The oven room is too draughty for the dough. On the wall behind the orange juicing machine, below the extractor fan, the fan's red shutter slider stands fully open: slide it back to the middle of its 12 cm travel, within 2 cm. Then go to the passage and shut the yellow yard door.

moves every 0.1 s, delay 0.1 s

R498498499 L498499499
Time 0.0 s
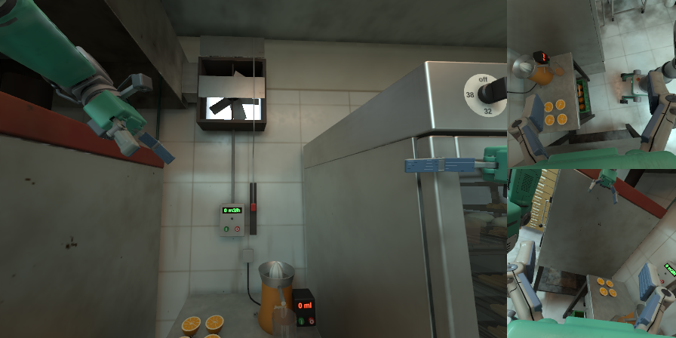C494 R564496309401507514512477597116e648519228 L453487333568573506505504400116e450473255 E510494

L499500500
L501503504501499498500
L506509511502498495500
L510516519502496493500e499501504
L515524526502494491500e498500505
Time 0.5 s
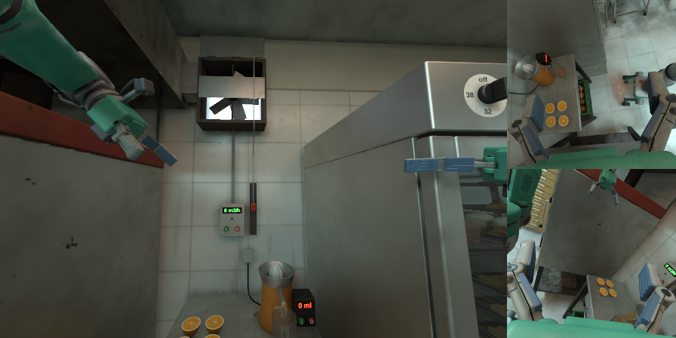C494 R564496310401507514512477597116e648519228 L454489335570571508506505400116e450473256 E510494

R498499499 L519530531502491489500e499501506
L522537534501488488500e500502507
L524544534499485487500e499502508
L523551532497482488500e500501508
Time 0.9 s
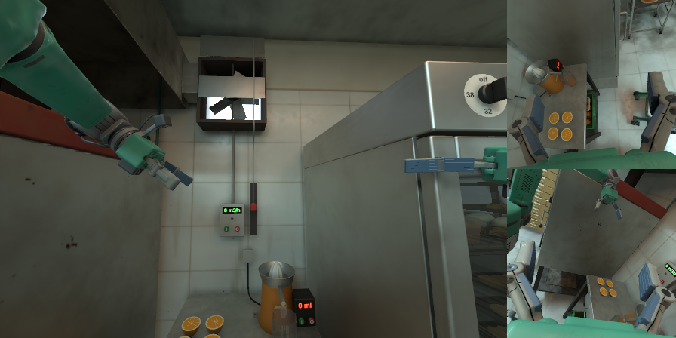C494 R564496310401507514512477597116e648519228 L463502348578560518519505402116e450474258 E510494

L522558527495480489500e500502508
L519564520493478492500e501502508
L515569512490477495500e501502507
L510572502488477498500e501502507
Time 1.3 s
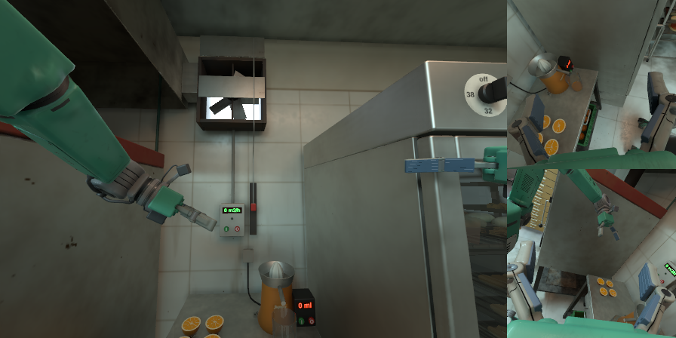C494 R564496309401507514512477597116e648519227 L473526360579549536545493411116e449474261 E510494

L505572492487478501500e501502506
L501568484486480504500e501502505
L498561479486483506500e501502505
L495551477488486507500e502502505
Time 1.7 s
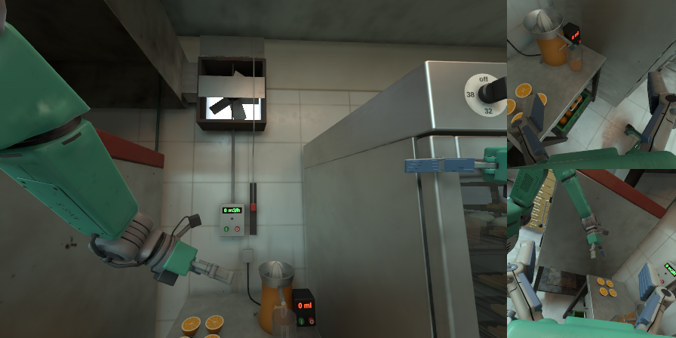C494 R564496309401507514512477597116e648519227 L477557358565558549570479432116e449475263 E510494

L494540478491490506500e502502504
L494528482493493505500e502502503
L496515488495496503500e501501503
L498504495e501501502
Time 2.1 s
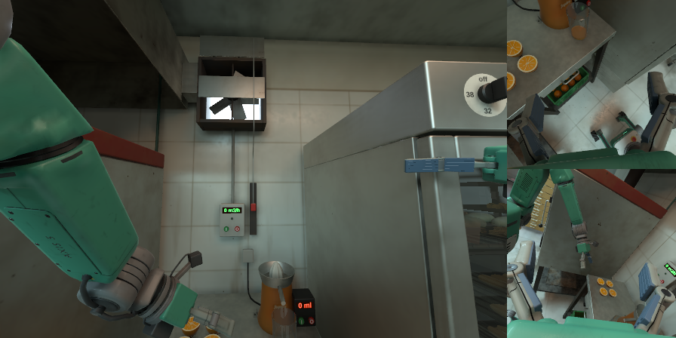C494 R564496309401507514512477597116e648519227 L475575350552570549582477447116e449475265 E510494

hold
hold
hold
hold
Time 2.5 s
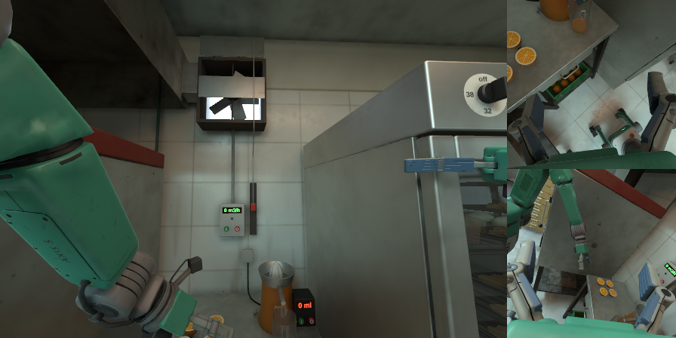C494 R564496309401507514512477597116e648519227 L475576349550571549583477449116e449475265 E510494

hold
L498498498
L497497498
hold
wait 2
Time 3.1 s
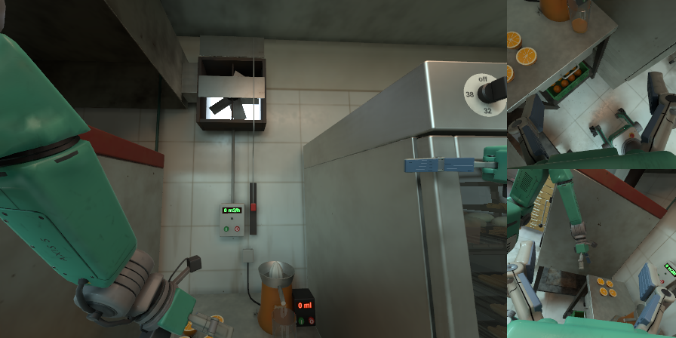C494 R564496309401507514512477597116e648519228 L474576349550571549583477449116e448475264 E510494

B498502500
B491509500
B480521500
B470532500
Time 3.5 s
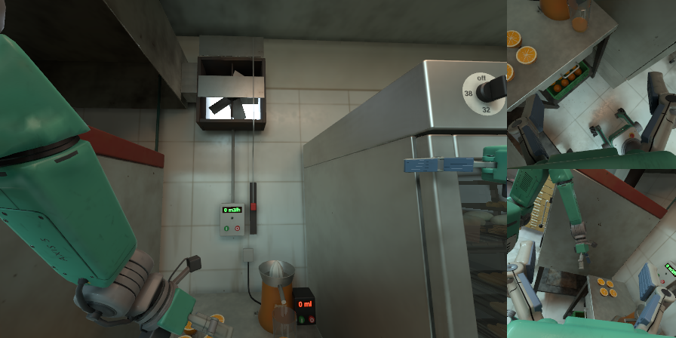C494 R564497310401506514512477597116e647519228 L474576348550572548583477449116e447475264 E510494

B465538500
B465537500
B469532500
B478521500
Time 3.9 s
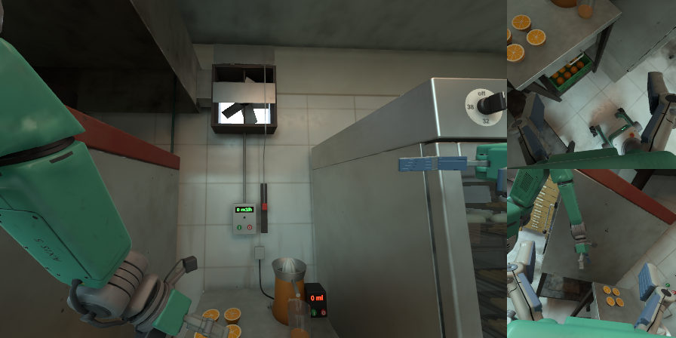C494 R562496309401507514512477597116e649518230 L472576349551571549583476449116e449475267 E510494

B490508500
hold
hold
hold
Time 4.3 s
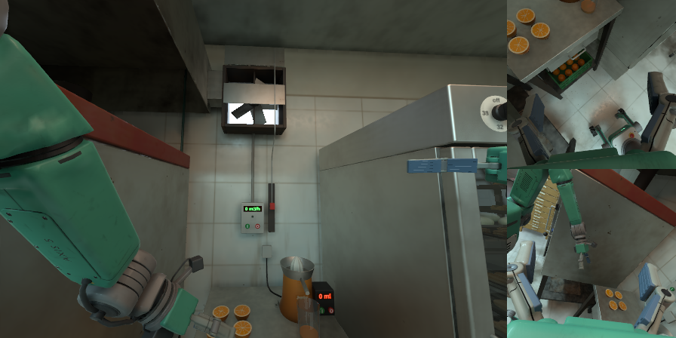C494 R566496310401507514512477597116e651520227 L476576349551571548582476449116e452475264 E510494

hold
hold
hold
hold
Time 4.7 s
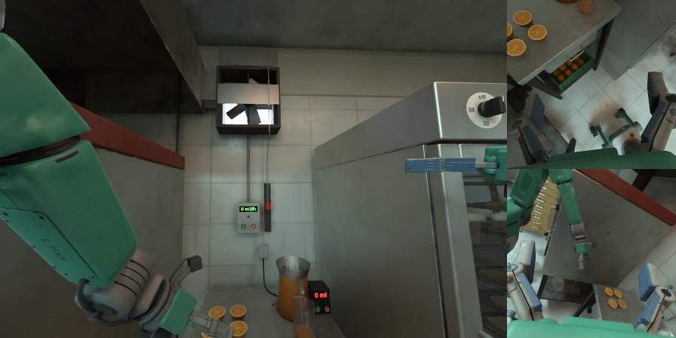C494 R564496309401506514512477596116e647520228 L474575349550571549583477449116e448475264 E510494

hold
hold
hold
R500498499 B500500500
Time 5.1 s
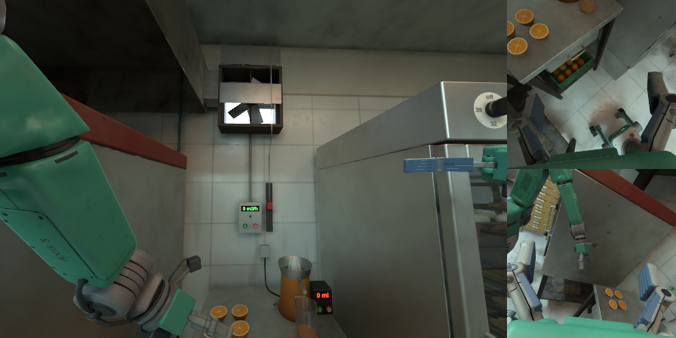C494 R564496309401507514512477597116e648519227 L474576349551571549583476449116e449475264 E510494

R496496503499501501500 L499499499
R489492509498502503500
R484488517497504505500e491488509
R480485525496507507500e487482511
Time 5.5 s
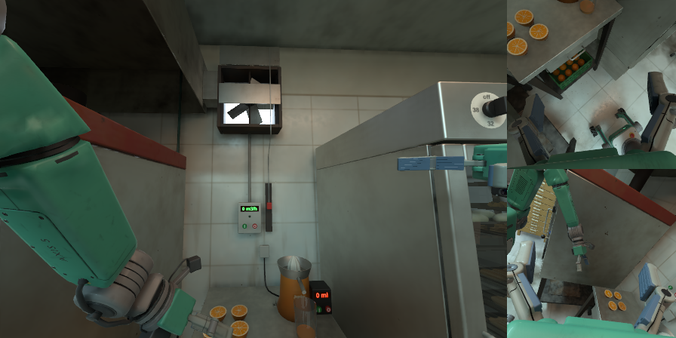C494 R562494312401504516515479597116e647518229 L474576349550571549583477449116e448475264 E510494

R478483533495510509500e484479514
R477483542493514510500e480476517
R477486551491517509500e475474518
R478492557490521508500e471472519
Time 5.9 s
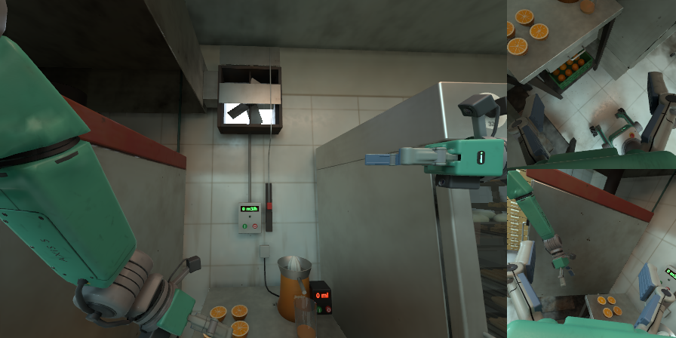C494 R554488328405494531532491594116e640509234 L474576349550571549583477449116e448475264 E510494

R481498562489524506500e466471519
R486506564487527504500e462471519
R492515564486530501500e458471518
R499522561485533498500e454472516
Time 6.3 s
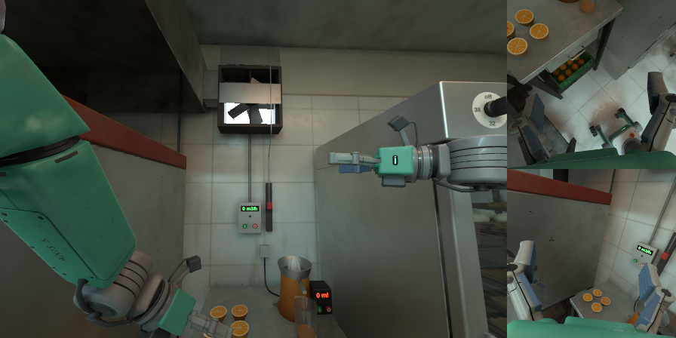C494 R547489355422496563562509578116e626496242 L474576349550571549583477449116e448475264 E510494

R506528554485534496500e452475515
R513532544484533494500
R518534533484532492500e450481511
R520531522485531491500e455487511
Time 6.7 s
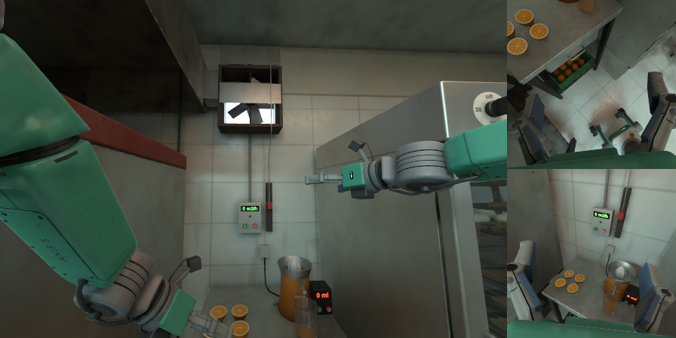C494 R551502377458517589591517539116e605485248 L474576348550571549583477449116e449475264 E510494

R521531513485529491500e455489510
R521525505486526491500e455490507
R518522498487522492500e459493506
R514517493489519493500e465496504
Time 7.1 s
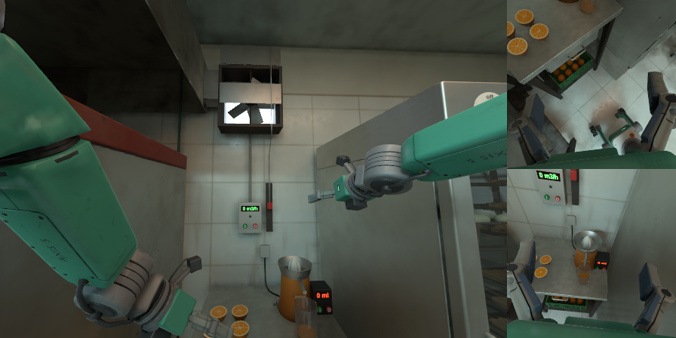C494 R560514382498539592600509498116e587480251 L475576348550571549583477449116e449475264 E510494

R512513492491515495500e472499504
R509508492493511496500e479500504
R506505494495508497500e486501504
Re493501504
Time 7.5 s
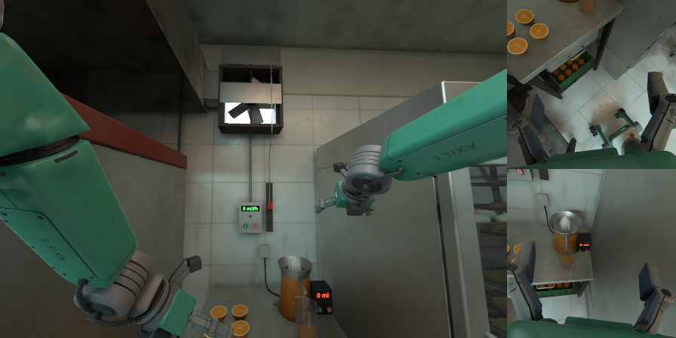C494 R565520379518549585598501478116e575478251 L475576348550571549583476449116e449475264 E510494

R501500498
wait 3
R499498498
hold
R499497497
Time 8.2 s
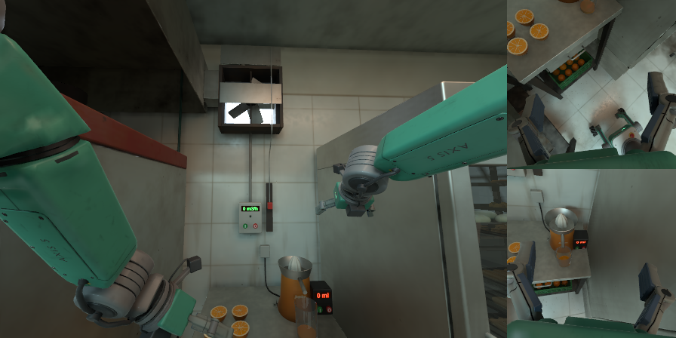C494 R565520379521550584597500476116e573478251 L475576348551571549583476449116e449475264 E510494

R499497497
hold
R500498498
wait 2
B502500501
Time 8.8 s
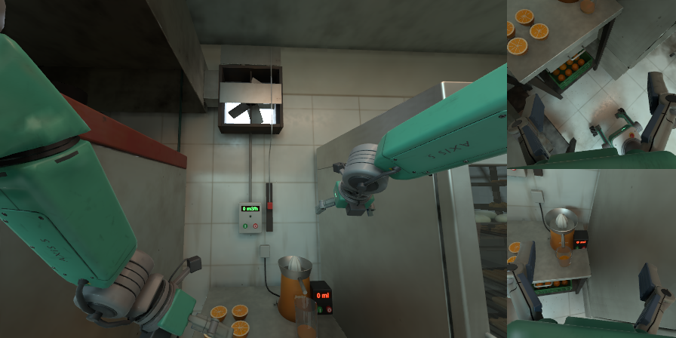C494 R565520378521550584597500476116e573477251 L475576348551571549583476449116e449475264 E510494

B510500504
B520500509
B531499514
B541499518
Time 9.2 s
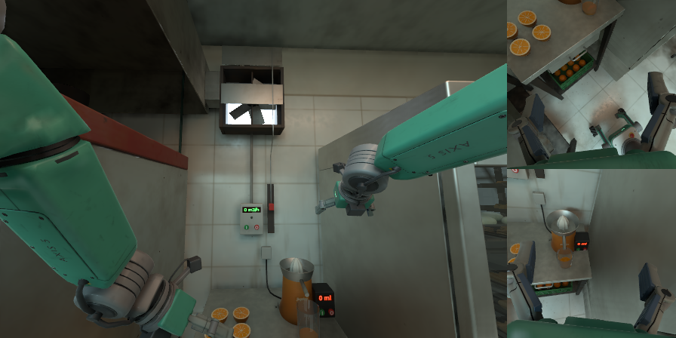C494 R565519379521550584597500476116e573478253 L475576349551571549583477449116e449475265 E510494

B550500521
B557500525
B563500528
B567500529
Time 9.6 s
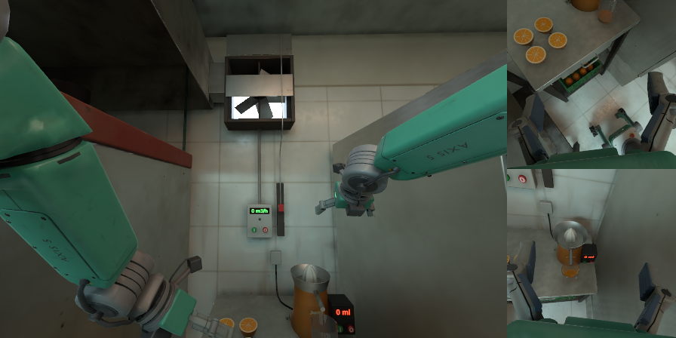C494 R565520379521550584597500476116e573478252 L475576349550571549583477449116e449475265 E510494

B569501530
B569500530
B568500530
B565500529
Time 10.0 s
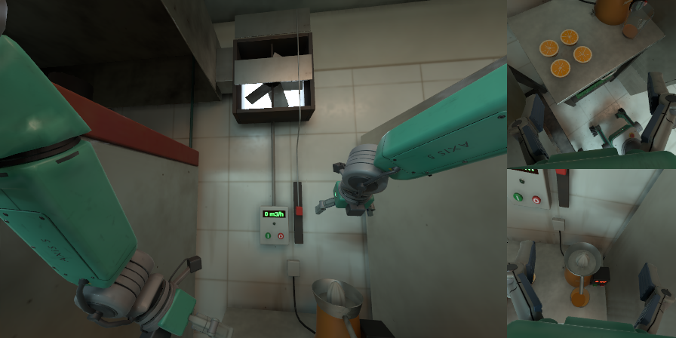C494 R565520378521550584597500476116e573477251 L474576348550571549583476449116e449475264 E510494

B560500526
B553500523
B545500520
B535500516
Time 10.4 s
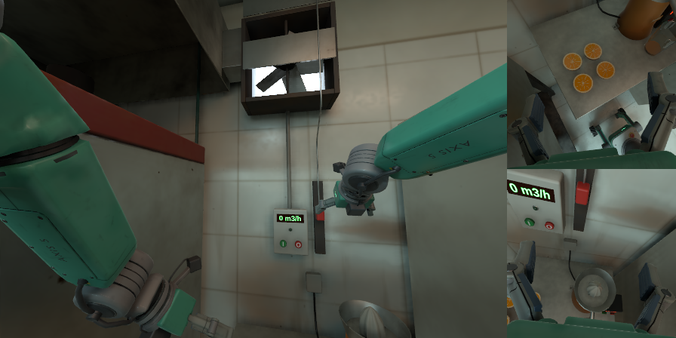C494 R565520378521550584597500476116e573477250 L474576348550571548583476449116e449475263 E510494

B526500511
B515500507
hold
hold
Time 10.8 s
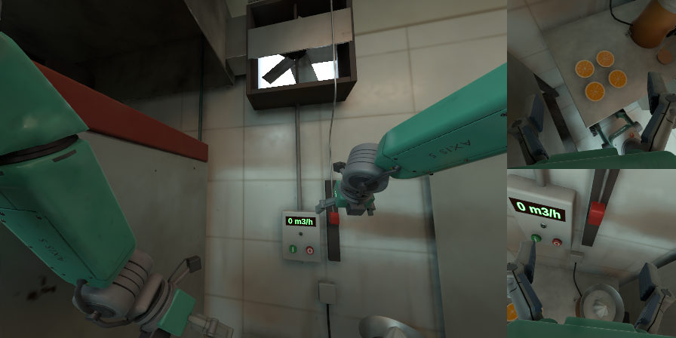C494 R565520378521550584597500476116e573477249 L474576348551571548583476449116e449475262 E510494

hold
hold
hold
hold
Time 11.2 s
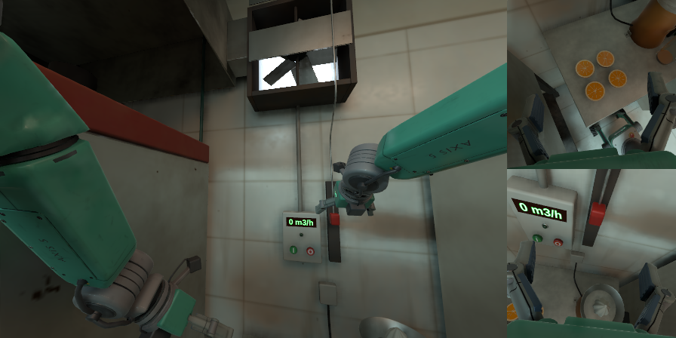C494 R565520378521550584597500476116e573477251 L475576348551571549583476449116e449475264 E510494

hold
hold
hold
hold
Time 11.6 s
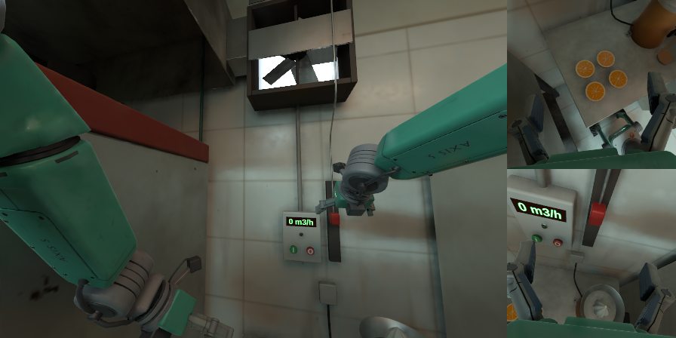C494 R565520378521550584597500476116e573477251 L475576348551571549583476449116e449475264 E510494

R502503507500500500460
R505506515500500500460
R507510522500500500460
R509512527500500500460
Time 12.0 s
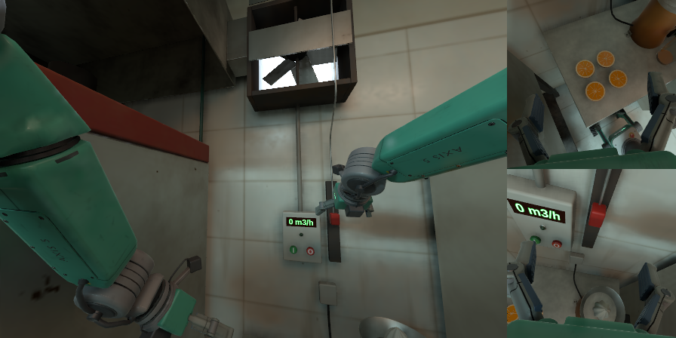C494 R566521382521550584597500476110e574479254 L475576348551571549583476449116e449475264 E510494

R510514531501500500471
R510514532
R509513532
R508510530
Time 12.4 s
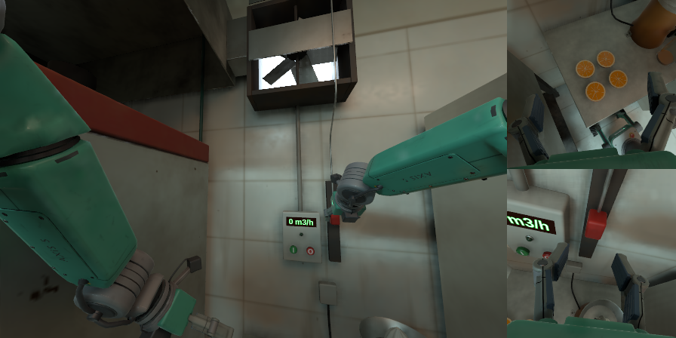C494 R570528395521550584597500476058e576487266 L475576348550571549583476449116e449475264 E510494

R508507526
R506504521
R504501515
R502500510
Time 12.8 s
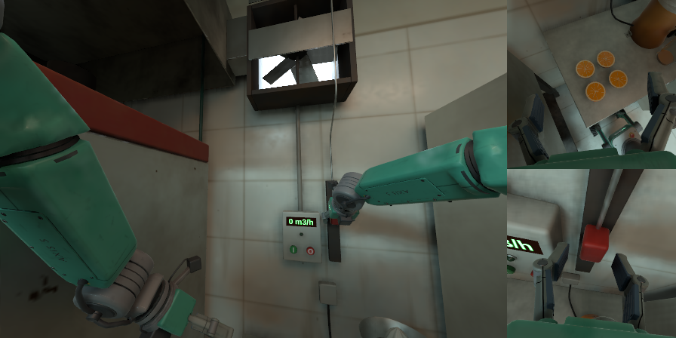C494 R574532406521550584597500476058e578497277 L475576348550571549583476449116e449475263 E510494

R501499505
hold
hold
R500498497500500500460
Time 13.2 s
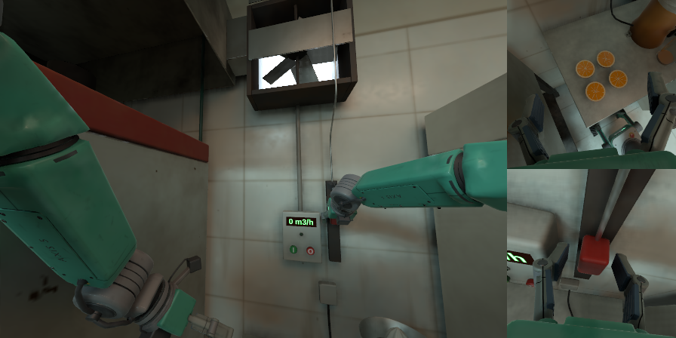C494 R574532410521550584597500476058e578501280 L475576348550571549583476449116e449475263 E510494

hold
hold
hold
hold
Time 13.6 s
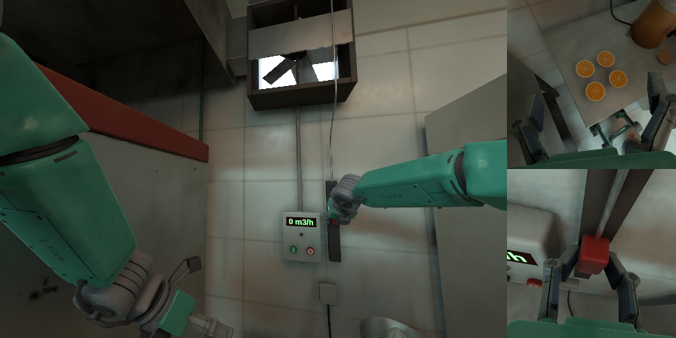C494 R574532410521550584597500476031e578501280 L475576348551571549583476449116e449475263 E510494

hold
R499500498
R499505498
R500511498
R500517498
R500521498e493505505
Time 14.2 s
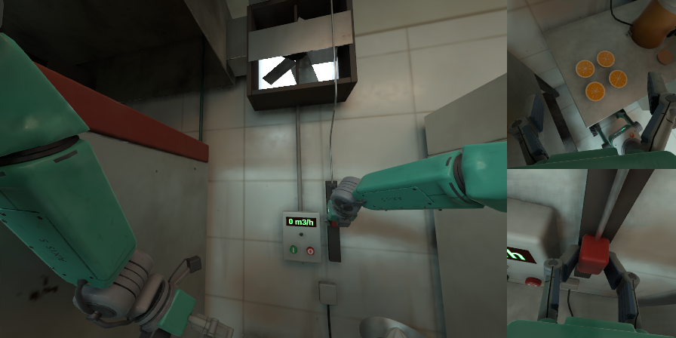C494 R574535410521550584597500476031e578501280 L475576348551571549583476449116e449475263 E510494

R499523498e492505505
R499521498
R499517498
R500513498
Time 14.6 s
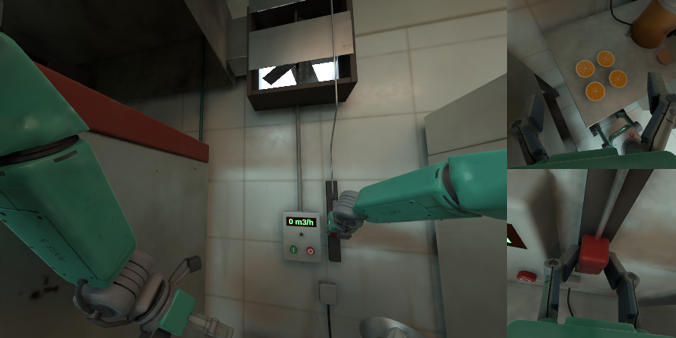C494 R575544410521549584597500476031e575501281 L475576348551571549583476449116e449475263 E510494

R500505498
R500502498
hold
hold
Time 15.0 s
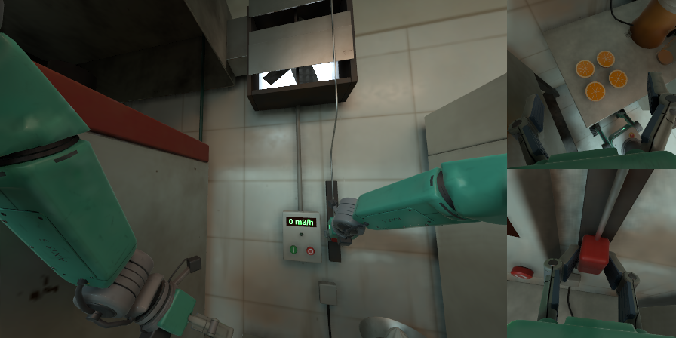C494 R574547410521549584597500476031e574501281 L475576348551571549583476449116e449475263 E510494

hold
R500499498499500500521
hold
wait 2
R499498498500500500500
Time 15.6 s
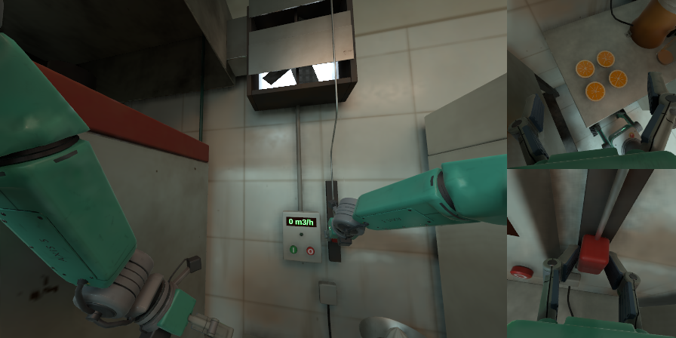C494 R575548410521550584597500476042e574502281 L475576348551571549583476449116e449475263 E510494

hold
R499497494
R498497488
R495496481
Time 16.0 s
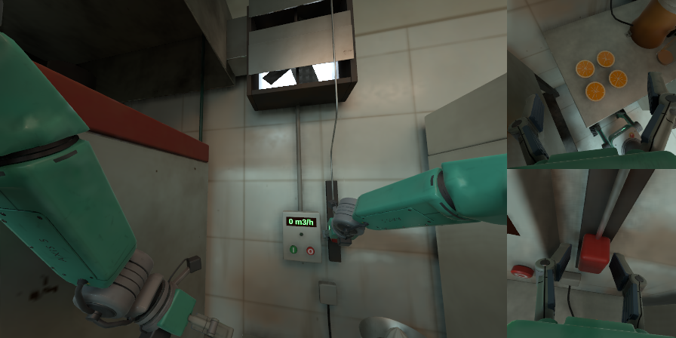C494 R574548409521550584597500476052e574501281 L475576348551571549583476449116e449475263 E510494

R493496474
R493495472
R494496473
R496498479
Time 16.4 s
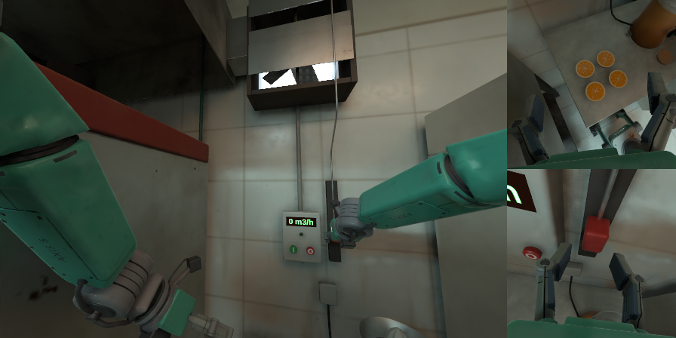C494 R572547400521550584597500476052e569493273 L475576348551571549583476449116e449475263 E510494

R497499489
hold
hold
R501499499
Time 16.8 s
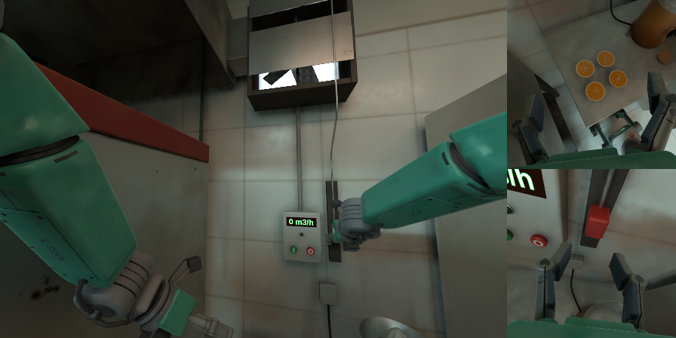C494 R571546395521550584597500476052e566489270 L475576348551571549583476449116e449475264 E510494

hold
hold
R501498498
hold
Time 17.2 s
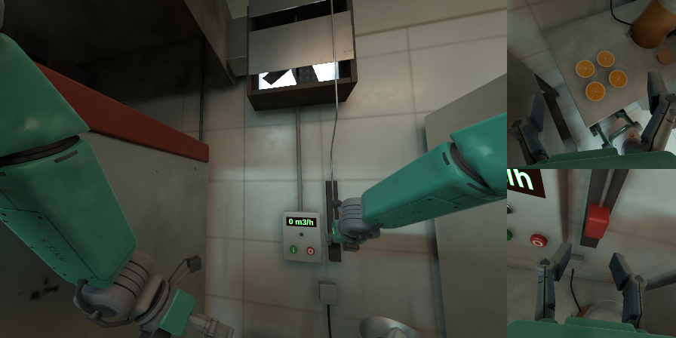C494 R571546395521550584597500476052e567489270 L475576348551571549583476449116e449475264 E510494

hold
hold
R501499498
R499502495499498500500e499501501
R496508489497495499500
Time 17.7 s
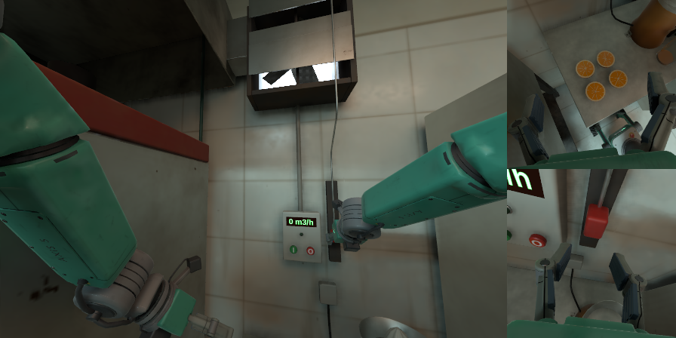C494 R571546395521550584597500476052e567489269 L475576348551571549583476449116e449475263 E510494

R493515481495492498500e500496495
R491522473493490497500e501493492
R489527465492487497500e502491489
R488531458492485498500e504490486
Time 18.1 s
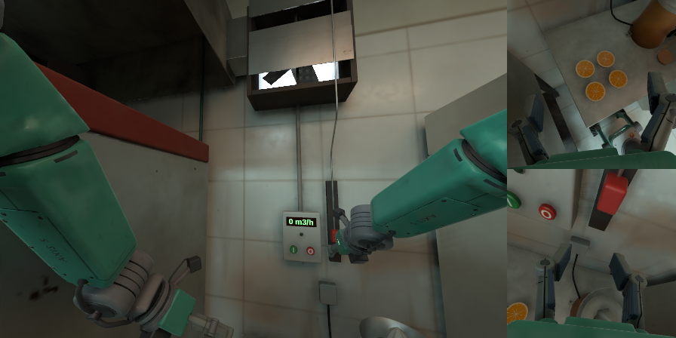C494 R567556385510558581600495491052e565486264 L475576348551571549583476449116e449475264 E510494

R487532451491484498500e506489484
R486532444491483499500e508488482
R486531439492483500500e509488481
R486530436493483501500e510489480
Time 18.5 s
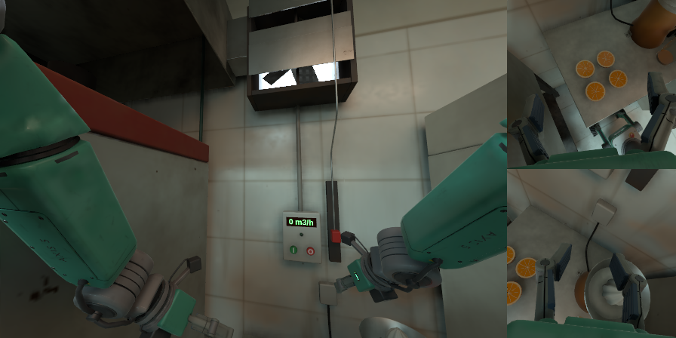C494 R563568366495566575599493513052e564481258 L475576348551571549583476449116e449475264 E510494

R487525437495485502500e511490481
R488521440496487502500e511491482
R489516444497488502500e510492484
R490512451498490503500e509493486
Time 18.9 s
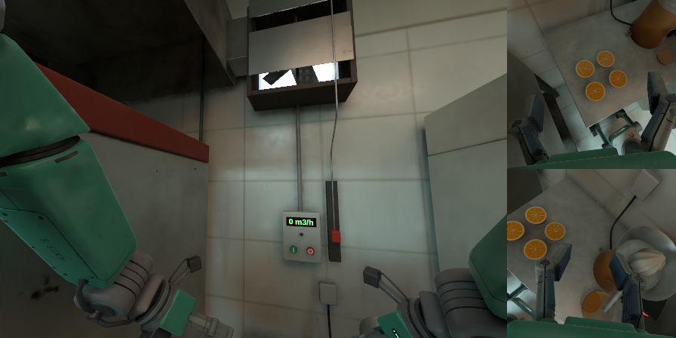C494 R557578341479570569594497533052e563476249 L475576348551571549583476449116e449475264 E510494

R492508461499493503500e508495489
R494506472499495502500e507497493
R496503483499497501500
hold
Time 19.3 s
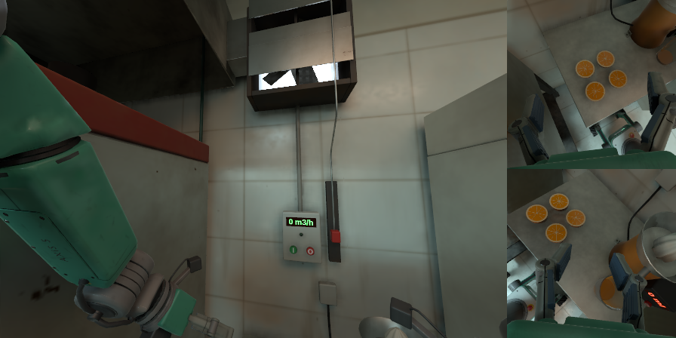C494 R554581327470569566591500542052e564474243 L475576349551571549583476449116e449475264 E510494

hold
R500499499
hold
hold
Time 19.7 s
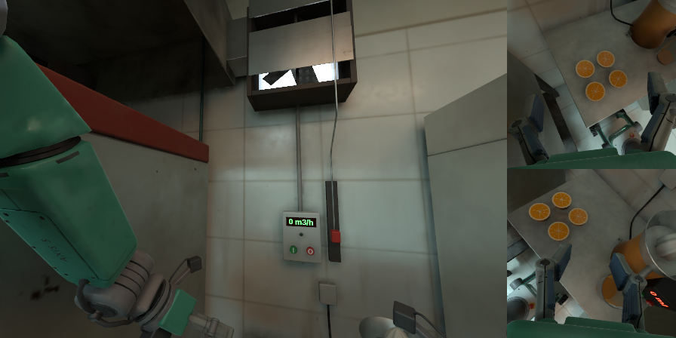C494 R554582326470570565591500542052e565474242 L475576349551571549583476449116e449475264 E510494

hold
R499498500
R499499500
hold
R499499499
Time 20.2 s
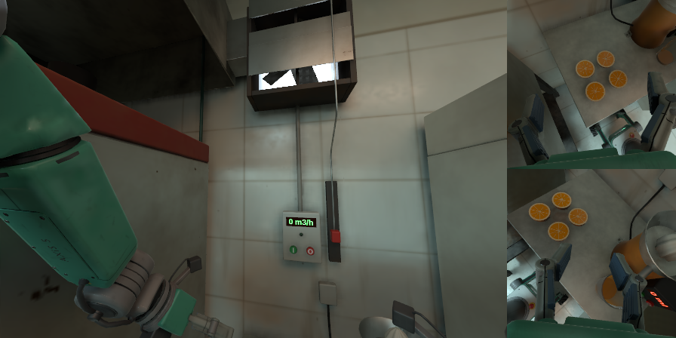C494 R554582326470570565591500542052e565474243 L475576349551571549583476449116e449475264 E510494

hold
hold
E498507
E491529
E481561
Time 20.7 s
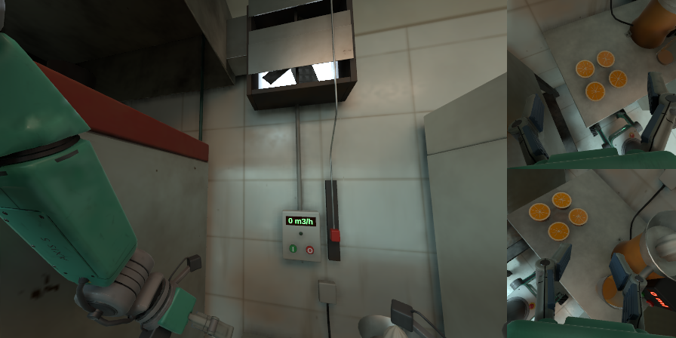C495 R553582326469570565591500542052e565474243 L474576348550571549583476449116e449475264 E510495

E472591
E468607
E469603
E476579
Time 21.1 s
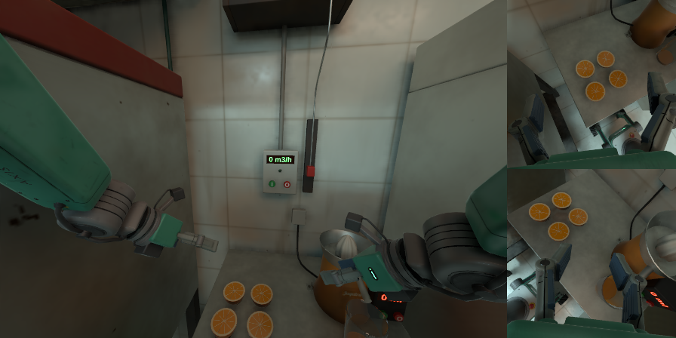C516 R543574329463570561585500552052e563466248 L462568343545571554588476458116e446467256 E504516

hold
hold
hold
hold
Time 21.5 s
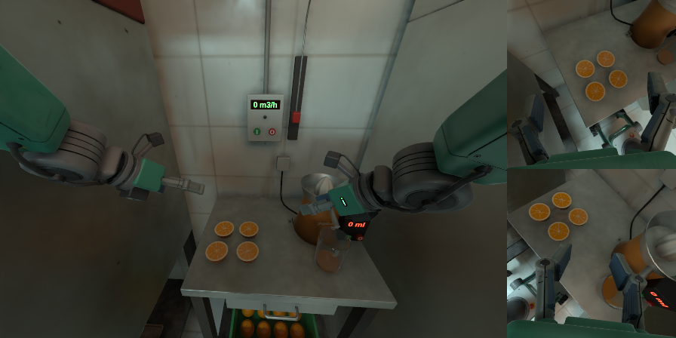C528 R536569332459570559582500557052e561461252 L454563341541571557590476464116e444462253 E500528

hold
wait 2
B499500500
B494500500
B487500500
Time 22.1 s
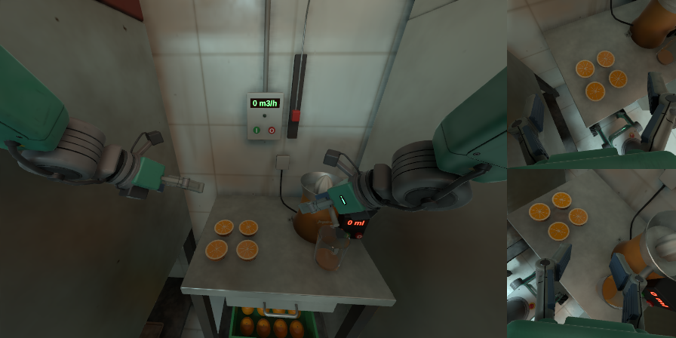C528 R536569332459570558582500557052e561461252 L454563341541571557590476464116e444462253 E500528

B479501500
B472501500
B465501500
B459501500
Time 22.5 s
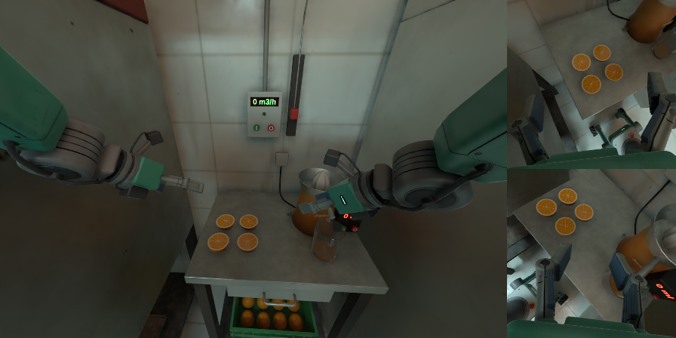C528 R536569332459570558582500557052e561461253 L454563340541571557590476464116e444462254 E500528

B453501500
B448501501
B442501501
B438501500
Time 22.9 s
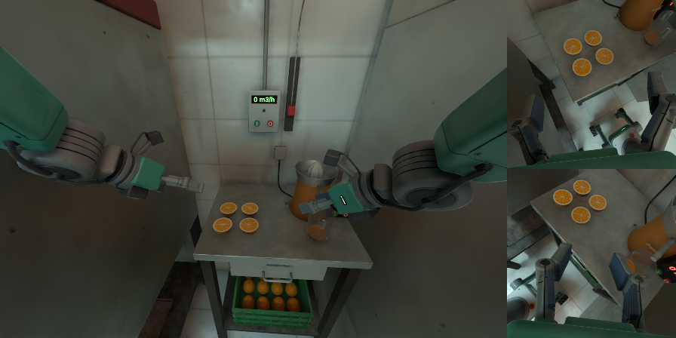C528 R536569332459570558582500557052e561461254 L454564340541571557590476464116e444462255 E500528

B435502500
B431502500
B428502501
B427501501
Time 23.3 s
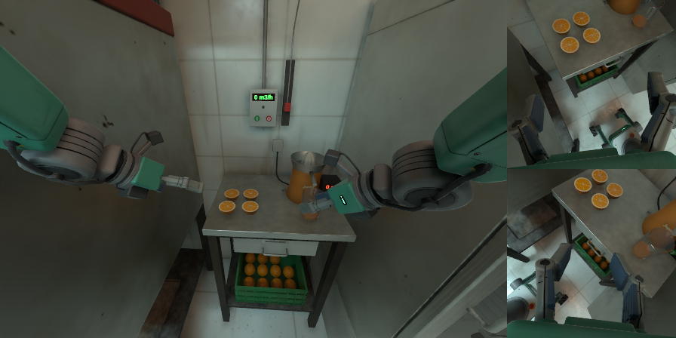C528 R536569332459570558582500557052e561461256 L454563340541571557590476464116e444462256 E500528

B426502500
B426502500
B426502500
B427501501
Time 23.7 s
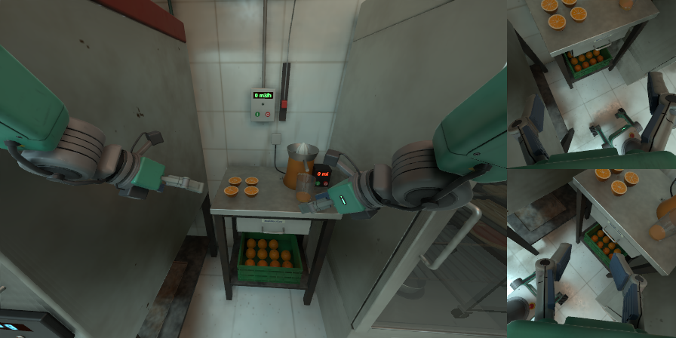C528 R536569332459570559582500557052e561461256 L454563341541571557590476464116e444462257 E500528

B430502501
B432502500
B435502500
B439501500
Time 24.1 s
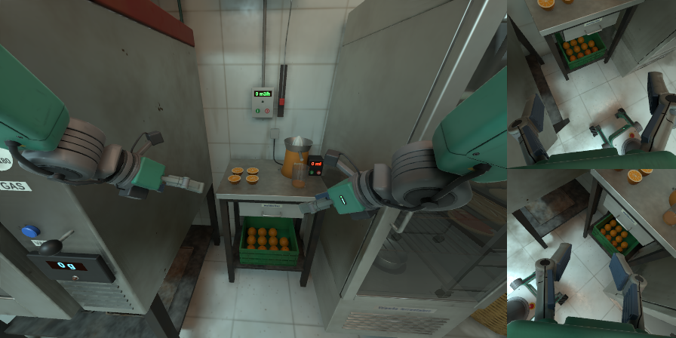C528 R536569332459570559582500557052e561461256 L454563341541571557590476464116e444462257 E500528

B445501500
B450501500
B455501501
B461501501
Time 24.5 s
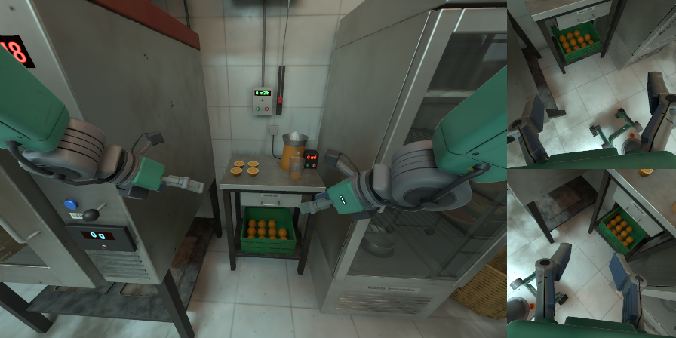C528 R536569333459570559582500557052e561461255 L454563341541571557590476464116e444462256 E500528

B468501500
B475500500
B482500500
B489500500
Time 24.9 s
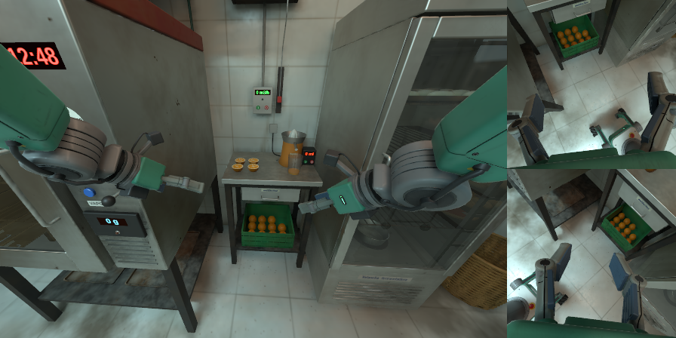C528 R536569333459570559582500557052e562461254 L454563341541571557590476464116e444462255 E500528

hold
B500501504
B501502510
B501504516
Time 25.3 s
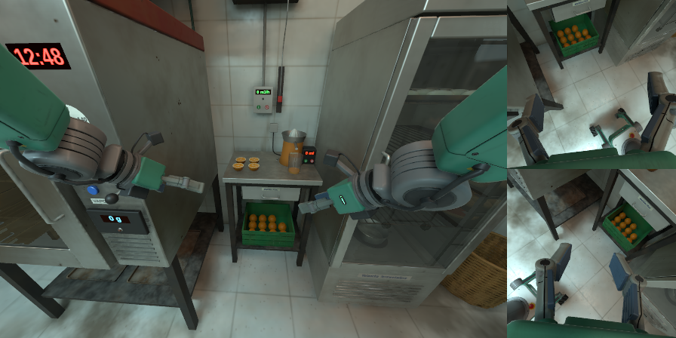C528 R536569333459570559582500557052e561461252 L454563341541571557590477464116e444462254 E500528

B500505522
B500507529
B500508535
B501509540
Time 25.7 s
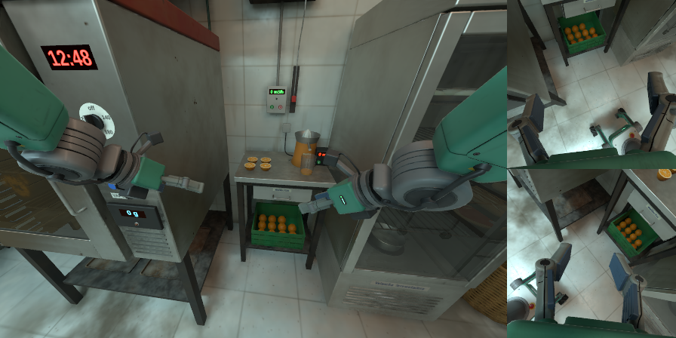C528 R536569332458570559582501557052e561461251 L454563341541571557590477464116e444462254 E500528

B500509545
B500511551
B500512557
B501513561
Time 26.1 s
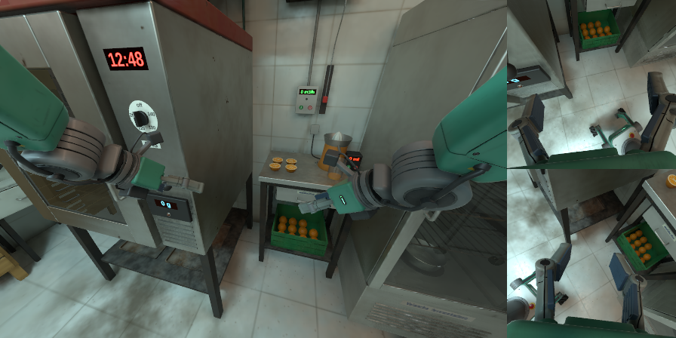C528 R536569332459570558582501557052e562461251 L454563341541571557590476464116e444462254 E500528

B500514565
B500515569
B500516573
B500517577
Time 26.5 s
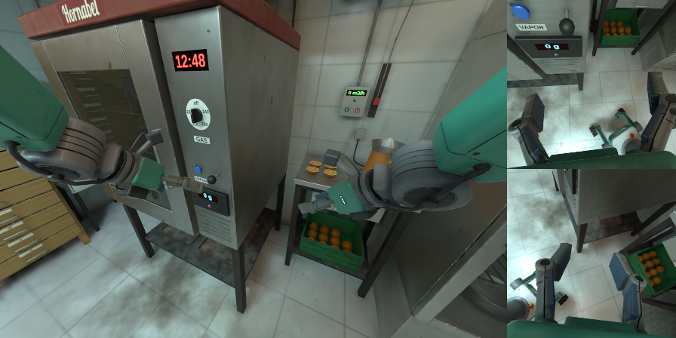C528 R536569332459570558582501557052e563461250 L454563341541571557590476464116e445462254 E500528

B500518579
B500518583
B500518584
B500518586
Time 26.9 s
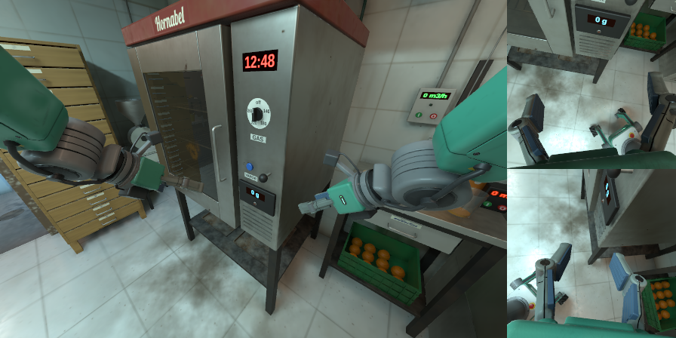C528 R536569332459570558582500557052e563461250 L454563341541571557590476464116e445462254 E500528

B500519587
B500519588
B500519588
B500519588
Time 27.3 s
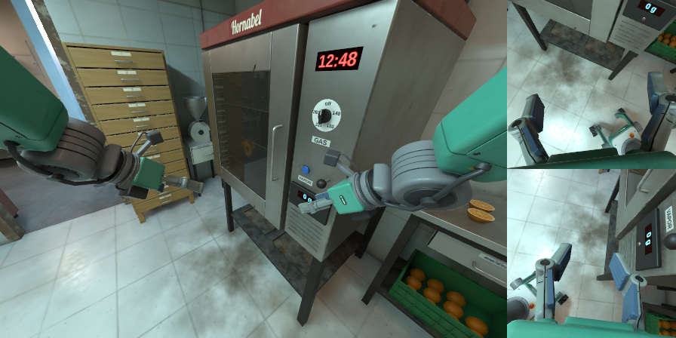C528 R536569332459570558582500557052e563461250 L454563340541571557590476464116e446462254 E500528

B500519588
B500519586
B500519584
B499518583
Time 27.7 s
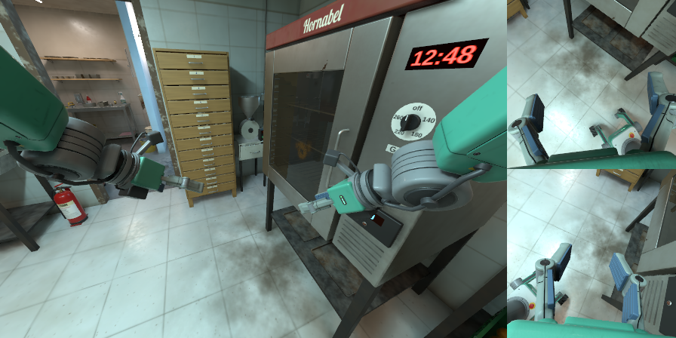C528 R536569332459570558582500557052e561461252 L454563340541571557590476464116e444462253 E500528

B499517580
B500517577
B501516574
B500515571
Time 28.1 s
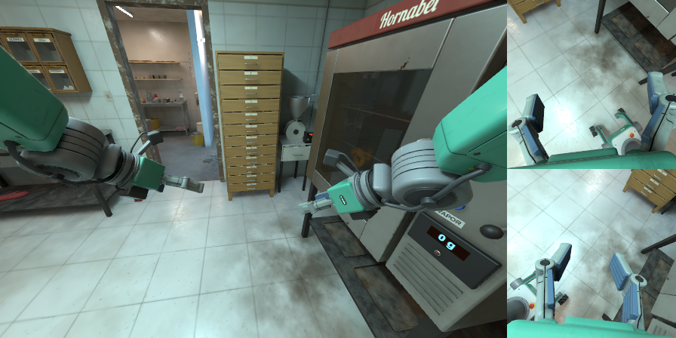C528 R536569332459570559582500557052e563461250 L454563341541571557590476464116e446462254 E500528

B500514567
B500514562
B500513558
B500511552
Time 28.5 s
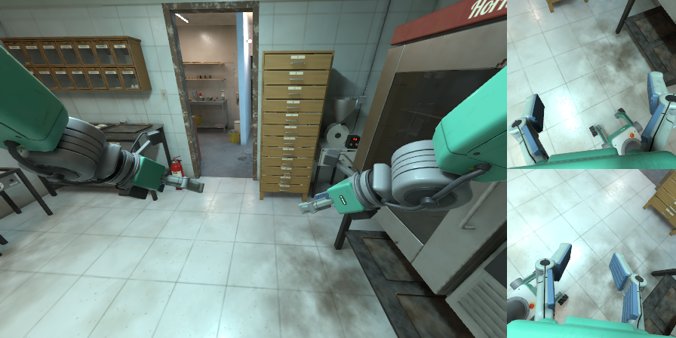C528 R536569332459570558582500557052e563461251 L454563341541571557590476464116e445462254 E500528

B500510547
B501509541
B501508536
B500506530
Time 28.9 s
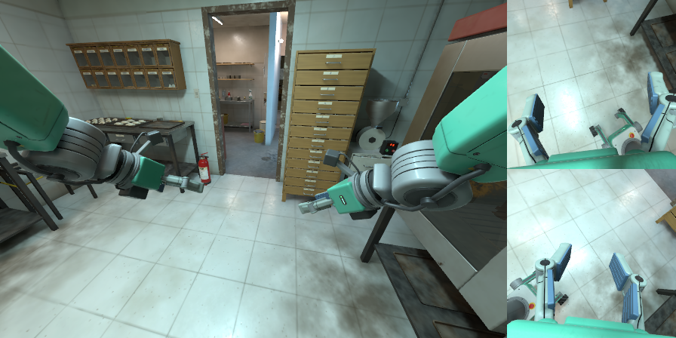C528 R536569332459570559582500557052e563461251 L454563341541571557590476464116e445462254 E500528

B500505524
B500504518
B500503512
hold
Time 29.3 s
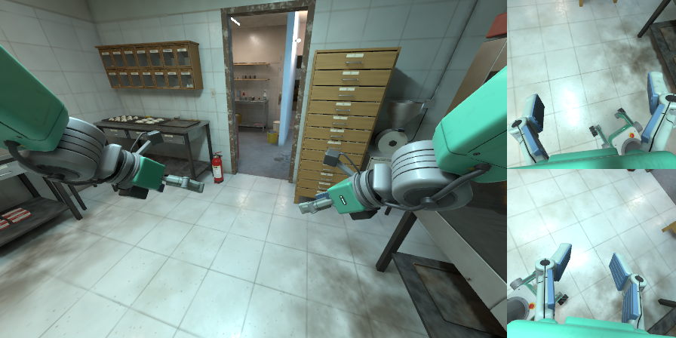C528 R536569332459570559582500557052e562461252 L454563341541571557590476464116e444462253 E500528

hold
hold
hold
B502501500
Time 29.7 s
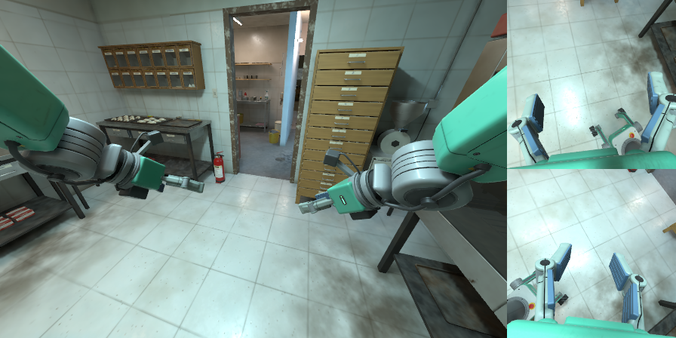C528 R536569332459570559582500557052e561461252 L454563341541571557590476464116e444462253 E500528

B506502500
B510503499
B513503499
B516504498
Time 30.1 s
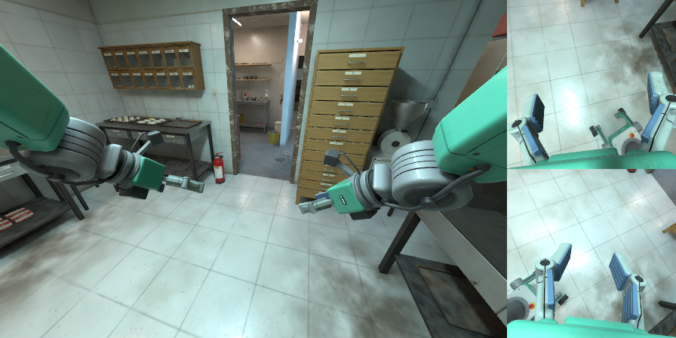C528 R536569332459570559582500557052e561461252 L454563341541571557590477464116e444462253 E500528

B519505498
B522506497
B526507497
B529508497
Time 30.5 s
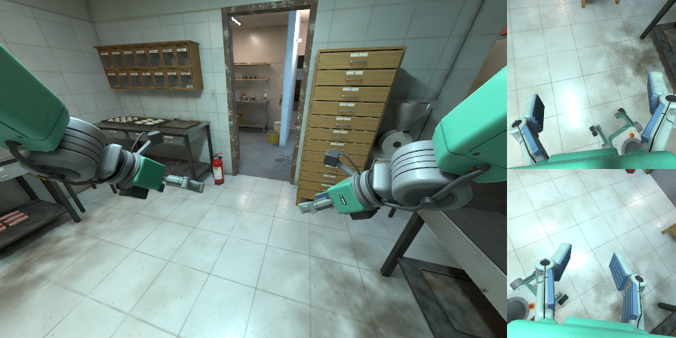C528 R536569332459570559582500557052e561461251 L454563341541571557590477464116e444462252 E500528

B532509497
B535510496
B539511496
B541511496
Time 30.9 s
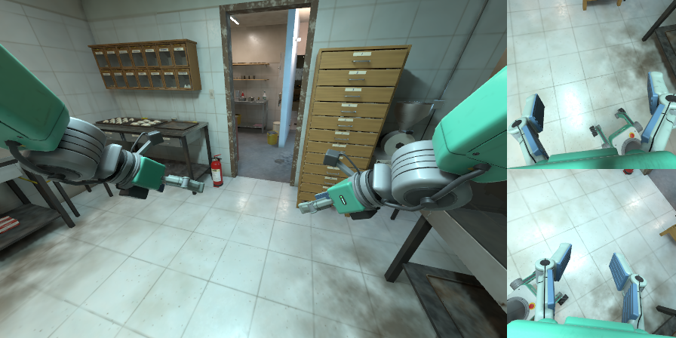C528 R536569332459570559582500557052e562461251 L454563341541571557590477464116e444462251 E500528

B544512495
B546513495
B550513495
B552514494
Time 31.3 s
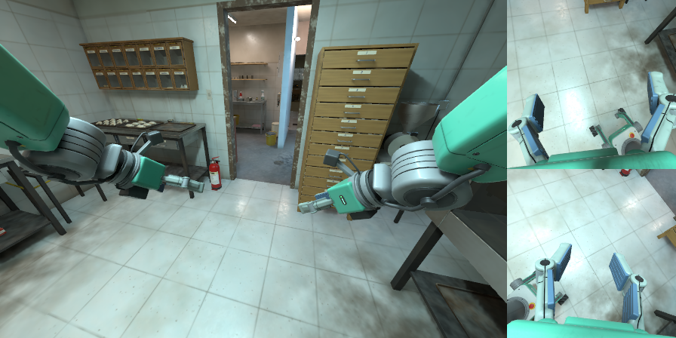C528 R536569332459570559582500557052e561461253 L454563341541571557590476464116e444462253 E500528

B554515494
B557516494
B559516494
B562516493
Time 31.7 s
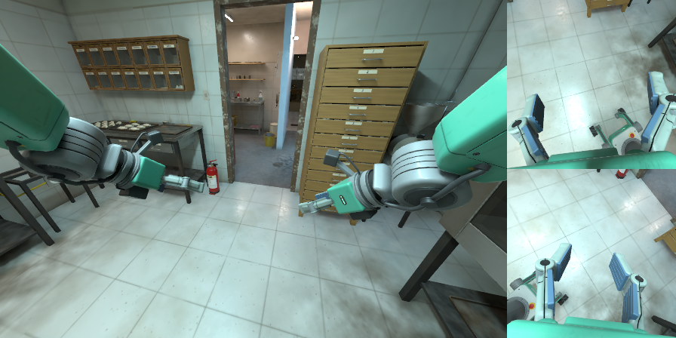C528 R536569332459570559582500557052e562461250 L454563341541571557590477464116e444462250 E500528

B563517493
B565517493
B566518493
B568518493
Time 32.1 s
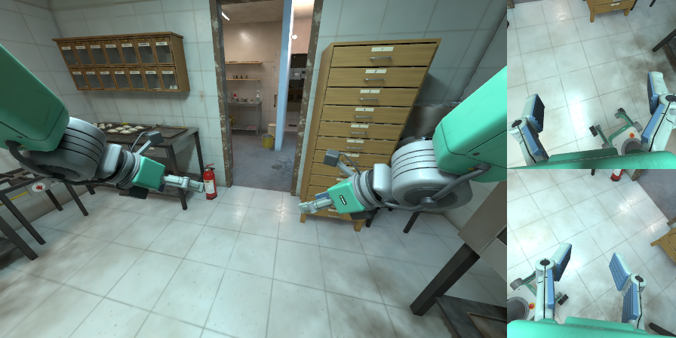C528 R536569332459570559582500557052e562461249 L454563341541571557590476464116e444462249 E500528

B569519493
B571519492
B572520492
B574520492
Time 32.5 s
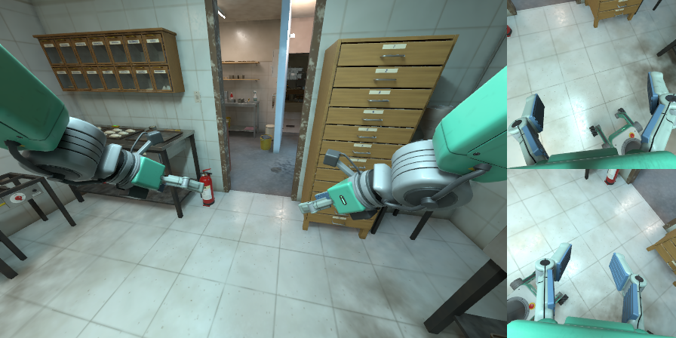C528 R536569332459570559582500557052e562461249 L454563341541571557590476464116e445462249 E500528

B574520492
B574520492
B576520492
B576520492
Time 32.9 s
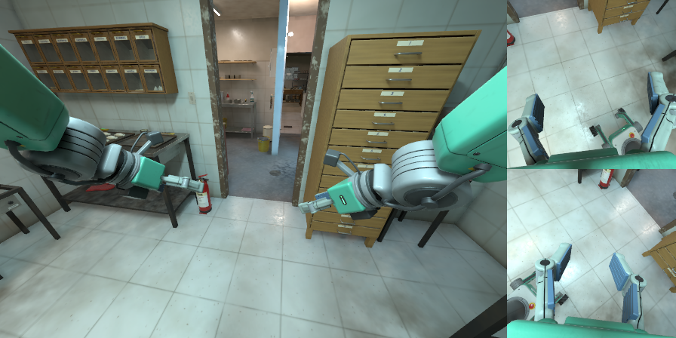C528 R536569332459570559582500557052e562461248 L454563341541571557590476464116e445462249 E500528

B577520492
B576520492
B576521491
B576521491
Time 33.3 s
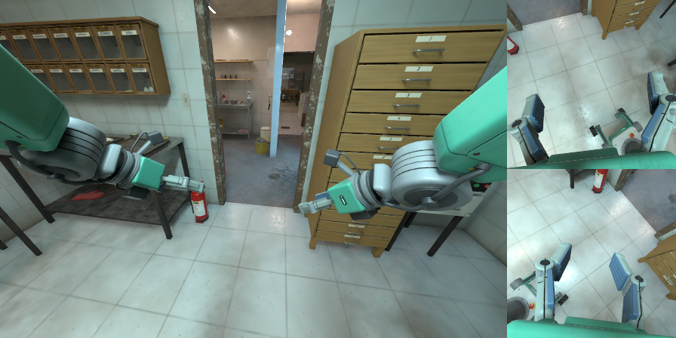C528 R536569332459570559582500557052e562461248 L454563341541571557590476464116e445462249 E500528

B576521492
B575520492
B574520492
B573519492
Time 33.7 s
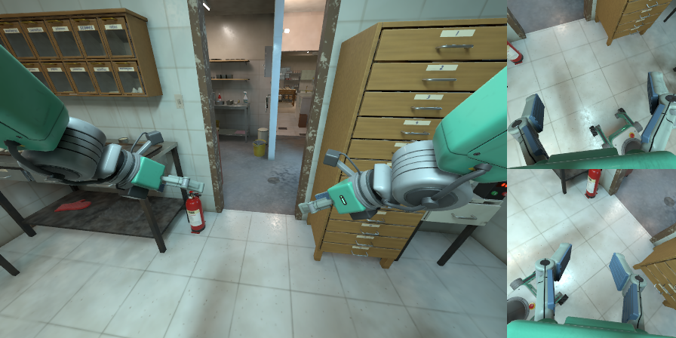C528 R536569332459570558582500557052e562461252 L454564341541571557590476464116e444462253 E500528

B572519492
B572519492
B571519493
B570519493
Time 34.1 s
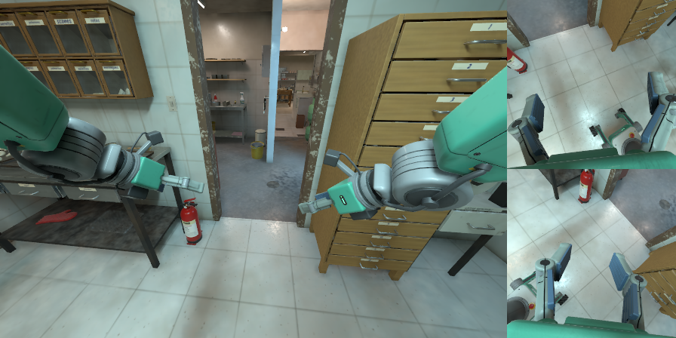C528 R536569332459570559582500557052e562461249 L454563341541571557590476464116e445462249 E500528

B567519493
B565518493
B564517493
B562516493
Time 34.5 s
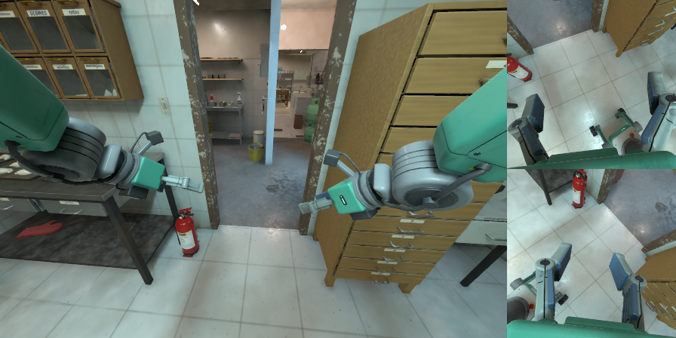C528 R536569332459570559582500557052e562461249 L454563340541571557590476464116e445462249 E500528

B560516493
B558516494
B556515494
B553514494
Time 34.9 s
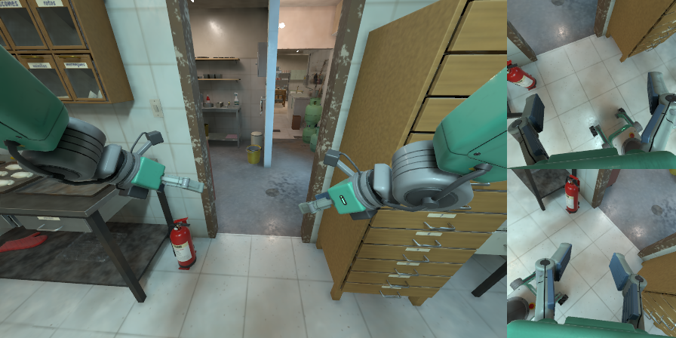C528 R536569332459570558582500557052e562461249 L454563340541571557590476464116e445462250 E500528

B550514495
B547513495
B545512495
B543512495
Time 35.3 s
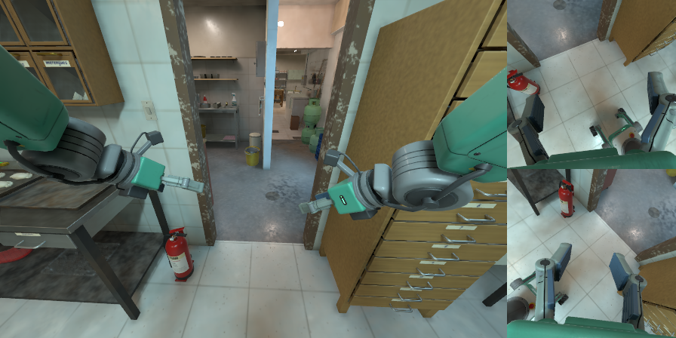C528 R536569332459570558582500557052e562461250 L454563340541571557590476464116e445462250 E500528

B540511496
B536510496
B533509496
B531508497
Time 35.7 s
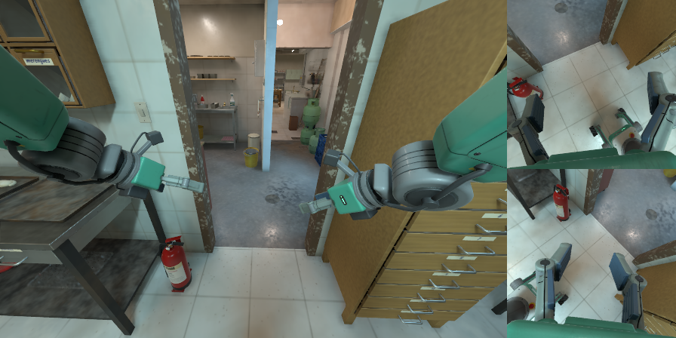C528 R536569332459570558582500557052e562461250 L454564340541571557590476464116e445462251 E500528

B527507497
B524507497
B521506498
B518505499
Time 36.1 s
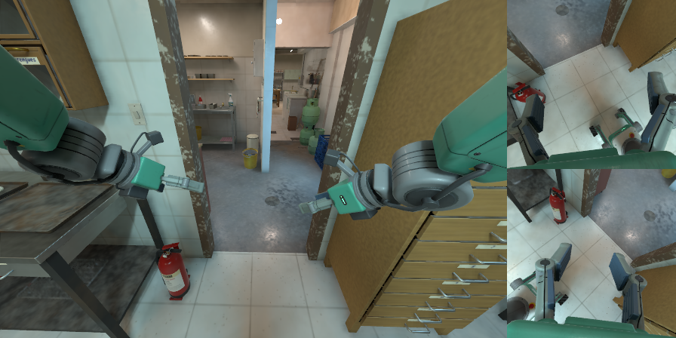C528 R536569332459570558582500557052e562461251 L454563340541571557590476464116e444462251 E500528

B514504499
B510503498
B507502499
hold
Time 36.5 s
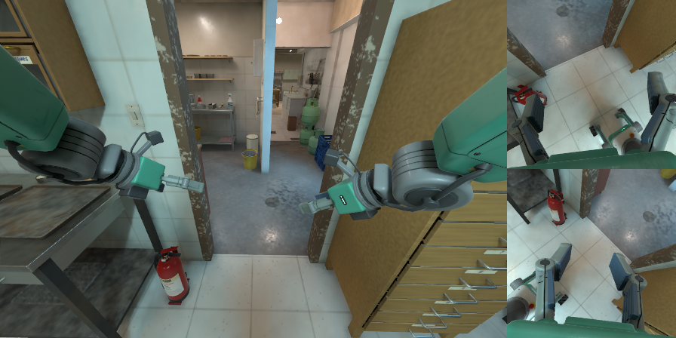C528 R536569332459570558582500557052e562461251 L454564340541571557590476464116e444462252 E500528

B502500500
B503500500
B507500500
B510500500
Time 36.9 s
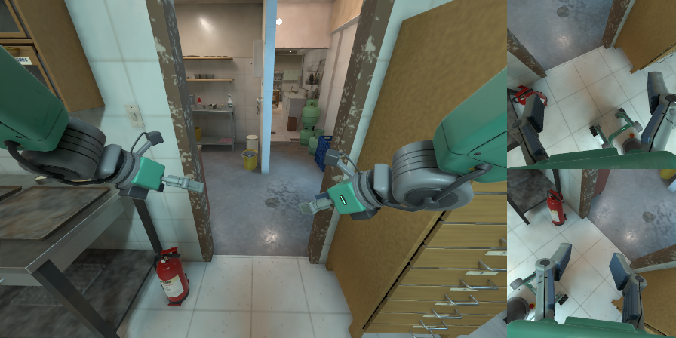C528 R536569332459570559582500557052e561461252 L454563341541571557590476464116e444462253 E500528

B514500500
B517500500
B521500500
B524500500
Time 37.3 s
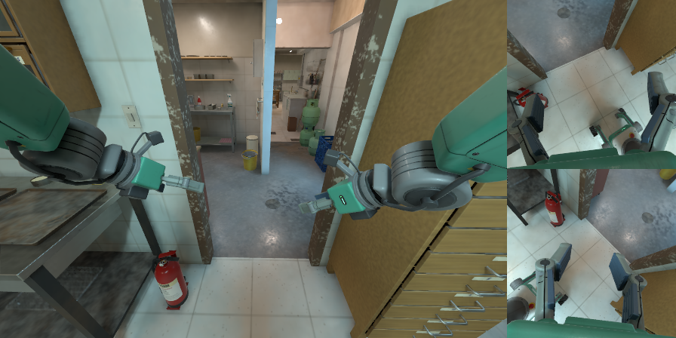C528 R536569332459570559582500557052e561461252 L454563341541571557590476464116e444462252 E500528

B528500500
B531500500
B535500500
B537500500
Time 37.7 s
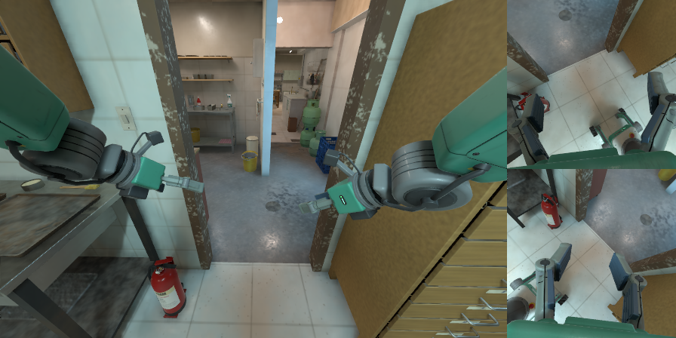C528 R536569332459570559582500557052e561461251 L454563341541571557590476464116e444462252 E500528

B541500500
B543500500
B547500500
B549500500
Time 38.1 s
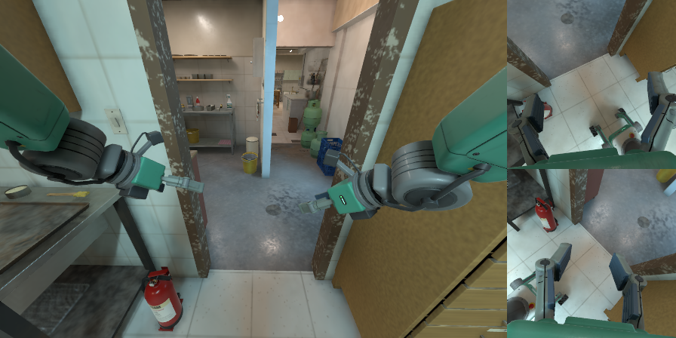C528 R536569332459570559582500557052e561461250 L454563341541571557590476464116e444462251 E500528

B552500500
B554500500
B558500500
B560500500
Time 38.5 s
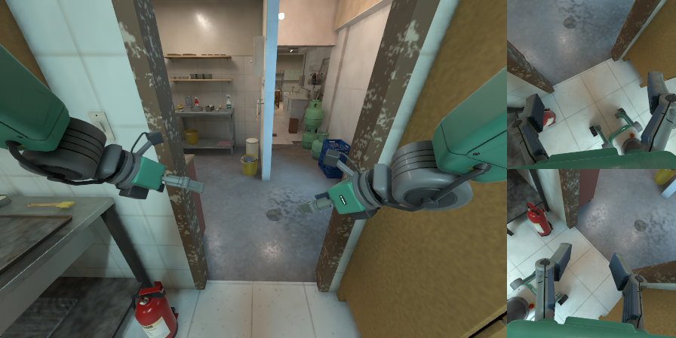C528 R536569332459570559582500557052e561461250 L454563341541571557590476464116e444462250 E500528

B562500501
B564500501
B566500500
B568500500
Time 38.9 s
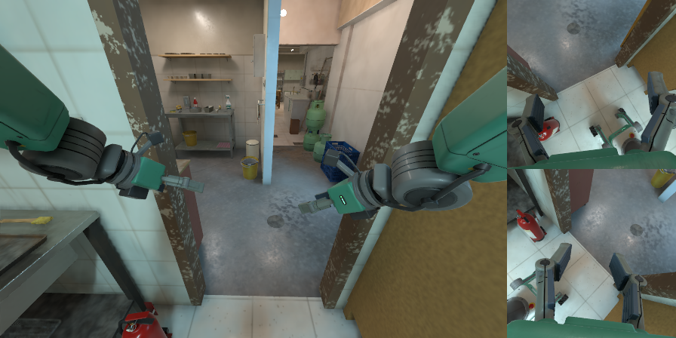C528 R536569332459570559582500557052e561461252 L454563341541571557590476464116e444462253 E500528

B570500500
B571500500
B573500500
B574500500
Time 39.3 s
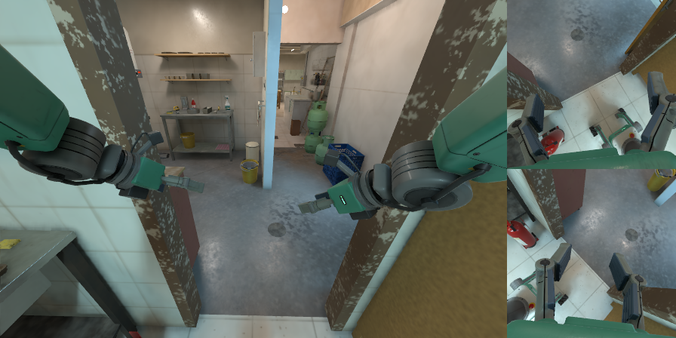C528 R536569332459570559582500557052e561461248 L454563341541571557590476464116e444462249 E500528

B575500500
B576500500
B578500500
B578500501
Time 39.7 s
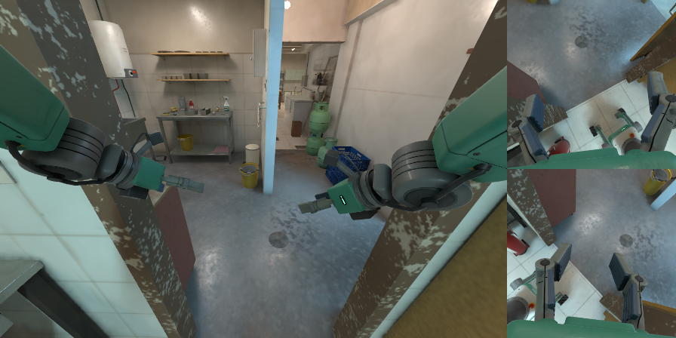C528 R536569332459570559582500557052e561461252 L454563341541571557590476464116e444462253 E500528

B578500501
B578500500
B580500500
B580500500
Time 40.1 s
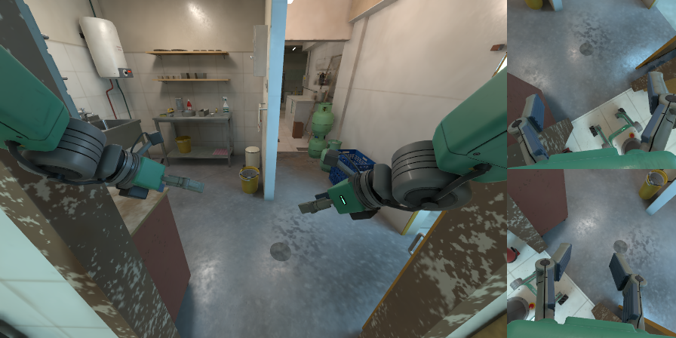C528 R536569332459570559582500557052e561461248 L454563341541571557590476464116e444462249 E500528

B579500500
B579500500
B577500500
B578500500
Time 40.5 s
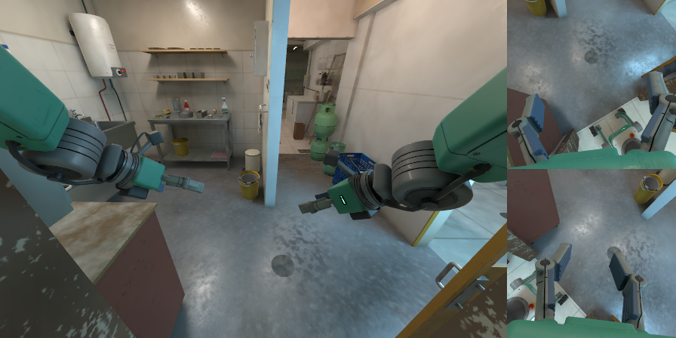C528 R536569332459570558582500557052e561461252 L454563341541571557590476464116e444462253 E500528

B577500500
B576500501
B575500501
B573500500
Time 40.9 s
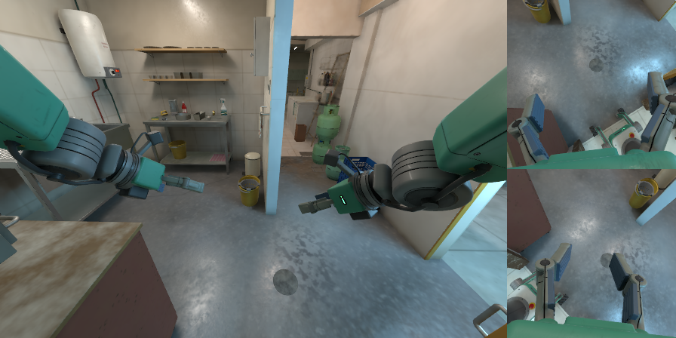C528 R536569332459570558582500557052e561461248 L454563341541571557590476464116e444462249 E500528

B572500500
B570500500
B569500500
B567500500
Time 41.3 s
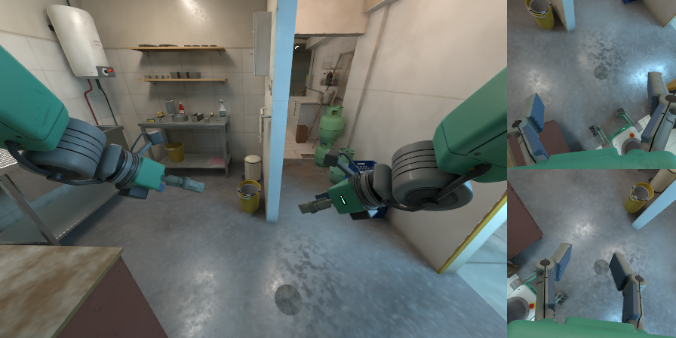C528 R536569332459570559582500557052e561461248 L454563341541571557590476464116e444462249 E500528

B565500500
B563500500
B561500500
B558500500
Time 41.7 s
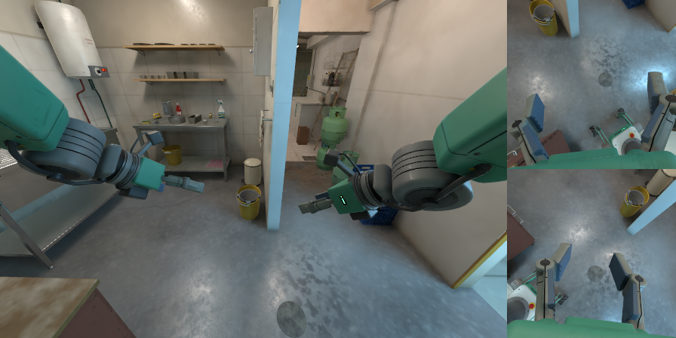C528 R536569332459570558582500557052e561461249 L454563340541571557590476464116e444462249 E500528

B556500500
B553500501
B551500501
B548500500
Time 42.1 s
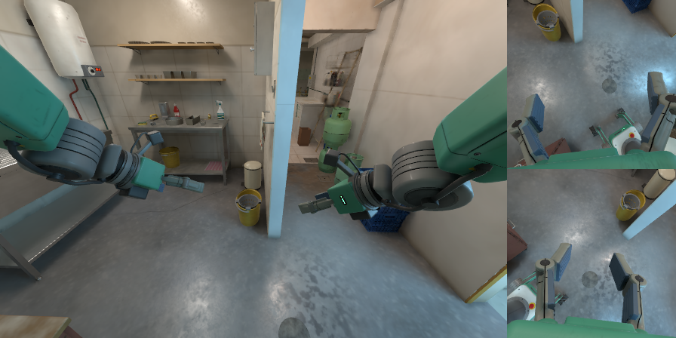C528 R536569332459570558582500557052e561461249 L454563340541571557590476464116e444462250 E500528

B545500500
B542500500
B539500500
B536500500
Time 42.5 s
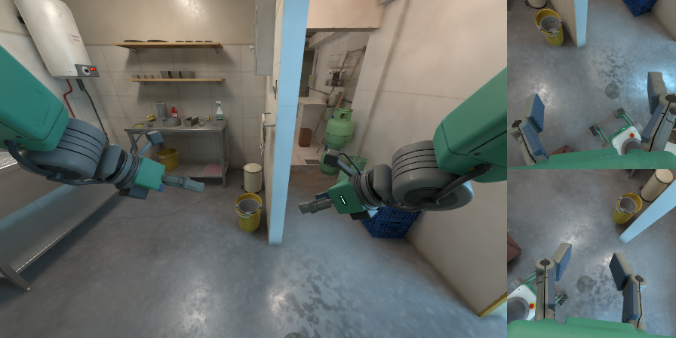C528 R536569332459570558582500557052e561461250 L454563340541571557590476464116e444462250 E500528

B533500500
B529500500
B525500500
B522500500
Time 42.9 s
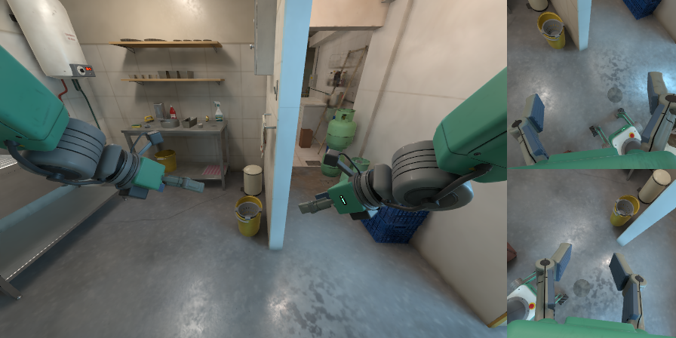C528 R536569332459570558582500557052e561461250 L454563340541571557590476464116e444462251 E500528

B519500500
B516500500
B512500500
B508500500
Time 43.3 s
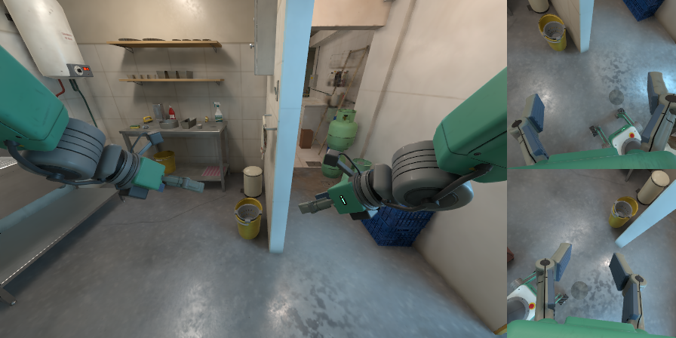C528 R536569332459570558582500557052e561461251 L454563340541571557590476464116e444462252 E500528

B505500500
hold
B501501496
B501503490
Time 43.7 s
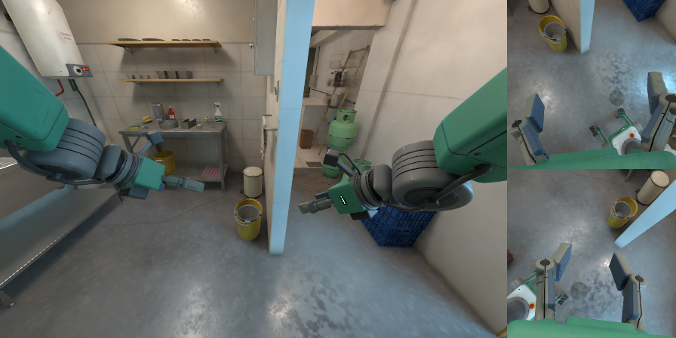C528 R536569332459570559582500557052e561461252 L454563340541571557590476464116e444462253 E500528

B503504484
B505505478
B506507473
B507508467
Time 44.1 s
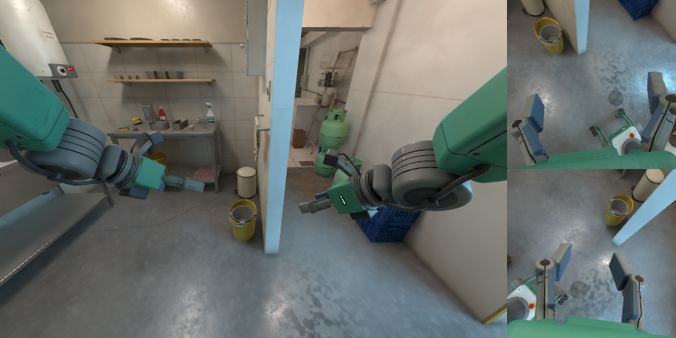C528 R536569332459570559582500557052e561461253 L454563341541571557590476464116e444462252 E500528

B508509461
B509510456
B510512451
B512513446
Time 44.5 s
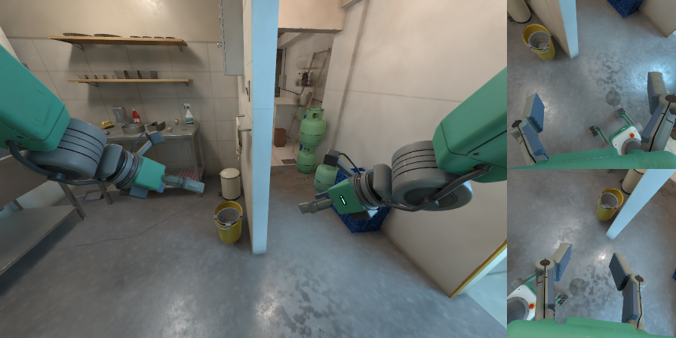C528 R536569332459570559582500557052e561461253 L454563341541571557590477464116e444462252 E500528

B513513442
B514514437
B515515433
B516516429
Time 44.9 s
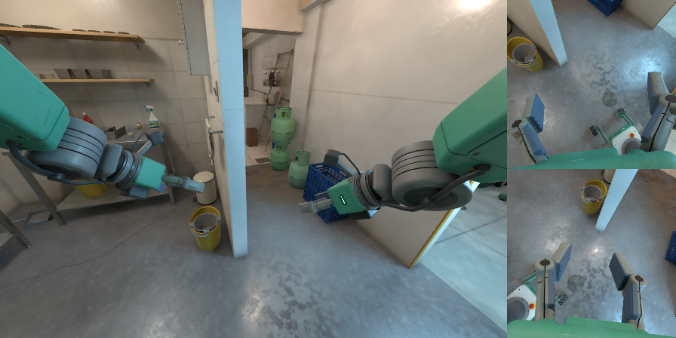C528 R536569332459570559582500557052e561461253 L454563341541571557590476464116e444462251 E500528

B516517426
B517518423
B518518420
B518518417
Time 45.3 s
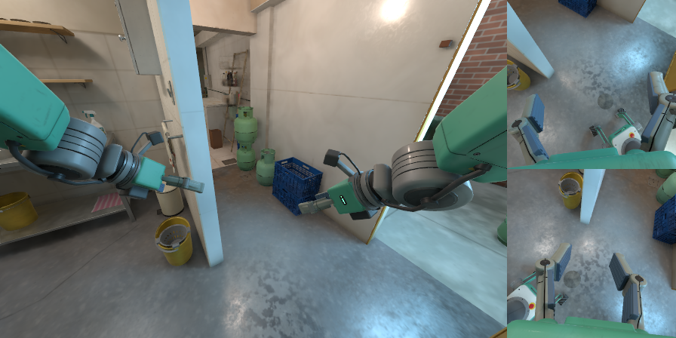C528 R536569332459570559582500557052e561461253 L454563341541571557590476464116e444462251 E500528

B518519416
B519520414
B520520413
B520519412
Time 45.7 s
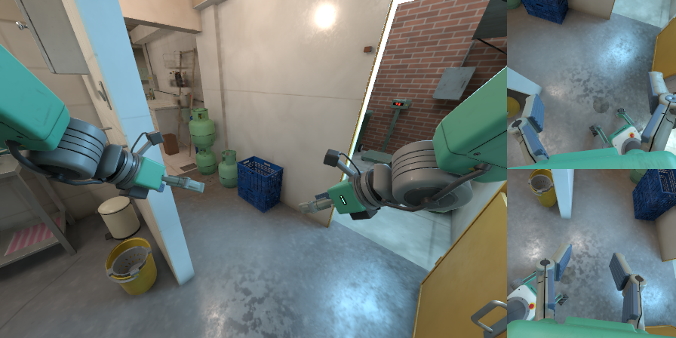C528 R536569332459570559582500557052e561461253 L454563341541571557590476464116e444462250 E500528

B520519412
B520520411
B519520412
B519520413
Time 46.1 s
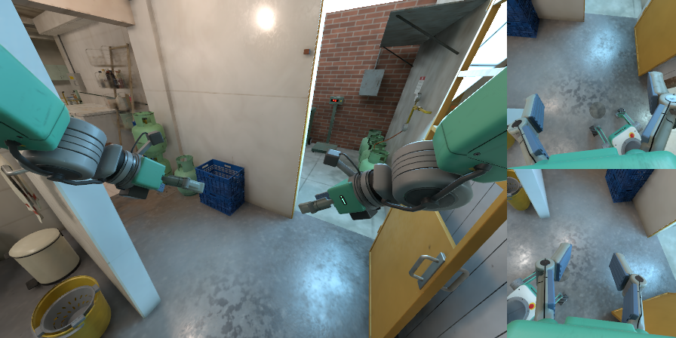C528 R536569332459570558582500557052e562461253 L454564341541571557590476464116e444462250 E500528

B519519414
B519519416
B518518417
B518518420
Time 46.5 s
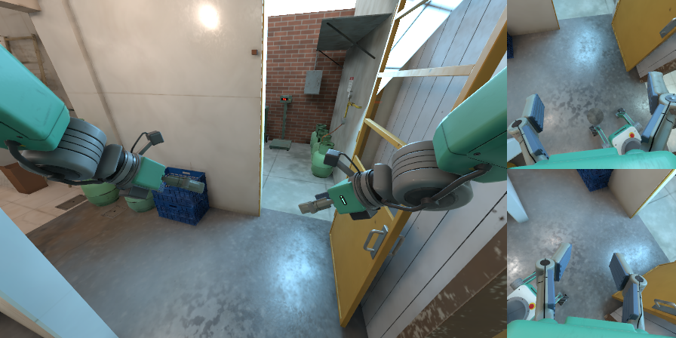C528 R536569332459570559582500557052e562461253 L454563341541571557590476464116e444462250 E500528

B517517423
B516517426
B515516429
B515515432
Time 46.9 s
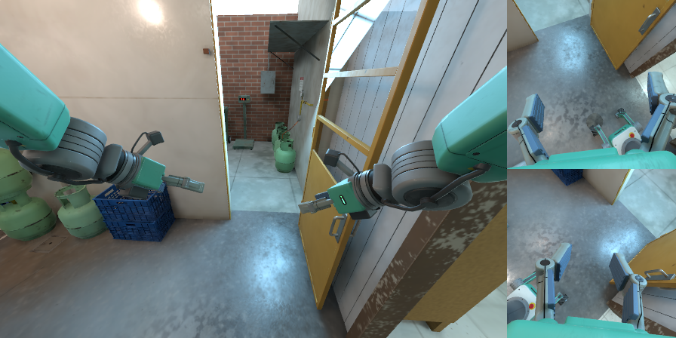C528 R536569333458570559582500557052e561461254 L454563341541571557590477464116e443463252 E500528

B514515438
B513514442
B512513447
B511511451
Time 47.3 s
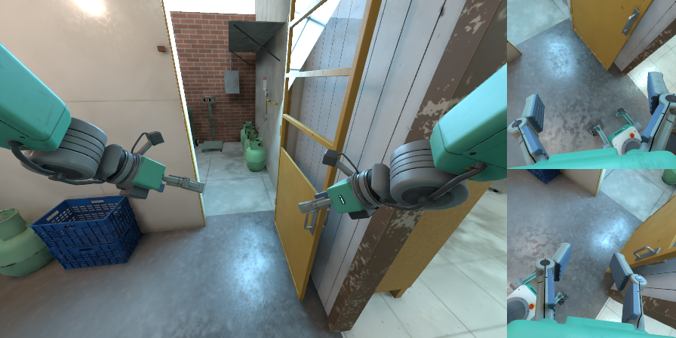C528 R536569333459570558582501557052e561462254 L454564341541572557590476464116e443463252 E500528

B509510456
B508509461
B507508467
B506506473
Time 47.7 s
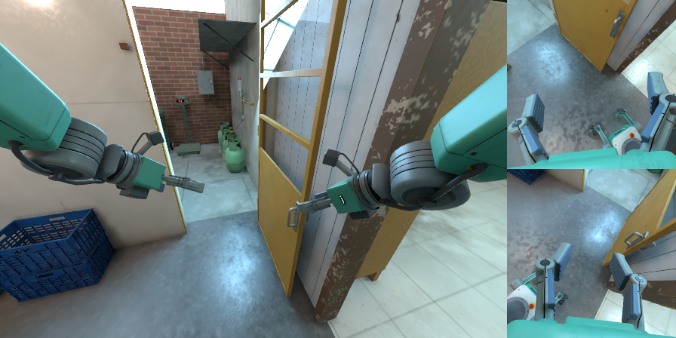C528 R536569333459570559582501557052e561462254 L454563341541571557590477464116e443463253 E500528

B504505479
B503504484
B502502490
hold
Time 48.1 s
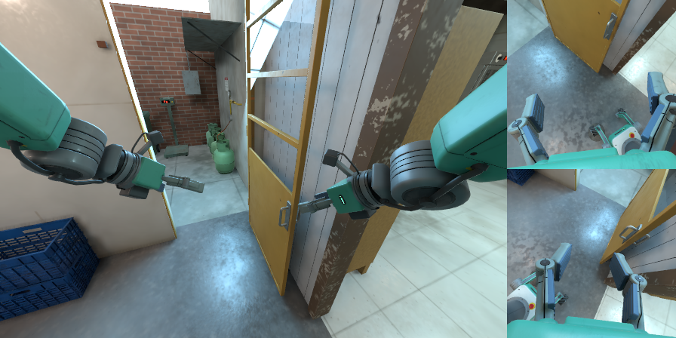C528 R536569333459570559582501557052e561462253 L454563341541571557590477464116e443463254 E500528

hold
hold
B501502500
B504507502
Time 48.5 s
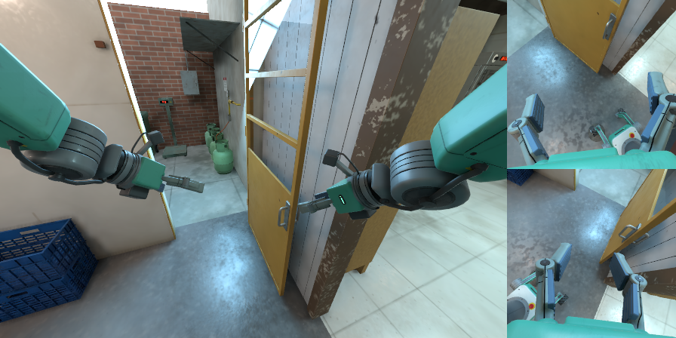C528 R536569333459570559582500557052e561462253 L454563341541571557590477464116e443463254 E500528

B508514505
B512521508
B516529510
B520536512
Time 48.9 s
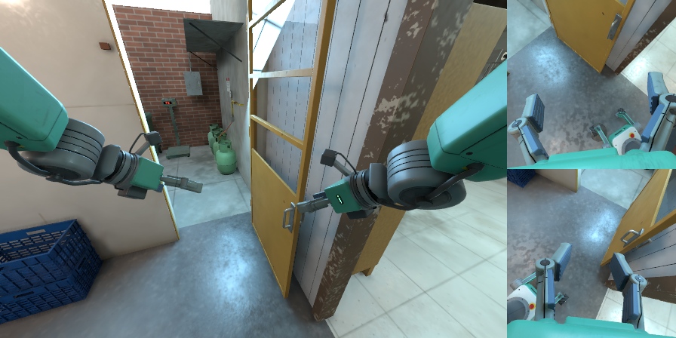C528 R534569333458569559582501557052e559462252 L452563341541571557590477464116e441463254 E500528

B523542515
B526547517
B529552519
B531555520
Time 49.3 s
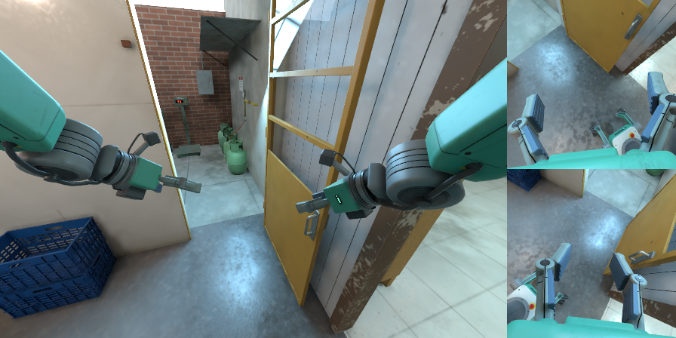C528 R534569333459570558582500557052e561461250 L452564341541571557590476464116e444462253 E500528

B532558521
B534561522
B535563522
B535564523
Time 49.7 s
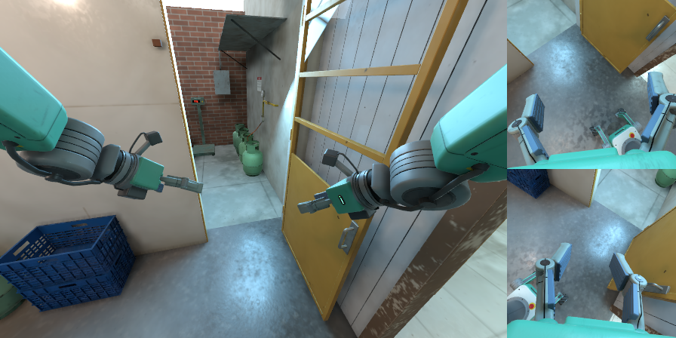C528 R535569332459570559582500557052e563461250 L453563341541571557590477464116e446462252 E500528

B535564522
B534563522
B533561522
B531557521
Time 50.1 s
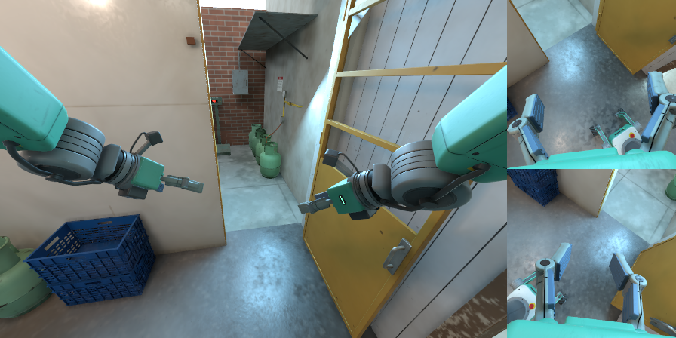C528 R536569332459570558582500557052e564461249 L454563340541571557590476464116e447462251 E500528

B530553519
B527549517
B524544516
B521538514
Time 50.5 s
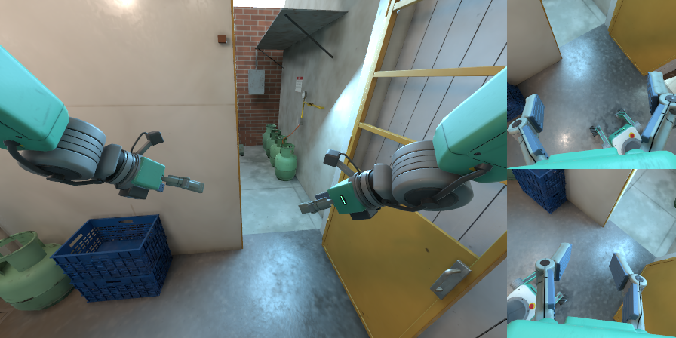C528 R536569332459570558582500557052e565461250 L454564340541571557590476464116e447462251 E500528

B518532511
B514525509
B510517506
B506510504
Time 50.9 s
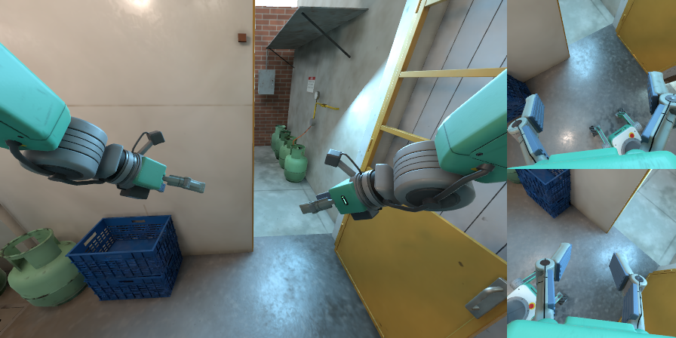C528 R537569332459570558582500557052e565461251 L455564340541571557590476464116e447462252 E500528

hold
hold
hold
hold
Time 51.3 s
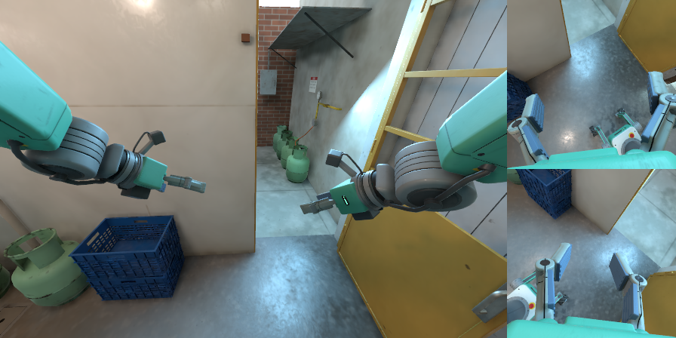C528 R537569332459570559582500557052e563461252 L455563340541571557590476464116e446462253 E500528

hold
hold
hold
hold
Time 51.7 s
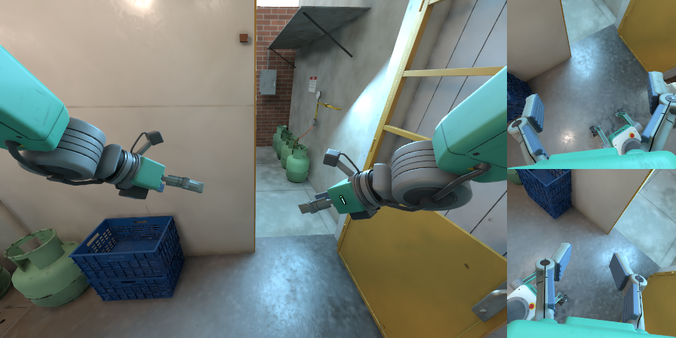C528 R536569332459570559582500557052e561461252 L454563341541571557590476464116e444462253 E500528

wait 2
L500499499
R500502499e501504502 L500502499e500504502
R500507499e501510502 L500507499e500509502
R500513499e501515502 L500513499e500515502
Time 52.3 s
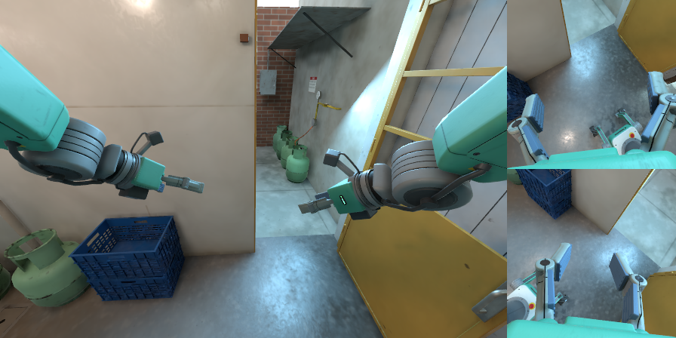C528 R536569332459570559582500557052e561461252 L454564341541571557590476464116e444462253 E500528

R500517499e501519502 L500517499e499519502
R500521499e499522503 L500521499e500522503
R500525498e496524506 L500525498e500524505
R500524498e497524505 L500524498e500523505
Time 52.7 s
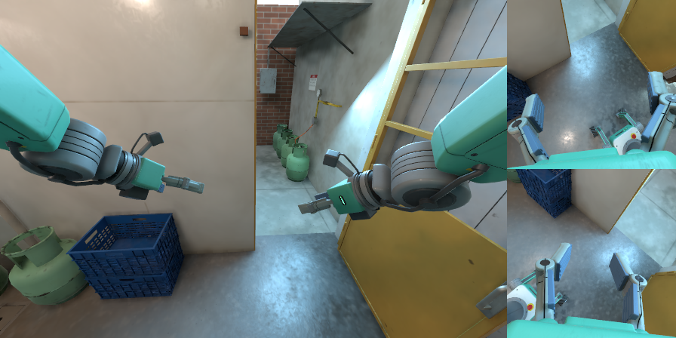C528 R536570332459570559582500557052e561461253 L454564341541571557590476464116e444463254 E500528

R500522499e498523504 L500522499e500522504
R500520499e500522503 L501520499e500522503
R500518499e502521501 L501518499e500521501
R500519499e502521501 L500518499e499522501
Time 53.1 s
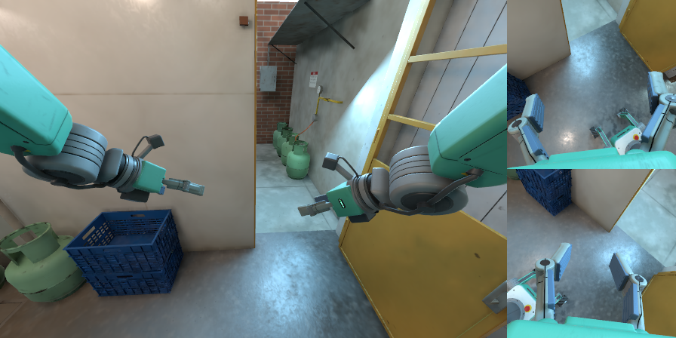C528 R536571332459570559582500557052e559462254 L454565341541571557590476464116e444463255 E500528

R500520499e501522502 L500520499e499522502
R500521499e499523503 L500521499e500523503
R500520499e501522502 L500520498e500522502
R500520499e501522502 L500520498e500522502
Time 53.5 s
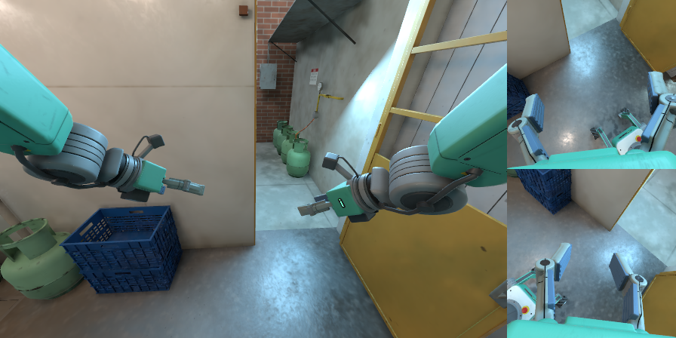C528 R536571332459570559582500557052e559462254 L454565341541571557590476464116e444463255 E500528

R500519498e502522501 L500519498e499522501
R500519499e501522501 L500519499e500522502
R500520499e501522502 L500519499e500522502
R500520499e501522502 L500520499e500522503
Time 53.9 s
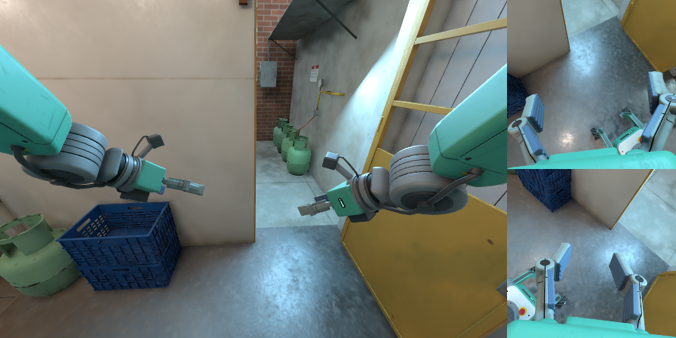C528 R536571332459570559582500557052e560462254 L454565341541571557590476464116e444463254 E500528

R500520499e501522502 L500520499e499522502
R500520499e500522502 L500520499e499522503
R500519499e501521501 L500519499e500522502
R500519499e501521501 L500519499e500522502
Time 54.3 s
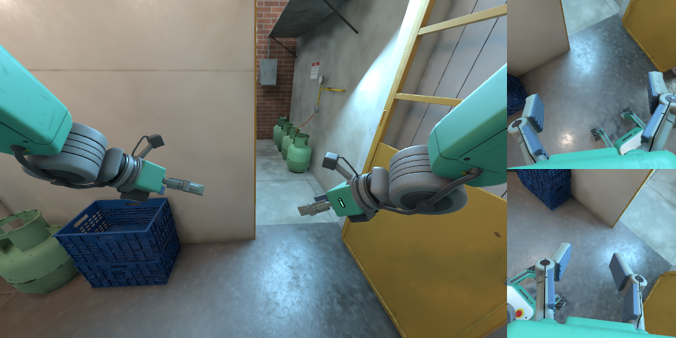C528 R536571332459570559582500557052e559462254 L454565341541571557590476464116e444463255 E500528

R500519499e502521501 L500519499e500522501
R500519499e502522501 L500519499e500522501
R500517499e504521499 L500518499e499521500
R500513499e507519497 L500513499e499519497
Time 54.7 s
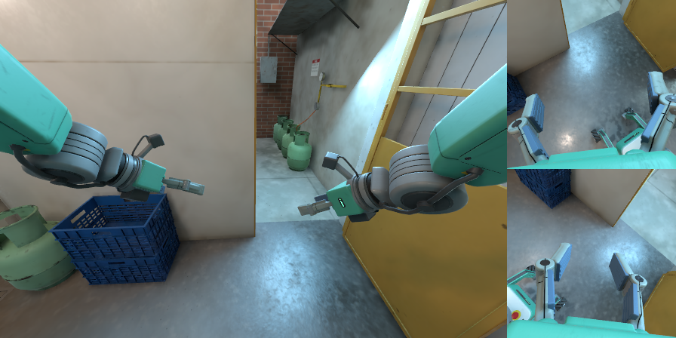C528 R536571332459570559582500557052e560462254 L454565341541571557590476464116e444463254 E500528

R500508499e506513498 L500508499e499513498
R500503498 L500503499e500507501
R500500499 L500500499
hold
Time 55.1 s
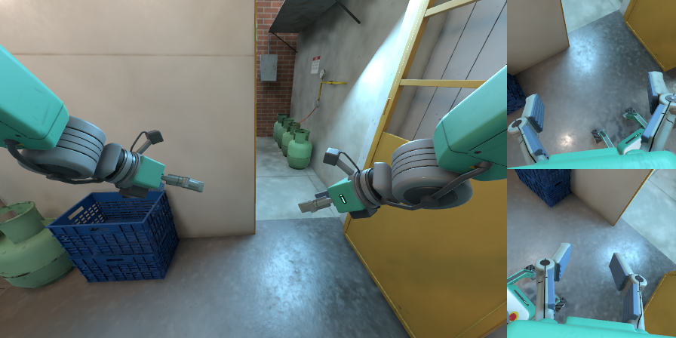C528 R536569332459570559582500557052e562461252 L454563341541571557590476464116e444462253 E500528

hold
hold
hold
E486499
E459498
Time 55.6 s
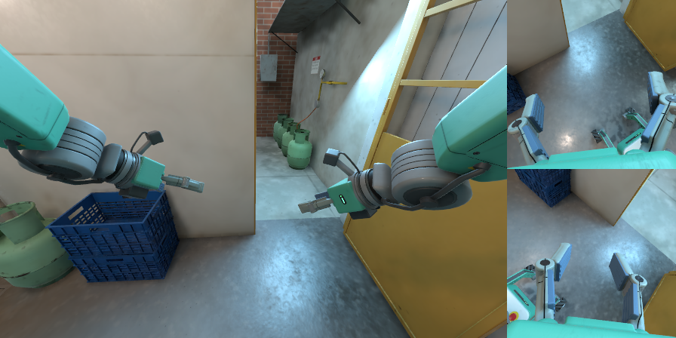C528 R536569333459570559582500557052e561461252 L454563341541571557590476464116e444462253 E500528

E425496
E399494
E390494
E401494
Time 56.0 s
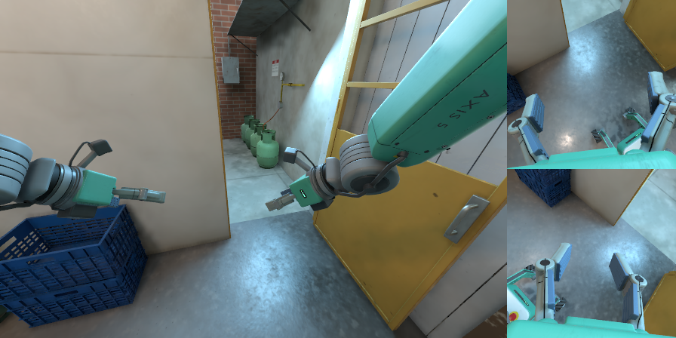C527 R509569338446570547565500576052e554461267 L428564327526571565596476487116e439463239 E486527

E431496
hold
hold
hold
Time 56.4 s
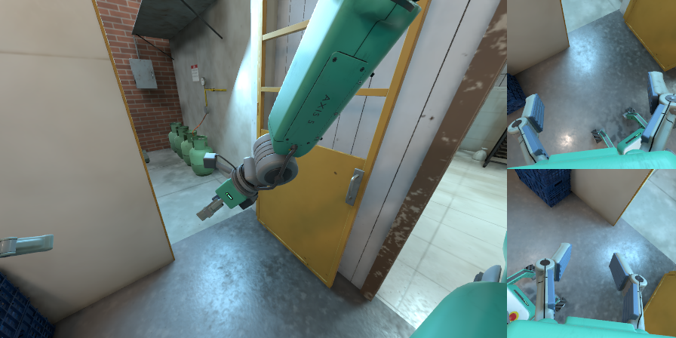C526 R471570336433570526536500593052e537462283 L399564297502571570595476521116e439463218 E466526

hold
hold
hold
R510505504
R520511510500501500497
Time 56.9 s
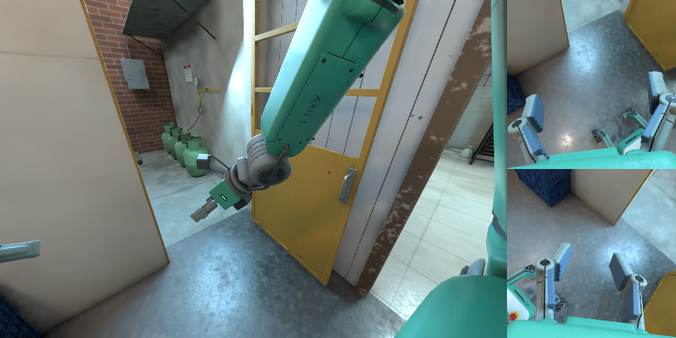C526 R470570335433570524534500594052e536462284 L398564295501571570595476522116e439463217 E465526

R528516516500502501500
R533520519500503501496
R538523521501503500500
R542525523501503500500
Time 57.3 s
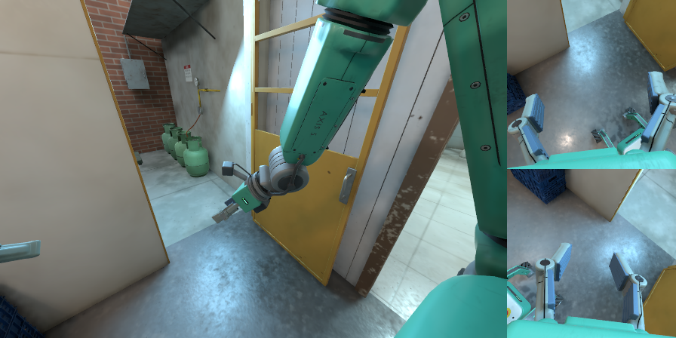C526 R482578342433569526537501593051e535464291 L398564295501571570595476522116e439463218 E465526

R543527524501503500500
R544528525500503500496
R544527526500504500500
R544527525501504500500
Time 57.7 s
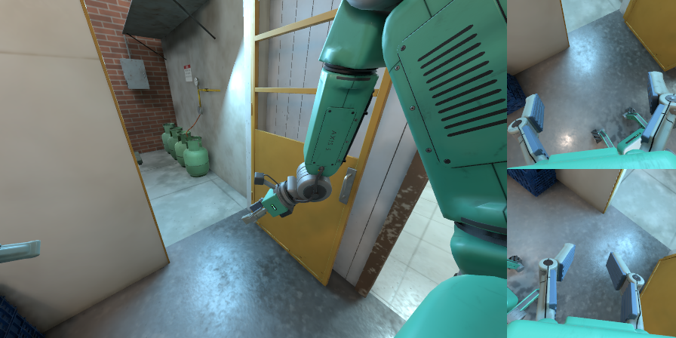C526 R500590353434569529541501591044e538471308 L398564295501571570595476522116e439463217 E465526

R544527524501503500500
R544526525501503500495e521526539
R545525525500504500500e522527535
R545524524500504500500e524527531
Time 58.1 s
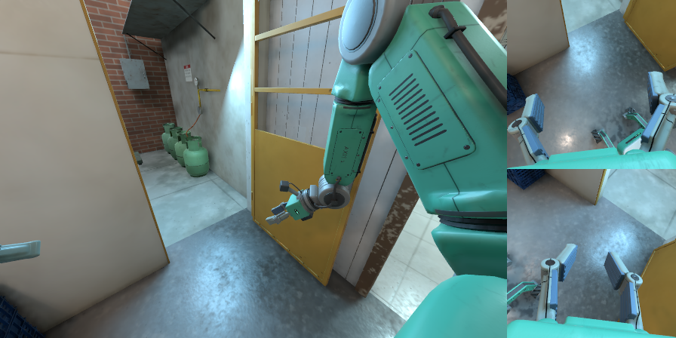C526 R521603365435568533546500589039e549484328 L398564295501571570595476522116e439463217 E465526

R546522523501503500500e528526526
R547518523501503500496e529524522
R550515522501504500500e529522518
R551511522501504500500e529520514
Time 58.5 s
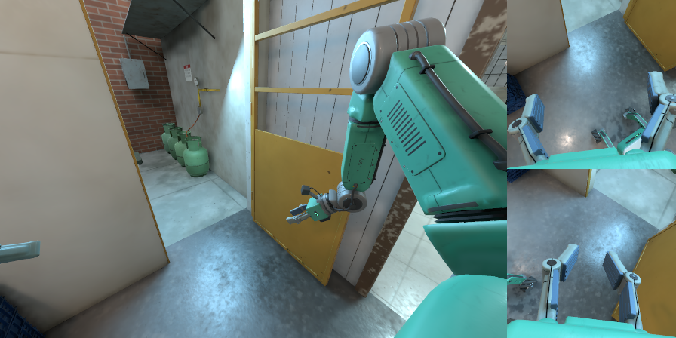C526 R539611373435567536549500587035e559491336 L397564295501571570595476522116e439463217 E465526

R552508521500505500500e528517510
R553503520501506501500e527515507
R553499519501508501500
R553496518501510500500
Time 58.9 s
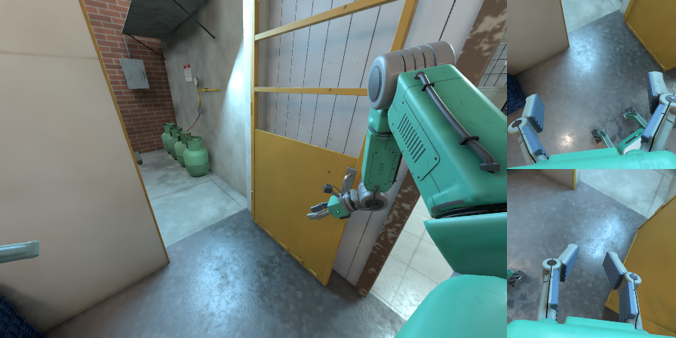C526 R561615382438566541555500583035e571498340 L397564295501571570595476522116e439463217 E465526

R554491517501511500500
R554488515501511500500e520505499
R554484514501511500500e517503498
R553482513501510500500e517502497
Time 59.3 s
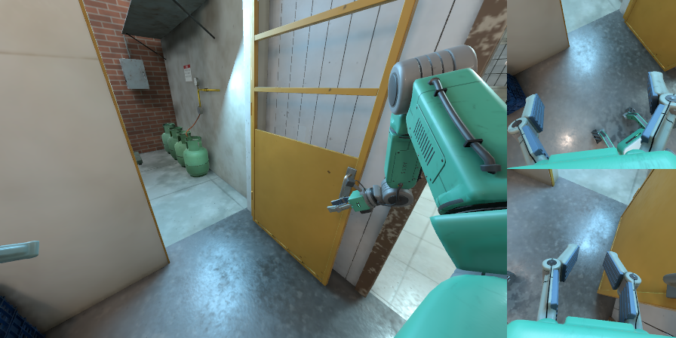C526 R584612389444566551567500574035e581500339 L397564295501571570595476522116e438463217 E465526

R553479512501510501500e517502496
R553477511501510501500e516502496
R552477510501510500500e515503496
R551477510502510500500e516504496
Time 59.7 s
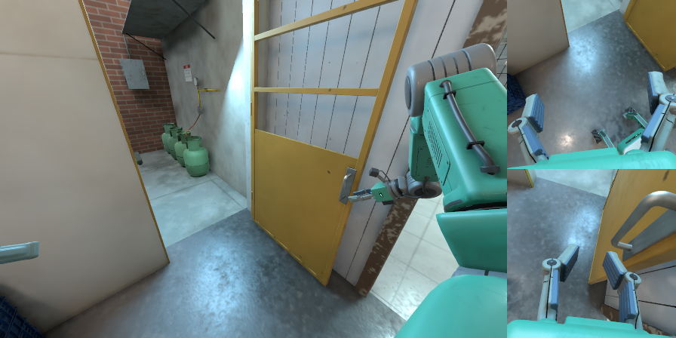C526 R607604394451565558577500564035e588501337 L397564295501571570595476522116e438463217 E465526

R551477510502510500500e517505496
R550477510501509500500e517506497
R545479509501508500500e516508498
R539482507501507500500e514508498
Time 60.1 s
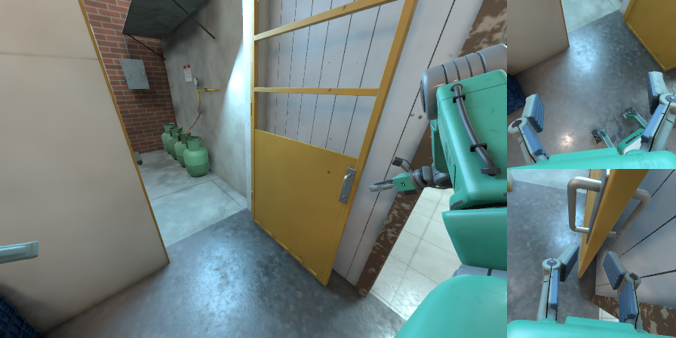C526 R629595399459564565585500553035e594502335 L397564295501571570595476522116e438463217 E465526

R531486505501507500500e512508499
R524488504501505500500
R513492502501503500500
hold
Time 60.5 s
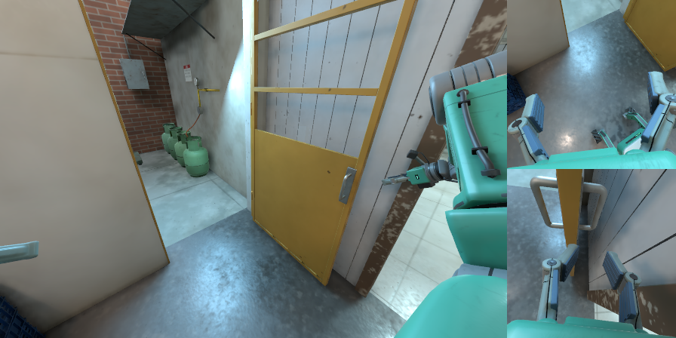C526 R641590401464563569589500546035e598504334 L397564295501571570595476522116e438463217 E465526

hold
hold
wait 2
R499497499
hold
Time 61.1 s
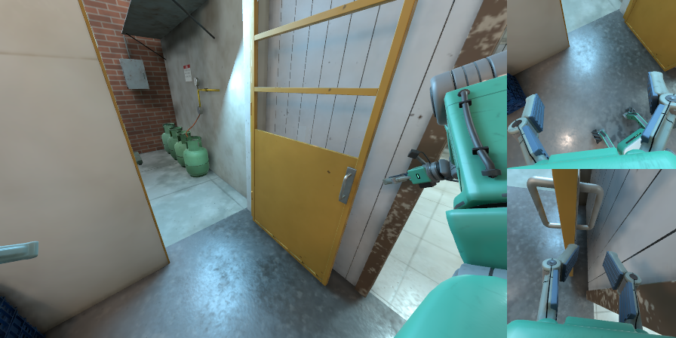C526 R641590401465563569589500546035e599504334 L397564295501571570595476522116e438463217 E465526

R499498498
R499498498
hold
R499498500
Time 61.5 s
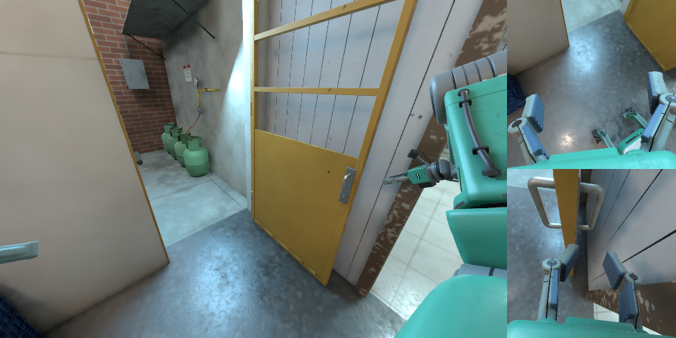C526 R641589401465563569589500546035e599503334 L397564295501571570595476522116e438463217 E465526

R497502506
R494507513
R492511520
R490513524
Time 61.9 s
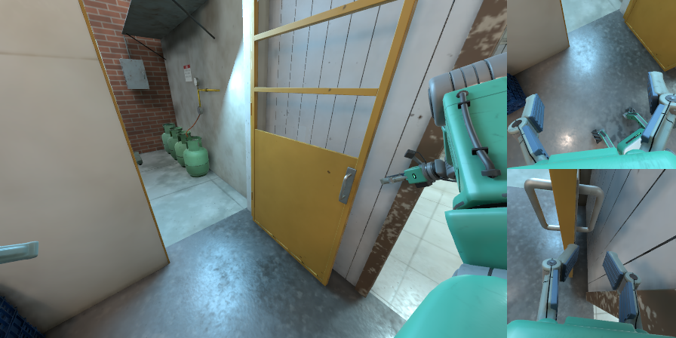C526 R640591404465563569589500546035e599505335 L397564295501571570595476522116e438463217 E465526

R488515528
R486517531e499525513
R485517533e498528514
R484515533e498528513
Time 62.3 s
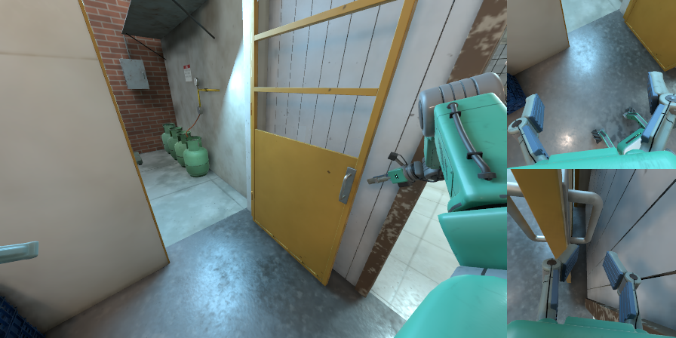C526 R635598416464563569589500546035e599513339 L397564295501571570595477522116e438463217 E465526

R483511531
R483508528
R484505524500500500500
R486503519
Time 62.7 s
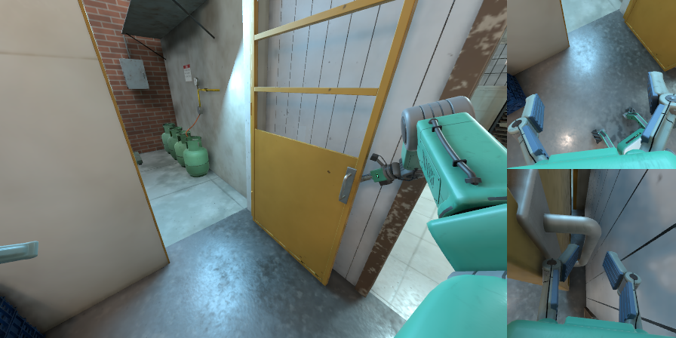C526 R628605430465563569589500546035e597522343 L397564295501571570595477522116e438463217 E465526

R488502515
R492501510
R495499504
hold
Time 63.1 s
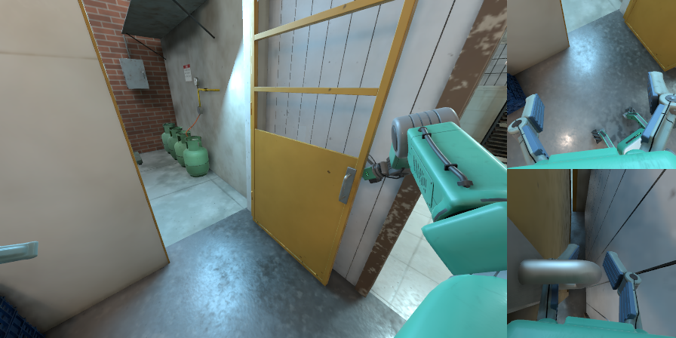C526 R624607437464563569589500546035e596527345 L397564294501571570595476522116e438463217 E465526

hold
R500497498500500500465
hold
hold
hold
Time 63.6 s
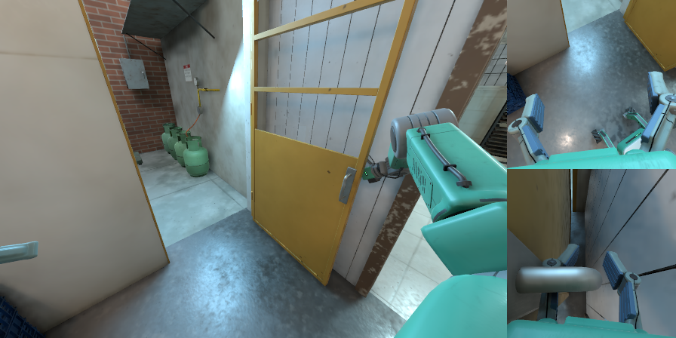C526 R623607438464563569589500546035e596527345 L397564294501571570595476522116e438463217 E465526

hold
hold
R499498498
R494497494
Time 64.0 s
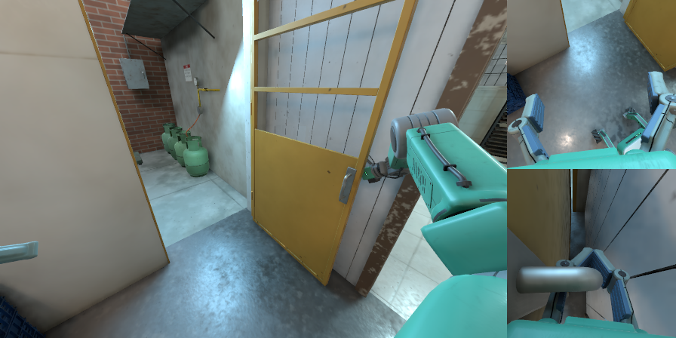C526 R624607438464563569589500546000e596527345 L397564294501571570595476522116e438463217 E465526

R488497489500498500500
R481497483500497500500e490488501
R477497478499497499500
R470497474499496499500
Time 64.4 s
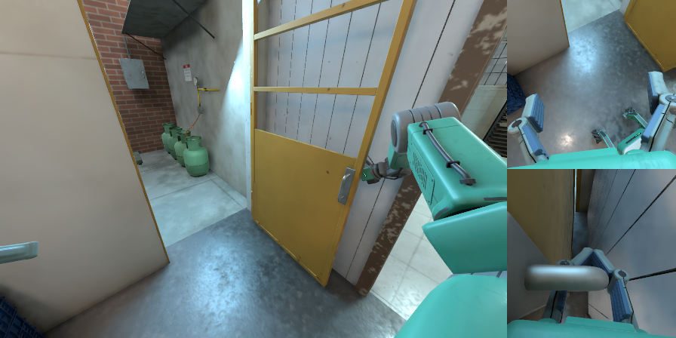C526 R619607434463563568588501548000e593522345 L397564294501571570595477522116e437463216 E465526

R466497472499495499500
R460497469499494499500e482477496
R456497467499493499500e479477496
R452498466499493499500e479479496
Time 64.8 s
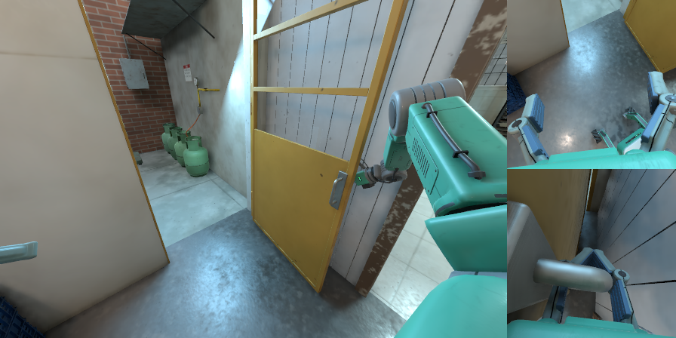C526 R605607423459565564585500553000e587511343 L397564294501571570595477522116e437463216 E465526

R452498468498493499500e480481495
R451498470498493499500e479483495
R451498472499493499500e478484495
R450498473499493499500e478487496
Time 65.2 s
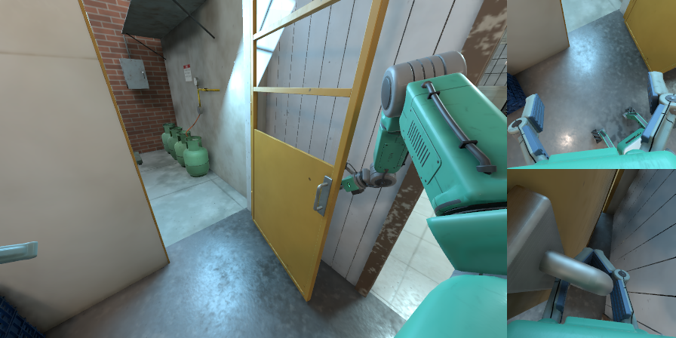C526 R585607411454567559579500562000e578501340 L397564294501571570595476522116e438463217 E465526

R449498474499493500500e477488496
R449498476499493500500e476490496
R448498477499493499500e475492496
R447498479499493499500e474493496
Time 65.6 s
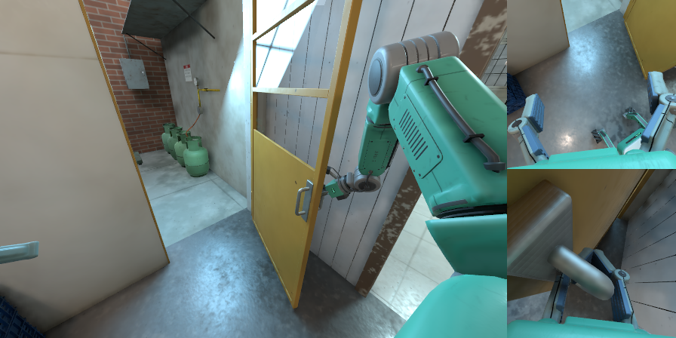C526 R564607400449568553572500569000e568495338 L397564295501571570595477522116e438463217 E465526

R446498480499493500500e473494496
R446498481499493500500e472496496
R445498482499492499500e470497495
R445498484500492499500e470499495
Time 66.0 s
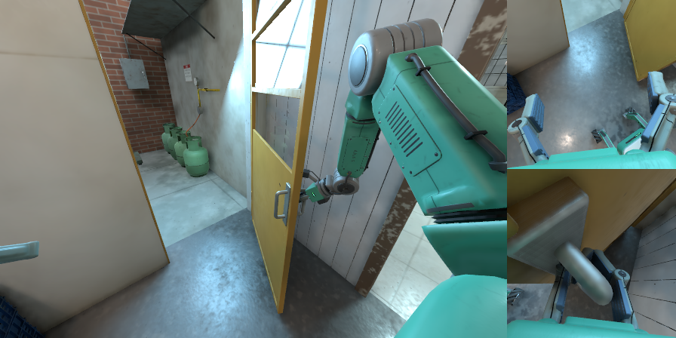C526 R541607393445569547565500576000e556491336 L397564295501571570595477522116e438463217 E465526

R445498486500493500500e470500495
R445498488500493500500e470501495
R445497491500493500500e470502494
R444498492500492500500e472504494
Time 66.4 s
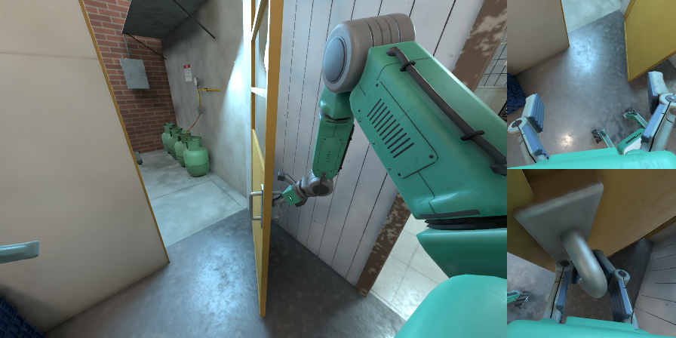C526 R518607388441570541557500582000e543490333 L397564295501571570595477522116e439463217 E465526

R443498493500492500500e473506494
R443497495500493500500e474507495
R444497496500493500500e475508496
R444497497500491500500e478510498
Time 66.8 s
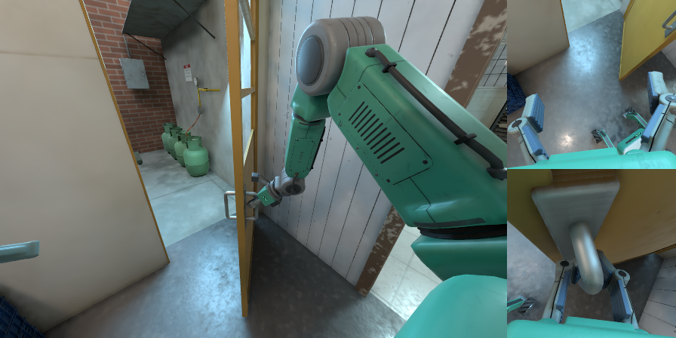C526 R495607386438570535549500587000e531492330 L397564295501571570595477522116e439463217 E465526

R443497497500488501500e482513500
R442496498500487501500
R442495498501487502500
R441494499501485502500
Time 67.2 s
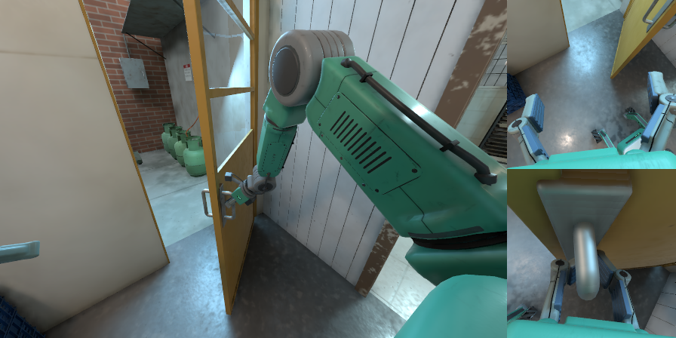C526 R472607387437571530543500590003e521496327 L398564295501571570595477522116e439463216 E465526

R439493499501482503500e482525506
R440492498501480504500e480529506
R444491497502479505500e481531506
R450490495503478506500
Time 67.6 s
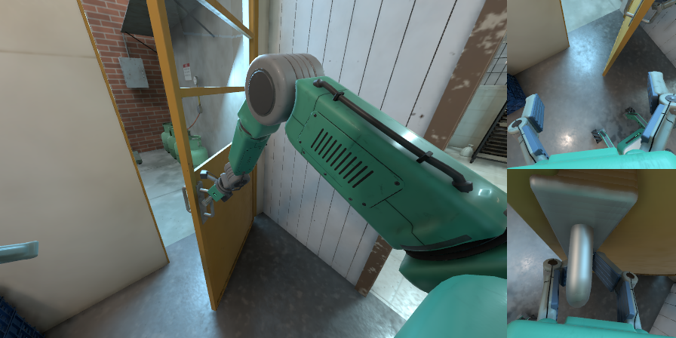C526 R450608391438574527541501591014e510504325 L397564294501572570595477522116e439463215 E465526

R454488493504478507500
R460487491505479507500
R466486489504481508500
R475485486
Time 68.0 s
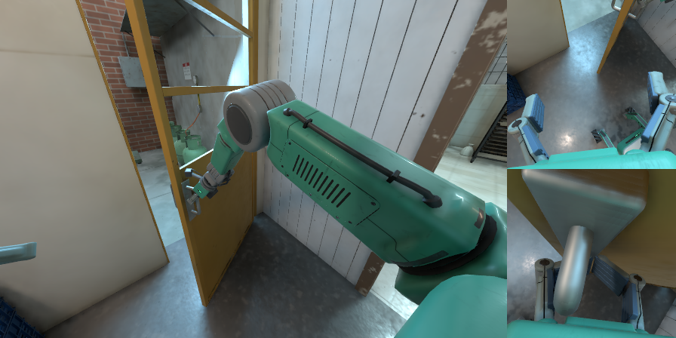C527 R436609395437575522535502594025e502514323 L397564293501572570595477523116e438462214 E465526

hold
R487485482505483506500
hold
R489491487
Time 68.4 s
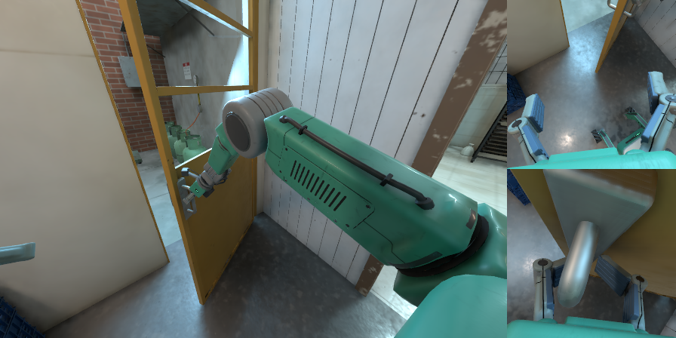C526 R433608395433572518528502596034e502516324 L397564293501572570595477522116e438462214 E465526

hold
hold
hold
R502500496500499501500
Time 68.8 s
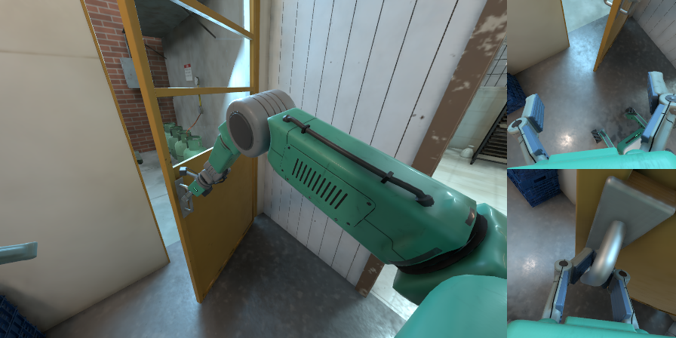C526 R431606394430570514520500598000e504516328 L398564294501571570595476522116e439463216 E465526

R503499499 B501500501
R505499500 B502500502
R508499499500501500500 B503500504
R512499499500502500500 B505499506
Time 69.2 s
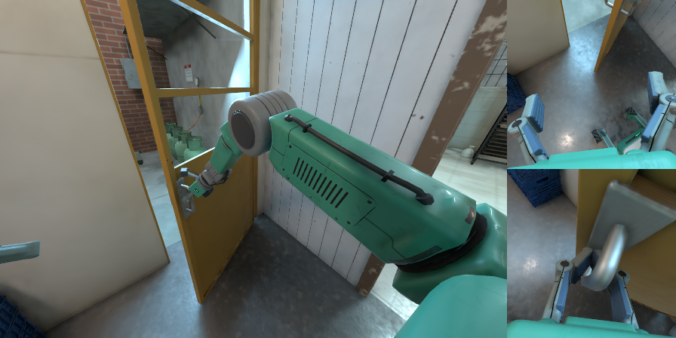C526 R431606394429569513519500598000e505516329 L398564295501571570595477522116e439463217 E465526

R515499498500502500500 B506499509
R518499498500503500500 B507499510
R520499498500503500500 B509499512
R522499497500503500500e509491502 B510498514
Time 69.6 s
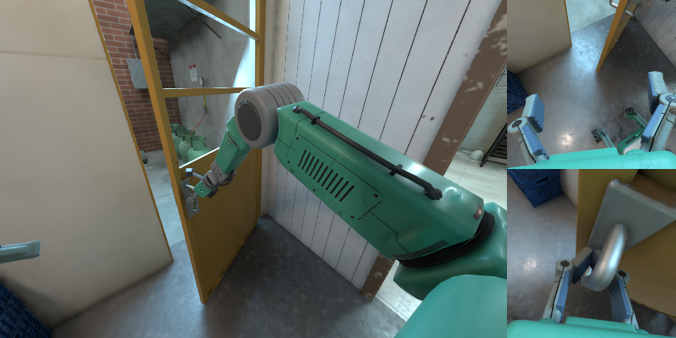C526 R437606393430569515521500598000e508513329 L398564295501571570595476522116e440463217 E465526

R524499498500503500500e509490501 B511498515
R527499497500504500500 B512498516
R529498496500504500500 B513498518
R530498494500504500500 B513498520
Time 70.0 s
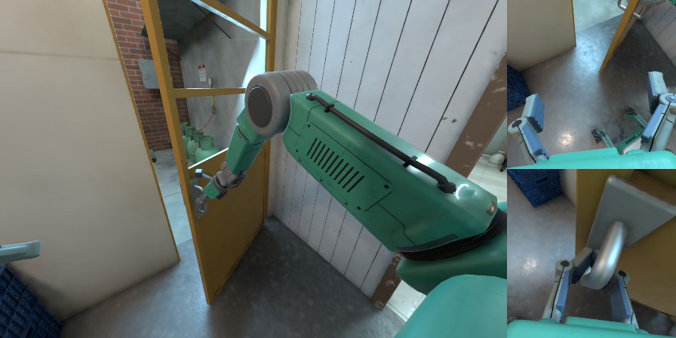C526 R447607392430569518526500597000e513507330 L398564295501571570595476522116e439463217 E465526

R532497493500504500500 B515498521
R535498493500504500500 B516497521
R536498492500504500500 B516497522
R537499492500505500500 B516497523
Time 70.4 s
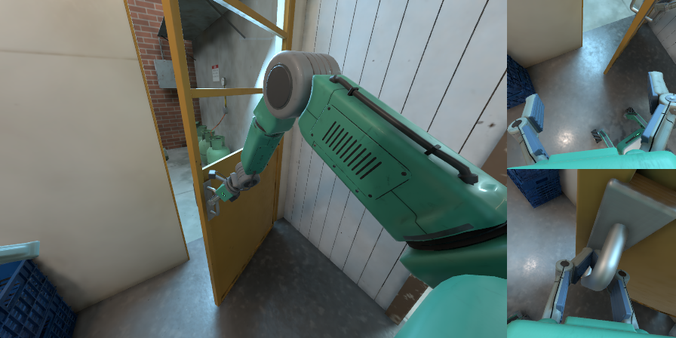C526 R462606389432569523532500595000e523499332 L398564294501571570595476522116e441463217 E465526

R537500491500505500500e510490498 B516498524
R536500490500505500500 B517498524
R536499489500505500500 B517498524
R537499488500505500500 B517498524
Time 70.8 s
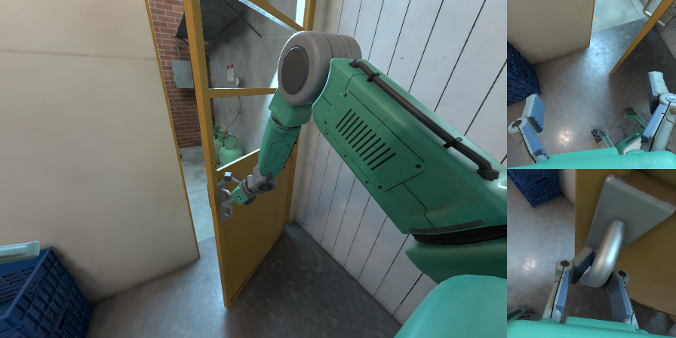C526 R475606386433569528539500592000e527495330 L398564294501571570595476522116e440463216 E465526

R537499488500504500500 B517497524
R536500487499504500500 B517497524
R535500487499505500500 B517497524
R534500487500505500500 B516498524
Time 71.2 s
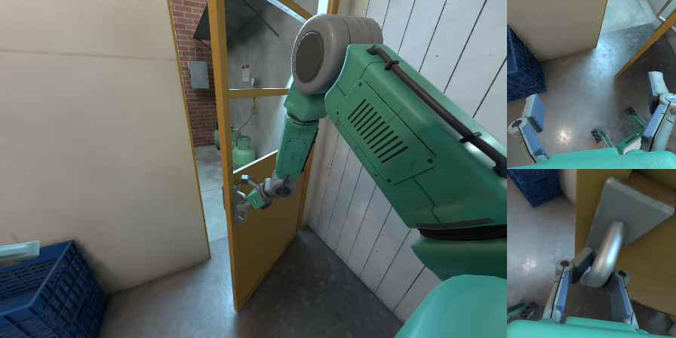C526 R490606381435569532545500590000e533491329 L398564294501571570595476522116e440463217 E465526

R532499487500505500500 B516498523
R531499486500504500500e505496499 B515498522
R530499487500504500500 B515498520
R528500487500504500500 B514498519
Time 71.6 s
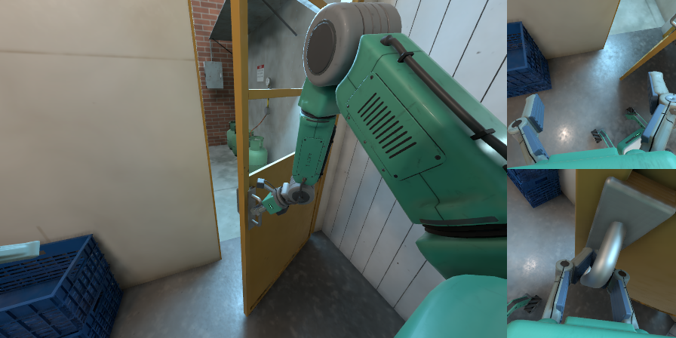C526 R503606375438569537551500586000e536488328 L398564294501571570595476522116e440463217 E465526

R526500487500504500500 B513497519
R523500488500503499500 B512497518
R521499489500503499500 B511498515
R519498490500503500500 B510499513
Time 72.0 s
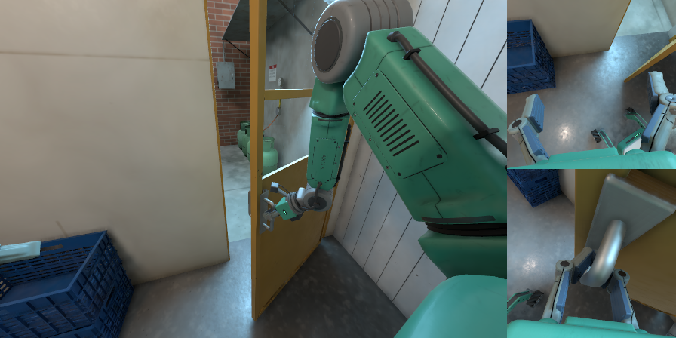C526 R514607370440569540556500583000e539487328 L398564295501571570595476522116e439463217 E465526

R517498491 B509499512
R514498492500502500500 B507499511
R512498494500502500500 B506499509
R509498494 B505499507
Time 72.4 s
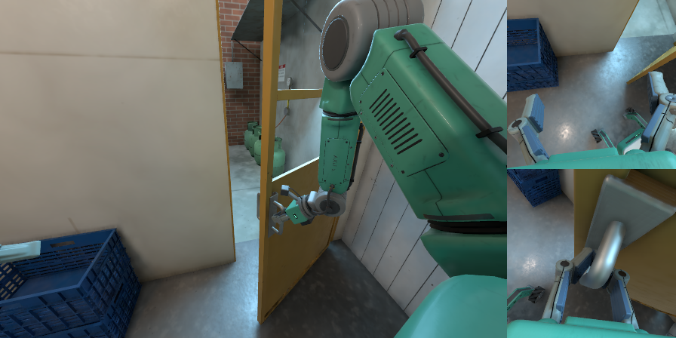C526 R521607366442569542559500581000e542486328 L398564295501571570595476522116e439463217 E465526

R507498495500501500500 B504499505
R504498497 B502500503
hold
hold
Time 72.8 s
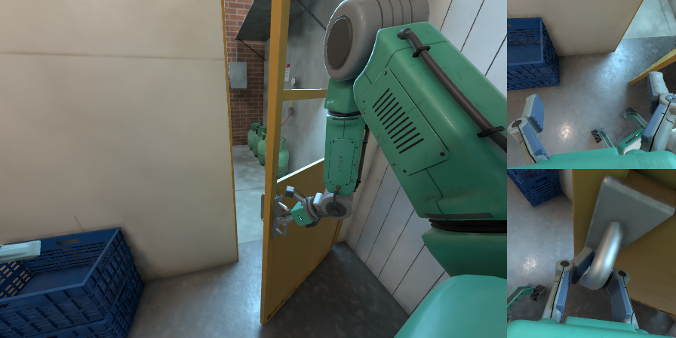C526 R524607364442569543560500580000e543485329 L398564295501571570595476522116e439463217 E465526

hold
R500499499
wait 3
R494499505501501501500
R488499512502501502500
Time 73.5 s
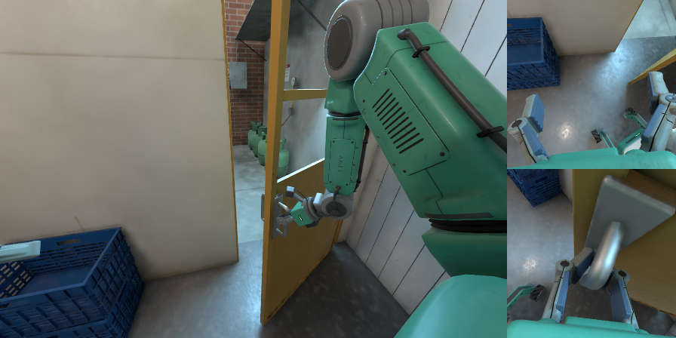C526 R524607364442570543560500580000e543486329 L398564295501571570595476522116e439463217 E465526

R481499520502502502500
R478499524502503503500
R475499528503504504500
R473498531504504504500
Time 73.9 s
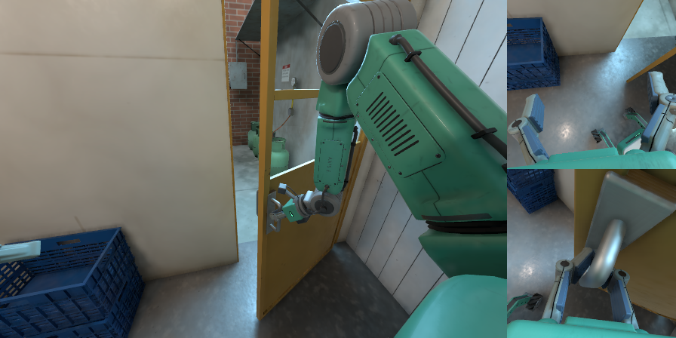C526 R517607371442567547563500578000e540488330 L398564295501571570595476522116e439463217 E465526

R471497536504505504500
R471497539504505504500
R471497540504506504500
R473497541504506504500
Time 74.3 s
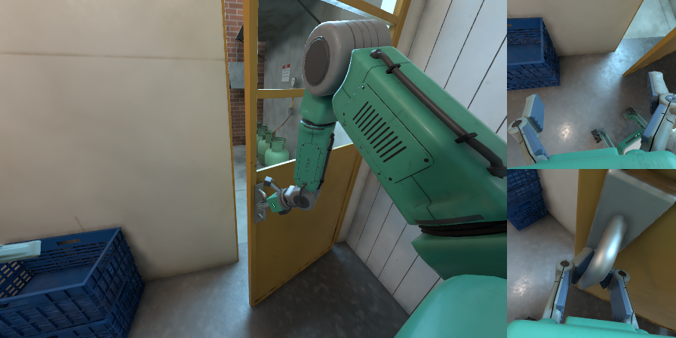C526 R505607386442561554568500573000e535493332 L398564295501571570595477522116e439463217 E465526

R474497541504505504500
R475497542504505504500e484521507
R476498543504506503500e484522507
R477498543504506503500e487523509
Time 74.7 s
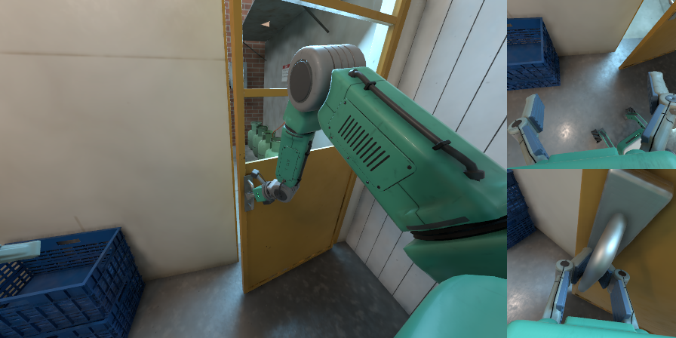C526 R494607404443554562574500567000e530500335 L398564295501571570595477522116e439463217 E465526

R480497543504506503500
R482497541504505503500
R484497537503505502500
R487498532503504502500
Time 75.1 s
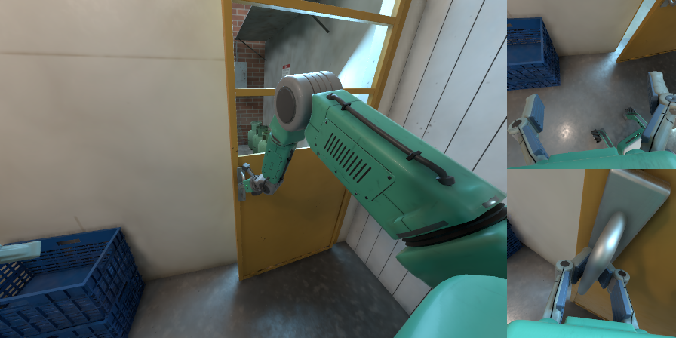C526 R486607423446548569579500561000e526510339 L398564295501571570595476522116e439463217 E465526

R490498527503504501500
R493498522502503501500
R494497516501502501500
R496497511501502501500
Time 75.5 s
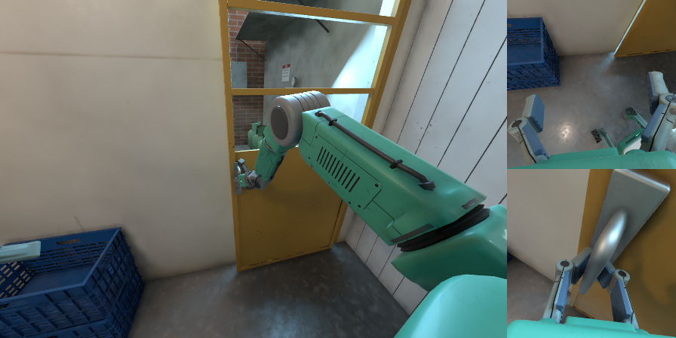C526 R481607436449545573582500557000e524518342 L398564295501571570595477522116e439463217 E465526

R499497504
hold
R501498496
hold
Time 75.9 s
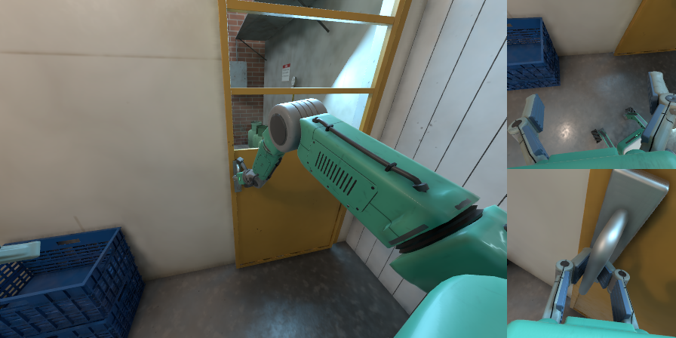C526 R480607440450544575583501555000e524520342 L398564295501571570595476522116e439463217 E465526

hold
R500498499
R499498501
R499498503
R499498503
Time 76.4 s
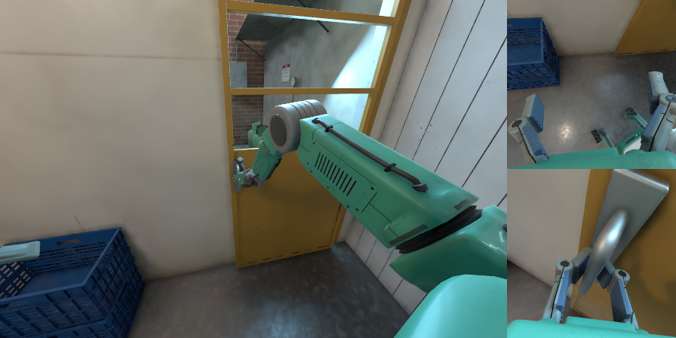C526 R479607441450544575583501555000e524522343 L398564295501571570595476522116e439463217 E465526

R499498502
R499498502
R499498503
R499498504
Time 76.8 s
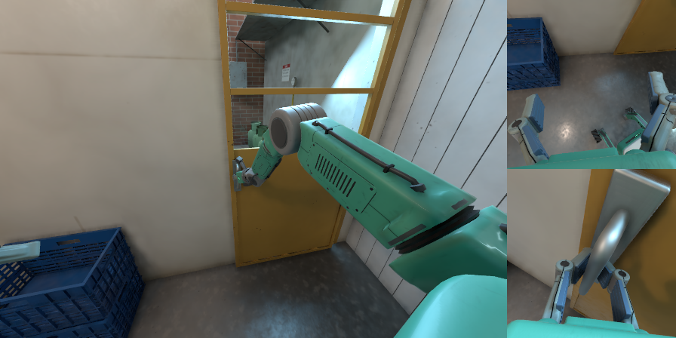C526 R479607443450544575583500555000e524523344 L398564295501571570595476522116e439463217 E465526

R499498504
R498498506
R500499499
R500498499
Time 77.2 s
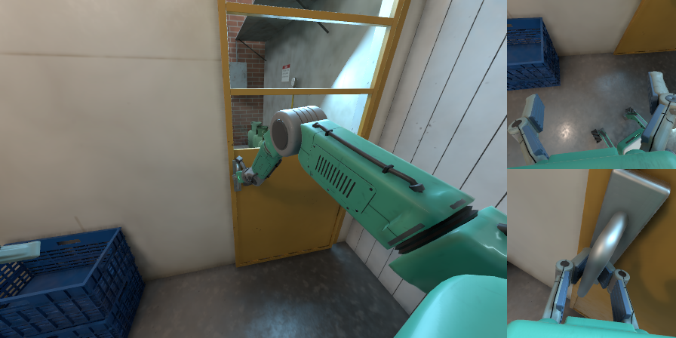C526 R478607444450544575583501555000e525524345 L398564295501571570595476522116e439463218 E465526

hold
hold
hold
hold
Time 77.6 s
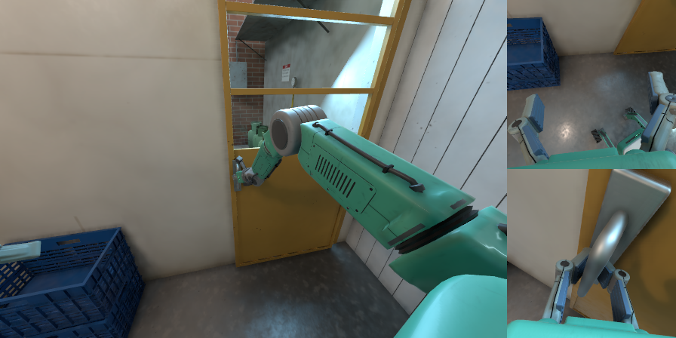C526 R479607444450544575583500555000e525524344 L398564295501571570595477522116e439463217 E465526

R500497500500500500540
R500497500501500500540
R500497500501500500540
R500497500500500500540
R502497501500501500526
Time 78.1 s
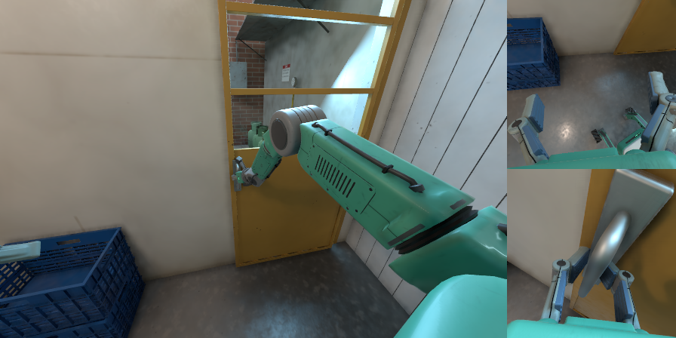C526 R478607443450544575583500556019e525524344 L398564295501571570595476522116e439463217 E465526

R502497502
R501497500
R504496495
R509495488
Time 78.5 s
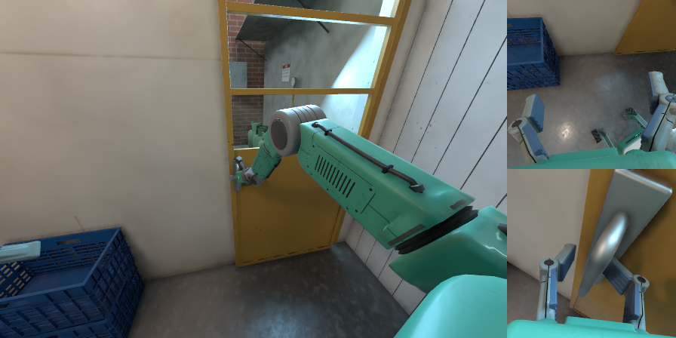C526 R479607443450544575583500555042e525524344 L398564295501571570595476522116e440463217 E465526

R514494480
R517492474500500500509
R520490469499500499500
R523487465497499497526
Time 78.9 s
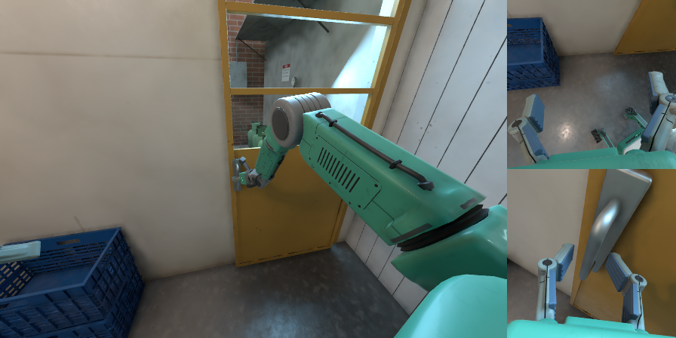C526 R485605435451544575584500555048e525513340 L398564295501571570595476522116e439463217 E465526

R524484462494499495500
R524482462492500494525
R522483466492500494500
R519486470493500495507
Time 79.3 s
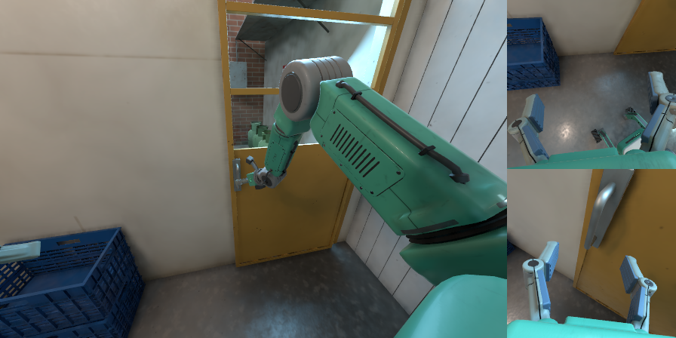C526 R493600421453552571583500555086e528501335 L398564295501571570595476522116e439463217 E465526

R515489476494500496500
R512490481495500497500
R507493488497500498500
hold
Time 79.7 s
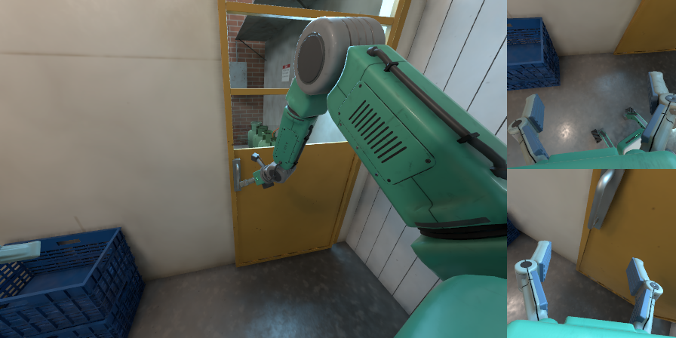C526 R500595411456560567583500555093e533491330 L398564295501571570595476522116e439463217 E465526

hold
hold
hold
hold
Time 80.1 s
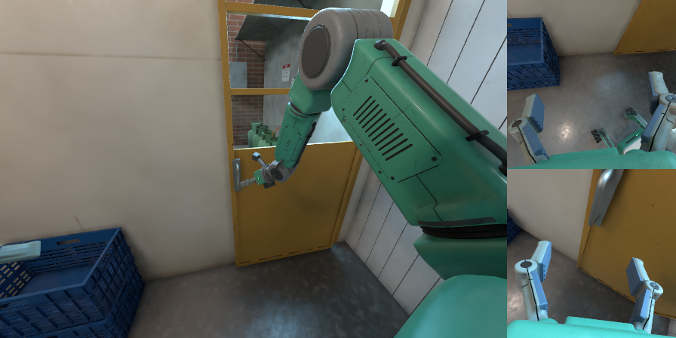C526 R501595410457561566583500555093e534490329 L398564295501571570595476522116e439463217 E465526

R500498499
hold
hold
hold
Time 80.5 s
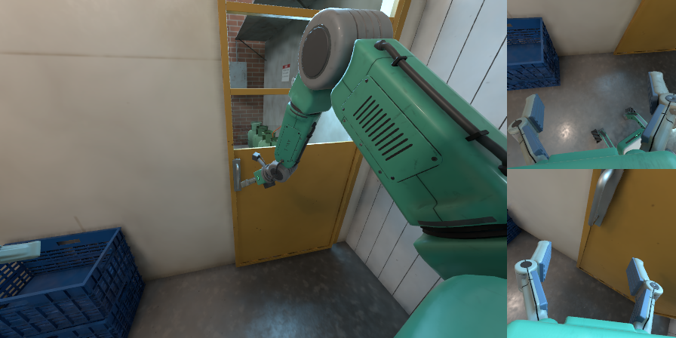C526 R501595410457561566583500555093e534490329 L398564295501571570595476522116e439463217 E465526

hold
hold
hold
hold
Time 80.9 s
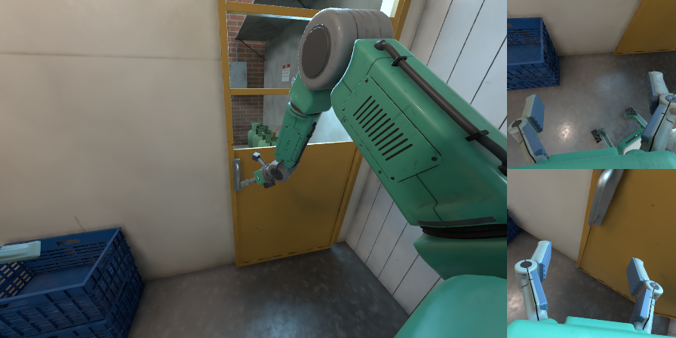C526 R501595410457561566583500555093e534490329 L398564295501571570595476522116e439463217 E465526

done
